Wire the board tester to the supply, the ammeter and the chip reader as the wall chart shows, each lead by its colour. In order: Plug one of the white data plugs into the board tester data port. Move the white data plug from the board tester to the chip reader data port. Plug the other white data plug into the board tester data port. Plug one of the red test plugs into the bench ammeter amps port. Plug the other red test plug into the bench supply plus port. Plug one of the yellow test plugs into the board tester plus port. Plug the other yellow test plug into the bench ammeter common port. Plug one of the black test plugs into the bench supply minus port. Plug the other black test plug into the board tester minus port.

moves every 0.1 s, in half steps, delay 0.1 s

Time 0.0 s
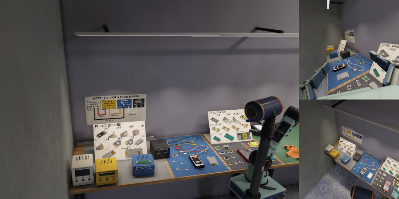C521 R700716678402508519518488598138e734658604

hold
B500501500
B500505500
B501510500
B501515500
B501519500
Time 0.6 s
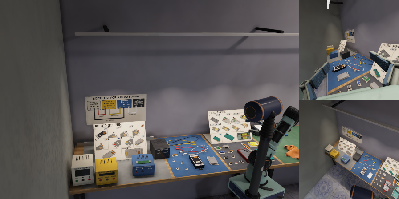C521 R697716677402508519518488598138e730658603

B501524500
B502527500
B502530500
B502533500
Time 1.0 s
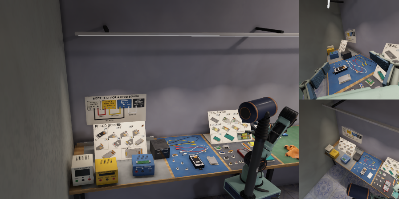C521 R687716674402508519518488598138e720658599

B502535500
B502536500
B502536500
B502537500
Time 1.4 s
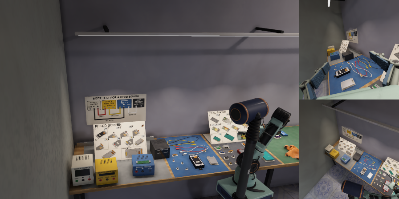C521 R672716669402508519518488598138e705658594

B502536500
B502535500
B502533500
B502531500
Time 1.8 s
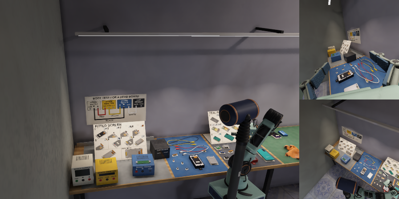C521 R658716663402508519518488598138e690658589

B501527500
B501523500
B501520500
B501516499
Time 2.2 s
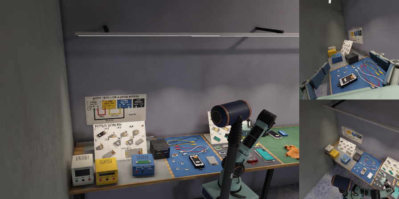C521 R647716660402508519518488598138e680658585

B501511500
B501505500
hold
hold
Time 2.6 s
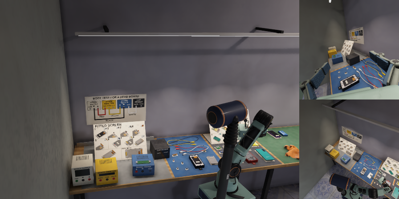C521 R643716658402508519518488598138e677657584

hold
hold
hold
R500500500502500499500
R497504504505498497500
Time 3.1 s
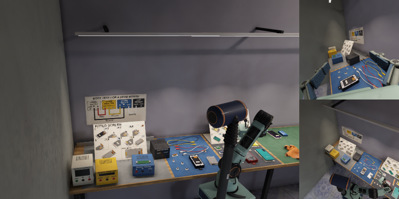C521 R643716658402508519518488598138e677657584

R495508507511496496500
R491512512517496493500e497502515
R487514514522494490500e491502521
R482518517528490489500e493504524
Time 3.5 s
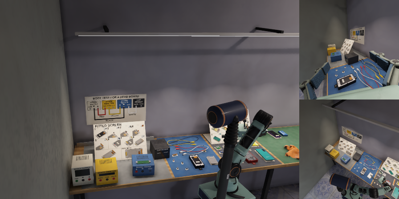C521 R641719661402511517514475596138e677658587

R479522520534488488500e494506531
R477526524540486485500e490506533
R473530526545484482500e488508536
R470534528549482482500e485508540
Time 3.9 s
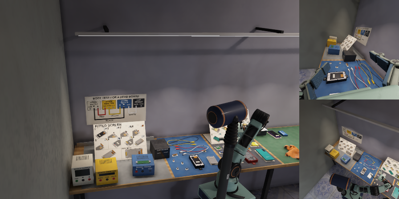C521 R636724666402518510499447585138e675660595

R464536531554478482500e481508545
R461540533557474483500e478510546
R458542532561470483500e472510549
R454544532566468482500e467510548
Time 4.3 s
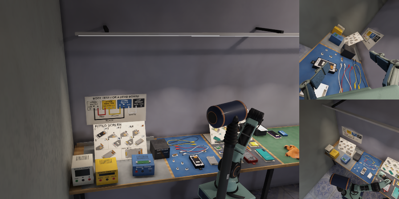C521 R628733673404528500476418552138e671663606

R449544532567464484500e462510548
R447546531568460486500e456512549
R444548531568458488500e452510546
R442546527569456489500e449510544
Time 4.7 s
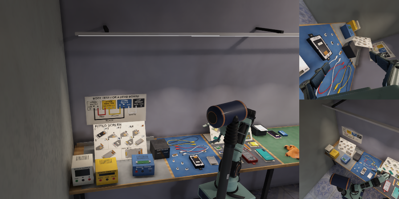C521 R617743680410541489459409496138e662666617

R442544527568454490500e447510540
R441544525568450490500e445510537
R438544525566448491500e441512534
R441540521561448494500e441510530
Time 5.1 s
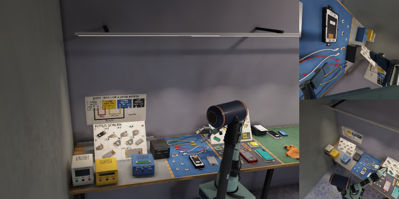C521 R604753686419555480467429438138e650669626

R443536517557448496500e441510525
R442534516555450497500e441508521
R446532514550452500500e444508515
R449528512546452500500e448508513
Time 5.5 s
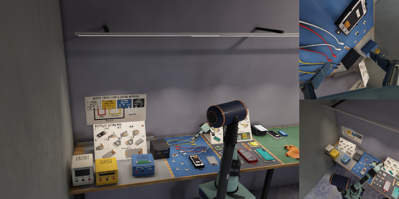C521 R591760690429566475497462408138e638671631

R451524511541456500500e451508511
R456520508537460500500e457506505
R463518507531466499500e462504502
R467514507525470500500e467504502
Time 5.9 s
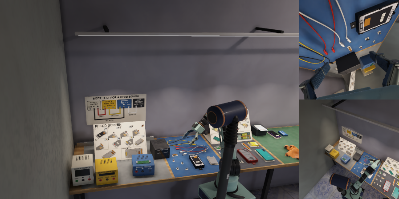C521 R582765692438573473528489405138e628673633

R474510503521476500500e473502501
R480508502516482500500e481502499
R488504502509490500500e488502500
R494502501504496500500
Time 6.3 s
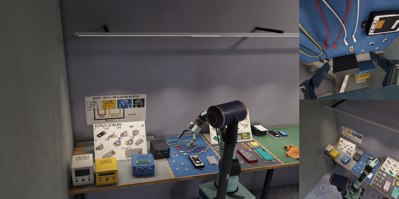C521 R577767693441576473541500409138e624674633

hold
R502500499
hold
hold
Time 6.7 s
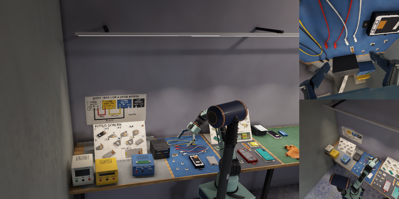C521 R577767693442577474542500409138e624674633

hold
R500508500496498505460
R501516502493494508460
R503522501492492511460
R500520500493492513460
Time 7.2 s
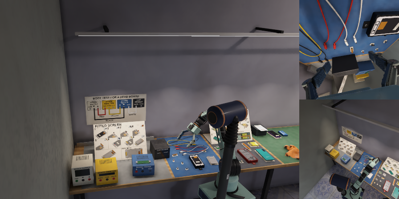C521 R577769693439573469544499410122e626679637

R500522500493494513460
R503524501492494514460
R500524500492492514460
R501524502493494513460
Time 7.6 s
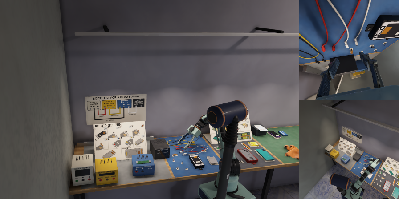C521 R578774693434565462549499413064e629688643

R500528500495494512471
R502532499495496512500
R502534499497498506500
R500530500
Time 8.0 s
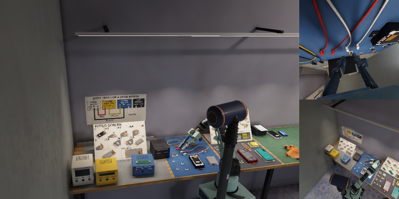C521 R578781693431558456553500415028e631697648

R498518501500500500500
R500506500
hold
hold
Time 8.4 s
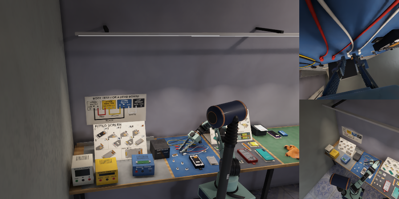C521 R578784693431557456553499415028e631698648

hold
R500504500
R500506500
R500508500
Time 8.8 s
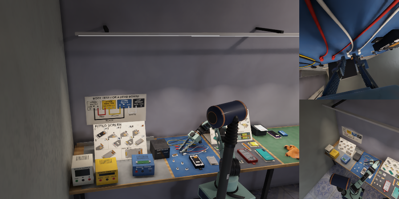C521 R578785693431557456553499415028e631699649

R500508500
R500510500
R500510500
R500510500
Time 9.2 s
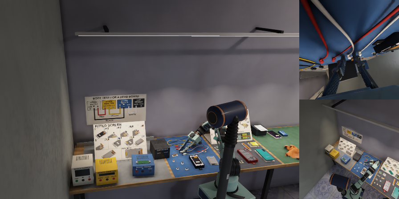C521 R578786693431557456553500415028e631700649

R500500500
hold
hold
hold
hold
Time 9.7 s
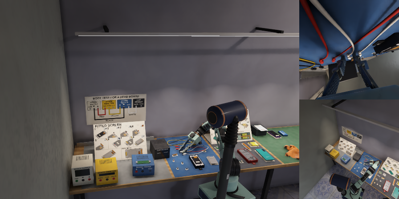C521 R578786693431557456553500415028e631700649

hold
R504502503501500502472
R507504505
hold
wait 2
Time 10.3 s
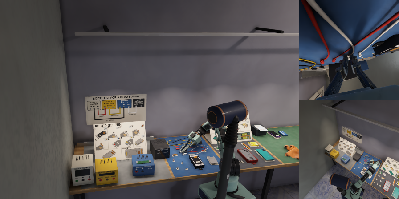C521 R579787693430557456553500415008e632701649

hold
hold
R503482501
R505462504
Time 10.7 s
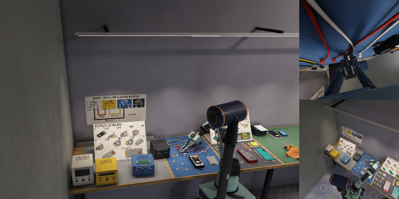C521 R579786693430557456553500415008e632700649

R510446506500502500500
R517442511497504499500
R527436517494508497500
R538430523491512496500
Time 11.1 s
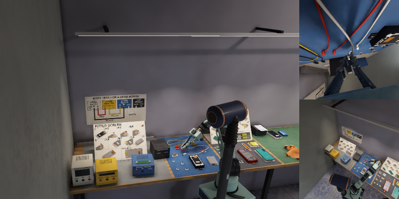C521 R582775695430557458551499414008e634694646

R547428527488514495500
R554428532486516496500
R554428532485520494500
R553426530485522494500
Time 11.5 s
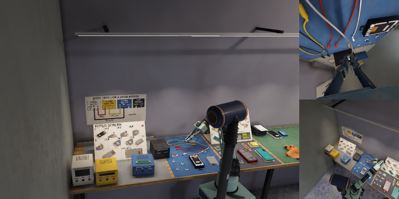C521 R593759702427557461540489409008e639692645

R550424525484522495500
R546424521481524494500
R540424515479526495500
R536424508477528496500
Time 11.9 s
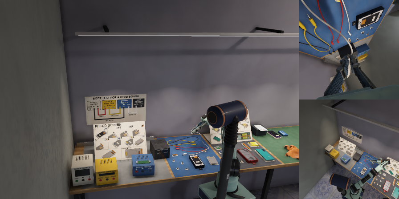C521 R603742706424556468522476406008e644689643

R529424503478528498500
R519422497478528498500e505458472
R508420489477528499500
R498422483476528502500
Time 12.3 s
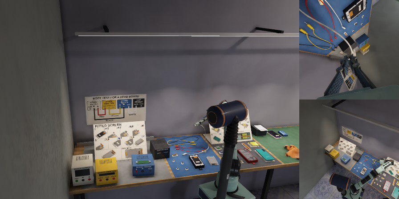C521 R609725706418553476501460408008e646680636

R488422479479528503500
R479422478479528503500
R467422477480524502500
R459422479481522503500
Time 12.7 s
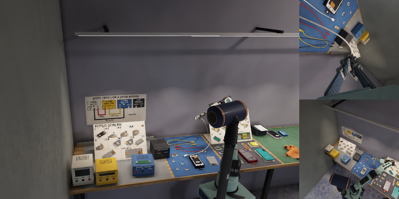C521 R605708702413548486483445418008e644666625

R452420478482522505500
R449420478483522507500
R447420479485520506500
R447420481487518505500
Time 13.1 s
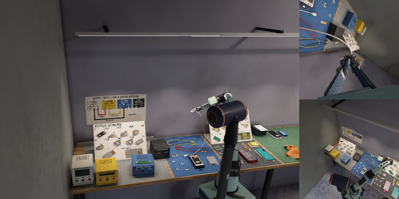C521 R595691697410543495472434430008e640657613

R447420486488516507500
R448422488489516506500
R450426491489514506500
R455432488492512507500
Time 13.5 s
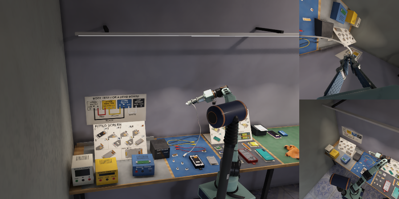C521 R583673694408540503467428440008e636651605

R464446492494510506500
R475462496496506505500
R487480498
R496494500498502501500
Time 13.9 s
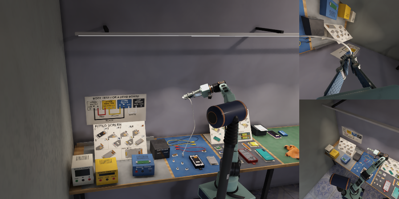C521 R576663693407537507466424445008e634650601

hold
hold
hold
R503498501
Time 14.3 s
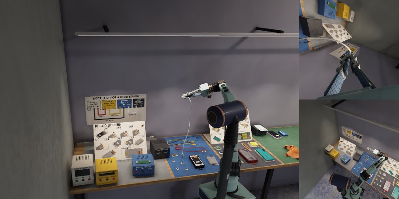C521 R576663693407537508465424446008e634650601

R500490500e496490500
R500480500e496478500
R500468500e497466499
R502456499e500460500
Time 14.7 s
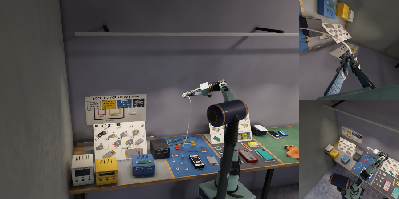C521 R576659693407537508465424446008e633645601

R500446500e501458502
R500448500e501458502
R500456500e500458500
R500462500e499460498
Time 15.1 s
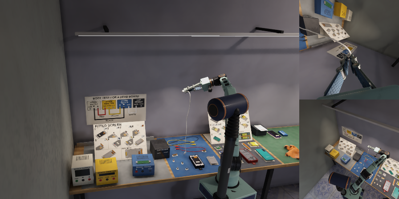C521 R576648693407537508465424446008e633636601

R500462500e499460498
R500460500e500458500
R500460500e502458499
R500456500e500458500
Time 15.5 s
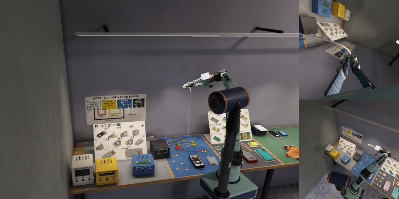C521 R576640693407537508465424446008e633627601

R500458500e499458498
R500460500e499458498
R500458500e500458500
R500458500e500458500
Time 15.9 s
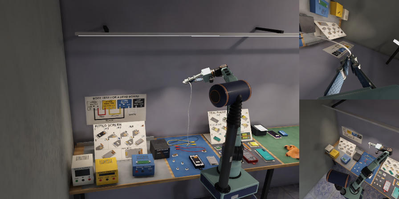C521 R576630693407537508465424446008e633618601

R500462500e501458497
R500470500e501456497
R500482500e501470497
hold
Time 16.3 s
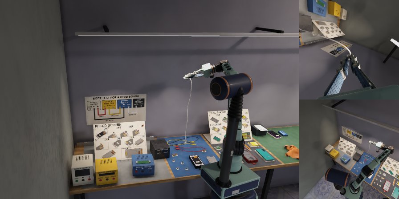C521 R576623693407537508465424446008e633609601

hold
hold
hold
hold
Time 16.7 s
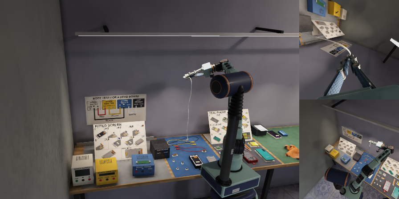C521 R576623693407537508465424446008e633609601

hold
hold
hold
hold
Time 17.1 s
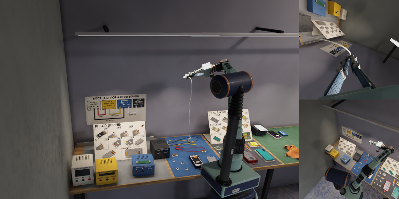C521 R576623693407537508465424446008e633609601

hold
hold
hold
hold
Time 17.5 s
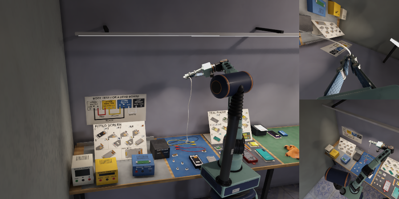C521 R576623693407537508465424446008e633609601

hold
hold
hold
hold
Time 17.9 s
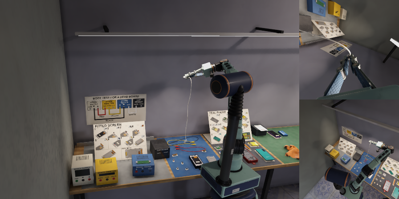C521 R576623693407537508465424446008e633609601

B499503500
B497508500
B494512500
B493516500
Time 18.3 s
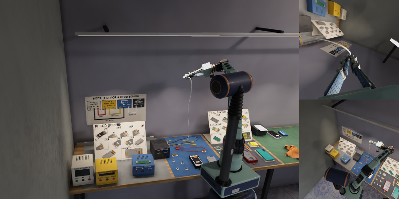C521 R574623692407537507465424446008e631610599

B492519500
B490523500
B488526500
B487529500
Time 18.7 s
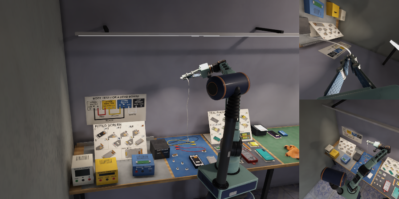C521 R568623685407537507465424446008e624610591

B486531500
B485533500
B485535500
B484537500
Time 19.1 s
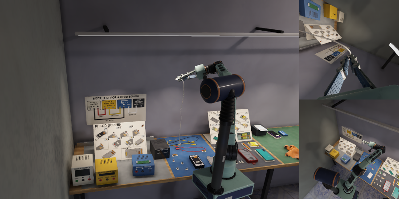C521 R557623673407537508465424446008e613610580

B483538500
B483538500
B484538500
B483538500
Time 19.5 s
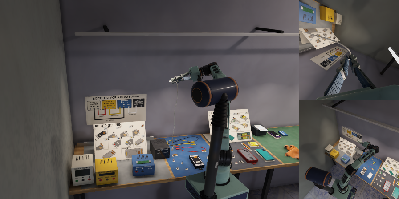C521 R545623660407537508465424446008e600609567

B484537500
B484535500
B485534500
B486531500
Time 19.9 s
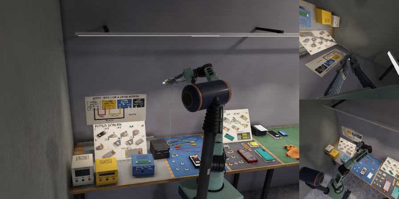C521 R532623648407537508465424446008e589609554

B487529500
B488526500
B490524500
B492520500
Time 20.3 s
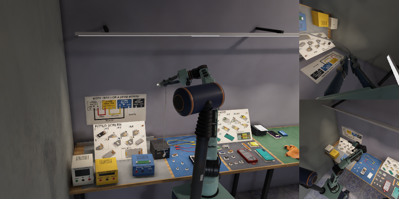C521 R523623638407537508465424446008e580609545

B493516500
B494512500
B496508500
R500500500
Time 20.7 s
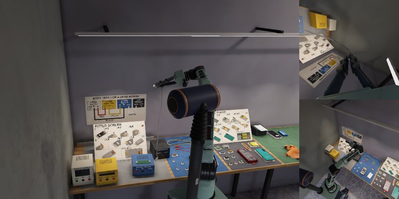C521 R518623632407537508465424446008e576609540

hold
hold
hold
hold
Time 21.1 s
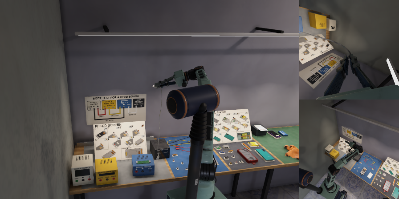C521 R518623632407537508465424446008e576609540

hold
hold
hold
hold
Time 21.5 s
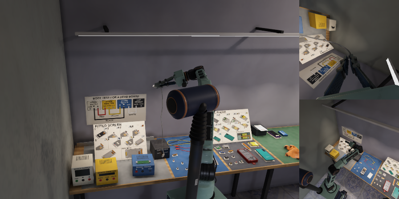C521 R518623632407537508465424446008e576609540

hold
hold
hold
hold
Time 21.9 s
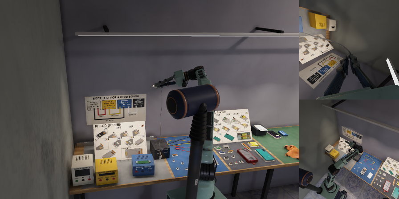C521 R518623632407537508465424446008e576609540

hold
hold
hold
hold
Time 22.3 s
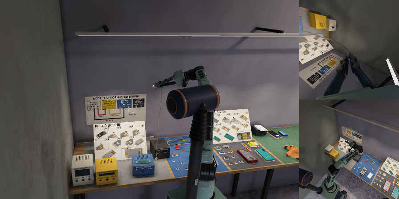C521 R518623632407537508465424446008e576609540

hold
hold
hold
hold
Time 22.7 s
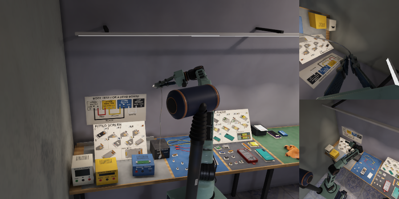C521 R518623632407537508465424446008e576609540

hold
hold
hold
hold
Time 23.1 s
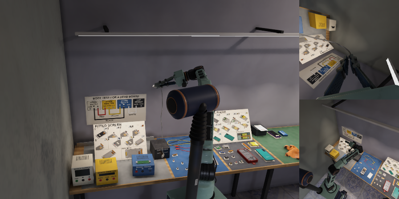C521 R518623632407537508465424446008e576609540

hold
hold
hold
hold
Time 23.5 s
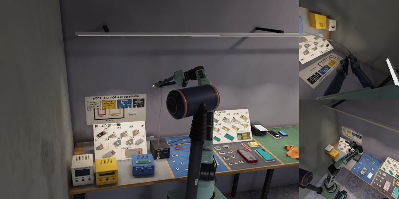C521 R518623632407537508465424446008e576609540

hold
hold
hold
hold
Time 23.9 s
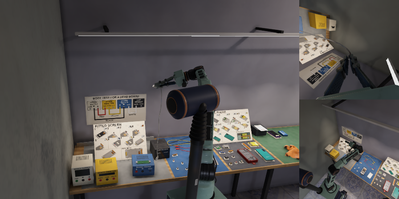C521 R518623632407537508465424446008e576609540

hold
hold
hold
hold
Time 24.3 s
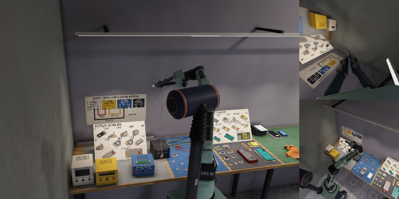C521 R518623632407537508465424446008e576609540

hold
hold
hold
hold
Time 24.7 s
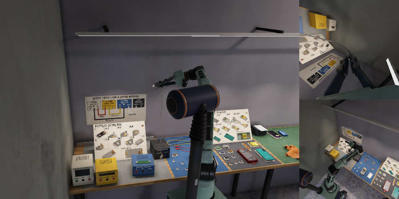C521 R518623632407537508465424446008e576609540

hold
hold
hold
hold
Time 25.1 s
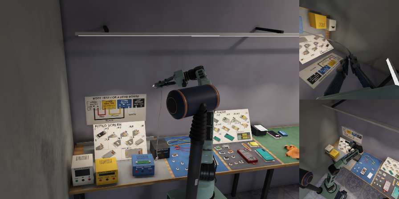C521 R518623632407537508465424446008e576609540

hold
hold
hold
hold
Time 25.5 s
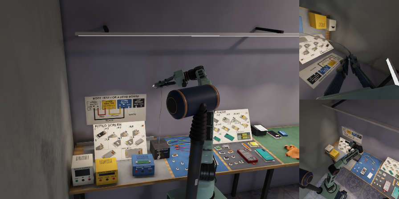C521 R518623632407537508465424446008e576609540

hold
hold
hold
hold
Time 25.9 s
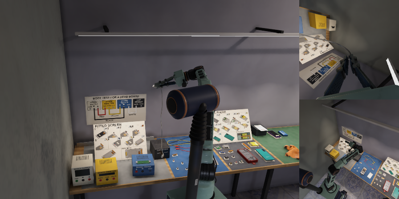C521 R518623632407537508465424446008e576609540

hold
hold
hold
hold
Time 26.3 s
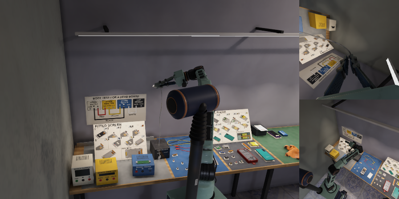C521 R518623632407537508465424446008e576609540

hold
hold
hold
hold
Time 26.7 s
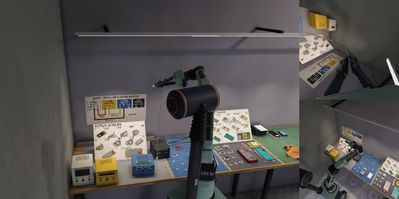C521 R518623632407537508465424446008e576609540

hold
R505508522
R511516544498502501500
R514524559496504502500
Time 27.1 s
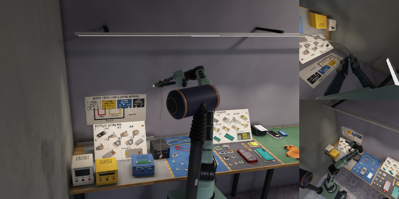C521 R519624635407537508465424446008e576612545

R513526561496506502500
R512528555
R511532553499504503500
R508538548497506504500
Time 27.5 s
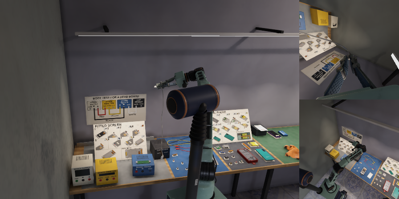C521 R522630648407537509464422448008e578619556

R506542540
R503542535498504501500
R504544532498504501500
R504546528498506501500
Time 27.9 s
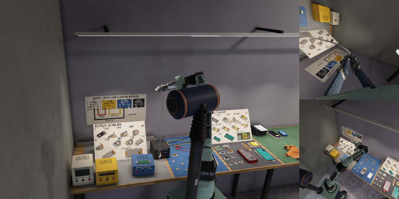C521 R523639656407535511464421451008e579623562

R504546520498506501500
R504544507496506502500
R504544498496506502500
R504544486496506502500
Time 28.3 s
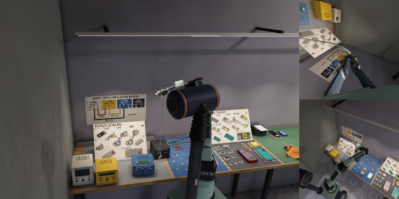C521 R524649660407533515464419454008e579623562

R506546478496504502500
R511548469496506502500
R513550461496506502500
R513548452496506502500
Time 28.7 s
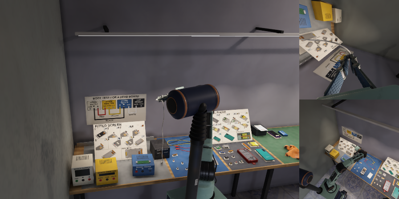C521 R525659655407531518464417457008e580618555

R512550448496506500500
R512554443494506501500
R514558438495506503500
R515562432493508504500
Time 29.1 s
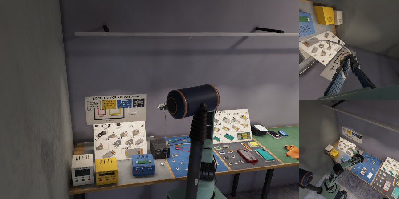C521 R528671642407530523463415462008e580613547

R516562430493510504500
R516564430493510504500
R514568431494510506500
R512576434494510506500
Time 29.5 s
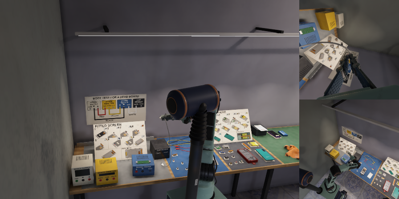C521 R531685627408527529464412469008e581610540

R509582438494510506500
R508586443492510507500
R508590448492512507500
R505594454492512507500
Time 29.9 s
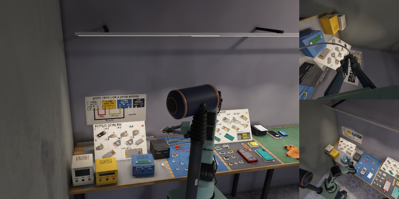C521 R533703614410523536467409476008e584613545

R500598459493514508500
R497600470493516508500
R496602480491518509500
R493604488492518511500e525602600
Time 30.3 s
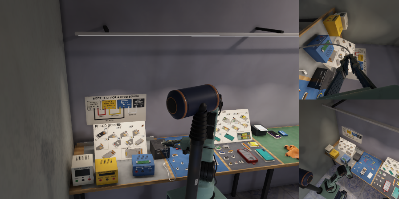C521 R533724606413518546471406484008e591627564

R491606491492518511500
R489602492492518511500
R486596492493518513500
R483590489493516513500
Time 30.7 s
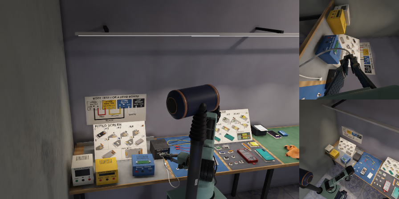C521 R530747604418513556479403492008e596656583

R480586488495516512500
R479580486496516514500
R479574486494514515500
R480568488494512515500
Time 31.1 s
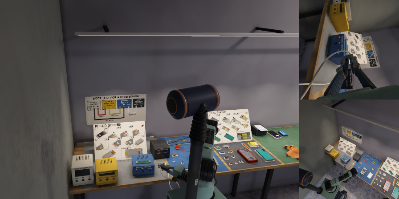C521 R526765601425506566490401497008e598686590

R480562488496510514500
R484550491499508510500
R487534493498506505500
R494516497497504504500
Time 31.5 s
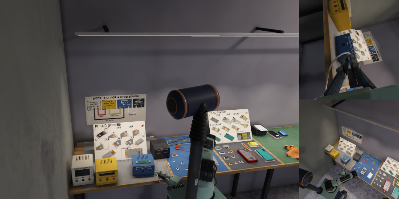C521 R522778599429500571499400499008e597705590

hold
hold
hold
hold
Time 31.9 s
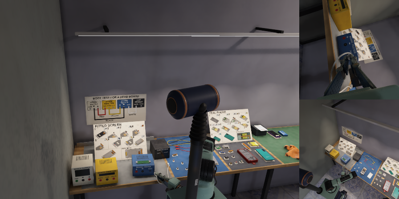C521 R521779599430500572500400500008e597706590

hold
hold
hold
R486504503497500499500
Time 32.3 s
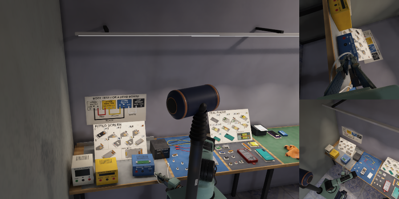C521 R521779599430500572500400500008e597706590

R471506509495498498500
R465506510
R467506511497500499500
R476506511500500500500
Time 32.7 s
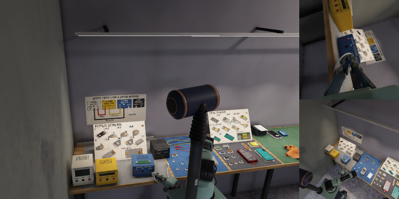C521 R516780601430502571500400502008e594706590

R486508512502500499500
R494506515504500500500
R497504515
R497502515
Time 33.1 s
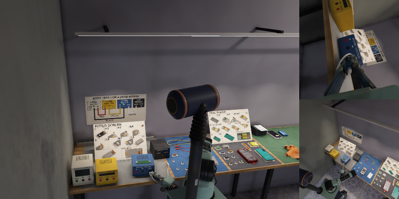C521 R513781604430501571499400500008e592707591

R499500514
R500500512
R500500512
hold
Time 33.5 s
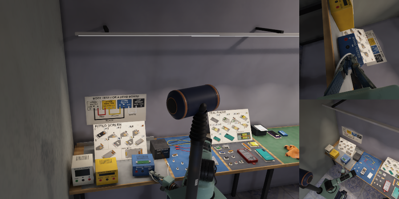C521 R512781606429501571500400501008e592706591

hold
R499500507
R499500503
R500498500
hold
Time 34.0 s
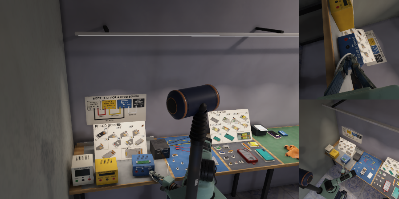C521 R512781606430501571499400500008e592706591

hold
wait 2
R500498504
hold
R499500507
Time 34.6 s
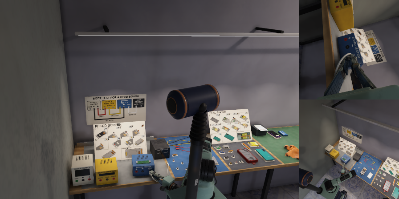C521 R512781606430501571499400501008e592706591

hold
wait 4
R497500506
R497498506
R499498507
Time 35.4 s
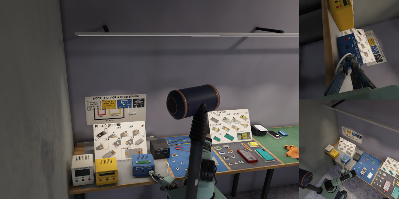C521 R512781606430501571499400500008e592706591

hold
hold
R502500508
hold
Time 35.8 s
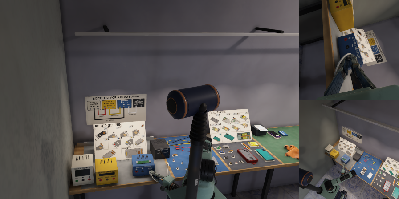C521 R513781606429501571499400501008e592706591

R499502507
hold
R500504509
R499504507
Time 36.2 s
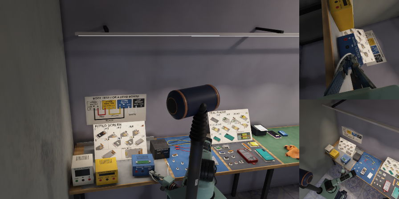C521 R513781606429500571500400500008e592706591

R497504506
R495502507
R495500507
R495498507
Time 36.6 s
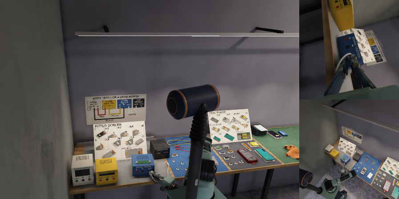C521 R512781606430501571500400500008e592707591

R495496507
R494494506
R495494507
R499494507
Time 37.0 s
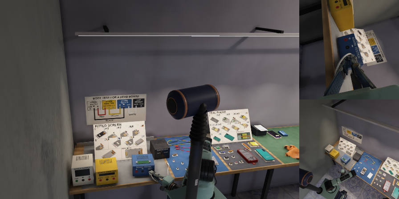C521 R512781606430501571499400501008e592706591

hold
R504498507
R505498509
R507498508
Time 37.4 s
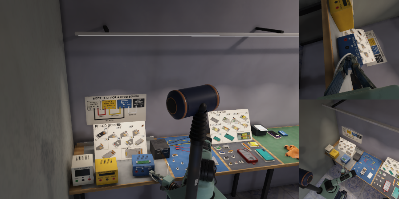C521 R512780606429501570499400501008e592705591

R509498509
R509500509
R505500509
R497498506
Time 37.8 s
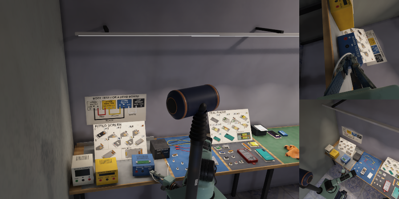C521 R513781606429501571499400501008e593705591

hold
R497498506
hold
R498500508
hold
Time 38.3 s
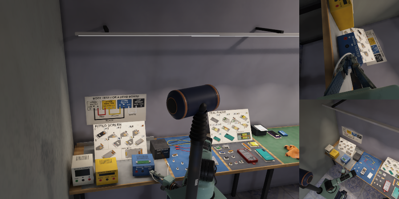C521 R513781607430501571499400501008e593705591

R498500508500500500500
hold
hold
R498500508
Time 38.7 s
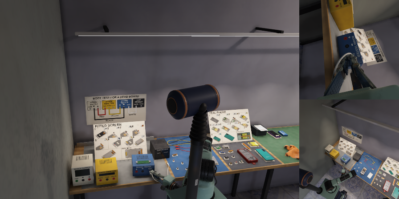C521 R513781607429501571499400501008e593705591

hold
R499500507
R497500506
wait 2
R498498508
hold
R499498507
hold
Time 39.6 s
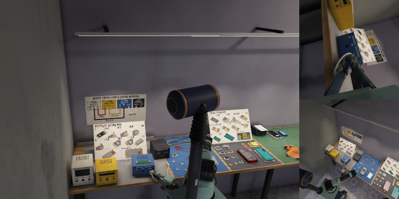C521 R513781607429502571499400501008e593705591

R501500506
R501502506
R499502507
hold
R499504507
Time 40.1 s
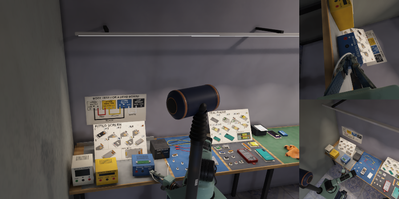C521 R513781607429501571499400501008e593705591

R498504508
R495504507
R495502507
hold
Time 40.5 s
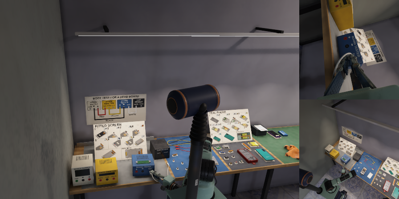C521 R513781607430500571500400500008e593706591

R494500506
hold
R494498506
R494496506
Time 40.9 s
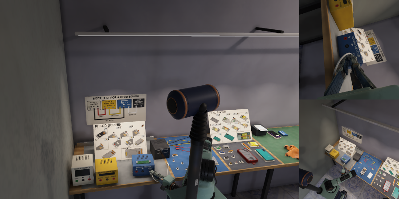C521 R513781607430501571499400501008e593705591

hold
R494494506
R497494506
hold
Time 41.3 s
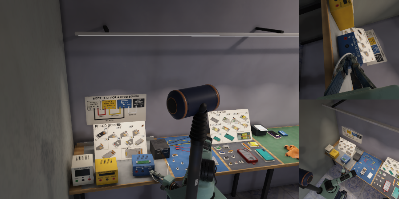C521 R513781607430502571498400502008e593704591

R499494507
hold
R502494508
R502496508
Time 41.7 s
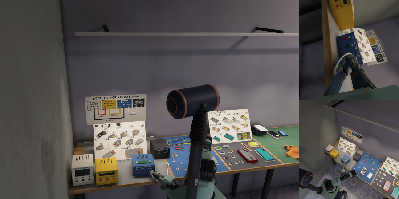C521 R513781607429502571498400502008e593704591

hold
R505498509
R505500509
R505502509
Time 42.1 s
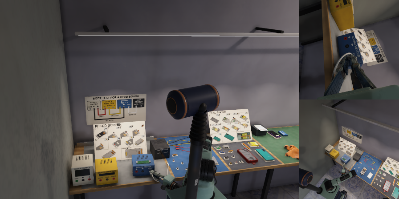C521 R513781607429502570499400501008e593704591

hold
R503504510
R503506510
hold
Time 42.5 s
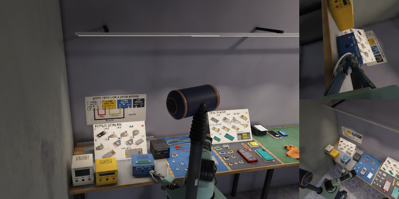C521 R513781607429500570500400500008e593705591

R502508508
R499508507
R498508508
R497508506
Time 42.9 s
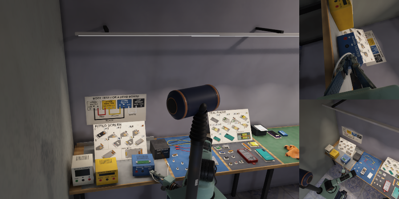C521 R513781607429499571500400499008e593706591

R495508507
R492506507
R491504505
hold
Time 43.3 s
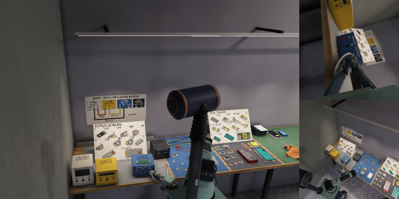C521 R513781607430500571500400499008e593706591

R489504504
R489500504
R489498504
R491498505
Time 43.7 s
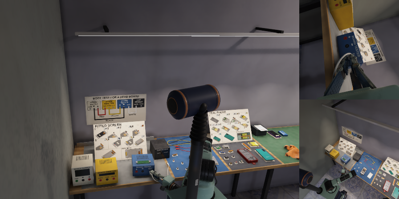C521 R513781607431501572499400500008e593706591

R494496506
R497496506499498503500
R498498505
R501498506
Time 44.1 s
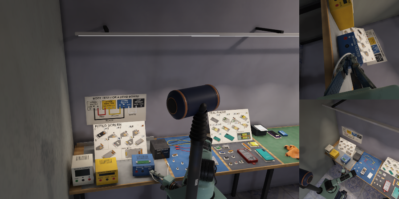C521 R513781607430502571500400502008e593705591

R501500506502500499500
R502500508
hold
hold
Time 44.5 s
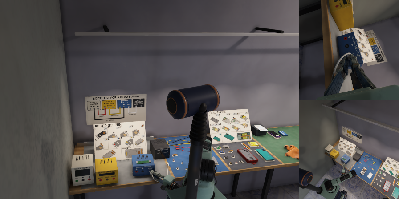C521 R513781607429501570499400501008e593704591

R502498508
R504496507
R505496509
hold
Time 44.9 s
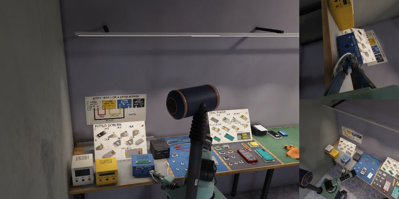C521 R513781607429502570499400502008e593704591

R508494510
R510494510
R512494509503504501500
R508494510
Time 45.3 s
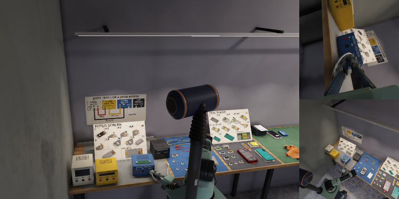C521 R514781607428502569499400502008e593703591

R503498510
R499498510
R500498512502504499500
R500498509
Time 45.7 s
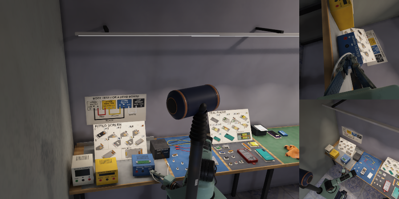C521 R514781607429502570498400502008e593703591

R500498509502502499500
hold
hold
R499500507
R500500509
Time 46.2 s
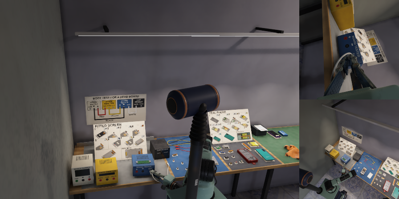C521 R514781607429502570498400501008e593703591

R503498510
R505498509
R508500510
R509500509
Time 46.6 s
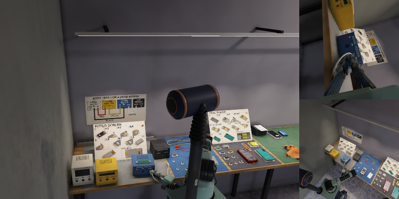C521 R514781607428502570498400501008e593703591

R512502509
R513502511
R516504512
hold
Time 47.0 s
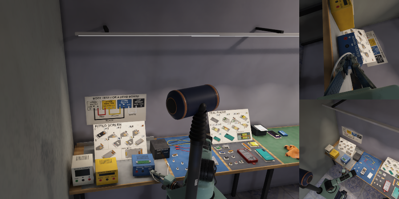C521 R514781607427502569498400501008e593703591

R513504511
R508504510500508500500
R503504510501508502500
R501502511
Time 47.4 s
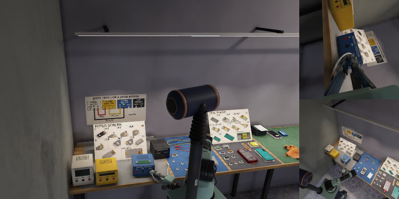C521 R514781607428500570500400500008e593705591

R499500510498504501500
R498500508
R498500508499504503500
R498498508
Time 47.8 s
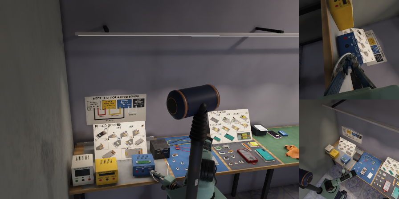C521 R514781607429500571501400501008e593705591

hold
R498500508
R498502508501500502500
hold
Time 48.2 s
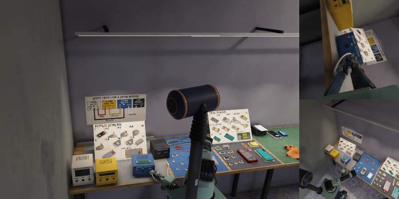C521 R514781607429500571501400501008e593706591

R497504506
hold
R494506506
R492508507
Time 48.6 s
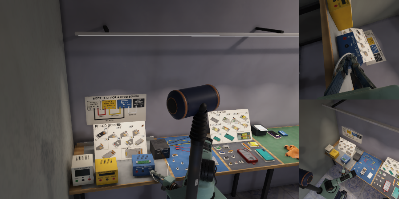C521 R514781607429499571502400500008e593707591

R492510507
R491510505
R489510504
R491508505496500500500
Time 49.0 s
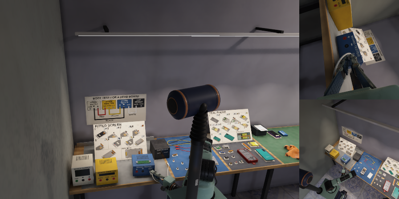C521 R514781607430498571503400499008e593708590

R494504506
R497502506496498502500
R498498505496498502500
R501496506497500504500
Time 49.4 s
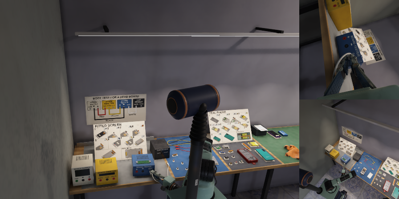C521 R514781607430498571504400501008e593707590

R501496506499500503500
R501496506500500500500
R501496506501500497500
R501498506503502496500
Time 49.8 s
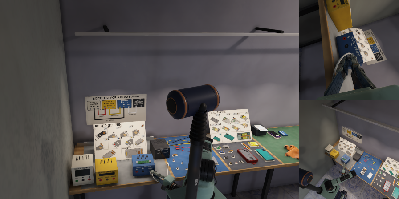C521 R514781607429500570503400502008e594705591

R499498507
R498498508502502499500
R498500508
R497500506
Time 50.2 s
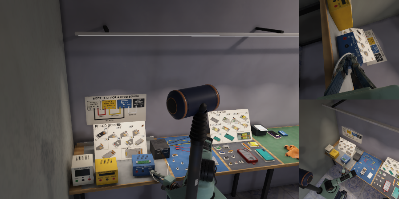C521 R514781607429500570501400501008e593705591

R494498506
R492498507
R489498506
R488498507
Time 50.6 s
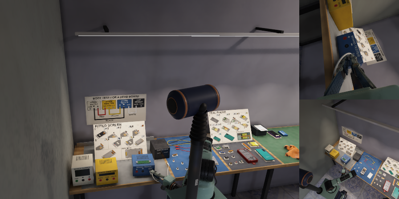C521 R514781607430500571501400501008e593706591

R487496505
R484494504
hold
R484494504
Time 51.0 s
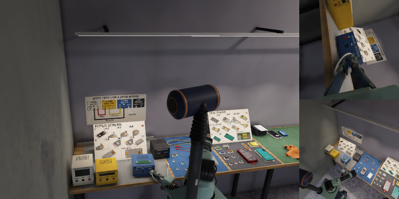C521 R513781607431501572501400502008e593706591

R484494504
hold
hold
R487496505
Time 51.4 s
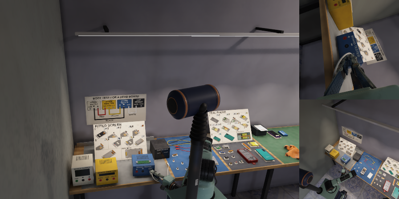C521 R513781607431501572501400502008e593706591

R490496508
R493498508
R495498507
hold
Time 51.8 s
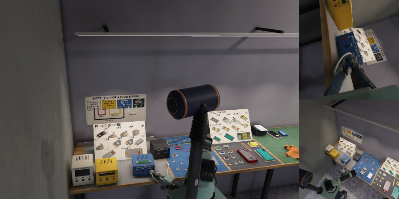C521 R513781607430500571501400501008e593705591

hold
R496498509
R498500508
hold
hold
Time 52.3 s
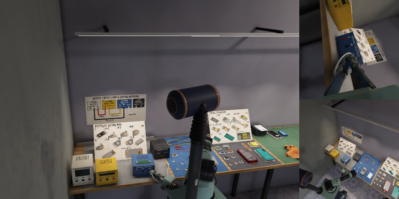C521 R513781607429500570502400501008e593705591

R492498514502502499500
R487498518502504499500
R482496521503504501500
R483496519503502501500
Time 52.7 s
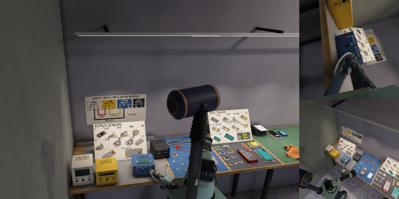C521 R513781608431500572501400500008e593706591

R483496519
hold
R485496518503500501500
hold
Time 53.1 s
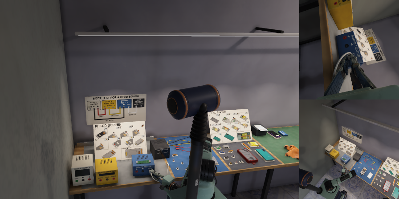C521 R513781609431500572501400500008e592706591

hold
R488494507
R489496501
R488496500
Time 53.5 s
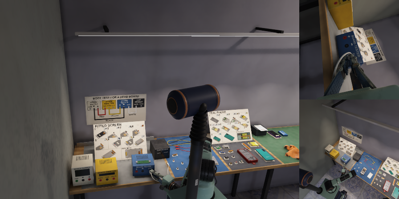C521 R512781609431500573500400500008e592706591

hold
hold
R500500500500500500500
hold
hold
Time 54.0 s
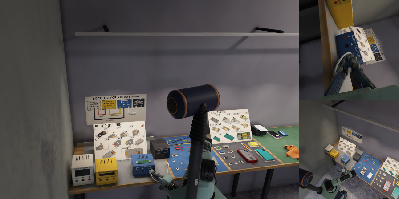C521 R512781609432500573500400500008e592707591

hold
R497500499500500500511
R493498499501498502500
R491496500
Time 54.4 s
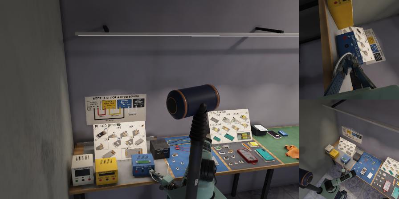C521 R512781608431499572501400499019e592707591

hold
R498498501
hold
R503500501
R505500497
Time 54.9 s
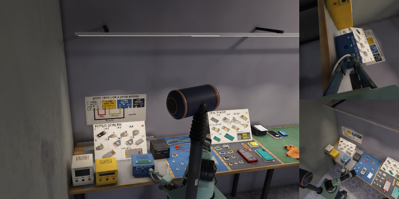C521 R511780609431499572501400499019e592707591

R511498492
R519492481
R527484474
R532472471496496497500
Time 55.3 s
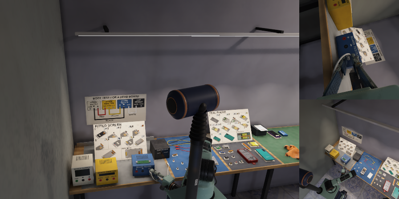C521 R514779606431499572501400499019e594706591

R531460474491492496500
R525454479485488494500
R518450490479482491500
R508450502470474487500
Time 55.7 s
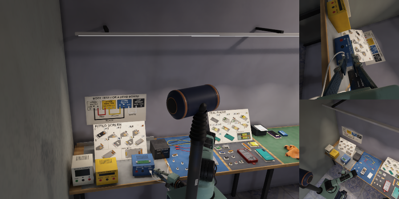C521 R520771600426508567497400508019e598685590

R500452512465468485500
R494458515463466482500
R494462515462464475500
R492464511462466473500
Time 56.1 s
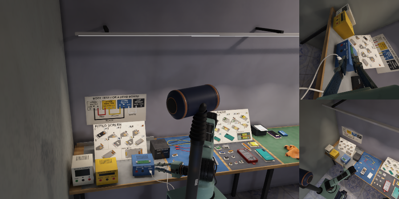C521 R520761603415533542480407531019e590647580

R490464508467468468500
R486466503470470462500
R484470500474474457500
R482474496480476451500
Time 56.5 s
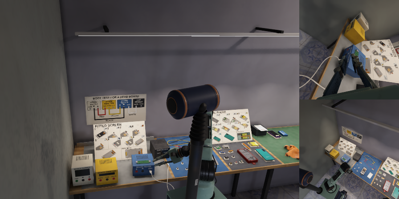C521 R518753604422561511448426544019e575626565

R478480494486476449500
R477484492492476447500
R477490492498476446500
R480496493504476450500
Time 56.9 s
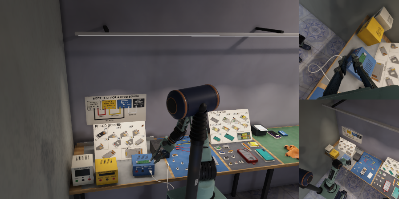C521 R514748603450587493418456537019e557618553

R482502496513476452500
R486506499522476456500
R487512500527474462500
R490522503534472470500
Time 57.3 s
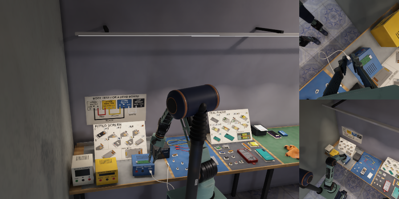C521 R510748604483599499403483517019e542618544

R490530508536470478513
R491532509533470484500
R492532511526474490500
R494530510520478496500
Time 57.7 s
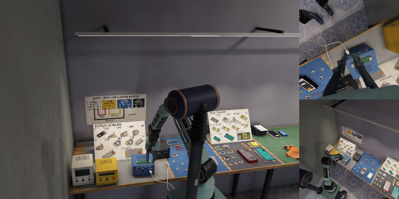C521 R508754606496598521400497493032e533619539

R495524507515484499500
hold
R500504500
R502500499500500500500
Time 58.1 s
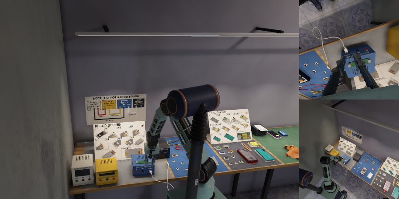C521 R507758608494595530401499484032e531620539

hold
R504512503
R508538507495504498500
R511560512492506498500
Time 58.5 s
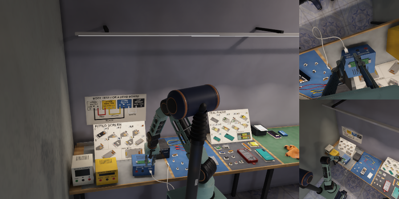C521 R508760608495596529401499484032e530622542

R511564512492506498500
R509556509495504498500
R504546503
R500534500
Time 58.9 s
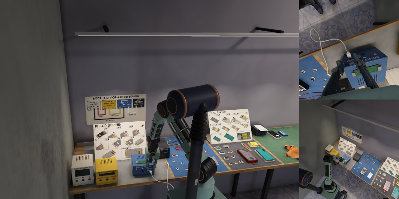C521 R510773610497597524401500488032e526630551

R500524500
R500516500
hold
R500502500
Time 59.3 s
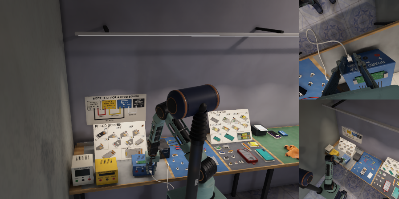C521 R510778610497597524401500488032e525633553

R502500499500500500468
hold
hold
hold
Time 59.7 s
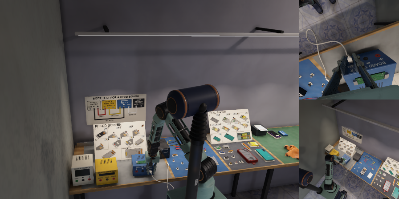C521 R509778610497597524401500488017e525633553

hold
hold
hold
hold
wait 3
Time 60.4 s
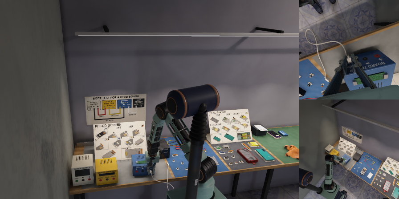C521 R509778610497597524401500487015e525633553

hold
R504500495
R506500490
R507498483
R506498478
R506498474
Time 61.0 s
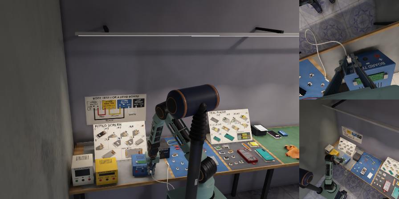C521 R509778609497597525401500487015e525632552

R507498476
R502500487
R500502491
hold
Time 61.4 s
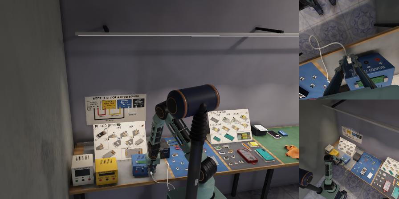C521 R510778605497597524401500488015e525631550

R501500497
hold
hold
hold
R503488496
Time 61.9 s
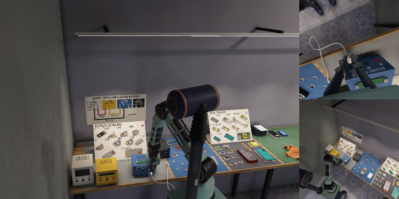C521 R510778604497597524401500488015e525631550

R508476493
R520468496501498502500
R535466501502498504500
R551464518505496504500
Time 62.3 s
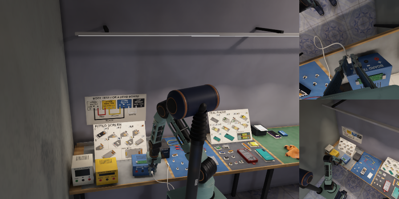C521 R513773603496597525401499487015e531625548

R561464533505496504500
R564466554505494504500
R557470571506494503500
R538476586503494501500
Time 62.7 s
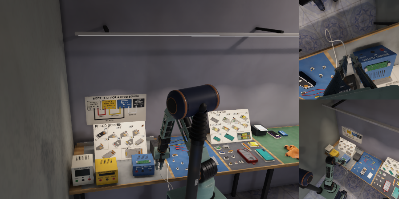C521 R527765612492596529401497483015e547621553

R517482598
R499488606498496496500
R487494605497494495500
R480496600495494496500
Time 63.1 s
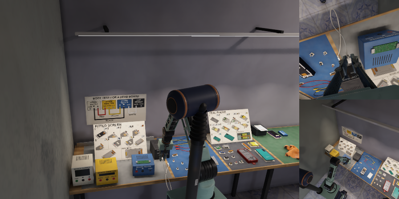C521 R530761633493596527402498480015e550627562

R480496593496496497500
R485496572499496498500
R488496550500496500500
R494498526500498500500
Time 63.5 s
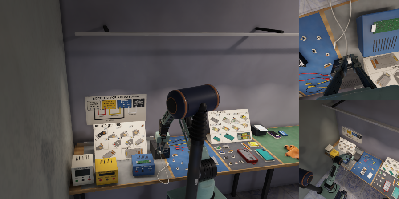C521 R527761651494597524403500476015e549636571

hold
hold
hold
R511530499
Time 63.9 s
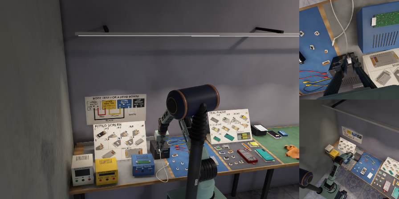C521 R526760653494597524403500476015e549637571

R520560496500498500500
R520568496
R512558498501498502500
R505544497
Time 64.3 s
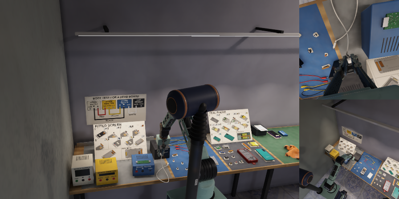C521 R530772653494597523403500475015e550643576

R502530499
R500514500
hold
hold
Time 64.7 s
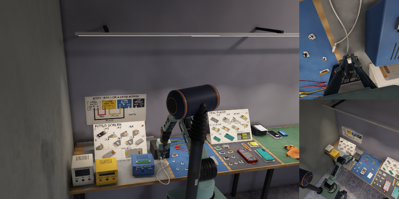C521 R530778653493597524403499474015e550646578

R497500506499500498500
R493502513
R493502515
R494500515
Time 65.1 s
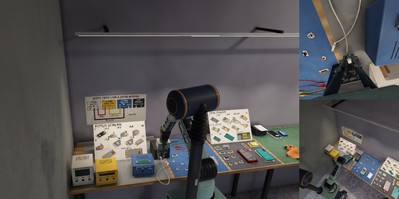C521 R529778654494597523403500474015e549647579

R496500514
R497500515
R498500513
R499500510
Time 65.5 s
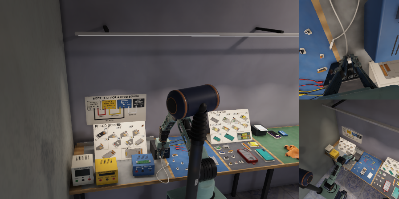C521 R528778658494597523403500474015e549649580

R498500505
hold
hold
R496500509502500499500
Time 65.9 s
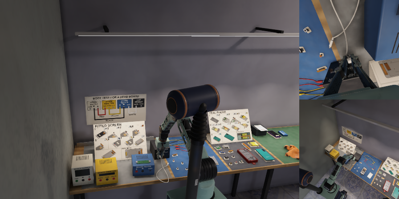C521 R528778658494597523403500474015e549650580

R494500515
R494500519503500501500
R494500519
hold
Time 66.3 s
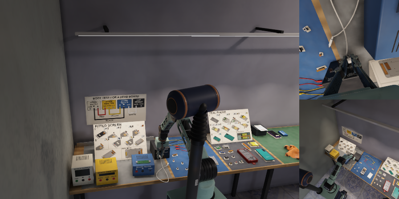C521 R528778659494597523403500474015e548651580

R497500515
hold
hold
R499500503
R501500497
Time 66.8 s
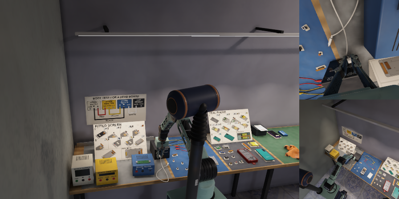C521 R528778660494597523403500474015e548651580

R502500495
hold
hold
R500500500500500500500
hold
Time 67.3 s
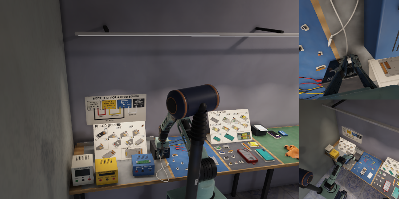C521 R528778660494597525403500474015e548650580

hold
hold
R500500500500500500515
R501498497
hold
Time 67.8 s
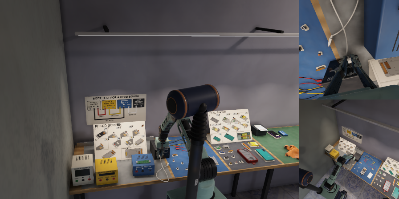C521 R528778660494597525403500474018e548650580

hold
hold
hold
R501498502
R500492500
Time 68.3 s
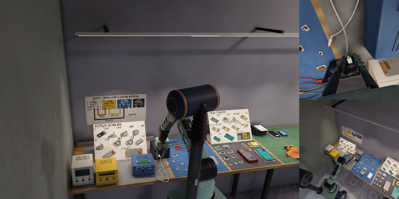C521 R528778659494597525403500474030e548650580

R502482499
R503472494499500503500
R510466490502500508500
R518468483508502514500
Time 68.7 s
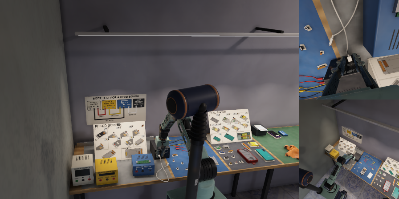C521 R528773659492597525403499474030e551645578

R527472478515504519500
R531484474523510522500
R538496470529516520500
R537504471532526517500
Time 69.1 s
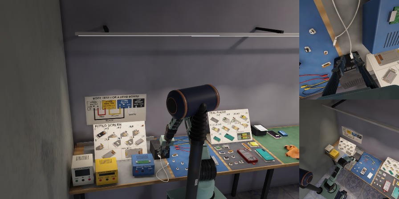C521 R534769654481590539403489479030e566636574

R533506473535536510500
R526506472534542500500
R522502477531544490497e400506488
R517500481525542484500e387516484
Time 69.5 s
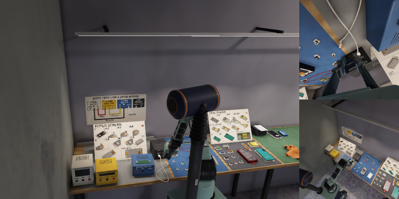C521 R541770647491576564401487502030e558635572

R514500483521540480500e385522481
R507500487515532481500e401526481
R501502493509524484500e423524485
R501502497505514488500
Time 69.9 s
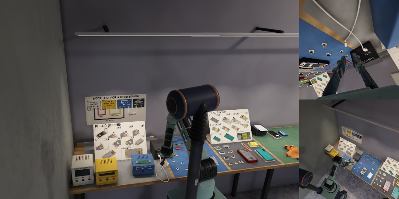C521 R543769643518566573404497527027e539640569

hold
hold
hold
hold
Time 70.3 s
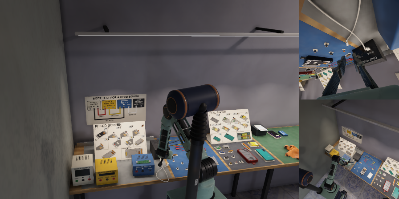C521 R543770643524564573405501530027e536641569

R498502501
R496502502
hold
hold
hold
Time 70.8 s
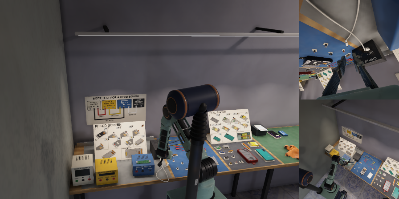C521 R543770644524564573405501530027e536641569

R499528503508502498500
R500556504514502497500
R497566504511500496500
R498556501506500499500
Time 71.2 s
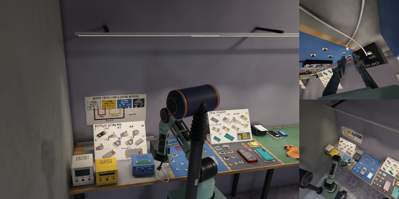C521 R543779644526559577405500531027e531652574

R500538500
R500524500
hold
R500502500500500500500
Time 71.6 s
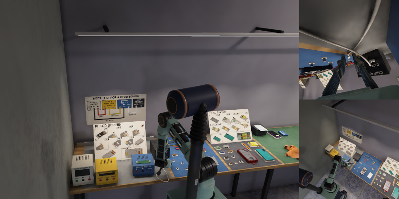C521 R543785644526558578405500531027e530658576

R500500500500500500486
hold
hold
hold
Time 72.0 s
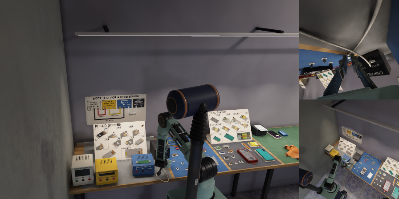C521 R543785644526558578405500531013e530658576

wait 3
R500506500
R500510500
R500512500
R500514500
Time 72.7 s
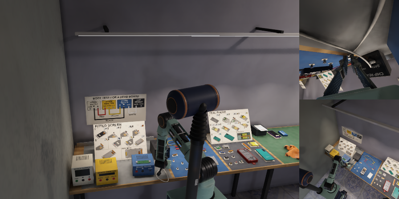C521 R543786644526557578405500531013e530659576

R500514500500500500494
R500514500498500501494
R500514500497500499494
hold
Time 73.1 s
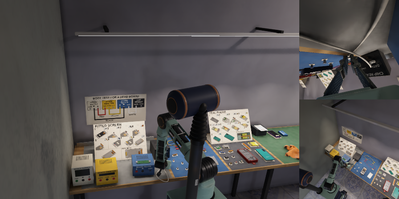C521 R543786644526556579405500532009e529660576

hold
hold
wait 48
R498512501495498503507
R498510501492498502500
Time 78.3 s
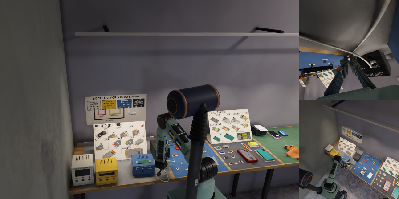C521 R543786644526556579405500532008e529660576

R497510499494500501500
R498510496
R499510494
R498510492498500501496
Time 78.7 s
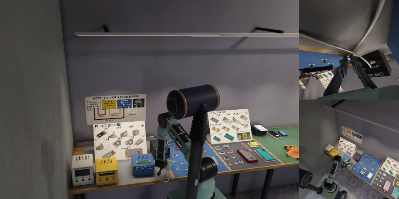C521 R543786644526558577405500531014e530659576

R498508492
hold
hold
hold
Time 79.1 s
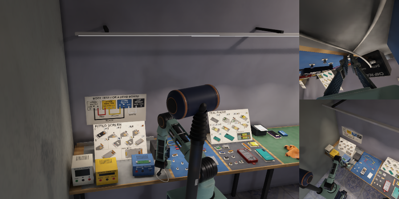C521 R543786644526557578405500532011e529659576

R497512495
R497516495
R497518495
R497522495494500501495
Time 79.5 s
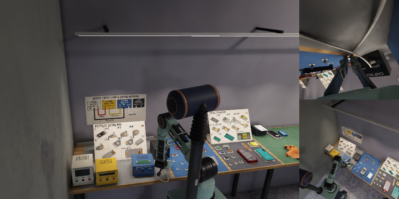C521 R543786644526557578405500532011e529660576

R497522495494500501495
R497522495494498501495
hold
hold
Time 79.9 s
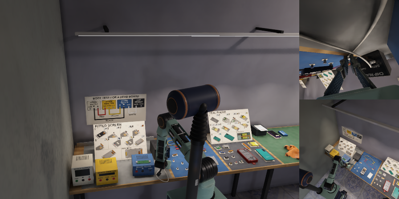C521 R543786644526557578405500531008e529660576

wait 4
R497520495
hold
hold
R497504490495498507500
R494488485494494515500
R491474480496488523500
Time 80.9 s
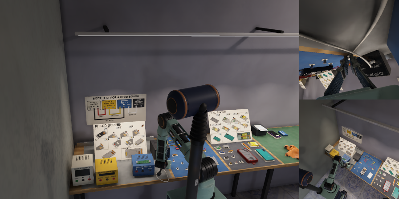C521 R542786643523559577405497530008e532656576

R493464479498484530500
R491464475500480541500e601454518
R488466470501478547500e620468523
R488470466501476552500e625486525
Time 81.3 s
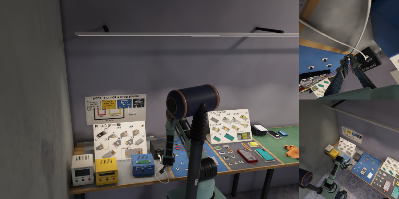C521 R540779638498562578405473518008e551647579

R486474462501474556500
R487478459498476558500
R489482458495480557500
R488488454490482558500
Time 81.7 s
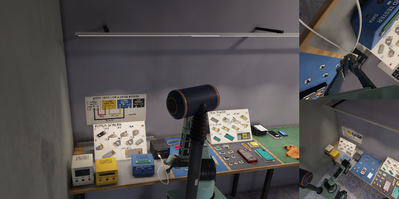C521 R538773629461554575422438504008e578649583

R491494450489484559500
R486500446492488557500
R479508441495492553500
R474516436497498552500e556624519
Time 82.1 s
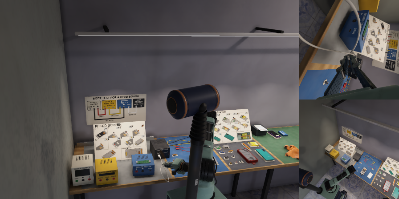C521 R535772618435536567453412503008e598665586

R473524437500504550500e545648516
R473528442503510544500
R475528450505514538500
R479528461503512530500
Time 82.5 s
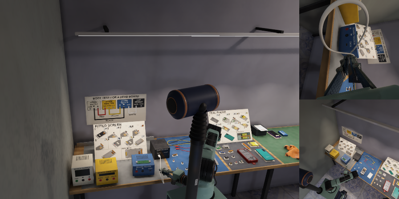C521 R529777605430512571487401503008e606697588

R485522472501510522500
R493512483
hold
hold
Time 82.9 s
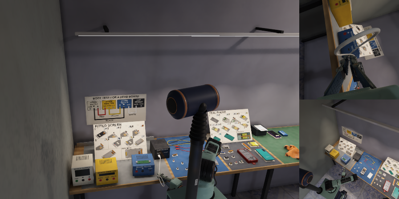C521 R526781600434502575500400502008e607709586

hold
hold
R485500501
R471498502
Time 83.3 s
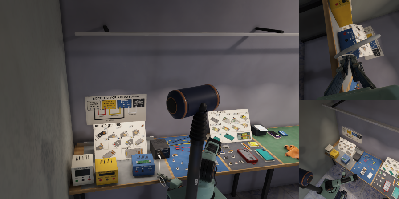C521 R526781601434502575500400503008e606708586

R462496502498500501500
R462494501
R462494501499498498500
R467496502
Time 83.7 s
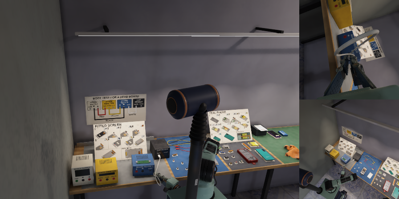C521 R518780601434502575500400503008e602709587

R476500506503500501500
R484504509505500502500
R492506511
R499504514504500500500
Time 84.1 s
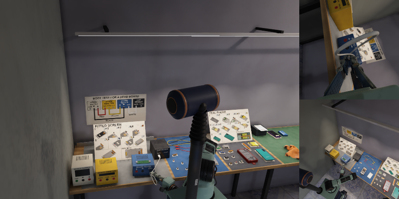C521 R513780603433501575501400501008e600711588

R500502513
R499502510
hold
hold
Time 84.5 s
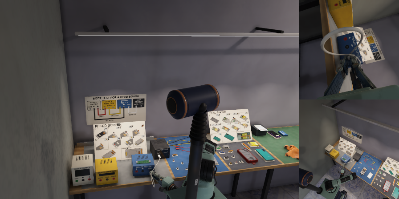C521 R513781605433499575500400500008e599712588

hold
hold
hold
R503500501
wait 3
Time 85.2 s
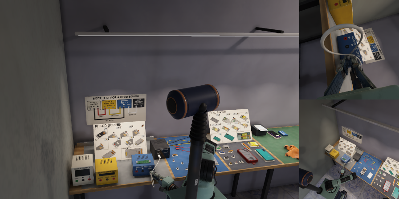C521 R513781605433500575500400500008e600711588

R497498504
R497498506
R498500508
R498500508
hold
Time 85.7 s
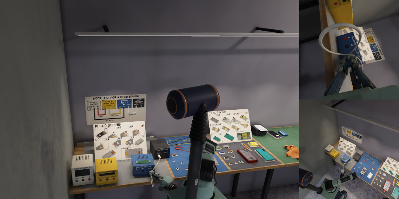C521 R512781607433500574500400500008e599711588

hold
hold
R499500510500502500500
R496500518500504500500
R495500523500504500500
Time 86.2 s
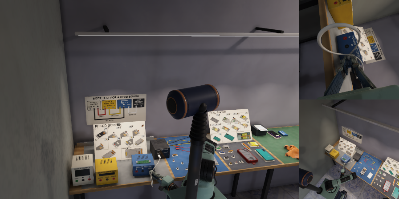C521 R512781607434500575500400500008e599711588

R494500522
R495500521500502500500
R495500516
hold
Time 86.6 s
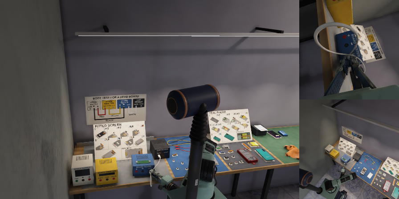C521 R512781609435500576500400501008e599710588

hold
R498500508
R497500504
R497500499
R498500496
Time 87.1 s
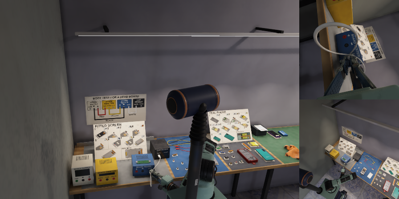C521 R512781609435500576500400500008e599711588

hold
R498500496
hold
hold
R498500496500500500511
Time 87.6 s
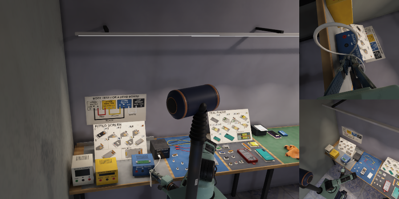C521 R512781609435500576500400500008e599711588

hold
hold
hold
hold
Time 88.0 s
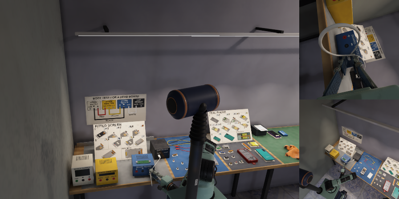C521 R512781609435500576500400500019e599711588

R503500501
R507500496
R513498486
R522494474
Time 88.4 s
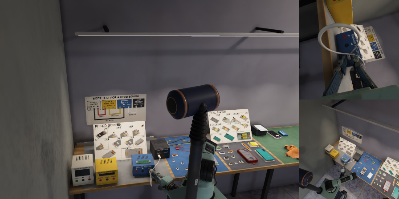C521 R513781607435500576500400500019e600711588

R531486465
R540476465503498496500
R545466471507494492500
R547458486511488487509e518430504
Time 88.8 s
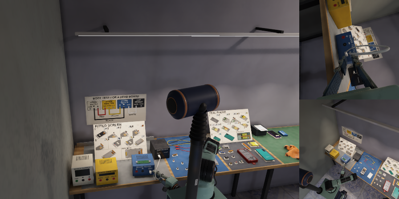C521 R521776600434501575497400498019e605706587

R549448505518482483500e510402506
R547446527526480477500e499392503
R545450544532478471500
R540458553539480467500
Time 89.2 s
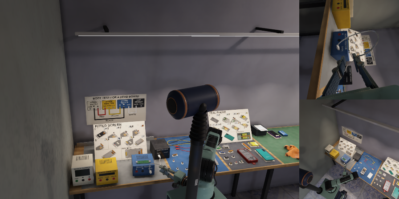C521 R532765604424502565481404480028e606683587

R541466558543486465500
R539474554541492462500
R534478550539500458500
R529486545537506455500
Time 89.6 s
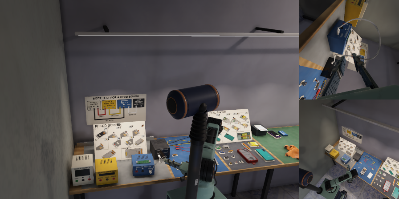C521 R540759616420506560457424451028e602667585

R525492541534510454500
R523498538532514450500
R518502533529516450500
R516506530525518450500
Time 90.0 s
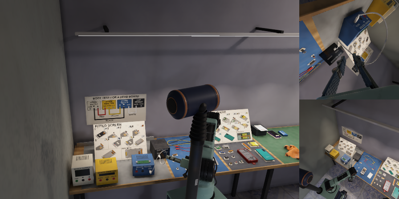C521 R546758624431518570430459441028e596658584

R514508529522520449500e443470499
R513508527521522447500e436474501
R510512526518522445500
R510514526513522445500
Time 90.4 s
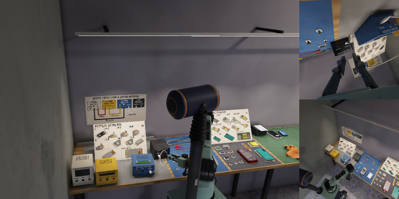C521 R548760630452530582414499450028e584652584

R511514528509522445500
R511512528504522445500
R513510532498520446500
R513506536489516447500
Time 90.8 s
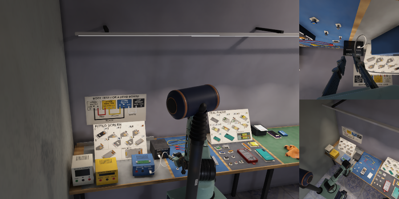C521 R551763637479541589415537463028e566646581

R517502539478512451500
R519498540468506458500
R521496539460500465500
R524496539455492472500
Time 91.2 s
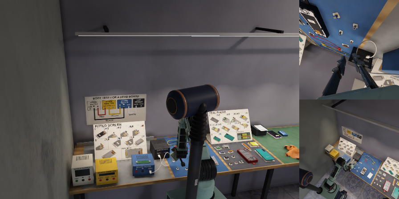C521 R556763646500563578429554456028e556633570

R525496541450484479500
R531498540447476486500
R535498540448470492500
R538502536452464496500
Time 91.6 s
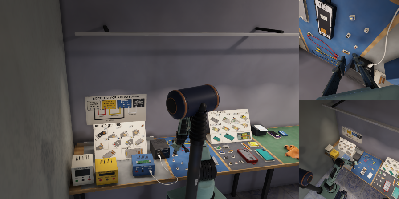C521 R562762655498587549445540427028e565630569

R540506535458458502500e614548542
R538508536463454507500e606568547
R535512535467452511500e593588549
R535516531475454513500e573596547
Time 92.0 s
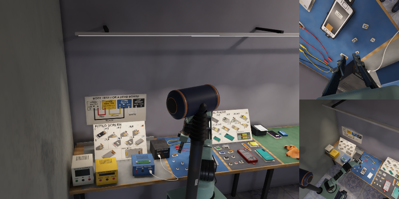C521 R571763663484597519473514405028e587644579

R531516527481458515500
R526512522487464514500
R519510517491472512500
R510508510495482507500
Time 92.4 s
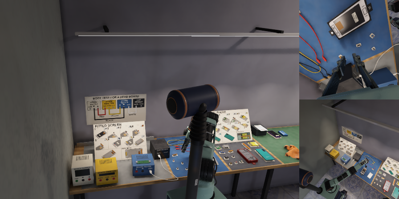C521 R577766667472596501499501400028e596664586

R505504504
hold
hold
hold
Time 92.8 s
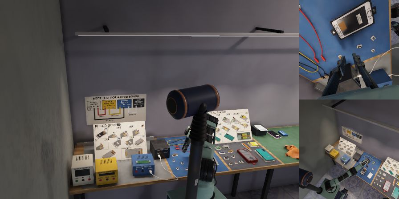C521 R577767668471596499502500400028e596667587

B504499500
B515497500
B530493500
B543490500
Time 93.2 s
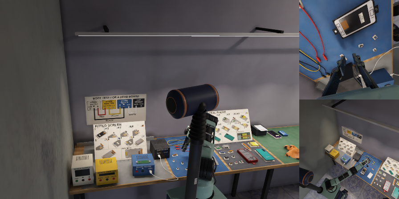C521 R576766674471596500502500400028e595666593

B552488501
B554488501
B550488500
B541490500
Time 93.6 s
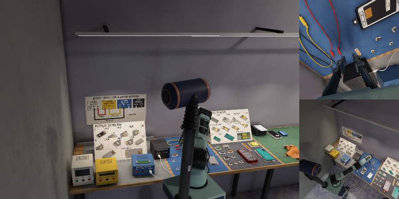C521 R572767697471596499502500400028e591666616

B528494500
B512498500
hold
hold
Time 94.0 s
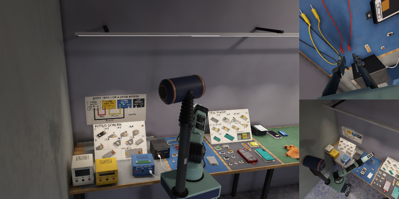C521 R571767705471596499502500400028e589667624

hold
hold
hold
hold
R502534499
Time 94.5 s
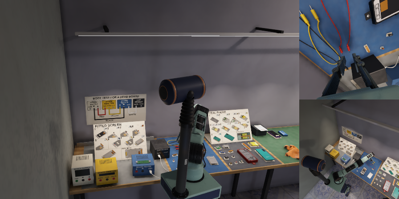C521 R571767704471596499502500400028e590666623

R503568496500498500500
R503578496
R502566499
R502546499
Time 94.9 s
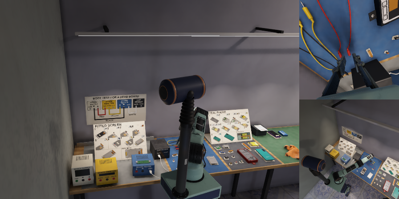C521 R571780704471596499503500400028e590676626

R500528500
R500510500
R500502500
hold
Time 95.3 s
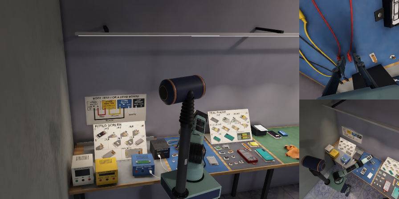C521 R571785704471596499503500400028e590678626

R500500500499500498483
R500500500
hold
hold
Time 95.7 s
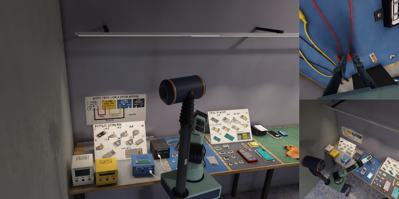C521 R571785704471596499503500400012e589678626

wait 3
R500504500
R500510500
R500514500
R500516500
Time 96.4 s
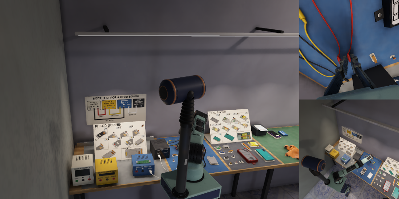C521 R571786704471596499503500400012e589679627

R500512500
R500512500500500500494
R500512500500500500494
R500512500500500500494
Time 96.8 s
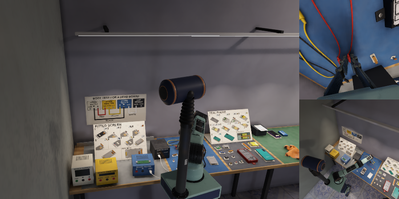C521 R571786704471596499503500400012e589679627

hold
hold
hold
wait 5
Re482500505
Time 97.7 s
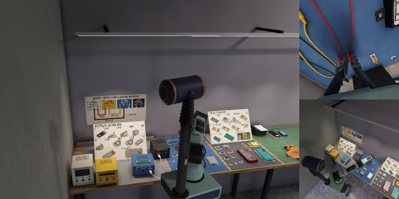C521 R571786704471596499503500400011e589679627

Re472496506
Re469496506
Re469498506
Re464500506
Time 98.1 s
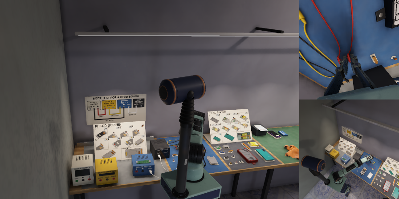C521 R571786704471596499503500400011e583678628

R502508499
R502504499
R504494498500502500500
R508480498
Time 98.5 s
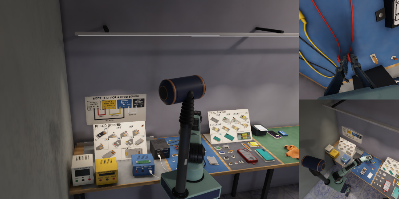C521 R572786704471596499503500400011e581676628

R509464500501504502500
R510456497499506503500
R512446498499508503500
R515438499499510503500
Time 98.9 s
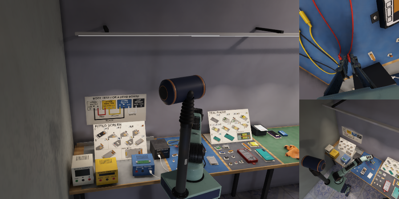C521 R574778703470595501499500400011e583668626

R515428499499510503500
R515420499499512503500
R516410496499516503500
R520400496501518502500
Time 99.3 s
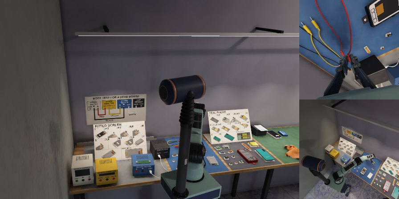C521 R577762703468595504490501401011e584656621

R521390497502520504500
R521384497500522504500
R520380498500524504500
R517376498500526504500
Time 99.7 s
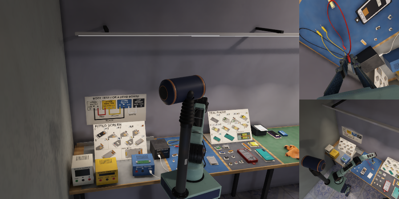C521 R582737702467594511474502404011e585641612

R512374498500528504500
R509374500500530504500
R505372502503530505500
R501372502503532505500
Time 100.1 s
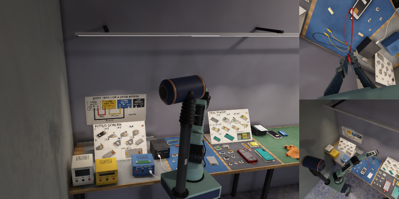C521 R584709702468593519453502412011e584630603

R500374500503534505500
R495378498503532505500
R492380493506532506500
R490380490506532506500
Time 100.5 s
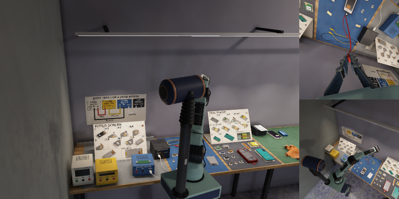C521 R584682702470591530432502426011e580622595

R484384484507530508500
R479390482508528507500
R474394478508526507500
R467400473508524507500
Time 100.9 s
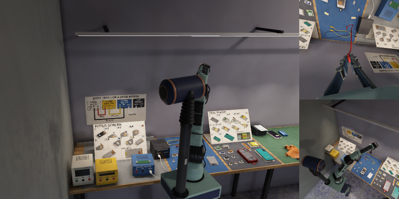C521 R580656698474587542417502444011e575614584

R460412469508522507500
R456420465508520507500
R450430459508514507500
R444440456507510505500
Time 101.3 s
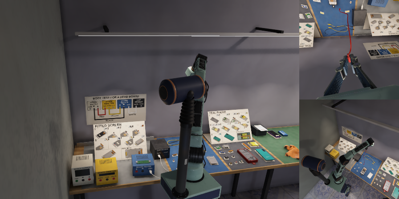C521 R571637691477583552409501458011e570608571

R436448453507508505500
R429456450507506505500
R426464447506502503500
R422472449504500503500
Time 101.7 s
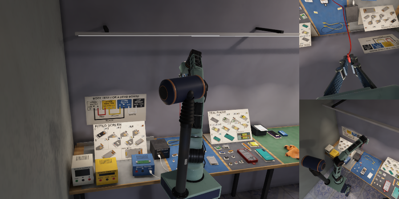C521 R556627681478578558407500464011e566603557

R415480453504500503500
R410488456504498503500
R406492458
R404498461501496502500
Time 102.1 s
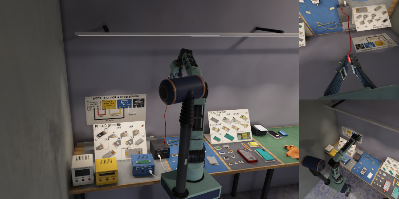C521 R537623671476576560407500463011e565602547

R401500465501496502500
R399502466501496502500
R400500468501496502500
R400502471500496500500
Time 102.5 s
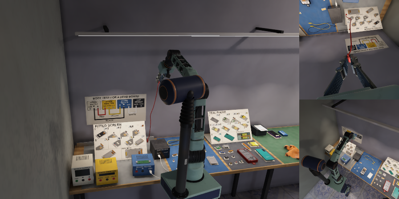C521 R515623663474575561408500461011e564602545

R399502473500496500500
R400504475500496500500
R401504477501496502500
R402504479
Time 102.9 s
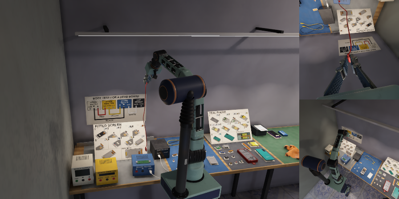C521 R493623658473575560409500459011e560603550

R405504481500496500500
R413504483e458510532
R423504485
R430502484
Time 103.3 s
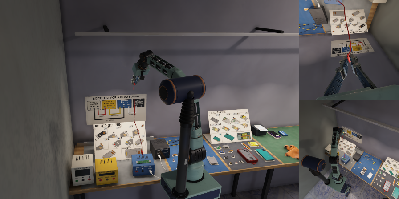C521 R473624654472575559410500457011e551605557

R439502488500498500500
R445502491
R450502491
R457502492
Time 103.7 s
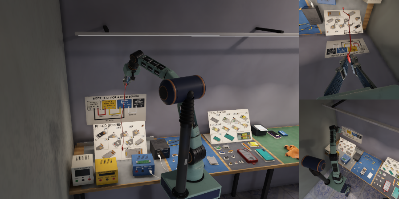C521 R460624652472576559410500456011e543608563

R467500493501498502500
R475500496
R485500497
R489500497
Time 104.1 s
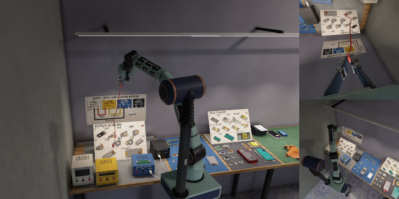C521 R453625651471575559410500456011e539610565

R495500498
R497500499
hold
hold
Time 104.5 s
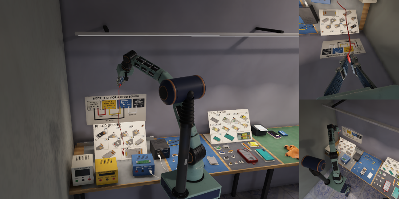C521 R452625650471575559410500456011e539610565

hold
hold
hold
hold
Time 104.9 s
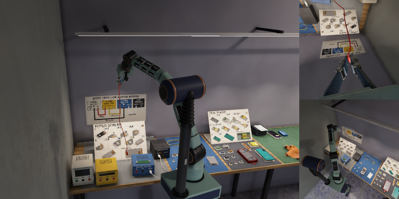C521 R452625650471575559410500456011e539610565

hold
hold
hold
hold
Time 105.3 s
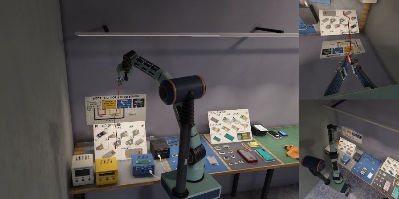C521 R452625650471575559410500456011e539610565

hold
hold
hold
hold
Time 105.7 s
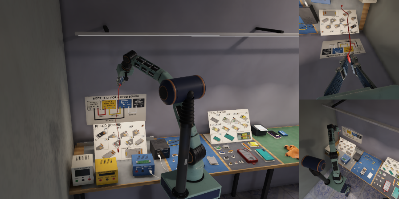C521 R452625650471575559410500456011e539610565

hold
hold
hold
hold
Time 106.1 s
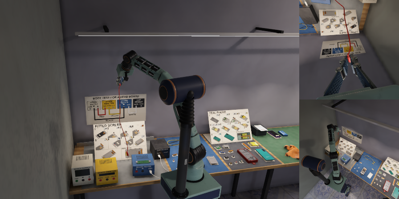C521 R452625650471575559410500456011e539610565

hold
hold
hold
hold
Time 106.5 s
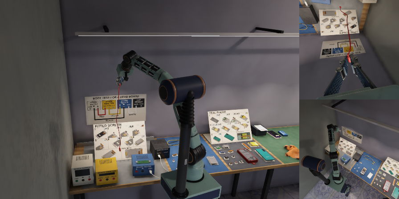C521 R452625650471575559410500456011e539610565

hold
hold
hold
hold
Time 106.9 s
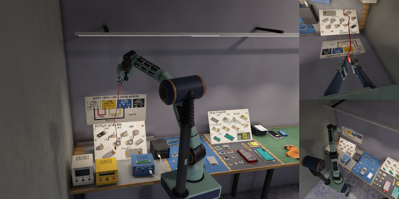C521 R452625650471575559410500456011e539610565

hold
hold
hold
hold
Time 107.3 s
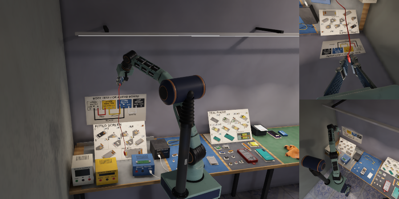C521 R452625650471575559410500456011e539610565

hold
hold
hold
hold
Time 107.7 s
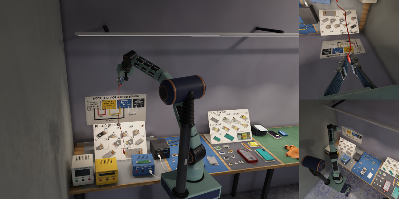C521 R452625650471575559410500456011e539610565

hold
hold
hold
hold
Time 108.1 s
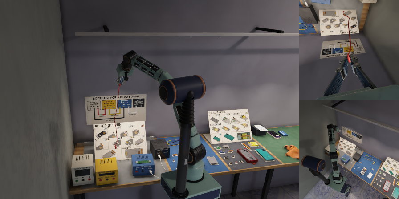C521 R452625650471575559410500456011e539610565

hold
R501504502499500498500
R501510502
R499520503497502499500
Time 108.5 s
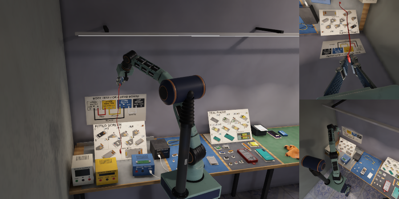C521 R452625650471576559410500456011e539610565

R500526504
R501536506497500499500
R502544508496500497500
R502550508496502497500
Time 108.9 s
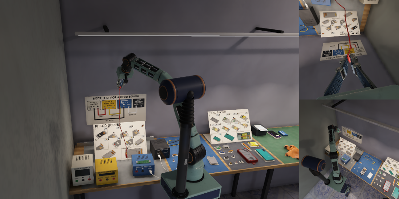C521 R452632652472577557410500456011e540610565

R499554507495502498500
R501558502495502498500
R505558493494502497500
R506558481494502497500
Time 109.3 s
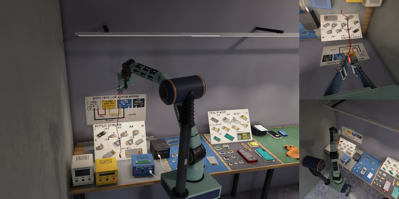C521 R453645653474579555409500458011e541609565

R507560471494504497500
R510564460491504496500
R511564453491504496500
R511564446491504496500
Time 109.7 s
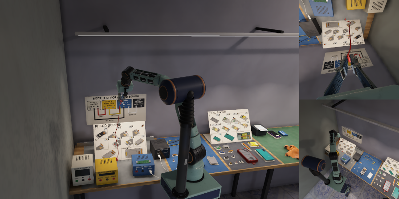C521 R454658646478583551408500460011e543607561

R513564440491504496500
R512564439491506496500
R514566438491506496500
R512566439491504496500
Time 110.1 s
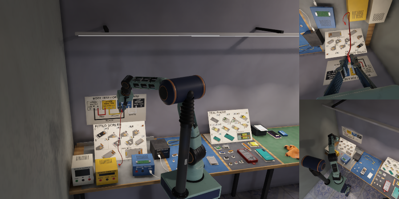C521 R457672633481586547407500464011e546606556

R513566436491504496500
R512566434492504498500
R512566434494504497500
R514568433494504497500
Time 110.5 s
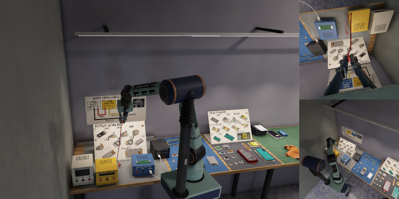C521 R459687619485589543406500467011e548605553

R512568434494506497500
R511568437495506498500
R508572439495504498500
R503572443493504499500
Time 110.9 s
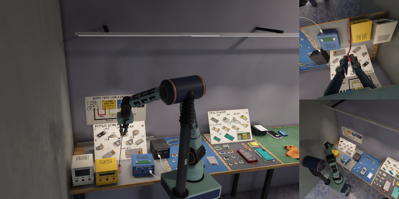C521 R461702605488591540405500470011e546605551

R502576444494504497500
R500576450494504497500
R496576452
R495578453496502500500
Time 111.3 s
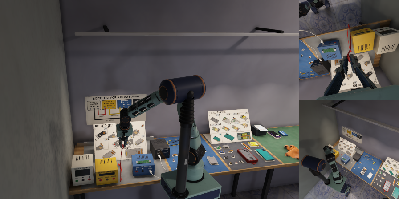C521 R461719593490593537404501473011e539607553

R490578453495504498500
R483574457495504498500
R474572462495502498500
R466568466496502500500
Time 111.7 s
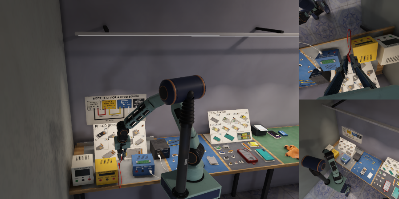C521 R458736583492594534403501475011e527612555

R456566469496502500500e433540516
R445562475496502500500
R438562479496502500500
R435558481496500500500
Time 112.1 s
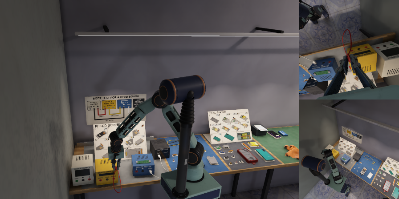C521 R447750577494595531403501477011e511623558

R440552483496500502500
R448544485496500502500
R457534487
R468524492498500501500
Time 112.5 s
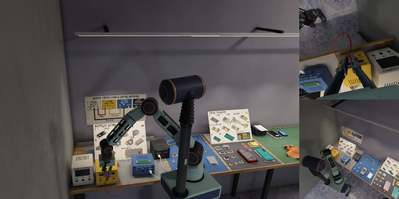C521 R435761574495596529402501478011e500633558

R479518495
R489508497
hold
hold
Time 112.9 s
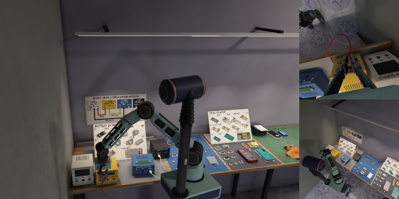C521 R431764573494596528402501478011e498636558

hold
hold
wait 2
R491522500500498500500
R483542498500496500500
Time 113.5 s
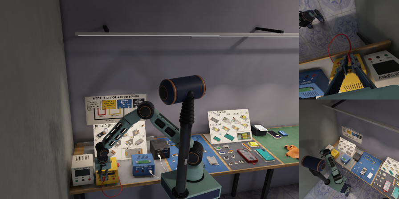C521 R431765573494596528403500478011e497637558

R479550500501494502500
R480546502
R488534507499496503500
R492520511
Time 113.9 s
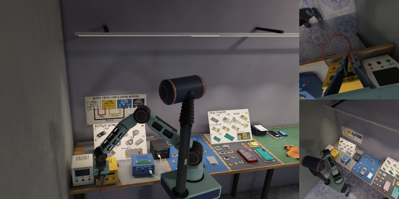C521 R427775573493596528403500475011e492645558

R494508515
R494502515
R495500516
R497500515
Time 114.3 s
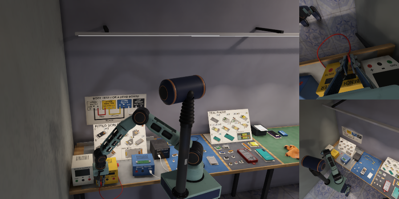C521 R425777576492596528404500474011e491646560

R498498513
R498498508
hold
R499500503
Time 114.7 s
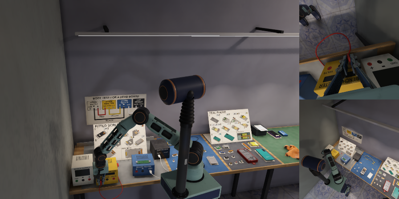C521 R425777578492596527404499473011e491646561

hold
hold
R496500514
R495500523
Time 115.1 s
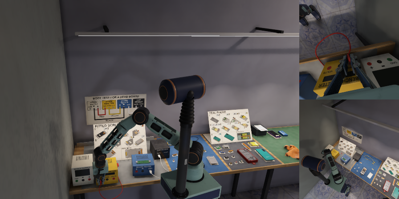C521 R425777579492596528404500473011e491647562

R492498527
R491498525
R493498524
hold
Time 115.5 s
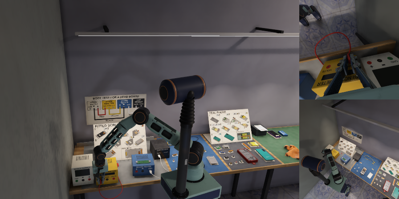C521 R424776580493596526404500474011e491647564

hold
R492498523500500500500
R493498524496500500500
R493498524496500500500
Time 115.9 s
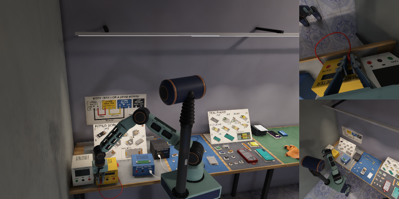C521 R424776581494597524403500474011e492648566

R493496524497500499500
R492496523500500500500
hold
hold
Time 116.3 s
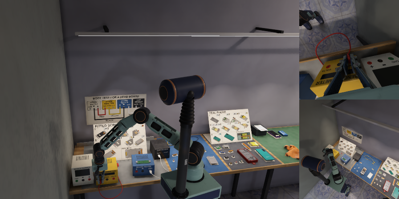C521 R424776581495598519403500474011e492649569

R495498521509500504500e501496493
R495500521515500506500e496494480
R497500520519500506500e493492467
R497500515519500506500e492494464
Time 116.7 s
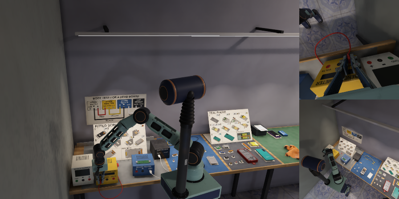C521 R424777582493597524403500474011e492648565

R498500513516500505500e492496465
R497500515511500503500e496496475
hold
hold
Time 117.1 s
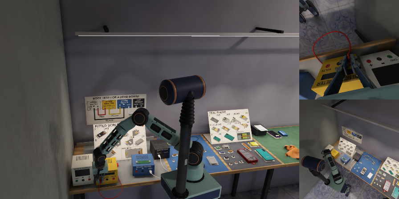C521 R424777581491594532403500474011e490647560

hold
R499500510
R500500504
R503500501
R504500498
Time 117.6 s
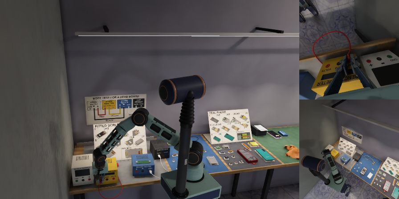C521 R424777581491594533403499474011e490647559

hold
R504500498502500499500
hold
hold
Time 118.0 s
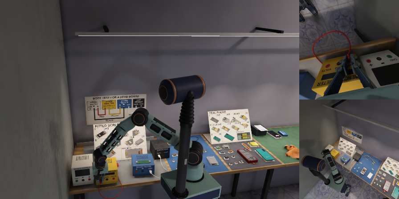C521 R424777581490594534403499474011e490647558

R504500498500500500517
R502500499
hold
hold
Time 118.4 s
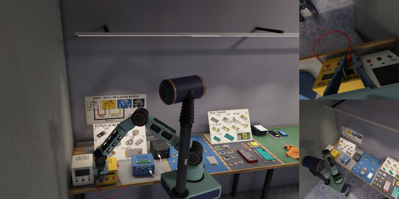C521 R424777581490594534403499474028e490647558

R500500500
R500498500
R500492500
R501482497
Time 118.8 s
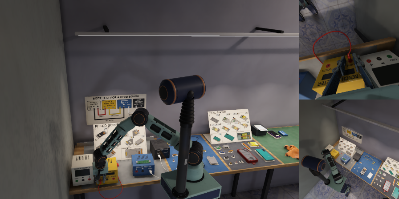C521 R424776581490594534403499474028e491646558

R503464496
R504442498
R505424502497498504500
R509408509497498506500
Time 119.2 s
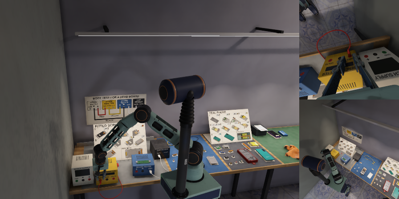C521 R425764581489594533404498473028e496638558

R511398517495498507500
R511394524494496510500
R512396530492496511500
R510396531493496513500e577446524
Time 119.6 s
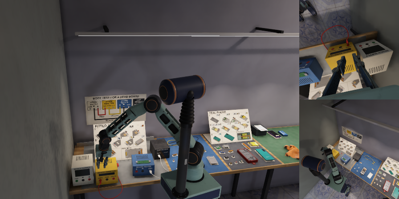C521 R427741586480594529405489471028e512624562

R510398531493496513500
R510396531492498511500
R512394530492498511500
R512396530493496513500
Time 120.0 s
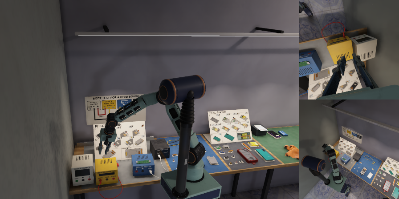C521 R430719592471593524407478470028e528614564

R511398533493496513500
R511404537494496510500
R513420545498498508500
R518438558501498506500
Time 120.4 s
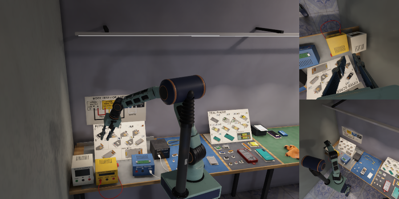C521 R433698600462590520410470468028e540609563

R524462573
R527484588504500500500
R526510589507502496500
R525530580508502493500
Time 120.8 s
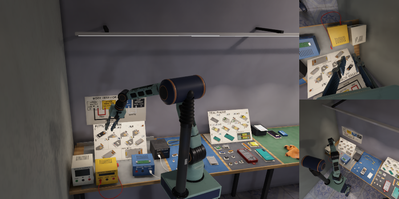C521 R439694618462590523410471467028e543609567

R519552565505502493500
R515576549504500491500
R510592535503500489500
R506600528503502489500e465532540
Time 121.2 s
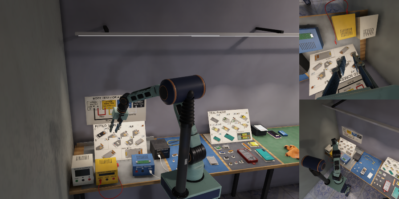C521 R443709629469592525408478467028e538614575

R505604527503502489500
R508606527501500490500
R507602526500500488500
R507604526502502487500
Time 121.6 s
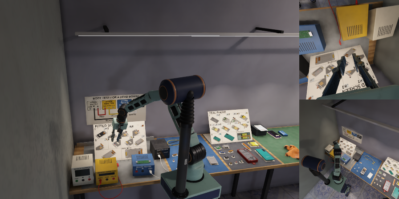C521 R444732635477594526407486467028e528623583

R505604527503502489500
R507606526501500490500
R507600526501500490500
R506594524501500490500
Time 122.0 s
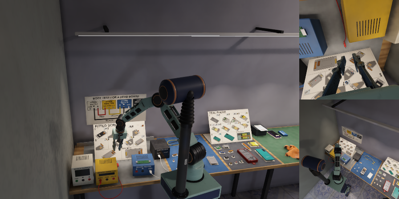C521 R446755641485595526406495467028e517635590

R503578519502500492500
R506560515502500495500
R502534508501500497500
R502514504
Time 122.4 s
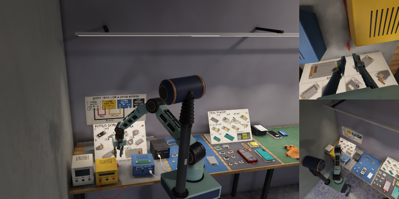C521 R447768644490596527405499467028e511644593

R500502500
hold
hold
hold
R499530494496506497500
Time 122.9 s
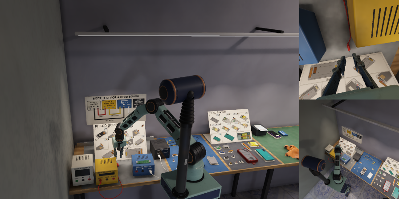C521 R447769644490596527405499467028e511644593

R496558489491510496500e482548521
R496568489491508496500
R499558494495504498500
R500540496
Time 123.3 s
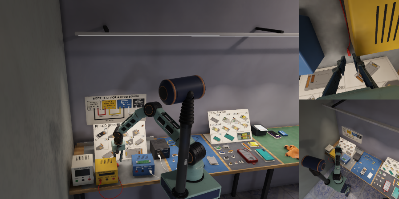C521 R446780642494597522404500473028e507654597

R499524498500500500500
R500510500
hold
hold
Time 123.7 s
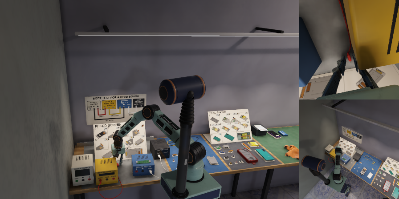C521 R446785642494597522404500473028e506656597

R500498500500500500483
hold
hold
hold
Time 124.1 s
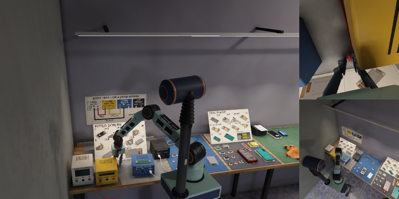C521 R446785642494597522404500473011e506656597

hold
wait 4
R500506500
R500510500
R500514500
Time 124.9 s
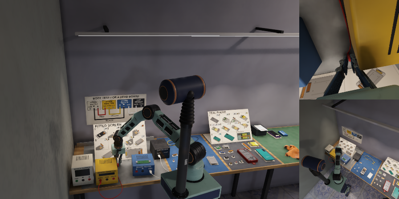C521 R446785642494597522404500473012e506656597

R500516500
R498512501
R498512501500500500494
R498512501500500500494
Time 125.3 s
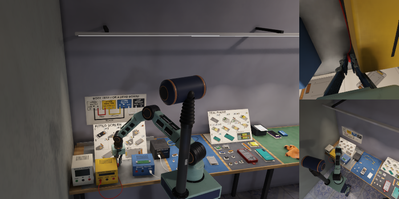C521 R446786642494597522404500473012e506657597

R498512501500500500494
hold
hold
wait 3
R500490500
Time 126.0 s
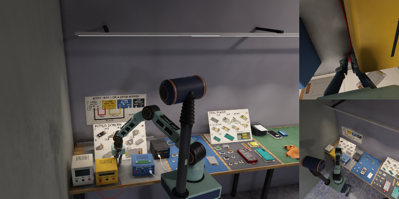C521 R446786642494597522404500473011e506657597

R500466500
R502442495
R506432485503500501500
R507428476504500500500
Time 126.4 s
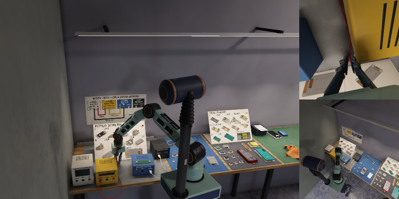C521 R446777641494597523404500473011e508648594

R510424465507502501500
R515424457507502501500
R518426449507502501500
R516436441507502501500e524438444
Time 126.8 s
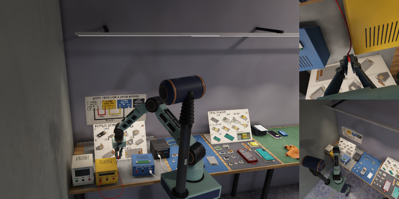C521 R449761633492596528404500473011e513633582

R511446432507502501500e521446443
R508458423507502501500
R506470415504502500500
R503480409504502500500
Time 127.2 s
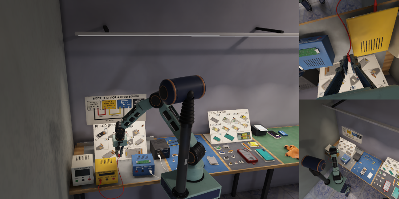C521 R451750617491594533403500475011e517622569

R498484410
R486490412502502499500
R475494416
R461502421499502498500
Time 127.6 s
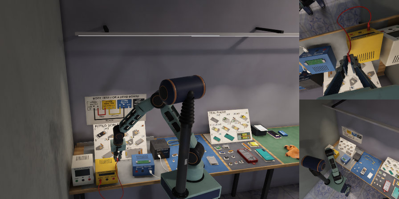C521 R449747598491593536403500476011e515620558

R451508422497502499500
R443512429495502498500
R436516433493500499500
R430522447493500499500
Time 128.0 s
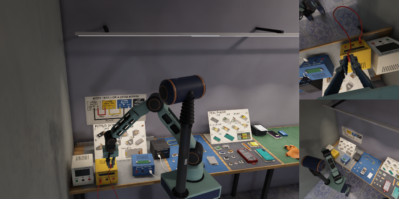C521 R438748582493594534403501477011e507625554

R426528461493500499500e449552507
R424536478491500500500
R420542491491502500500
R421544498491500500500
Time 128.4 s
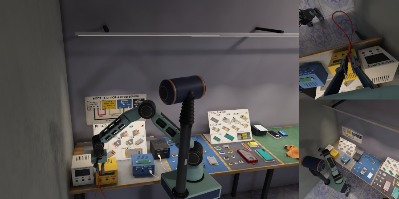C521 R421755574495596528402501478011e495639556

R429540500491500500500
R446530502494500501500
R460522501496500502500
R478512501
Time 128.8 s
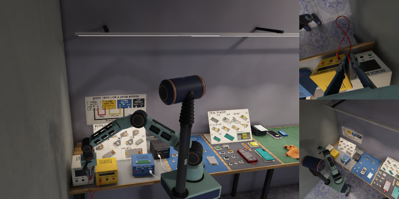C521 R408763575496597523402501479011e487653558

hold
hold
hold
hold
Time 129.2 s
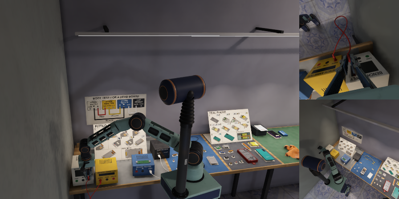C521 R406764575495597523402500479011e486654558

hold
hold
R500522500
R501544502497500499500
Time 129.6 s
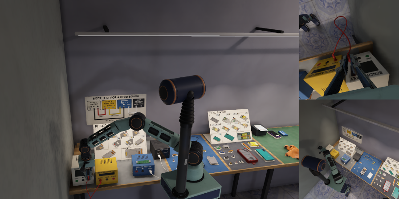C521 R406764575495597523402500479011e486655558

R500554504
R500546509
R500534512
R496518514
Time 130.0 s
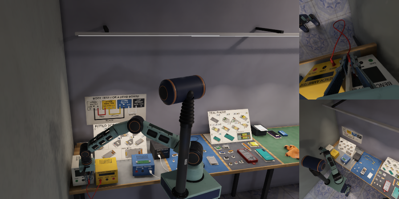C521 R406775576496598521402500479011e484661559

R497508515
R497502515
R497500515
R496500514
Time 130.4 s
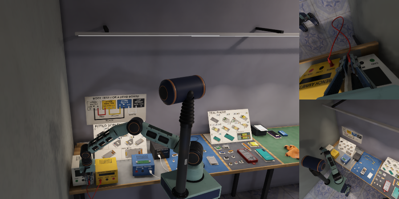C521 R405776579496598522402500479011e483663561

R497500511
R498500508
hold
hold
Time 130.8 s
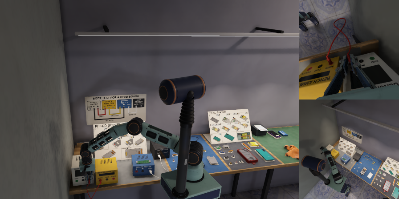C521 R405776581496598521402501479011e483664562

hold
R496496514
R496496525
R493496529
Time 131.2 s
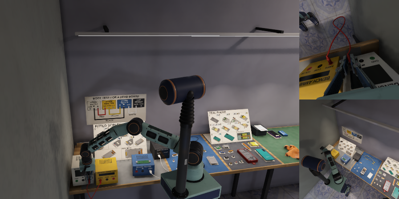C521 R405777582496598521402501479011e483664563

R495498528
R494498526
hold
hold
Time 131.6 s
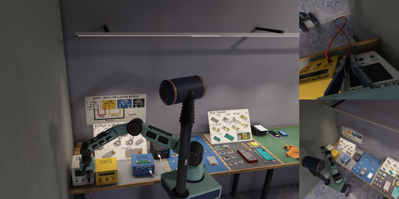C521 R404777583496598519402501479011e483665564

R495496523501500502500
R494496526496500502500
R494496526496502500500
R494496526497502499500
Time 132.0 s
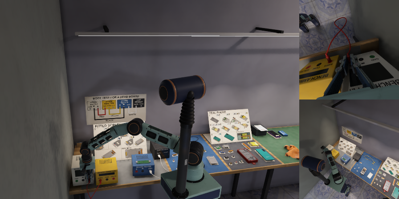C521 R404776583497599515402500479011e484667566

R494496526501500502500
R495496523
hold
hold
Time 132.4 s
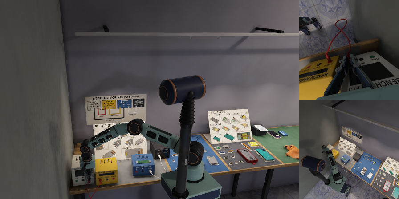C521 R404776584498599513402500479011e484667567

R495496523511500503500
R495498523516500505500
R495498521519500506500
R497498515519502506500
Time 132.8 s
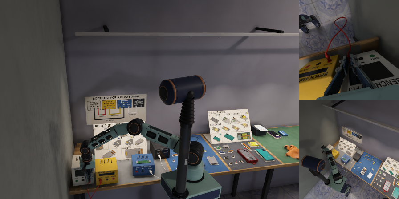C521 R404777584496598518402500479011e483665564

R497498515516502505500
R497498515514500504500
hold
hold
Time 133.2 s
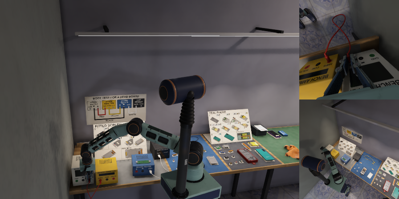C521 R404777584494596526402500479011e483663560

R499498510e499500503
R500498504
R500498500
R503498496
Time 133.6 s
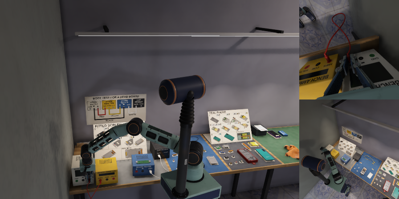C521 R404777584494596527402500479011e483663560

hold
R503496496
hold
hold
R502498499
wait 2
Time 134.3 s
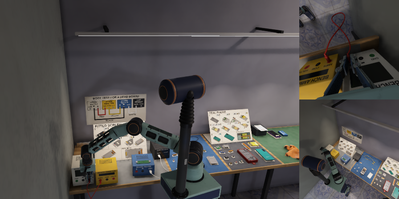C521 R404777584494596528402500479011e483663560

hold
R500500500
hold
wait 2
R502500499500500500510
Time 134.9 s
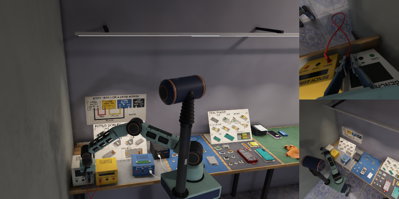C521 R404777584494596528402500479011e483663560

R501498497
R500498496
R501498497
hold
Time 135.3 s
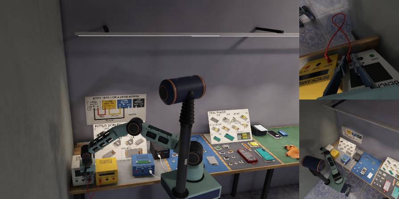C521 R404777583494596528402500479021e483663559

hold
R499498498
R500494496
R503486489
R507474480
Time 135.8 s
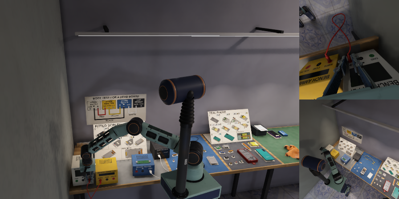C521 R405776583494596528402500479021e483661559

R512460473497500504507
R523444467493500508500
R536430469490502515500
R548418476485502519500
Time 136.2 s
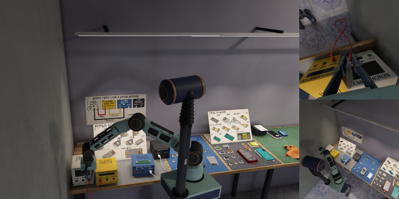C521 R408766576489596525402494479021e491646558

R559414484481502524500
R572420499481504524500
R582434517484506520500
R586450533487510514500
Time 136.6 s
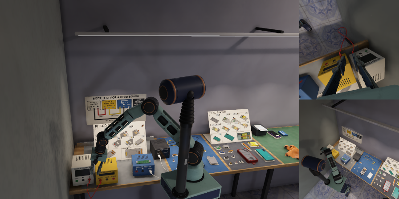C521 R422748574472595514405474483028e512623562

R590464544490514508500
R596478555496516502500
R598488563499518498500
R600492566501520497500
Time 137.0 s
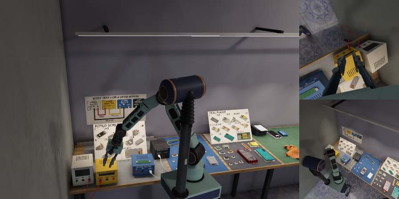C521 R443741584467593513406467494028e529613563

R601492568501522497500
R600492566504520498500
R600492566504520498500
R597490565502520499500
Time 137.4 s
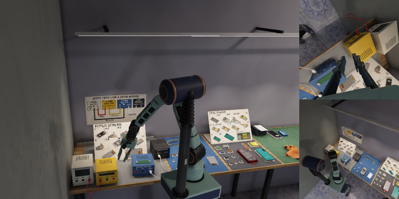C521 R465739598470593519406468508028e542608561

R598490567502520499500
R597492570504520498500
R597496570501522497500
R594498572501524497500
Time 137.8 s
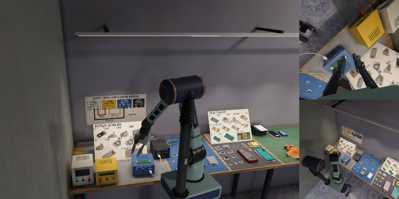C521 R487737613473593525408467522028e552605560

R592498577501526497500e530498513
R590500581499528498500e525502521
R589502584499528498500e518504524
R588504582499528498500
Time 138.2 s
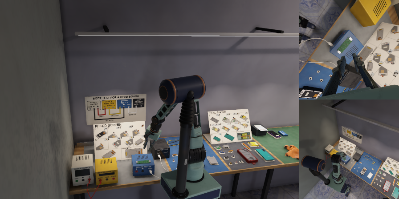C521 R507737629479593529414468540028e557606564

R586502583501530497500
R588502582501530497500
R586502583501528497500
R586504583502528499500
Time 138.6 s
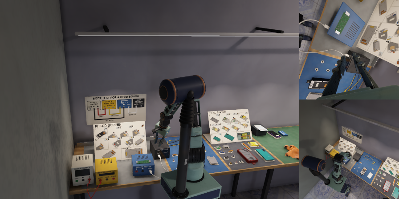C521 R527738647486594532425470558028e560608572

R587504585502530499500
R585506584502530499500
R583510585501532497500
R578518585498534496500
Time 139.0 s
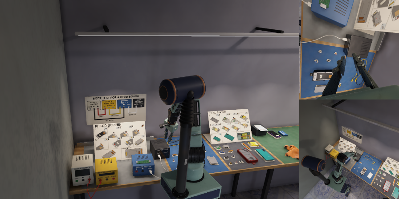C521 R546739665494594534439470573028e562612582

R573526588494536497500
R570534590491538496500e493554579
R566540592492542493500e487566585
R564546593491544491500e477580588
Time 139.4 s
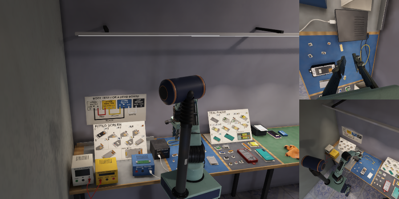C521 R563746684505596528462476589028e561624599

R558548594490542490500e476596589
R554552591492538490500
R551556584497534490500
R543556574498528492500
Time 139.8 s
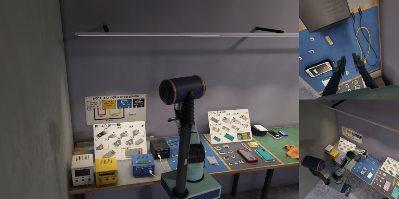C521 R576756704518597517489485598028e558647618

R532550562499518494500
R522542545502510495500
R512532530
R504516516502502499500
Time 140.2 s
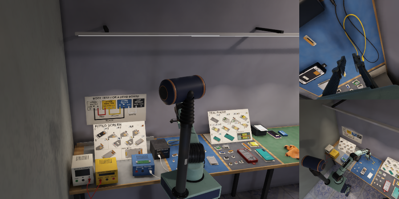C521 R583767715525596512501487599028e560666626

hold
R501500502
R500500500
hold
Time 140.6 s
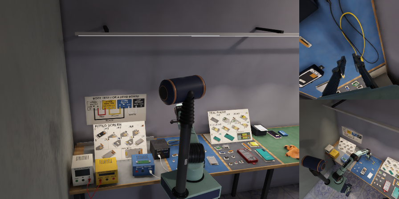C521 R583768717525596512502487599028e560667627

B501496500
B502489500
B503481500
B504476500
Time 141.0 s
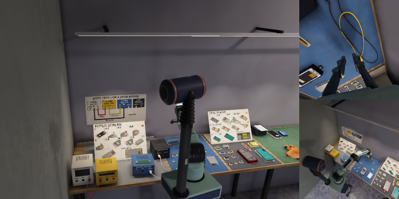C521 R586768718525596513502487599028e563667629

B505472500
B506468500
B506467500
B506468500
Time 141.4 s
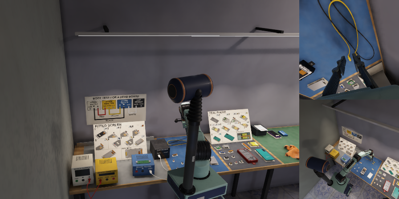C521 R597768725525596512502487599028e575667636

B506470500
B505474500
B504479500
B503486500
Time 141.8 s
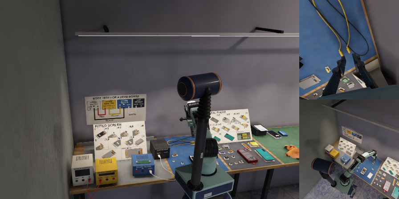C521 R608768733525596512502487599028e585667643

B501493500
hold
hold
hold
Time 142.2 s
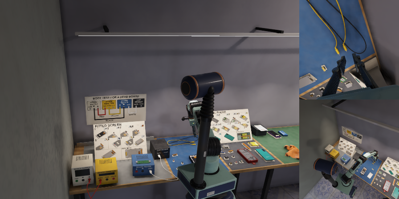C521 R610768734525596512502487599028e586667644

hold
hold
R492524498502490504500
R482550496501480506500
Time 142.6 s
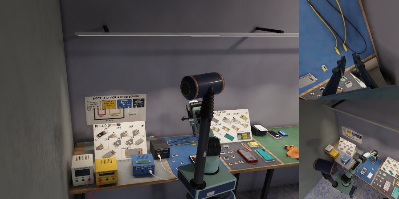C521 R610768734524596513501486599028e587667644

R484560495500482504500
R487554498502488504500
R494546497
R499534498501498502500
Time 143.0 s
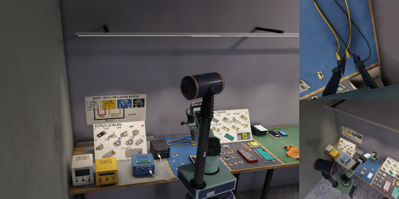C521 R607781733519597516490486598028e587671645

R500524500
R500514500
R498506501
R500504500500500500483
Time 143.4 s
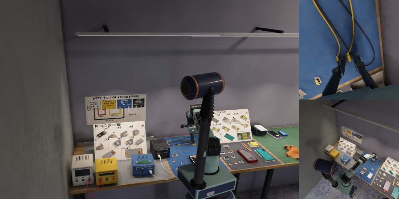C521 R607785733519597516489485598028e588673646

hold
hold
hold
hold
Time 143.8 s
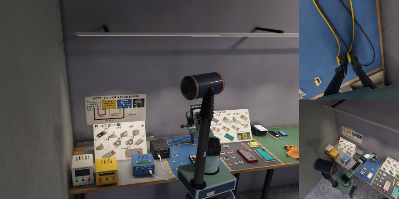C521 R607785733519597516489486598012e588673646

hold
hold
R500504500
R500506500
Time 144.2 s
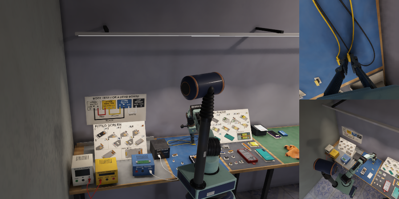C521 R607785733519597516489485598012e588673646

R500510500
R500512500500500500494
R500512500500500500494
R500512500500500500494
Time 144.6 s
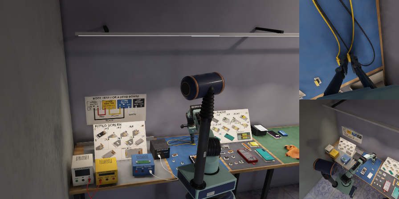C521 R607785733519597517489485598012e588674646

hold
hold
hold
hold
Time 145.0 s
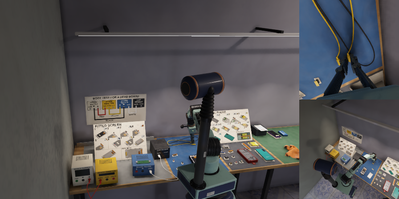C521 R607785733519597517489485598011e587673646

hold
R500506500
R500498500
R499482498
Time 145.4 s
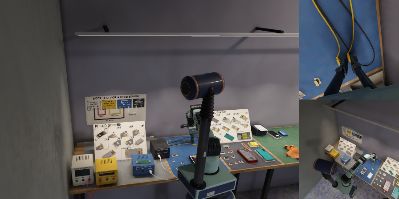C521 R607785733519597517489485598011e588673646

R497464499500498500500
R496444502502494499500
R494434501502490499500
R489420504502486499500
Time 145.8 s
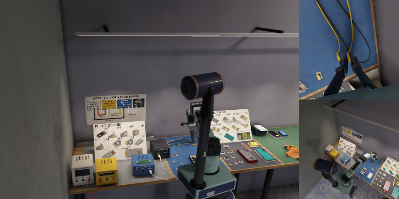C521 R606774733519596519485484598011e587664643

R484412504504480498500
R481406503507472496500
R479406503507468496500
R474402503508466498500
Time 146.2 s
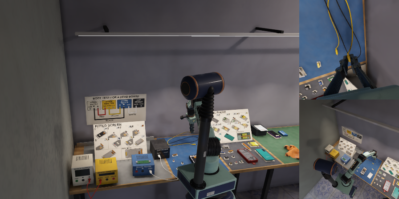C521 R602754734516595527466480592011e587649636

R471406502508464498500
R468406499508462498500
R464408497505462497500e522446461
R462408498507462496500
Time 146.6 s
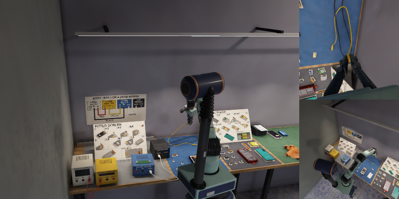C521 R595734734510593536442476578011e590635627

R462410498508460498500
R463410495510460497500
R466412496511462494500
R469414497510464492500
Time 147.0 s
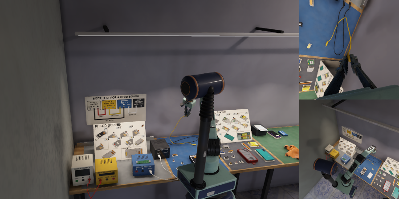C521 R587714733501589545421474555011e593625618

R470416496509466491500
R475416496510468490500
R477420495511468487500
R479422495510470485500
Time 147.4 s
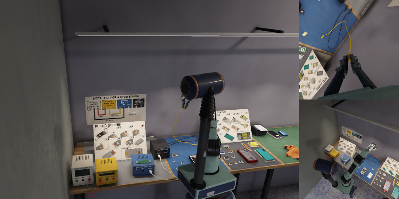C521 R581696732497586551408478531011e594619611

R482422496510470485500
R482422496510470485500
R484424495510474485500
R485424493511476487500
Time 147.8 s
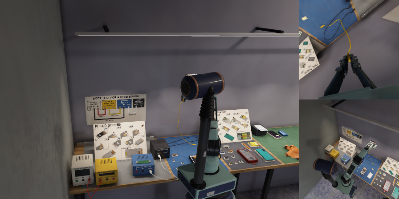C521 R577679731495582556401488509011e595616605

R488426491509480488500
R495428491509484491500
R497430490509486491500
R499432489510488492500
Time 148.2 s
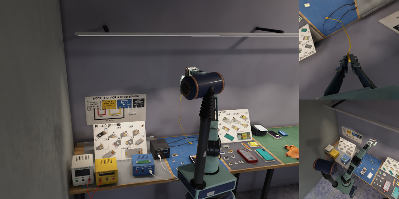C521 R575663729494579561400496495011e595612600

R498432488510488492500
R499434489508488493500
R500436491508490493500
R500446491508492493500
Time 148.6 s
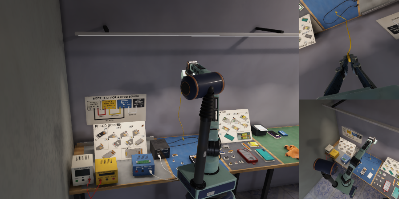C521 R575648727493575565401502486011e595610595

R500454491506494494500
R500470496503496496500
R499484498501498497500
R500494500
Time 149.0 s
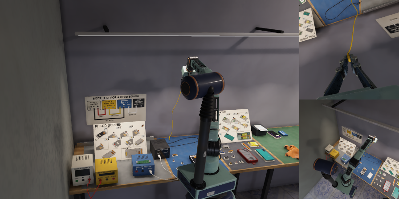C521 R575641725493574567402506483011e594610594

hold
hold
R500500500
hold
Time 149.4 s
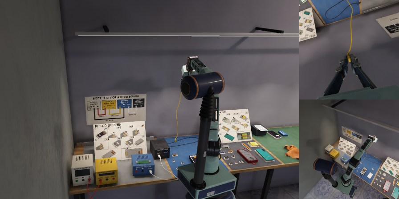C521 R575641725493573567402506483011e594609594

hold
hold
hold
hold
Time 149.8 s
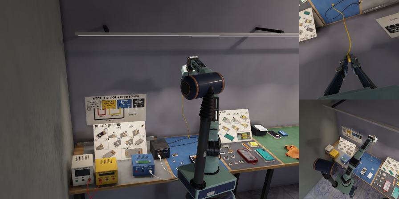C521 R575641725493573567402506483011e594609594

hold
hold
hold
hold
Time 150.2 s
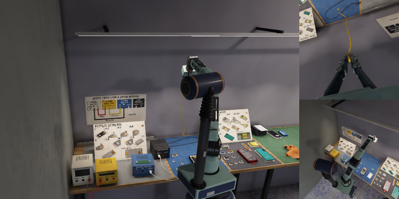C521 R575641725493573567402506483011e594609594

hold
hold
hold
hold
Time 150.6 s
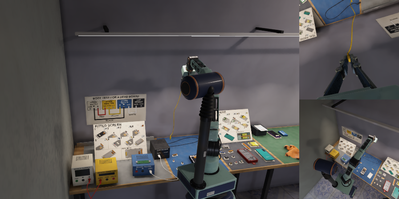C521 R575641725493573567402506483011e594609594

hold
hold
hold
hold
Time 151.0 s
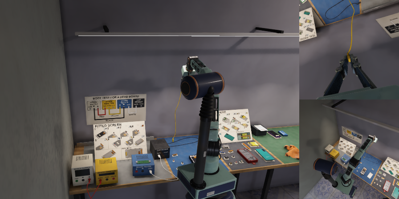C521 R575641725493573567402506483011e594609594

hold
hold
hold
hold
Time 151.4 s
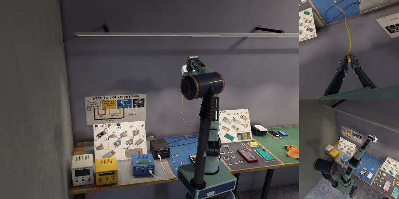C521 R575641725493573567402506483011e594609594

hold
hold
hold
hold
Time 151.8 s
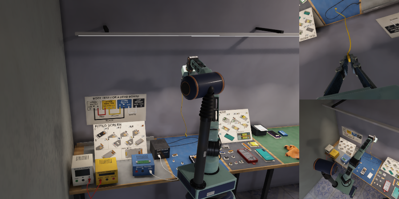C521 R575641725493573567402506483011e594609594

hold
hold
hold
hold
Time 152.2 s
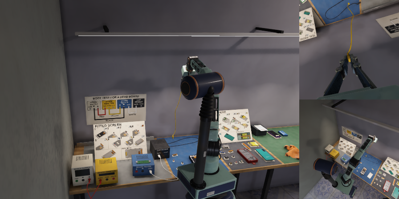C521 R575641725493573567402506483011e594609594

hold
hold
hold
hold
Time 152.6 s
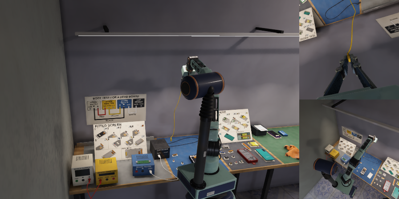C521 R575641725493573567402506483011e594609594

hold
hold
R501498497
R501494493
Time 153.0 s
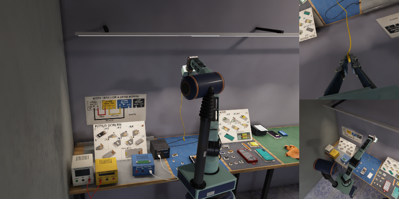C521 R575641725493573567402506483011e594609594

R500492487500498500500
R499488482
R499484478500498500500
R498482471499498498500
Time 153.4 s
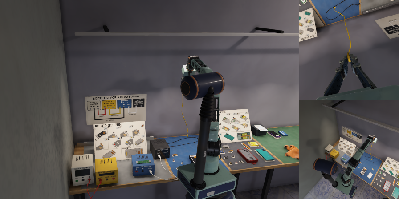C521 R575638721492573568402506482011e594608590

R497480465499498498500
R492478461499496498500
R486476458500494500500
R480476454498494501500
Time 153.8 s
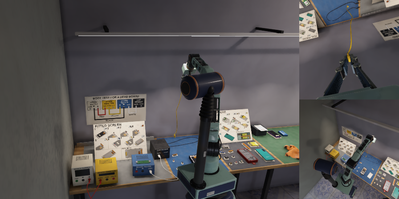C521 R573633713491573567402507479011e594605582

R470476450497494499500
R462476448497492499500
R455474443498490501500
R450476438496490502500
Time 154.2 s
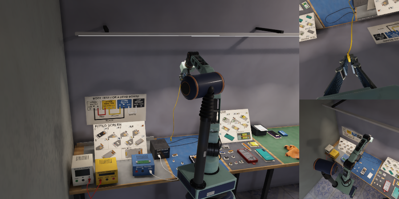C521 R565628702487574566404507473011e592603574

R442478440497490504500
R434480442496488505500
R426484445496488505500
R418488447496488505500
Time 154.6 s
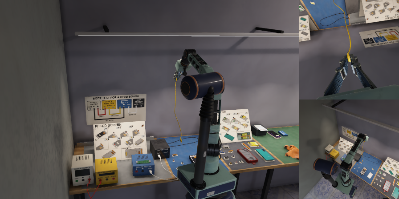C521 R551624689480575563406503466011e590602567

R409494450497486506500
R403496453497486506500
R402498453497488506500
R397500454495488507500
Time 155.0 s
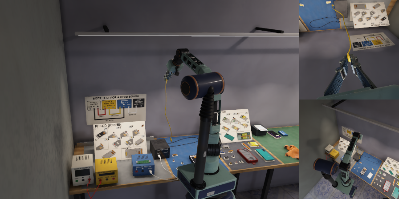C521 R530623679471575559410499457011e589602565

R396502456496488509500
R397502458496488509500
R396502459496488509500
R396502459495488507500
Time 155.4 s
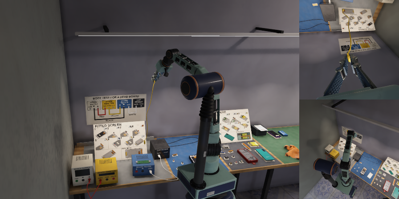C521 R507623670461575554414492450011e586603569

R397504463495488507500e485510540
R397506463496488509500e483512544
R404506466496490509500
R408504466496492509500
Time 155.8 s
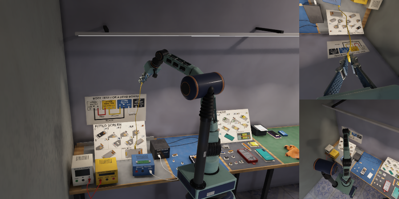C521 R485624662453575547419485443011e582605579

R415504469496492509500
R423504472497492506500
R433504477498492505500
R441502480498494505500
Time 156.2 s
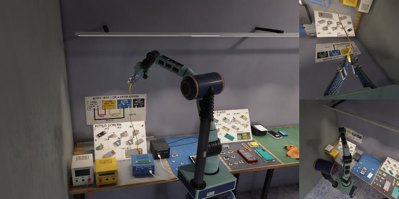C521 R468625656448574543423480439011e574609586

R449502482498494505500
R456502483498496505500
R463502486498496505500
R471502489
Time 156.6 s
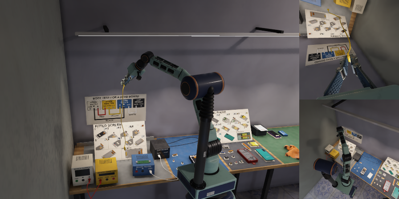C521 R458626653444572540426477437011e569611588

R480500493499498503500
R486500496
R495500498
R497500499
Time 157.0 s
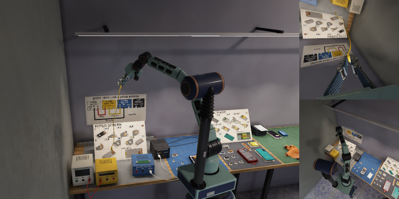C521 R454626652443572539426476437011e567612589

hold
hold
hold
hold
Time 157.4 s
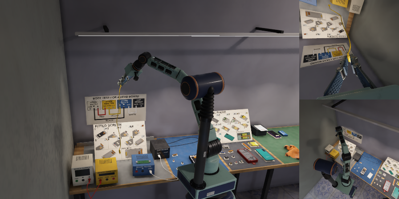C521 R454626651443572539426476437011e566612589

hold
hold
hold
hold
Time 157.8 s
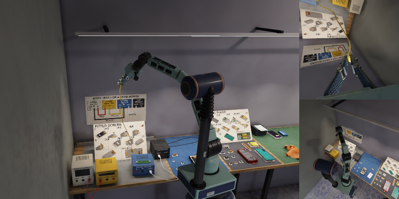C521 R454626651443572539426476437011e566612589

hold
hold
hold
hold
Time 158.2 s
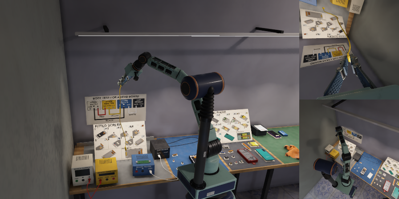C521 R454626651443572539426476437011e566612589

hold
hold
hold
hold
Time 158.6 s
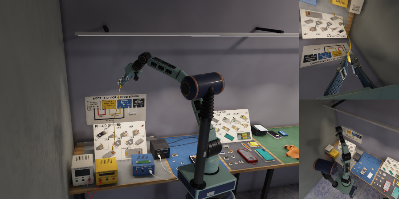C521 R454626651443572539426476437011e566612589

hold
hold
hold
hold
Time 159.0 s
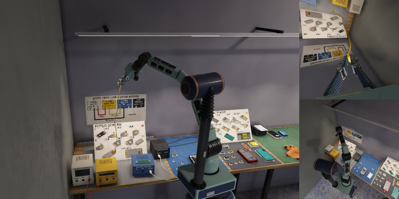C521 R454626651443572539426476437011e566612589

hold
hold
hold
hold
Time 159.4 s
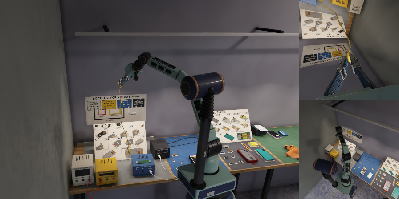C521 R454626651443572539426476437011e566612589

hold
hold
hold
hold
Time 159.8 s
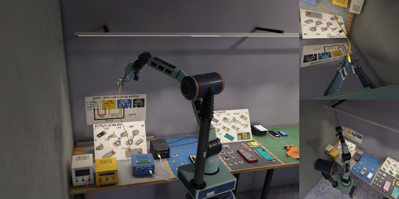C521 R454626651443572539426476437011e566612589

hold
hold
hold
hold
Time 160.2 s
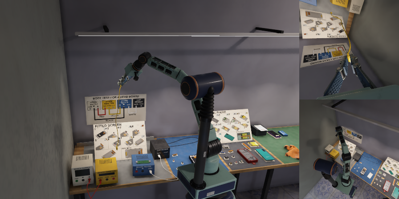C521 R454626651443572539426476437011e566612589

hold
hold
hold
hold
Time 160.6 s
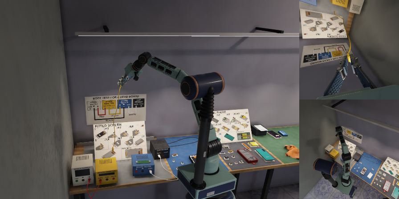C521 R454626651443572539426476437011e566612589

hold
hold
hold
hold
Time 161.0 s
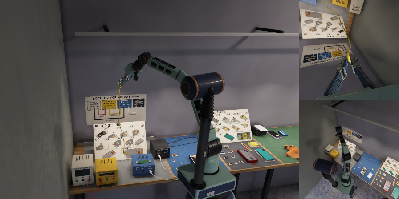C521 R454626651443572539426476437011e566612589

hold
hold
hold
hold
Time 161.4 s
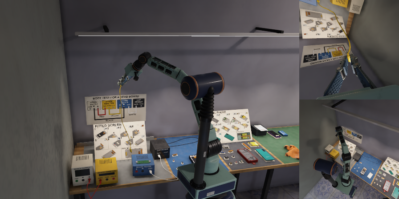C521 R454626651443572539426476437011e566612589

hold
hold
hold
hold
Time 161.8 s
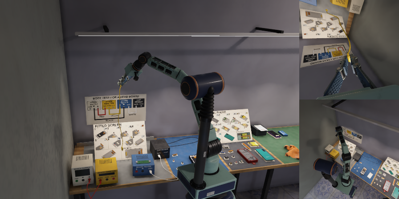C521 R454626651443572539426476437011e566612589

hold
hold
hold
hold
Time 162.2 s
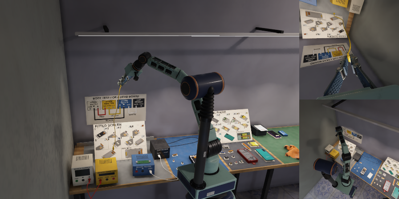C521 R454626651443572539426476437011e566612589

hold
hold
hold
hold
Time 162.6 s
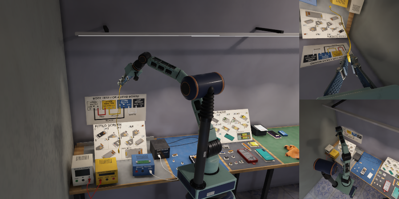C521 R454626651443572539426476437011e566612589

hold
hold
hold
hold
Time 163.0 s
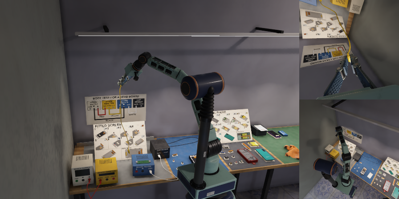C521 R454626651443572539426476437011e566612589

hold
hold
hold
hold
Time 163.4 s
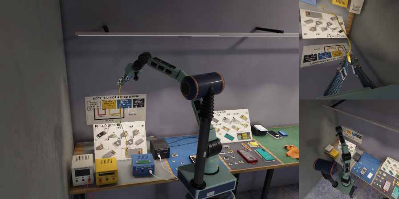C521 R454626651443572539426476437011e566612589

hold
hold
hold
hold
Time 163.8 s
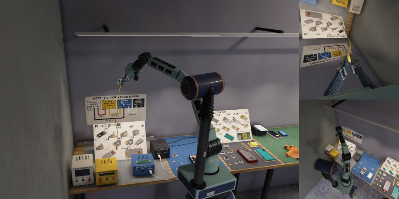C521 R454626651443572539426476437011e566612589

hold
hold
hold
hold
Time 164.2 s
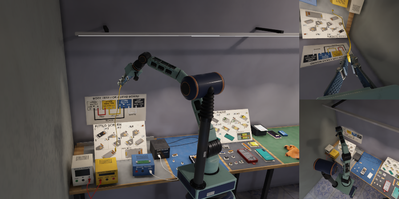C521 R454626651443572539426476437011e566612589

hold
hold
hold
hold
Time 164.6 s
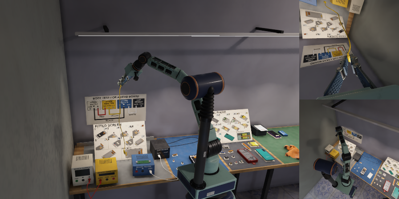C521 R454626651443572539426476437011e566612589

hold
hold
hold
hold
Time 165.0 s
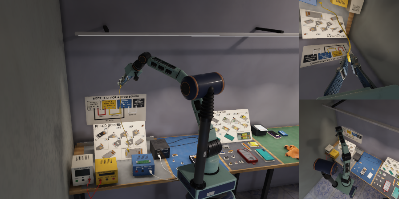C521 R454626651443572539426476437011e566612589

hold
hold
hold
hold
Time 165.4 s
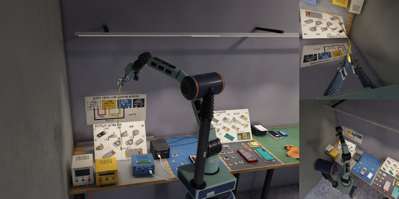C521 R454626651443572539426476437011e566612589

hold
hold
hold
hold
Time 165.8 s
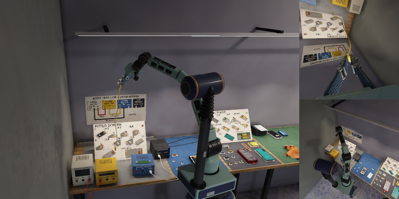C521 R454626651443572539426476437011e566612589

hold
hold
hold
hold
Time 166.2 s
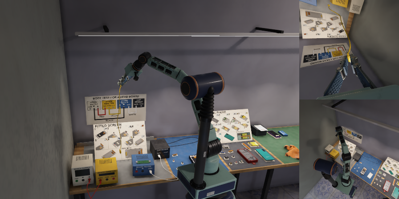C521 R454626651443572539426476437011e566612589

hold
hold
hold
hold
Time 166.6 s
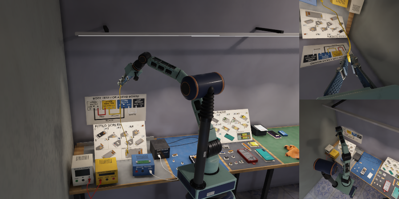C521 R454626651443572539426476437011e566612589

hold
hold
hold
R500508500
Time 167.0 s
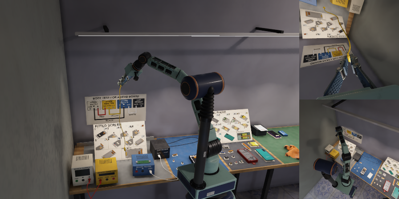C521 R454626651443572539426476437011e566612589

R500516500
R502530499497500499500
R501546497496500497500
R501560497496500497500
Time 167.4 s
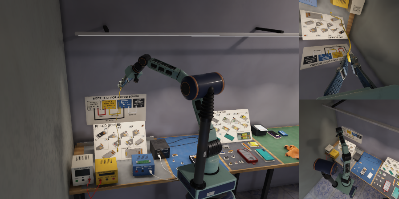C521 R454632651443573538426476437011e569611589

R501570497495502496500
R503578496495502496500
R500582496495502496500
R502582492494502497500
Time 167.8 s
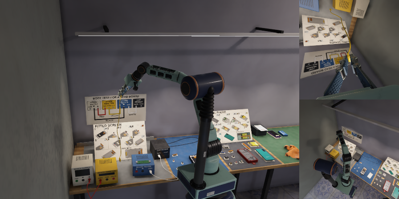C521 R454649650446575537425476439011e571610588

R504578486494502497500
R506576478491502496500e508498502
R509572466491502496500e507498501
R514568454488504495500
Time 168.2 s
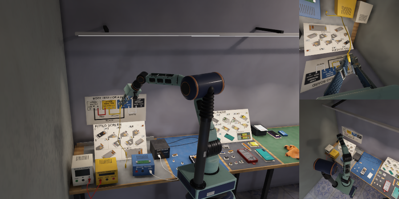C521 R455666646448579533423474441011e572610587

R514564442486506496500
R515564435486506496500
R518564433487506493500
R518564433490508490500
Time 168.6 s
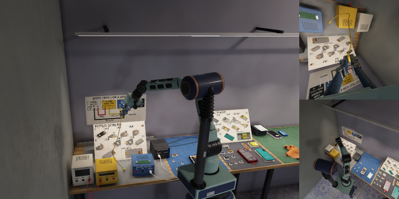C521 R458680632452583528420471448011e573608583

R515564432493510488500
R514564433497510486500
R514564433500512484500
R515564435502514483500
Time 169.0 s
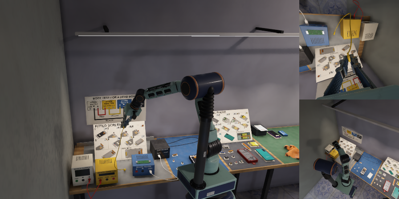C521 R461694617463588529413478455011e570608579

R513566436504514482500
R514568438504512482500
R516568441502512483500
R518572449500512487500
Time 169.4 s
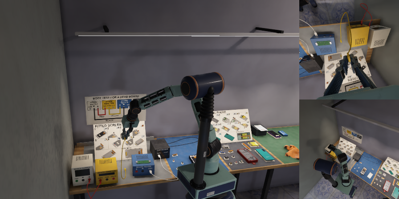C521 R464709604477591534407491464011e560610577

R519574455497510490500
R520576462493510492500
R520578466492510493500e465520515
R523578471492510493500
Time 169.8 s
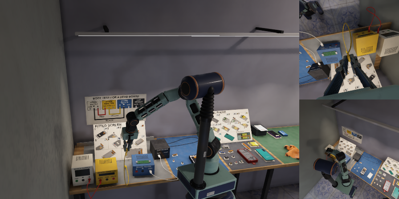C521 R468726595486594532404495472011e552614578

R526580477492510493500
R531576485493508495500
R542574498493508495500
R549570510492508498500
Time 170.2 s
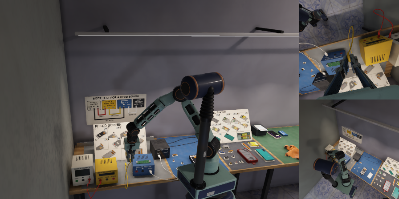C521 R475743592492596528402499479011e546619581

R554568523492508498500
R557564528492508498500
R556558531494508497500
R547548527495506498500e498512526
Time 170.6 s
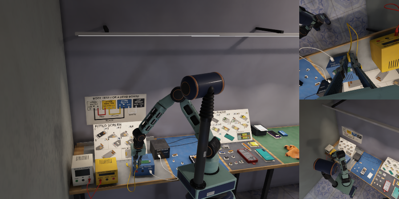C521 R487758597496597523401499485011e545621585

R537538521496504497500
R526524513
R514512508
R506506503
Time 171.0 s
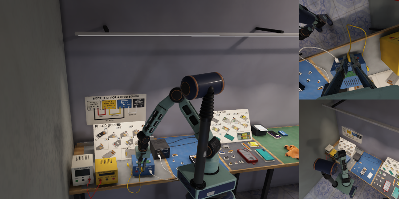C521 R493763600497598521401500486011e545623588

hold
hold
hold
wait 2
R497498499
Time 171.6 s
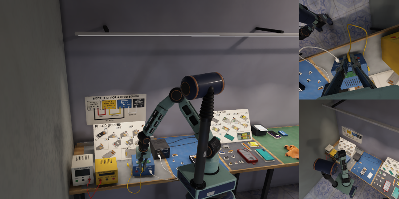C521 R493764601497598521401500486011e544623588

hold
hold
hold
R488516500498502501500
R476534497
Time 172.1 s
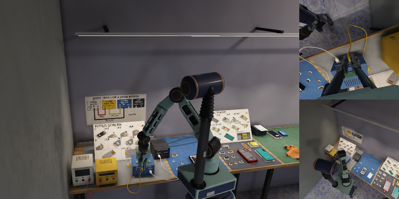C521 R493764600497598521401500487011e543624589

R469544494
R468542495500500500500
R474534498
R481526503
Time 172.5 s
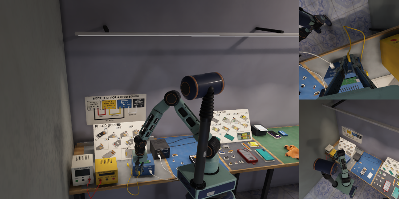C521 R486773600498598520401500488011e535631590

R490516508
R495508512
R499504514
R499502514
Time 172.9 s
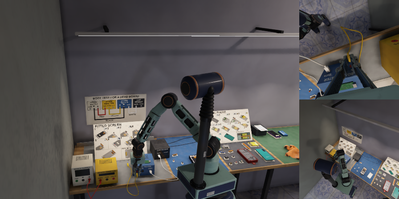C521 R484776602497598520401500487011e533634591

R499500514
R499498514
R498498513
R498500508
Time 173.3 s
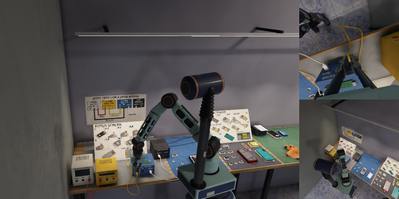C521 R484776605497598520401500487011e534634593

hold
hold
hold
R499498514
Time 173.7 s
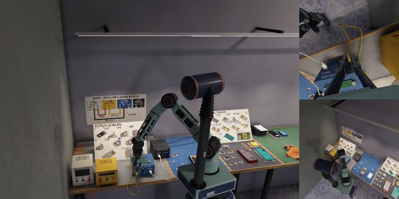C521 R484776605497598520401500487011e534634593

R497498524
R497498529
R497498529e507504517
R497498527
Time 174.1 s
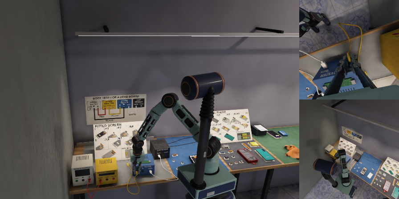C521 R483776608498598519401500487011e535635596

hold
hold
R500498512
R500498504
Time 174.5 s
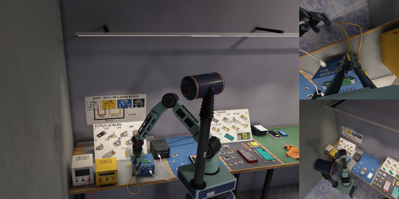C521 R483776608497598519401500487011e535635597

R500498500
R501498497
R503498496
hold
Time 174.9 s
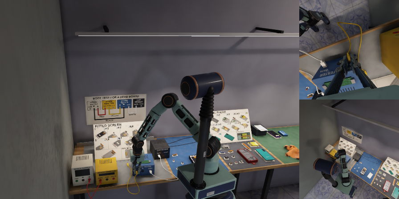C521 R483776608497598520401500487011e534635595

hold
R500500500
hold
hold
hold
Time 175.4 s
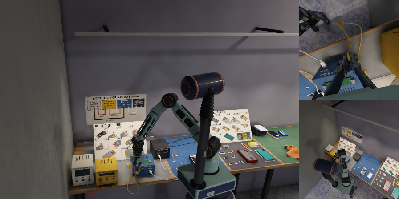C521 R483776608497598520401500487011e534635595

R501498497500500500510
hold
hold
R501498497
hold
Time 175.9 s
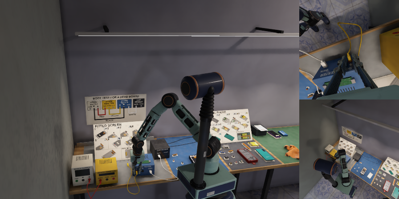C521 R484776608497598520401500487021e534635595

R500498500
R498498501
R498494501
R501484497
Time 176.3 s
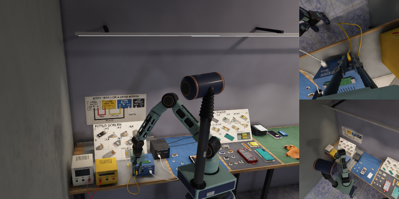C521 R483776607497598520401500487021e535634595

R501470493
R493460492502500499500
R480452493504500498500
R466450496506498499500
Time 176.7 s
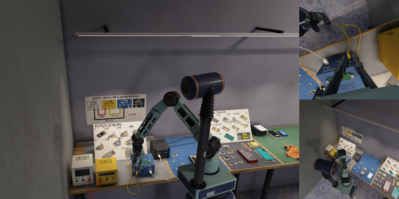C521 R482768606497598521401500487021e538630593

R450456505508496498500
R443468517509496495500
R445482537509498495500
R449492553509498495500
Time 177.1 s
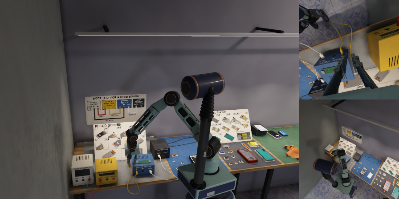C521 R472760609499596527401503485021e535632591

R459502566506498494500e476542527
R466510576505498493500e478548535
R474516582502498492500
R480520577502498492500
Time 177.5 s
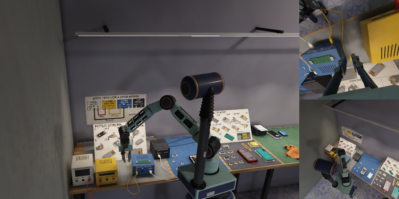C521 R463761624505595531402510484021e529643598

R487524571502498492500
R492524564501498493500
R495518549500498496500
R498512533501498497500
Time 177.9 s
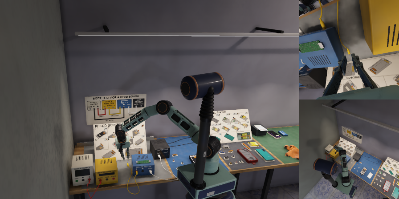C521 R461766639511595530403516483021e526653604

R499506514502498499500
hold
hold
hold
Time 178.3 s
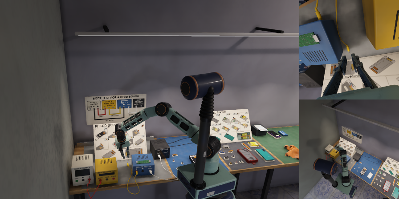C521 R461767642511594531403517482021e526654604

R504528500503498496500
R507556501503498494500
R509568500503498494500
R508558502
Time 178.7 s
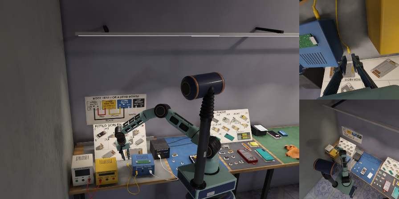C521 R462774642514593533404521482021e522660603

R508546502
R505532502
R502520499498500505500e505506513
R499512498497500511500
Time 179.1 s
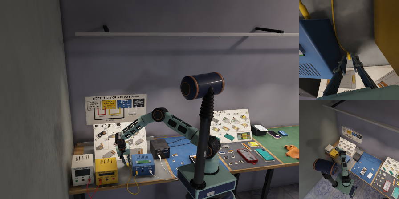C521 R463784642514593533404521481021e521664605

R497506499495500516500
R496504500496500518500
R493502499496500518500
R492502498497500515500
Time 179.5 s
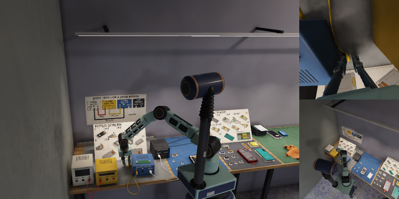C521 R463785642503595531402509481021e525659607

R493502499498500513500
R495500498497500511490
R496500497
R497498499
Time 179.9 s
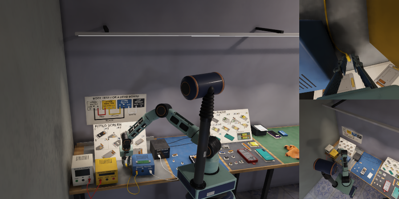C521 R461785642494596529402500481021e527657608

hold
R501500502
R501504502
R500510500
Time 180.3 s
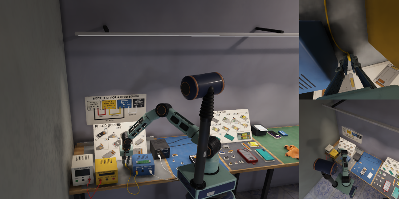C521 R461785641494596529402500481012e527657608

R500512500
R500512500
hold
R500512500500500500494
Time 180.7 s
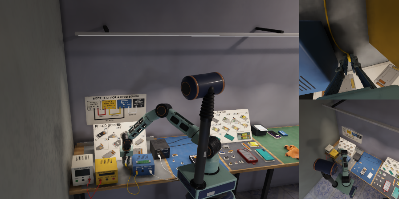C521 R461786641494596529402500481012e526658608

R500512500500500500494
R500512500500500500494
hold
hold
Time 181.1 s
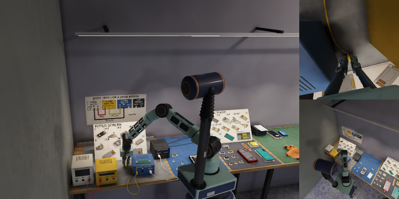C521 R461786642494596529402500481011e526658608

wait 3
R495490498
R493468495
R493444488
R497436479503498501500
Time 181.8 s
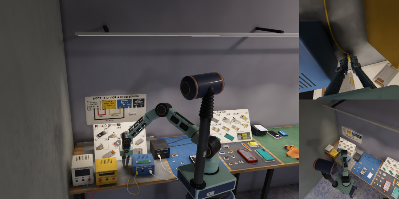C521 R460781641494596529402499481011e528653607

R500434466503498501500
R503436455503498501500
R506438444503498501500e518446467
R508444436504498503500e518448463
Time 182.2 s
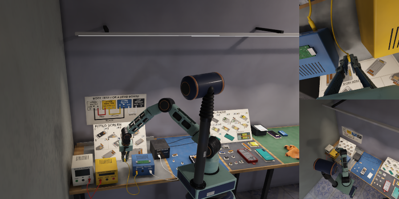C521 R460767633492595531402498479011e532641600

R510452431e514454458
R512462425503500501500e510460456
R511474421503498501500e507470458
R509484417
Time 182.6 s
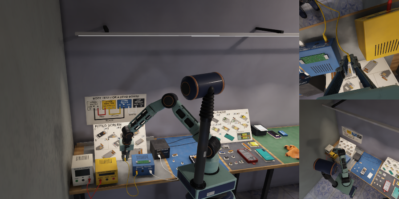C521 R462757617490594533402497478011e534632590

R506490415
R502494412500498500500
R492498415
R483502418499498498500
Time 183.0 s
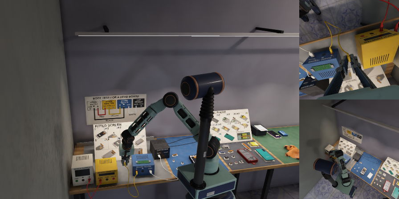C521 R463755598488593534403497476011e533629581

R469508426495498496500
R457514430494498497500
R446520443495498498500
R437522455496498497500e453552494
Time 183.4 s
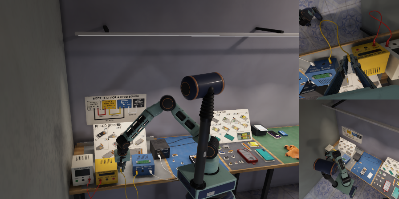C521 R455757582490595531403498475011e525636576

R433524468496498497500e453560498
R434524479497498499500
R447520483498498501500
R462512489498498501500
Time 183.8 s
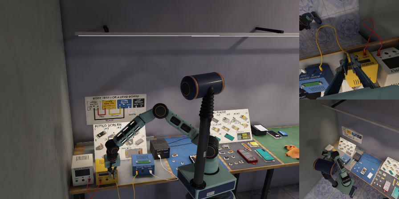C521 R441762576493595529403500475011e516648575

R480506497
hold
R499500498
hold
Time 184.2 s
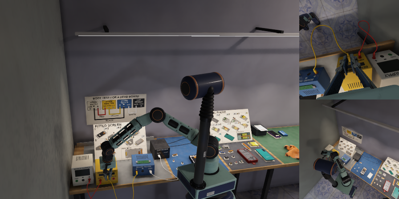C521 R437764575492596528403500474011e515650574

R500500500
hold
R497512504500502500500
R492534507500506500500
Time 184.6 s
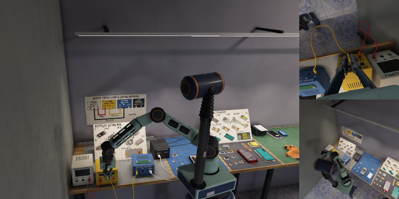C521 R437764575492596528403500474011e514651574

R491552509500508500500
R495552507
R498540508500502500500
R497524511
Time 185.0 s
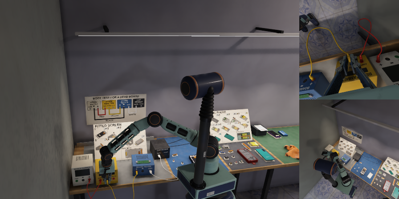C521 R436775577494596529402500478011e511658574

R496514514
R497506515
R497502515
R497500515
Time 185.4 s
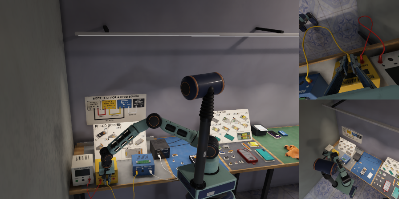C521 R435777580494596529402500478011e510660575

R496498514
R497498511
R498498508
hold
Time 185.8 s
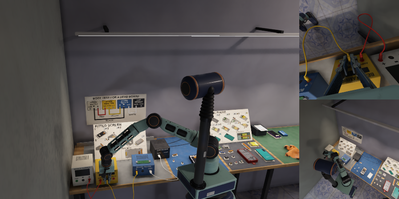C521 R435777582494596528402500479011e510661576

hold
hold
R498498505
R497498515
R494498526
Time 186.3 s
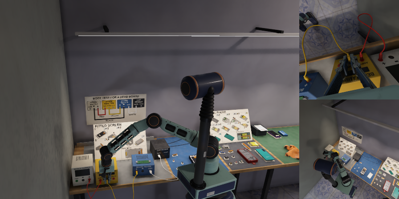C521 R434777583494596528402500478011e510661577

R493498529
R493498529
R493498529
hold
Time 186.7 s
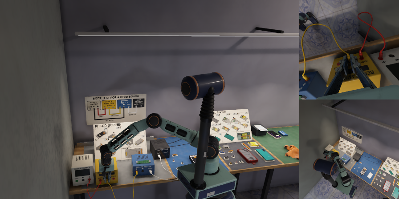C521 R434777585494596527402500478011e510662578

hold
R498498513
R499498507e501498502
R501498502
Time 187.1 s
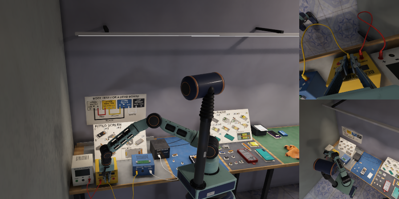C521 R434777585494596528402500478011e510661578

R501498497
hold
hold
R502496499500500500510
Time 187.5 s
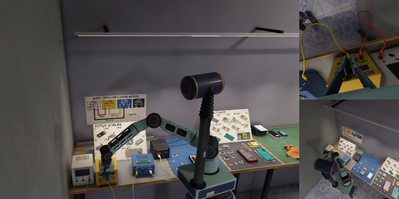C521 R434777585494596529402500478011e510661578

hold
hold
hold
hold
hold
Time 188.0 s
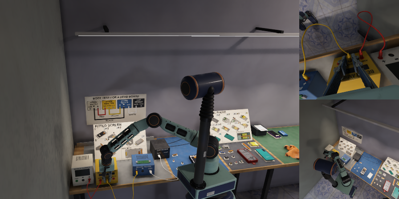C521 R434776584494596529402500478021e511661578

R499496498
R500488496
R505476493500498500500
R514464488503496501500
R525448491506492503507
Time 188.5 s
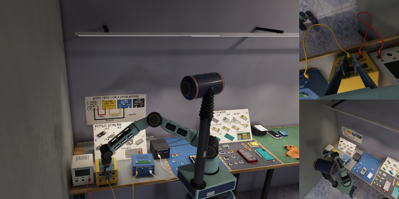C521 R435773583493596529403500477021e512656577

R538434498510486506500
R553430514516480505500
R566432530521476505500
R574438544523472501500e566416491
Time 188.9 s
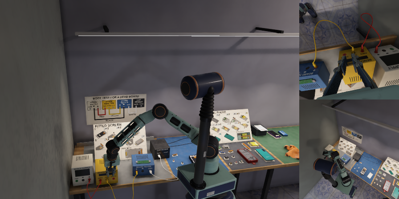C521 R444759584485592537406499465021e524637574

R581446556527470495500e562430493
R583460569530472488500e553446494
R583470573529474482500
R582474578527476478500
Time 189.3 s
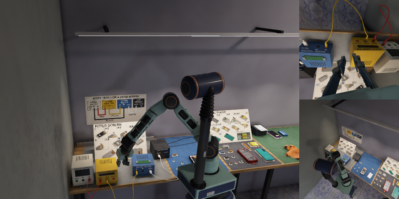C521 R462748597479584550417512446028e537623573

R582478583527478474500
R580482588525478470500
R577484590521476468500
R575486591515476465500
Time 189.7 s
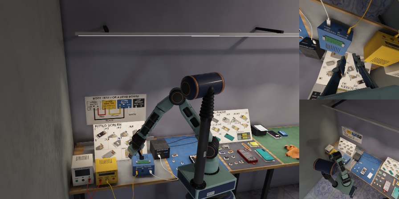C521 R480743615484577562433537436028e544618574

R573488592511476462500
R569490597507476459500
R566492596504474457500
R564492597501472456500
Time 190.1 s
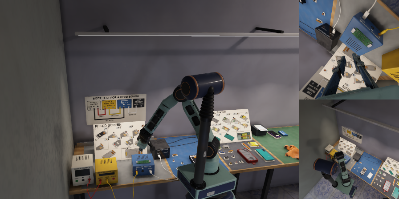C521 R496741635494576565460558429028e551616580

R563492595497472454500
R562494596492470452500
R558496598486470453500
R553498601480470456500
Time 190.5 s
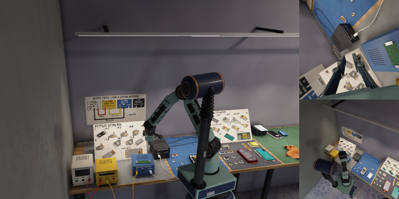C521 R510739656507579561498562421028e556616589

R548500604476470461500
R542504609470468471500
R534510612464468481500
R525514612462470493500
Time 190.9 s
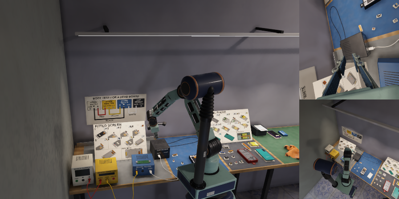C521 R521740679516587547530541414028e562623607

R518518616461468503500e565572615
R516526612464472513500
R518536609466478521500
R518550600473486526500
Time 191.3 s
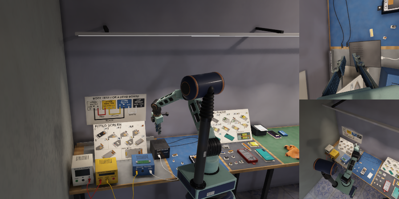C521 R526744704506597522546517413028e575643631

R522562590480496529500
R525566575486504528500
R524568560489510526500
R518560545494510522500
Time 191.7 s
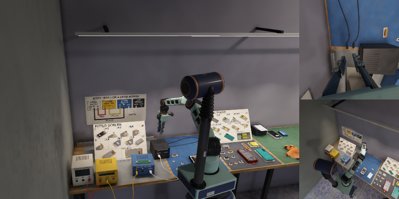C521 R532758722485599506544512411028e583668644

R514548534498510517500
R509530520500508512500
R505512509
R499502503
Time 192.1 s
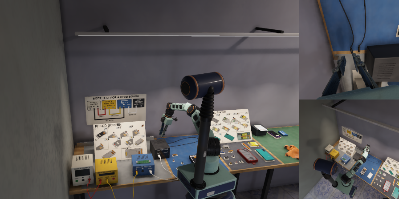C521 R535767728474596504537514408028e585677646

hold
hold
R492526493499498498500
R486552487497496499500
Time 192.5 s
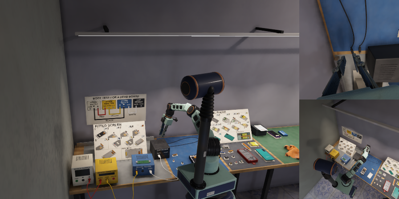C521 R535767728474597504537514408028e585679646

R486564487
R492558493499498498500
R495548496
R499538498500500500500
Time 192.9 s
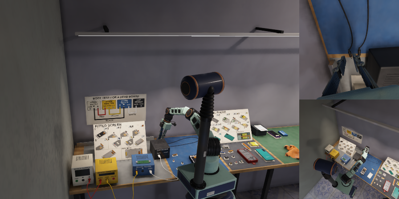C521 R532780725475597502539512409028e582687647

R503524501
R501514502
hold
hold
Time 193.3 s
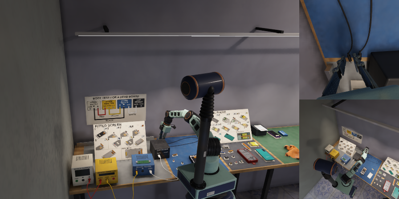C521 R532785726475597502539512409028e581689647

R499502498500500500483
hold
hold
hold
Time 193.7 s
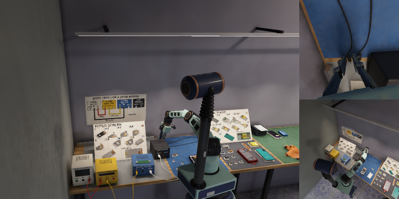C521 R532785725475597502539512409012e581689647

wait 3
R501502502
R501506502
R500508500
R500510500
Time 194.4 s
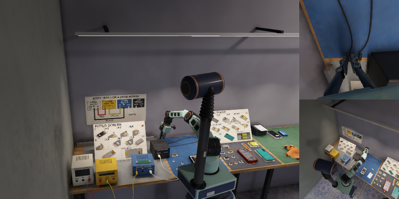C521 R532785725475597502539512409012e581690647

R500510500
hold
hold
R500510500500500500494
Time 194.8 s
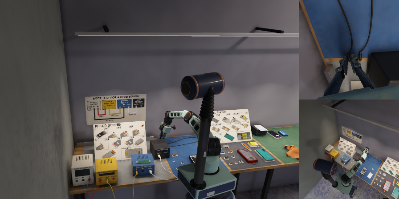C521 R532786726475597502539512409012e581690647

R500510500500500500494
R500510500500500500494
hold
hold
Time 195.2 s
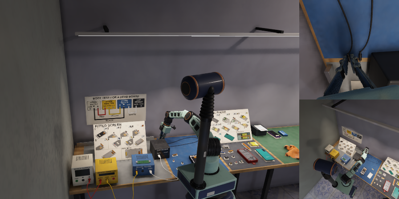C521 R532786726474597502539513409011e581690647

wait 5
R502502499
R502492499
R506476499
R509456500
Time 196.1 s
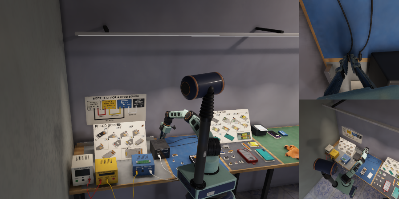C521 R532785725475597502539512409011e582687647

R516436500500504500500
R521422497501508502500
R528410496503514505500
R533404493505518509500e562408480
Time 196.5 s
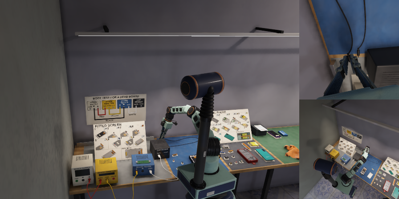C521 R536770725474596505535514407011e590671645

R537400493506522511500e567406468
R542398493506526511500e560406460
R540394494507528512500e555410454
R538396495505526513500
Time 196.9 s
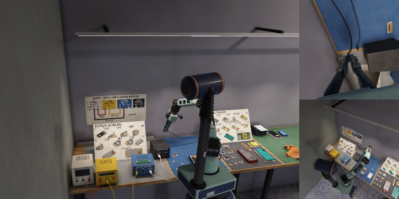C521 R545748724468593516516522404011e604650637

R535396497505526513500
R533394498505526513500
R529394498505524513500
R525396500505522513500
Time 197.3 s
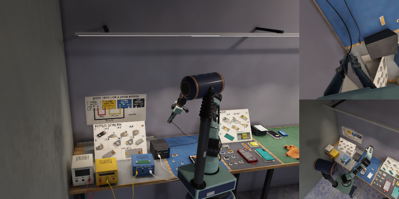C521 R552724723463589528494527404011e611635625

R523394501504520516500
R523394501504520516500
R523394501505520518500
R518396499505520518500
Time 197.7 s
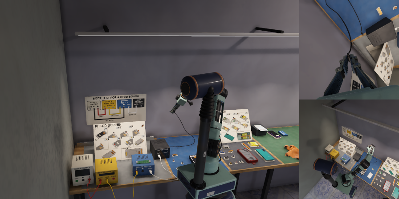C521 R558701723459583538475529408011e614625614

R512396498506518519500
R508396498507516521500
R504398498508512523500
R498398496507510526500
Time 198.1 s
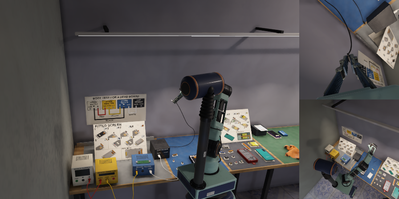C521 R560678722453574548459529414011e616618603

R495396498507510526500
R495396498509510525500
R492396498509508525500e514490472
R491398496508508527500
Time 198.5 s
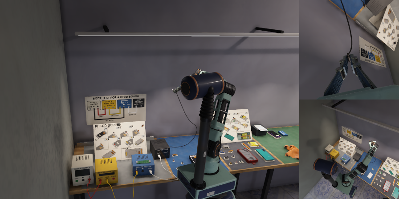C521 R559656721444561556447526419011e618615596

R489400497506506528500
R484404495506502528500
R478404494509500529500
R477406492509500529500
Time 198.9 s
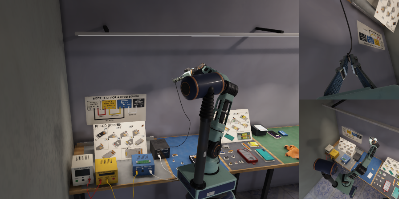C521 R556634720435545561440518422011e620614592

R475408491507498530500
R473408492507498530500
R477416495506498528500
R480426493506496524500
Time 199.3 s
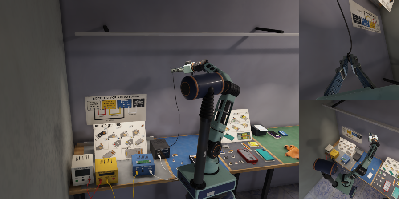C521 R550613718427527563437509423011e622614592

R483440493506496519500
R486456496504498516500
R492476498
R497492499
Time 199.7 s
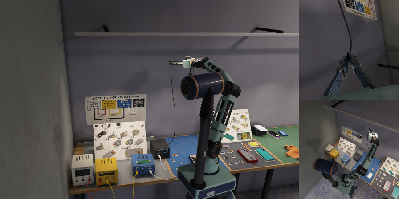C521 R547602717423515562438504422011e623615593

hold
hold
hold
hold
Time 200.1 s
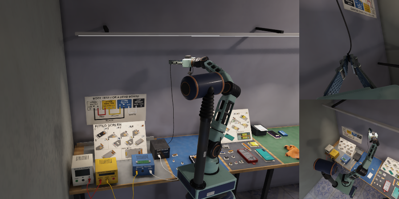C521 R547601717423514562438504422011e623615593

R501500502
hold
hold
R500502500
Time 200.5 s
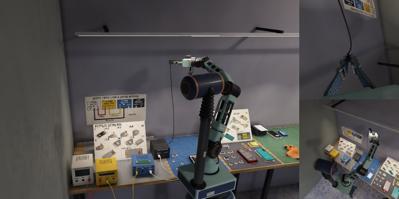C521 R547601718423514562438504422011e623615593

hold
R500500500
hold
hold
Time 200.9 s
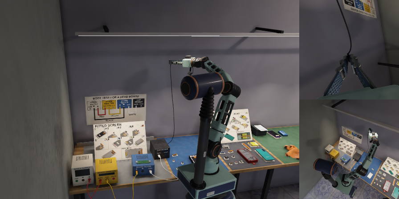C521 R547602718423514562438504422011e623615593

hold
hold
hold
hold
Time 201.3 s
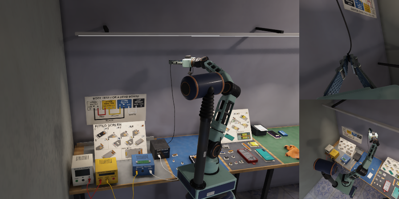C521 R547602718423514562438504422011e623615593

hold
hold
R500498500501500502500
R500494500
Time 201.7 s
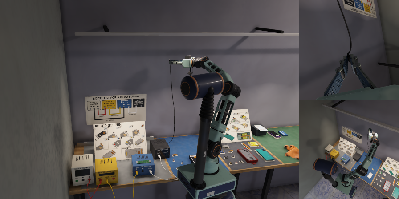C521 R547601718423514562438504422011e624615593

R499490498502500504500
R499486498502500504500
R499480498503500505500
R499474498504500507500
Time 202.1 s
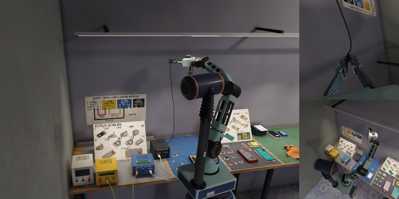C521 R547599717423512562438503422011e624615593

R499470498506500506500
R498466496507500508500
R498462496506500511500
R498458496506500511500
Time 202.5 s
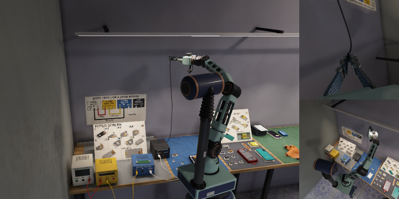C521 R546592717422505562438503422011e625616593

R498452496508500511500
R501448497509500513500
R508448498508498514500
R515448499508498514500
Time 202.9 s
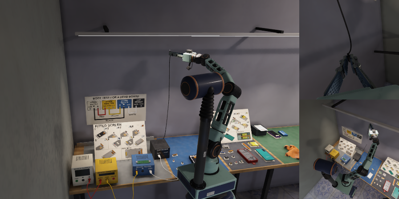C521 R546582716422494562437502422011e626617595

R521452497507496512500
R527456499507496512500
R532462496508494510500
R536466492507492508500
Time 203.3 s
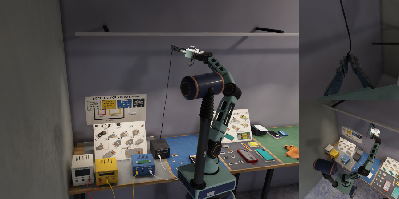C521 R551571715421484560439500420011e628620598

R539468483504492507500
R539474479503492505500
R540480473502490504500
R543484470501486502500
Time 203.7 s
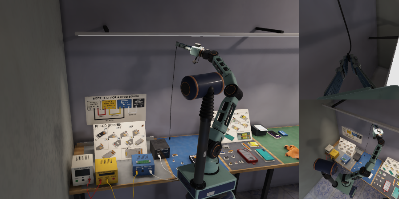C521 R560565711419480554444500417011e632622598

R546490463500484500500
R548494458500484500500
R548496451500484500500
R547500445499482498500
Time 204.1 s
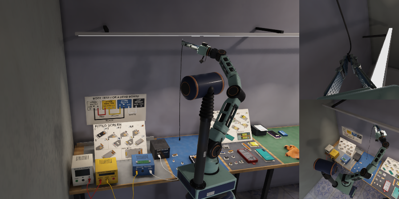C521 R570563703413479545454500411011e637623596

R542502439501480497500
R533500432501480497500
R526500427500480500500
R521498422500480500500
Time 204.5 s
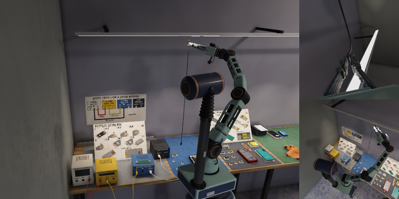C521 R578563689408480533466500406011e642625591

R516494425500480500500
R507488430500482500500
R498482435501482502500
R491478439501482502500
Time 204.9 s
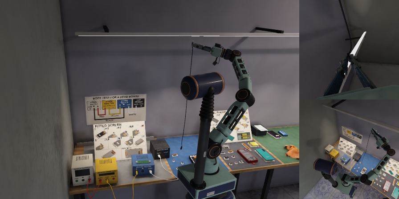C521 R581561673404480521478500402011e646625585

R483474443500484504500
R474472448500486504500
R462470452501488502500
R454470457501490502500
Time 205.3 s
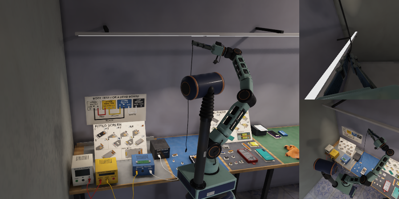C521 R577556661403477510489500401011e645623583

R443470463501492502500
R435470465499492503500
R424472469499494503500
R416472475501496502500
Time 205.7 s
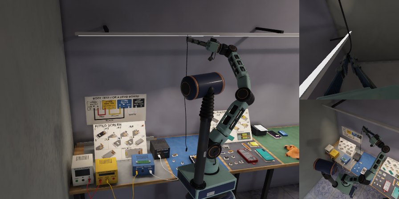C521 R563549653403476504496500400011e640620582

R406472478501496502500
R401474481
R395480480
R394486478498500501500
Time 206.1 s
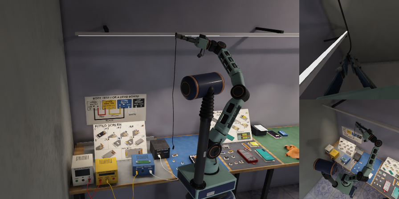C521 R542543649403476502498501400011e631615583

R393492479
R391498480500500500500
R391500480e452480499
R390500478
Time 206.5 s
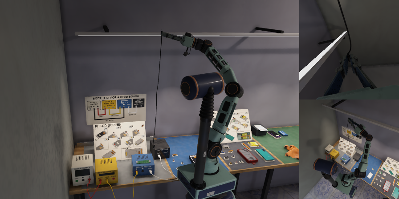C521 R519542644403476501499500400011e621611584

R388502479
R391502480
R399502482
R406500483
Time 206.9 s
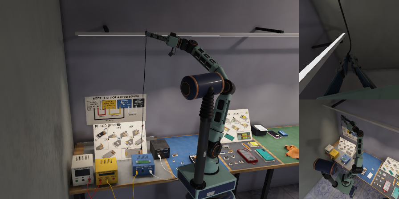C521 R494542640403476501499500400011e609608586

R416500484
R423500485
R432500489
R440500490
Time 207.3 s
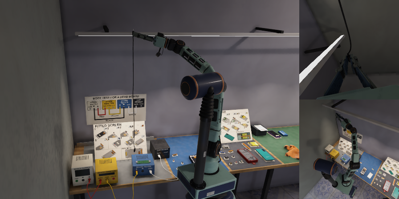C521 R476542636403475501499501400011e598608589

R448500492
R457500492
R465500494
R473500497
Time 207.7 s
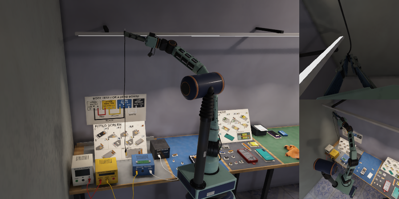C521 R465542634403475501499501400011e591608591

R481500499
R488500500
R495500498
hold
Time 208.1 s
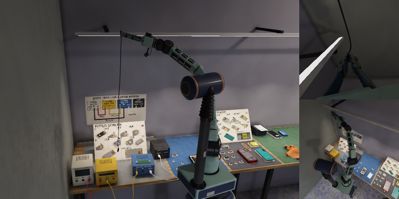C521 R461542634403475501499500400011e589609592

hold
hold
hold
hold
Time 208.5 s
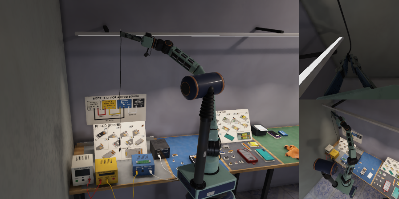C521 R461542634403475501498500400011e589609592

hold
hold
hold
hold
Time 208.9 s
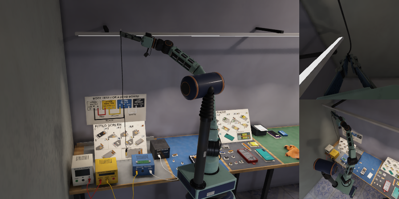C521 R461542634403475501498500400011e589609592

hold
hold
hold
hold
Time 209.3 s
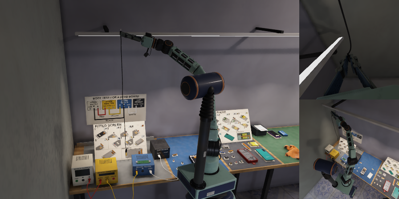C521 R461542634403475501498500400011e589609592

hold
hold
hold
hold
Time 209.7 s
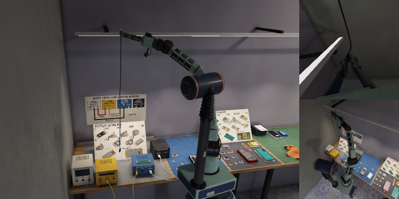C521 R461542634403475501498500400011e589609592

R499504503499500498500
R498512505499502494500
R498522508499504489500
R494530510500506487500
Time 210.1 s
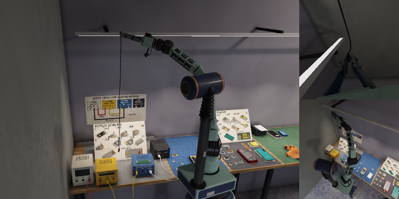C521 R461544635402478502498500400011e588608591

R492542514498508480500
R489552517498510476500
R488560520497512474500
R487564523496514472500
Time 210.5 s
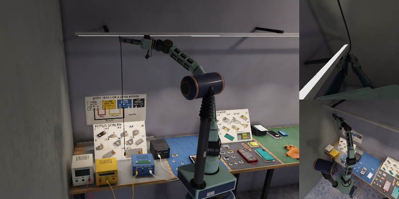C521 R459554638401493509491499400011e586607587

R487566523494514472500
R488568520494514472500
R490566519495514473500
R489566517493512474500
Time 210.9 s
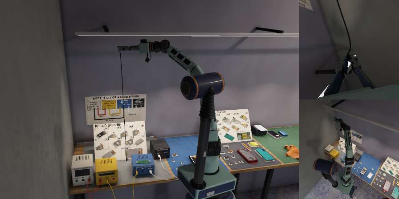C521 R456568643403514519481498402011e582607585

R490566510491510475500
R491568500489510476500
R495566487485508476500
R498566476483506477500
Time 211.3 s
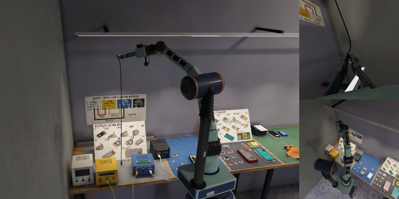C521 R454583644408532524473494404011e578607584

R500568466481506478500
R503568455480504479500
R504566445480502479500
R504568445478502480500
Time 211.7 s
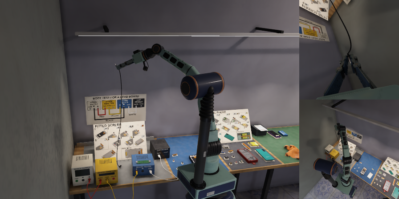C521 R454597636415549522467485407011e578606580

R504570445479504482500
R504570445479504482500
R506572444479504482500
R506574449480506484500
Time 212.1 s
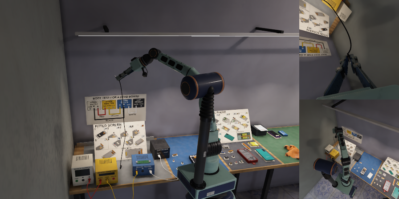C521 R455613624423563515462474411011e579605575

R507572451482506485500
R508572448482506485500
R507574451485508485500
R506576453485508485500
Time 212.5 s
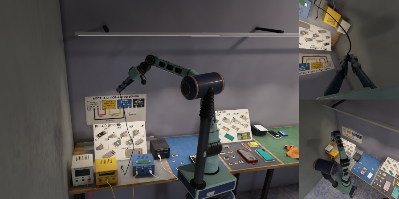C521 R456629613431572510454467417011e581604570

R506578453485508485500
R507580458485510485500
R506582460488510486500
R507584462488510486500
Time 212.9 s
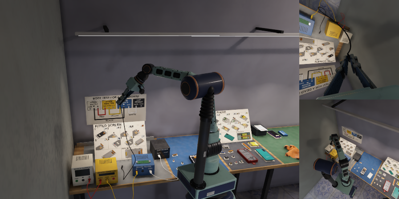C521 R457647603440580506445464425011e581604568

R505586468488512486500
R506584469491512487500
R505578472492512489500
R504568475492510490500
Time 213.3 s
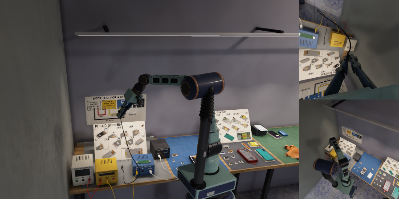C521 R458665596448585504435464433011e579604569

R503554480493508492500
R502540487496506493500
R502524492498504496500
R502514495499502498500
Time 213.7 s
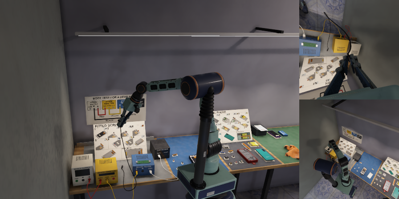C521 R458676592453588504429465438011e577604571

hold
hold
hold
hold
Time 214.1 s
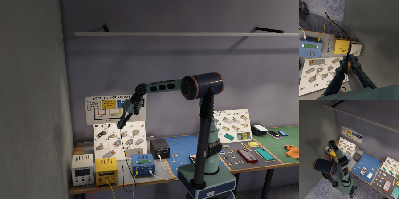C521 R459677592453588504429465439011e576605571

hold
hold
hold
hold
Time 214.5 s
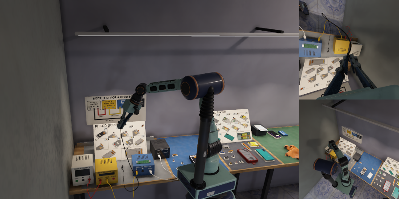C521 R459677592453588504429465439011e576605571

hold
hold
hold
hold
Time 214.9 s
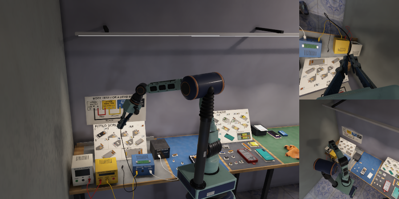C521 R459677592453588504429465439011e576604571

hold
hold
B500502500
B499508500
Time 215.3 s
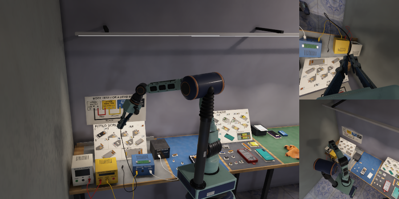C521 R459677592453588504429465439011e576604570

B497515500
B495521500
R499500498 B494526500
B493530500
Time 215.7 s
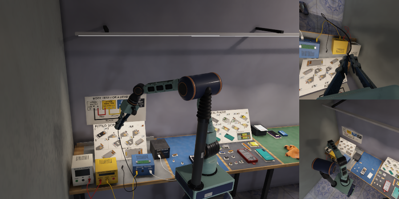C521 R453677588453588504429465439011e569604565

B492532500
B492534500
B492534500
B493533500
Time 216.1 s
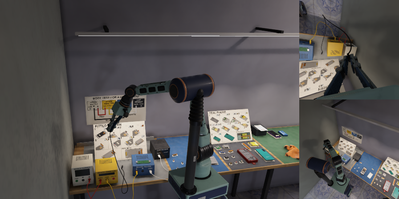C521 R441677579453588504429465439011e557604557

B493531500
B494527500
B495522500
B496517500
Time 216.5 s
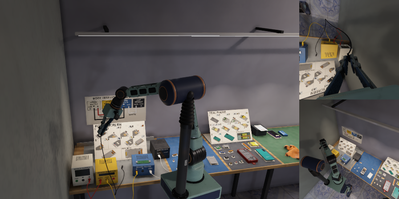C521 R430677571454588504429465439011e547604550

B498511500
hold
hold
hold
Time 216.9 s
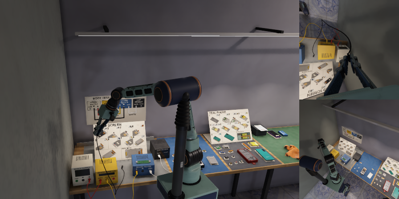C521 R426677569454588504429465439011e544604548

hold
hold
hold
hold
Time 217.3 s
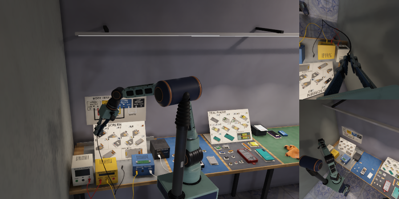C521 R427677569453588504429465439011e545604548

R489526497503504496500
R477552495503510494500
R468570492505514493500
R467574490505514493500
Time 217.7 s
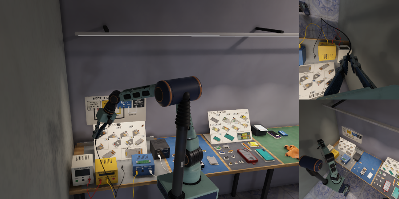C521 R422686568458590508424469443011e538607552

R467576490507514492500
R466578491507514492500
R465580490507516492500
R465578490508516493500
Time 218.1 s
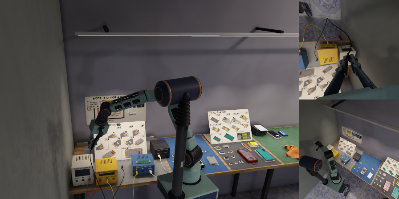C521 R415703566465592517416477450011e523613555

R466578491508514493500
R467578493505514493500
R466578496502514492500
R465578499502514492500
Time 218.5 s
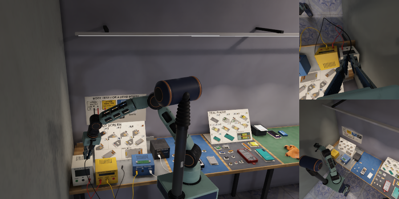C521 R407721565474594524410485459011e507622554

R464578501500514491500
R464576501500512491500
R464578501500512491500
R465578503498512492500
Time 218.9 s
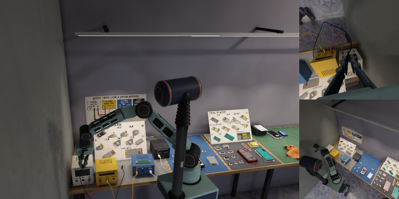C521 R399738565484595526405492469011e491637553

R472578506498510492500e448578505
R479578512497510490500
R485574515496508493500
R492566514495506496500
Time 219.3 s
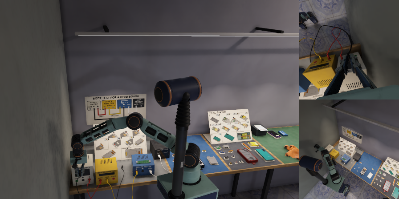C521 R394755567493597524403499476011e481655554

R498554513496504497500
R500538512496502497500
R499520507
hold
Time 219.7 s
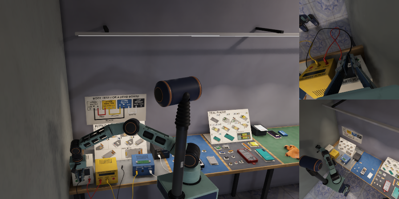C521 R394764570495598522402500478011e478662555

hold
hold
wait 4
R506520506
R509542513
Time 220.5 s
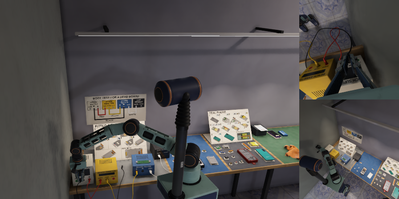C521 R394764570495597522402500478011e478662556

R510552518500498500500
R507544517
R503532514
R500520516
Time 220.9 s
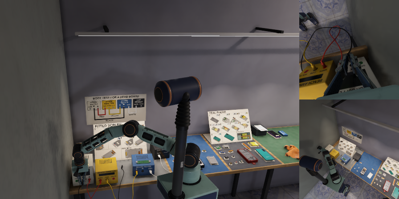C521 R396774573495597522403500477011e477666558

R497508515
R495502516
R495498516
R497500515
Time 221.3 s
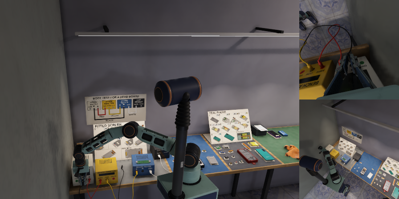C521 R395776577495597522403500477011e477668559

R497500511
R498500508
hold
hold
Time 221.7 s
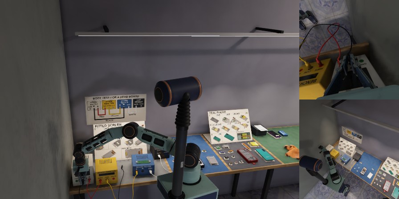C521 R395776579495598521403500477011e477669560

hold
R496496514
R493496524
R491496530
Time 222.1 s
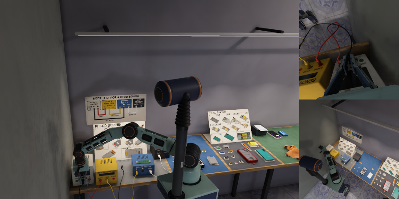C521 R395776580496598520403501477011e477671561

R493498529504500503500
R493498529
hold
hold
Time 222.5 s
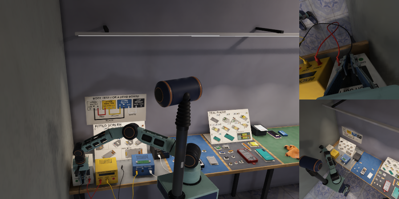C521 R394776581496598520403500477011e477671561

hold
R493496524501500502500
R495494521496500500500
R495494521496500500500
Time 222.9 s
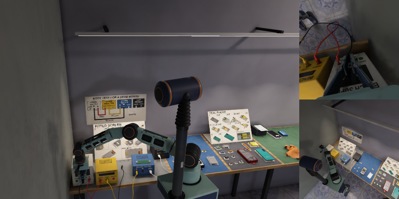C521 R394776582496598517403500477011e477673563

R495494521497500499500
hold
hold
R498494513504500503500
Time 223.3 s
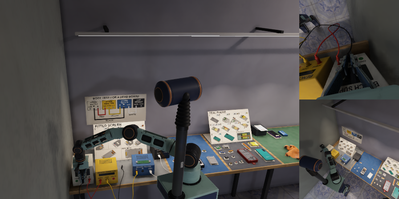C521 R394776582498599514403501477011e477675564

R498494505
R500494500
R501494497
R501494497
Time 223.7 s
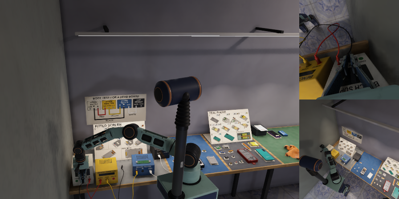C521 R394776582497599515403500477011e477673563

hold
R501494497
hold
R502498499
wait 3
R500500500
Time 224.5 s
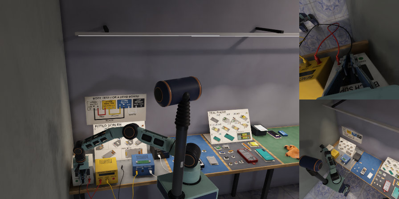C521 R394776582496599515403500477011e477673563

hold
hold
hold
R500500500500500500510
R502498499
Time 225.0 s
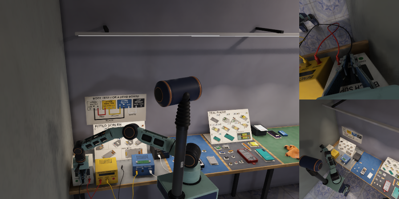C521 R394776582497599515403500477011e477673563

R501496497
R499496498
hold
R500498500
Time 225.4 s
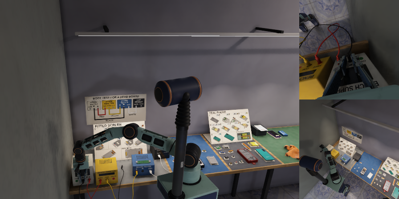C521 R394775582497599516403500477021e477673563

hold
R502496499
R501494497
R504484491
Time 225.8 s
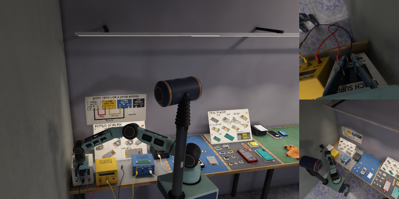C521 R394775581497599515403500477021e478672563

R507472480
R515454473502500504500
R526438472506502506507
R541426480508502510500
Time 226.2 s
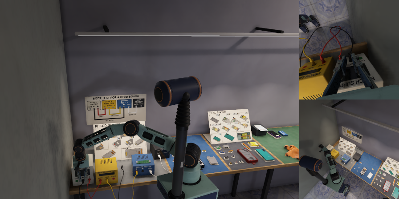C521 R397767577495598517403499477021e481659561

R556422490509502513500
R568428508512504514500
R578438526512506514500
R581454540508506511500
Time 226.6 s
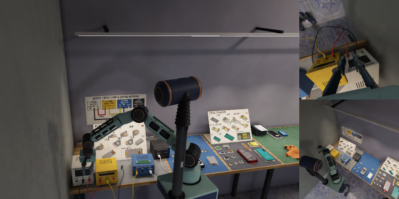C521 R409751576484596525403490479028e496634557

R583468555507506508500e567438506
R586478565505508504500
R583482569504508503500
R578488571503508501500
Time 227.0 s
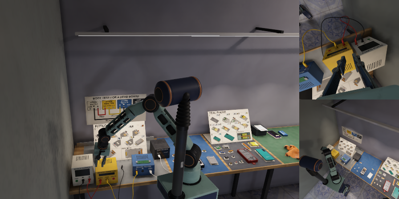C521 R428744588479593531403484483028e510621558

R576496577502508499500
R568506583500508496500
R560512585501510493500
R555522588499510489500
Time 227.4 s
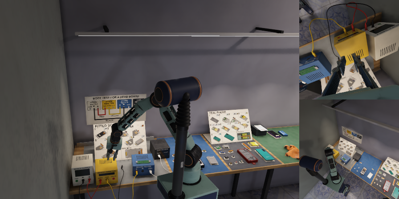C521 R444744605482593533402485489028e517619563

R551528589499510489500
R544538588499510489500
R533550578496510489500
R523564567494510489500
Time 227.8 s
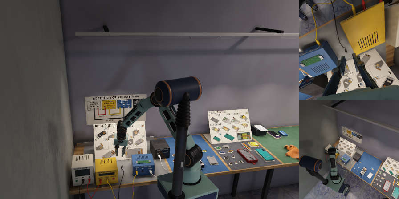C521 R454751624492594532400492496028e515625574

R512572555492508490500e475558562
R507564542493506492500
R503550530495504496500
R501532515
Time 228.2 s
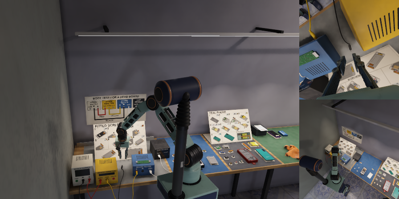C521 R457765635500596527400500502028e511637585

R501512506500502500500
hold
R500500500500500500500
hold
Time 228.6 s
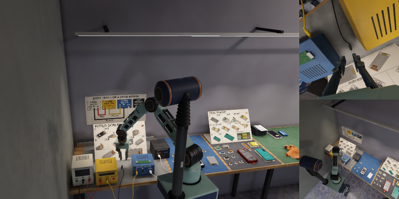C521 R458768637501597526400500503028e510638586

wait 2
R490522494500500504496
R483546489499500507500
R485556490501498506500
R490554494501498506500
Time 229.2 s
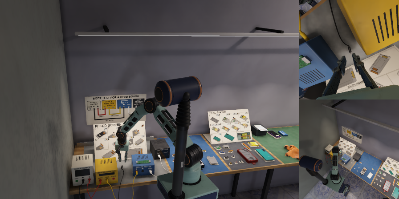C521 R455775635498597526400497503024e506642587

R495546496
R497536499
R500524500
R500514500
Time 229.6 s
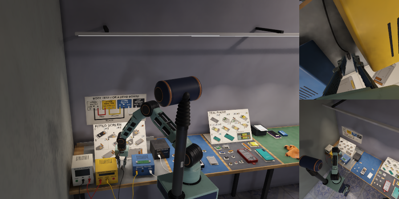C521 R454784635496596526400495502024e503647588

hold
hold
R502500499500500500487
hold
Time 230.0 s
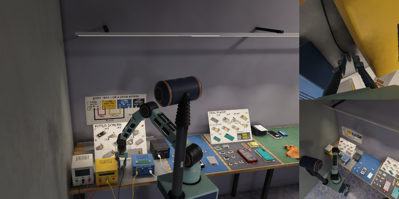C521 R454785635495596526400495502024e503648588

R500500500
hold
hold
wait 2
R500504500
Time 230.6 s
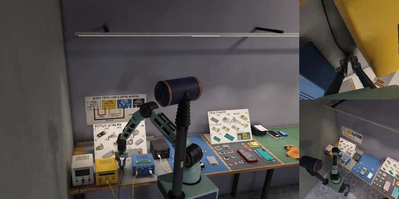C521 R454785635495596526400495502012e503648588

R500508500
R500512500
R502512499
R500512500500500500494
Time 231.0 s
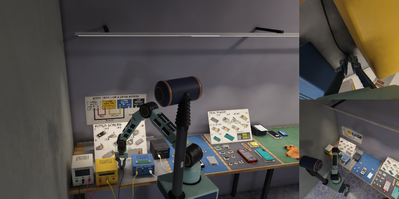C521 R454786634495596526400495502012e502648588

R500512500500500500494
R500512500500500500494
hold
hold
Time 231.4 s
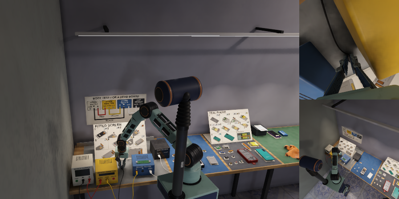C521 R454786634495596526400495502011e502648587

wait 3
R503488501
R507464501
R511442496499498498500e532458496
R514432488500498496500e533452489
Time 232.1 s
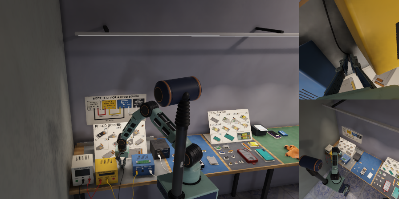C521 R455781634495596526400494502011e506643586

R516432475503496494500e527448474
R520432462504492491500e523446462
R525434450503492489500
R528438443502492487500
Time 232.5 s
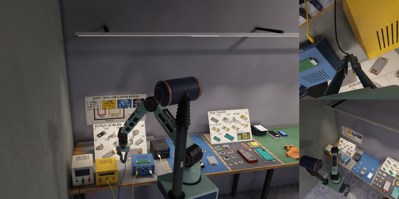C521 R459766628499596529400499497011e511631579

R532448437501492486500
R536460432501492486500
R540476428500494488500
R545486428499496489500
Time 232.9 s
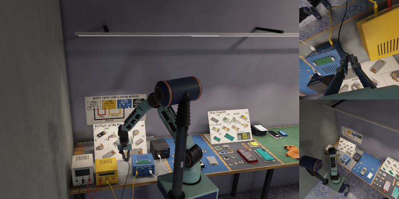C521 R466755614505595530401508491011e516621568

R549496435498498488500
R554504445499498489500
R561516462497498490500
R567526481498498492500
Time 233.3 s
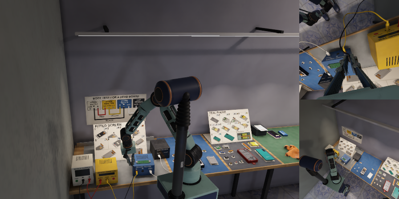C521 R478755600512595530402515489011e518617561

R567532498498498492500
R565534506
R553528510498500496500
R539520508498498496500
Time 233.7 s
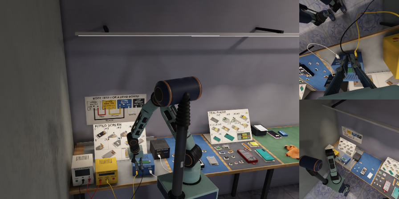C521 R492762599516594529403520488011e518618562

R520510503
hold
R500500500
hold
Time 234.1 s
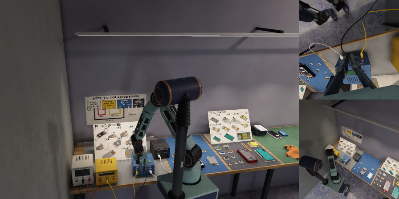C521 R495764600516594528403521487011e518618563

R500504500e499504507
R497526499500502500500e480518513
R495550503
R496556505
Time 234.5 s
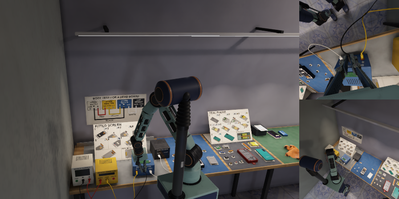C521 R495769600517594528403521488011e513622565

R498544505
R500528509
R498516513
R496506514
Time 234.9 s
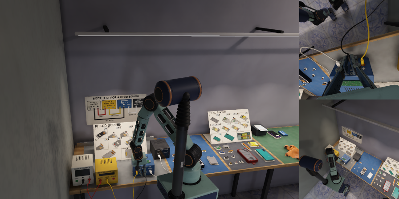C521 R494777602517595528403521487011e507627567

R497502515
R499500514
R499500514
R498498513
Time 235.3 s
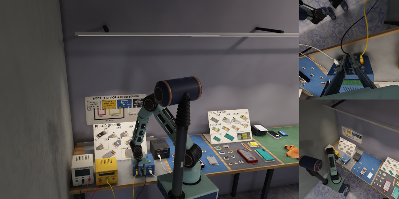C521 R494777605517595528403521488011e508628569

R499498510
hold
hold
R498498505
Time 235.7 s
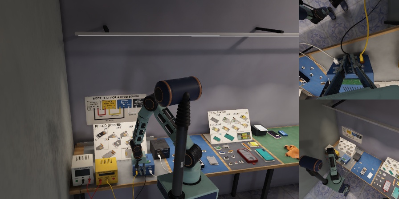C521 R494777606517595528403521487011e508628570

R499498510
R496498523
R497498527
R497498531
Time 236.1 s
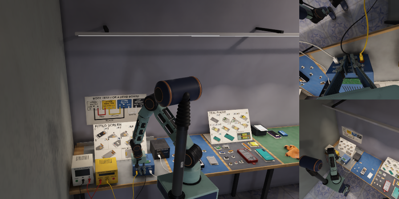C521 R494777608517595527403521487011e509629572

R495498532
hold
hold
hold
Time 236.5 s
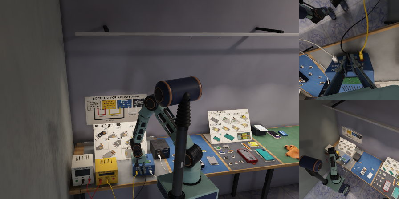C521 R494777609517595526403521487011e509629574

R498496513
R498496505
R498496501
R499496498
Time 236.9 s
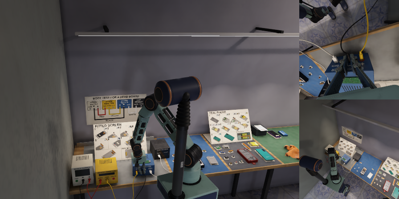C521 R494777609517595527403521487011e509629572

R501496497
hold
hold
R500500500
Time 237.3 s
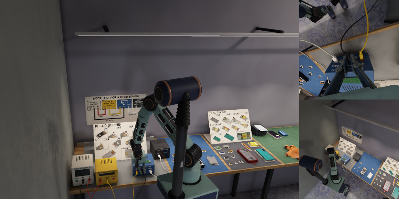C521 R494777609517595528403521487011e508629571

hold
hold
hold
R499498498500500500510
R499496498
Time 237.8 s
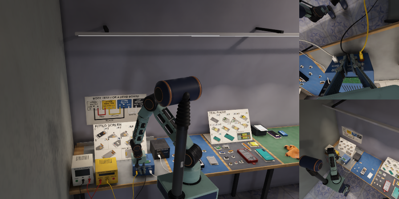C521 R494777609517594528403521488011e508629571

hold
R500498500
hold
R500498500
R500496500
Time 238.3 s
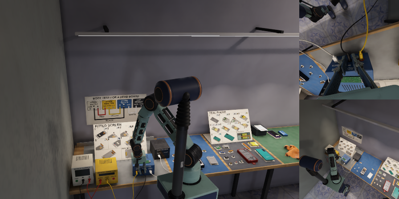C521 R494776609517594528403521488021e508628571

R499488498
R498474496
R498456492
R498440488500500500539
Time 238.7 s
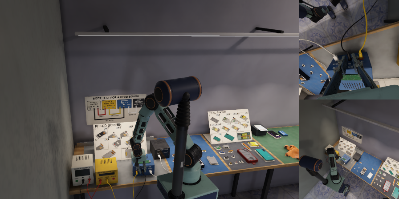C521 R493772608517594528403521488021e513624569

R498426480
R502420474
R504416470
R506418469
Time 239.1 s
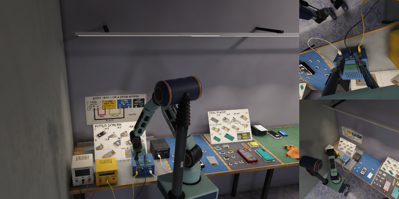C521 R493756603516594529403520488048e526614561

R506422469
R505434472
R505450479
R502468487
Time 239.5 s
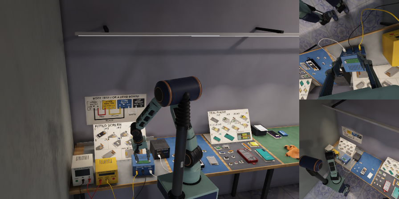C521 R494740597516594529403520488060e537607552

R499484494
hold
hold
hold
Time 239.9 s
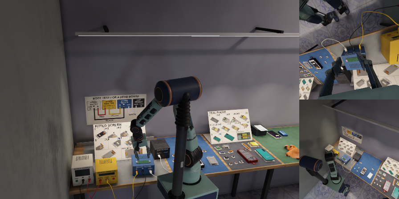C521 R494737596516594528403521488060e538607551

hold
hold
hold
hold
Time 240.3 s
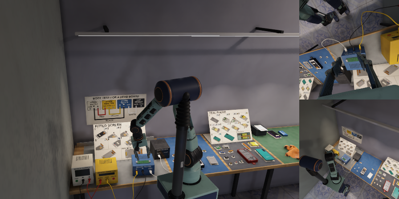C521 R494737596517594528403521488060e538607551

hold
hold
hold
hold
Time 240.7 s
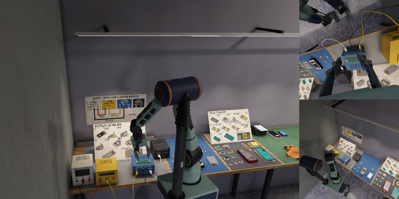C521 R494737596517594528403521488060e538607551

done
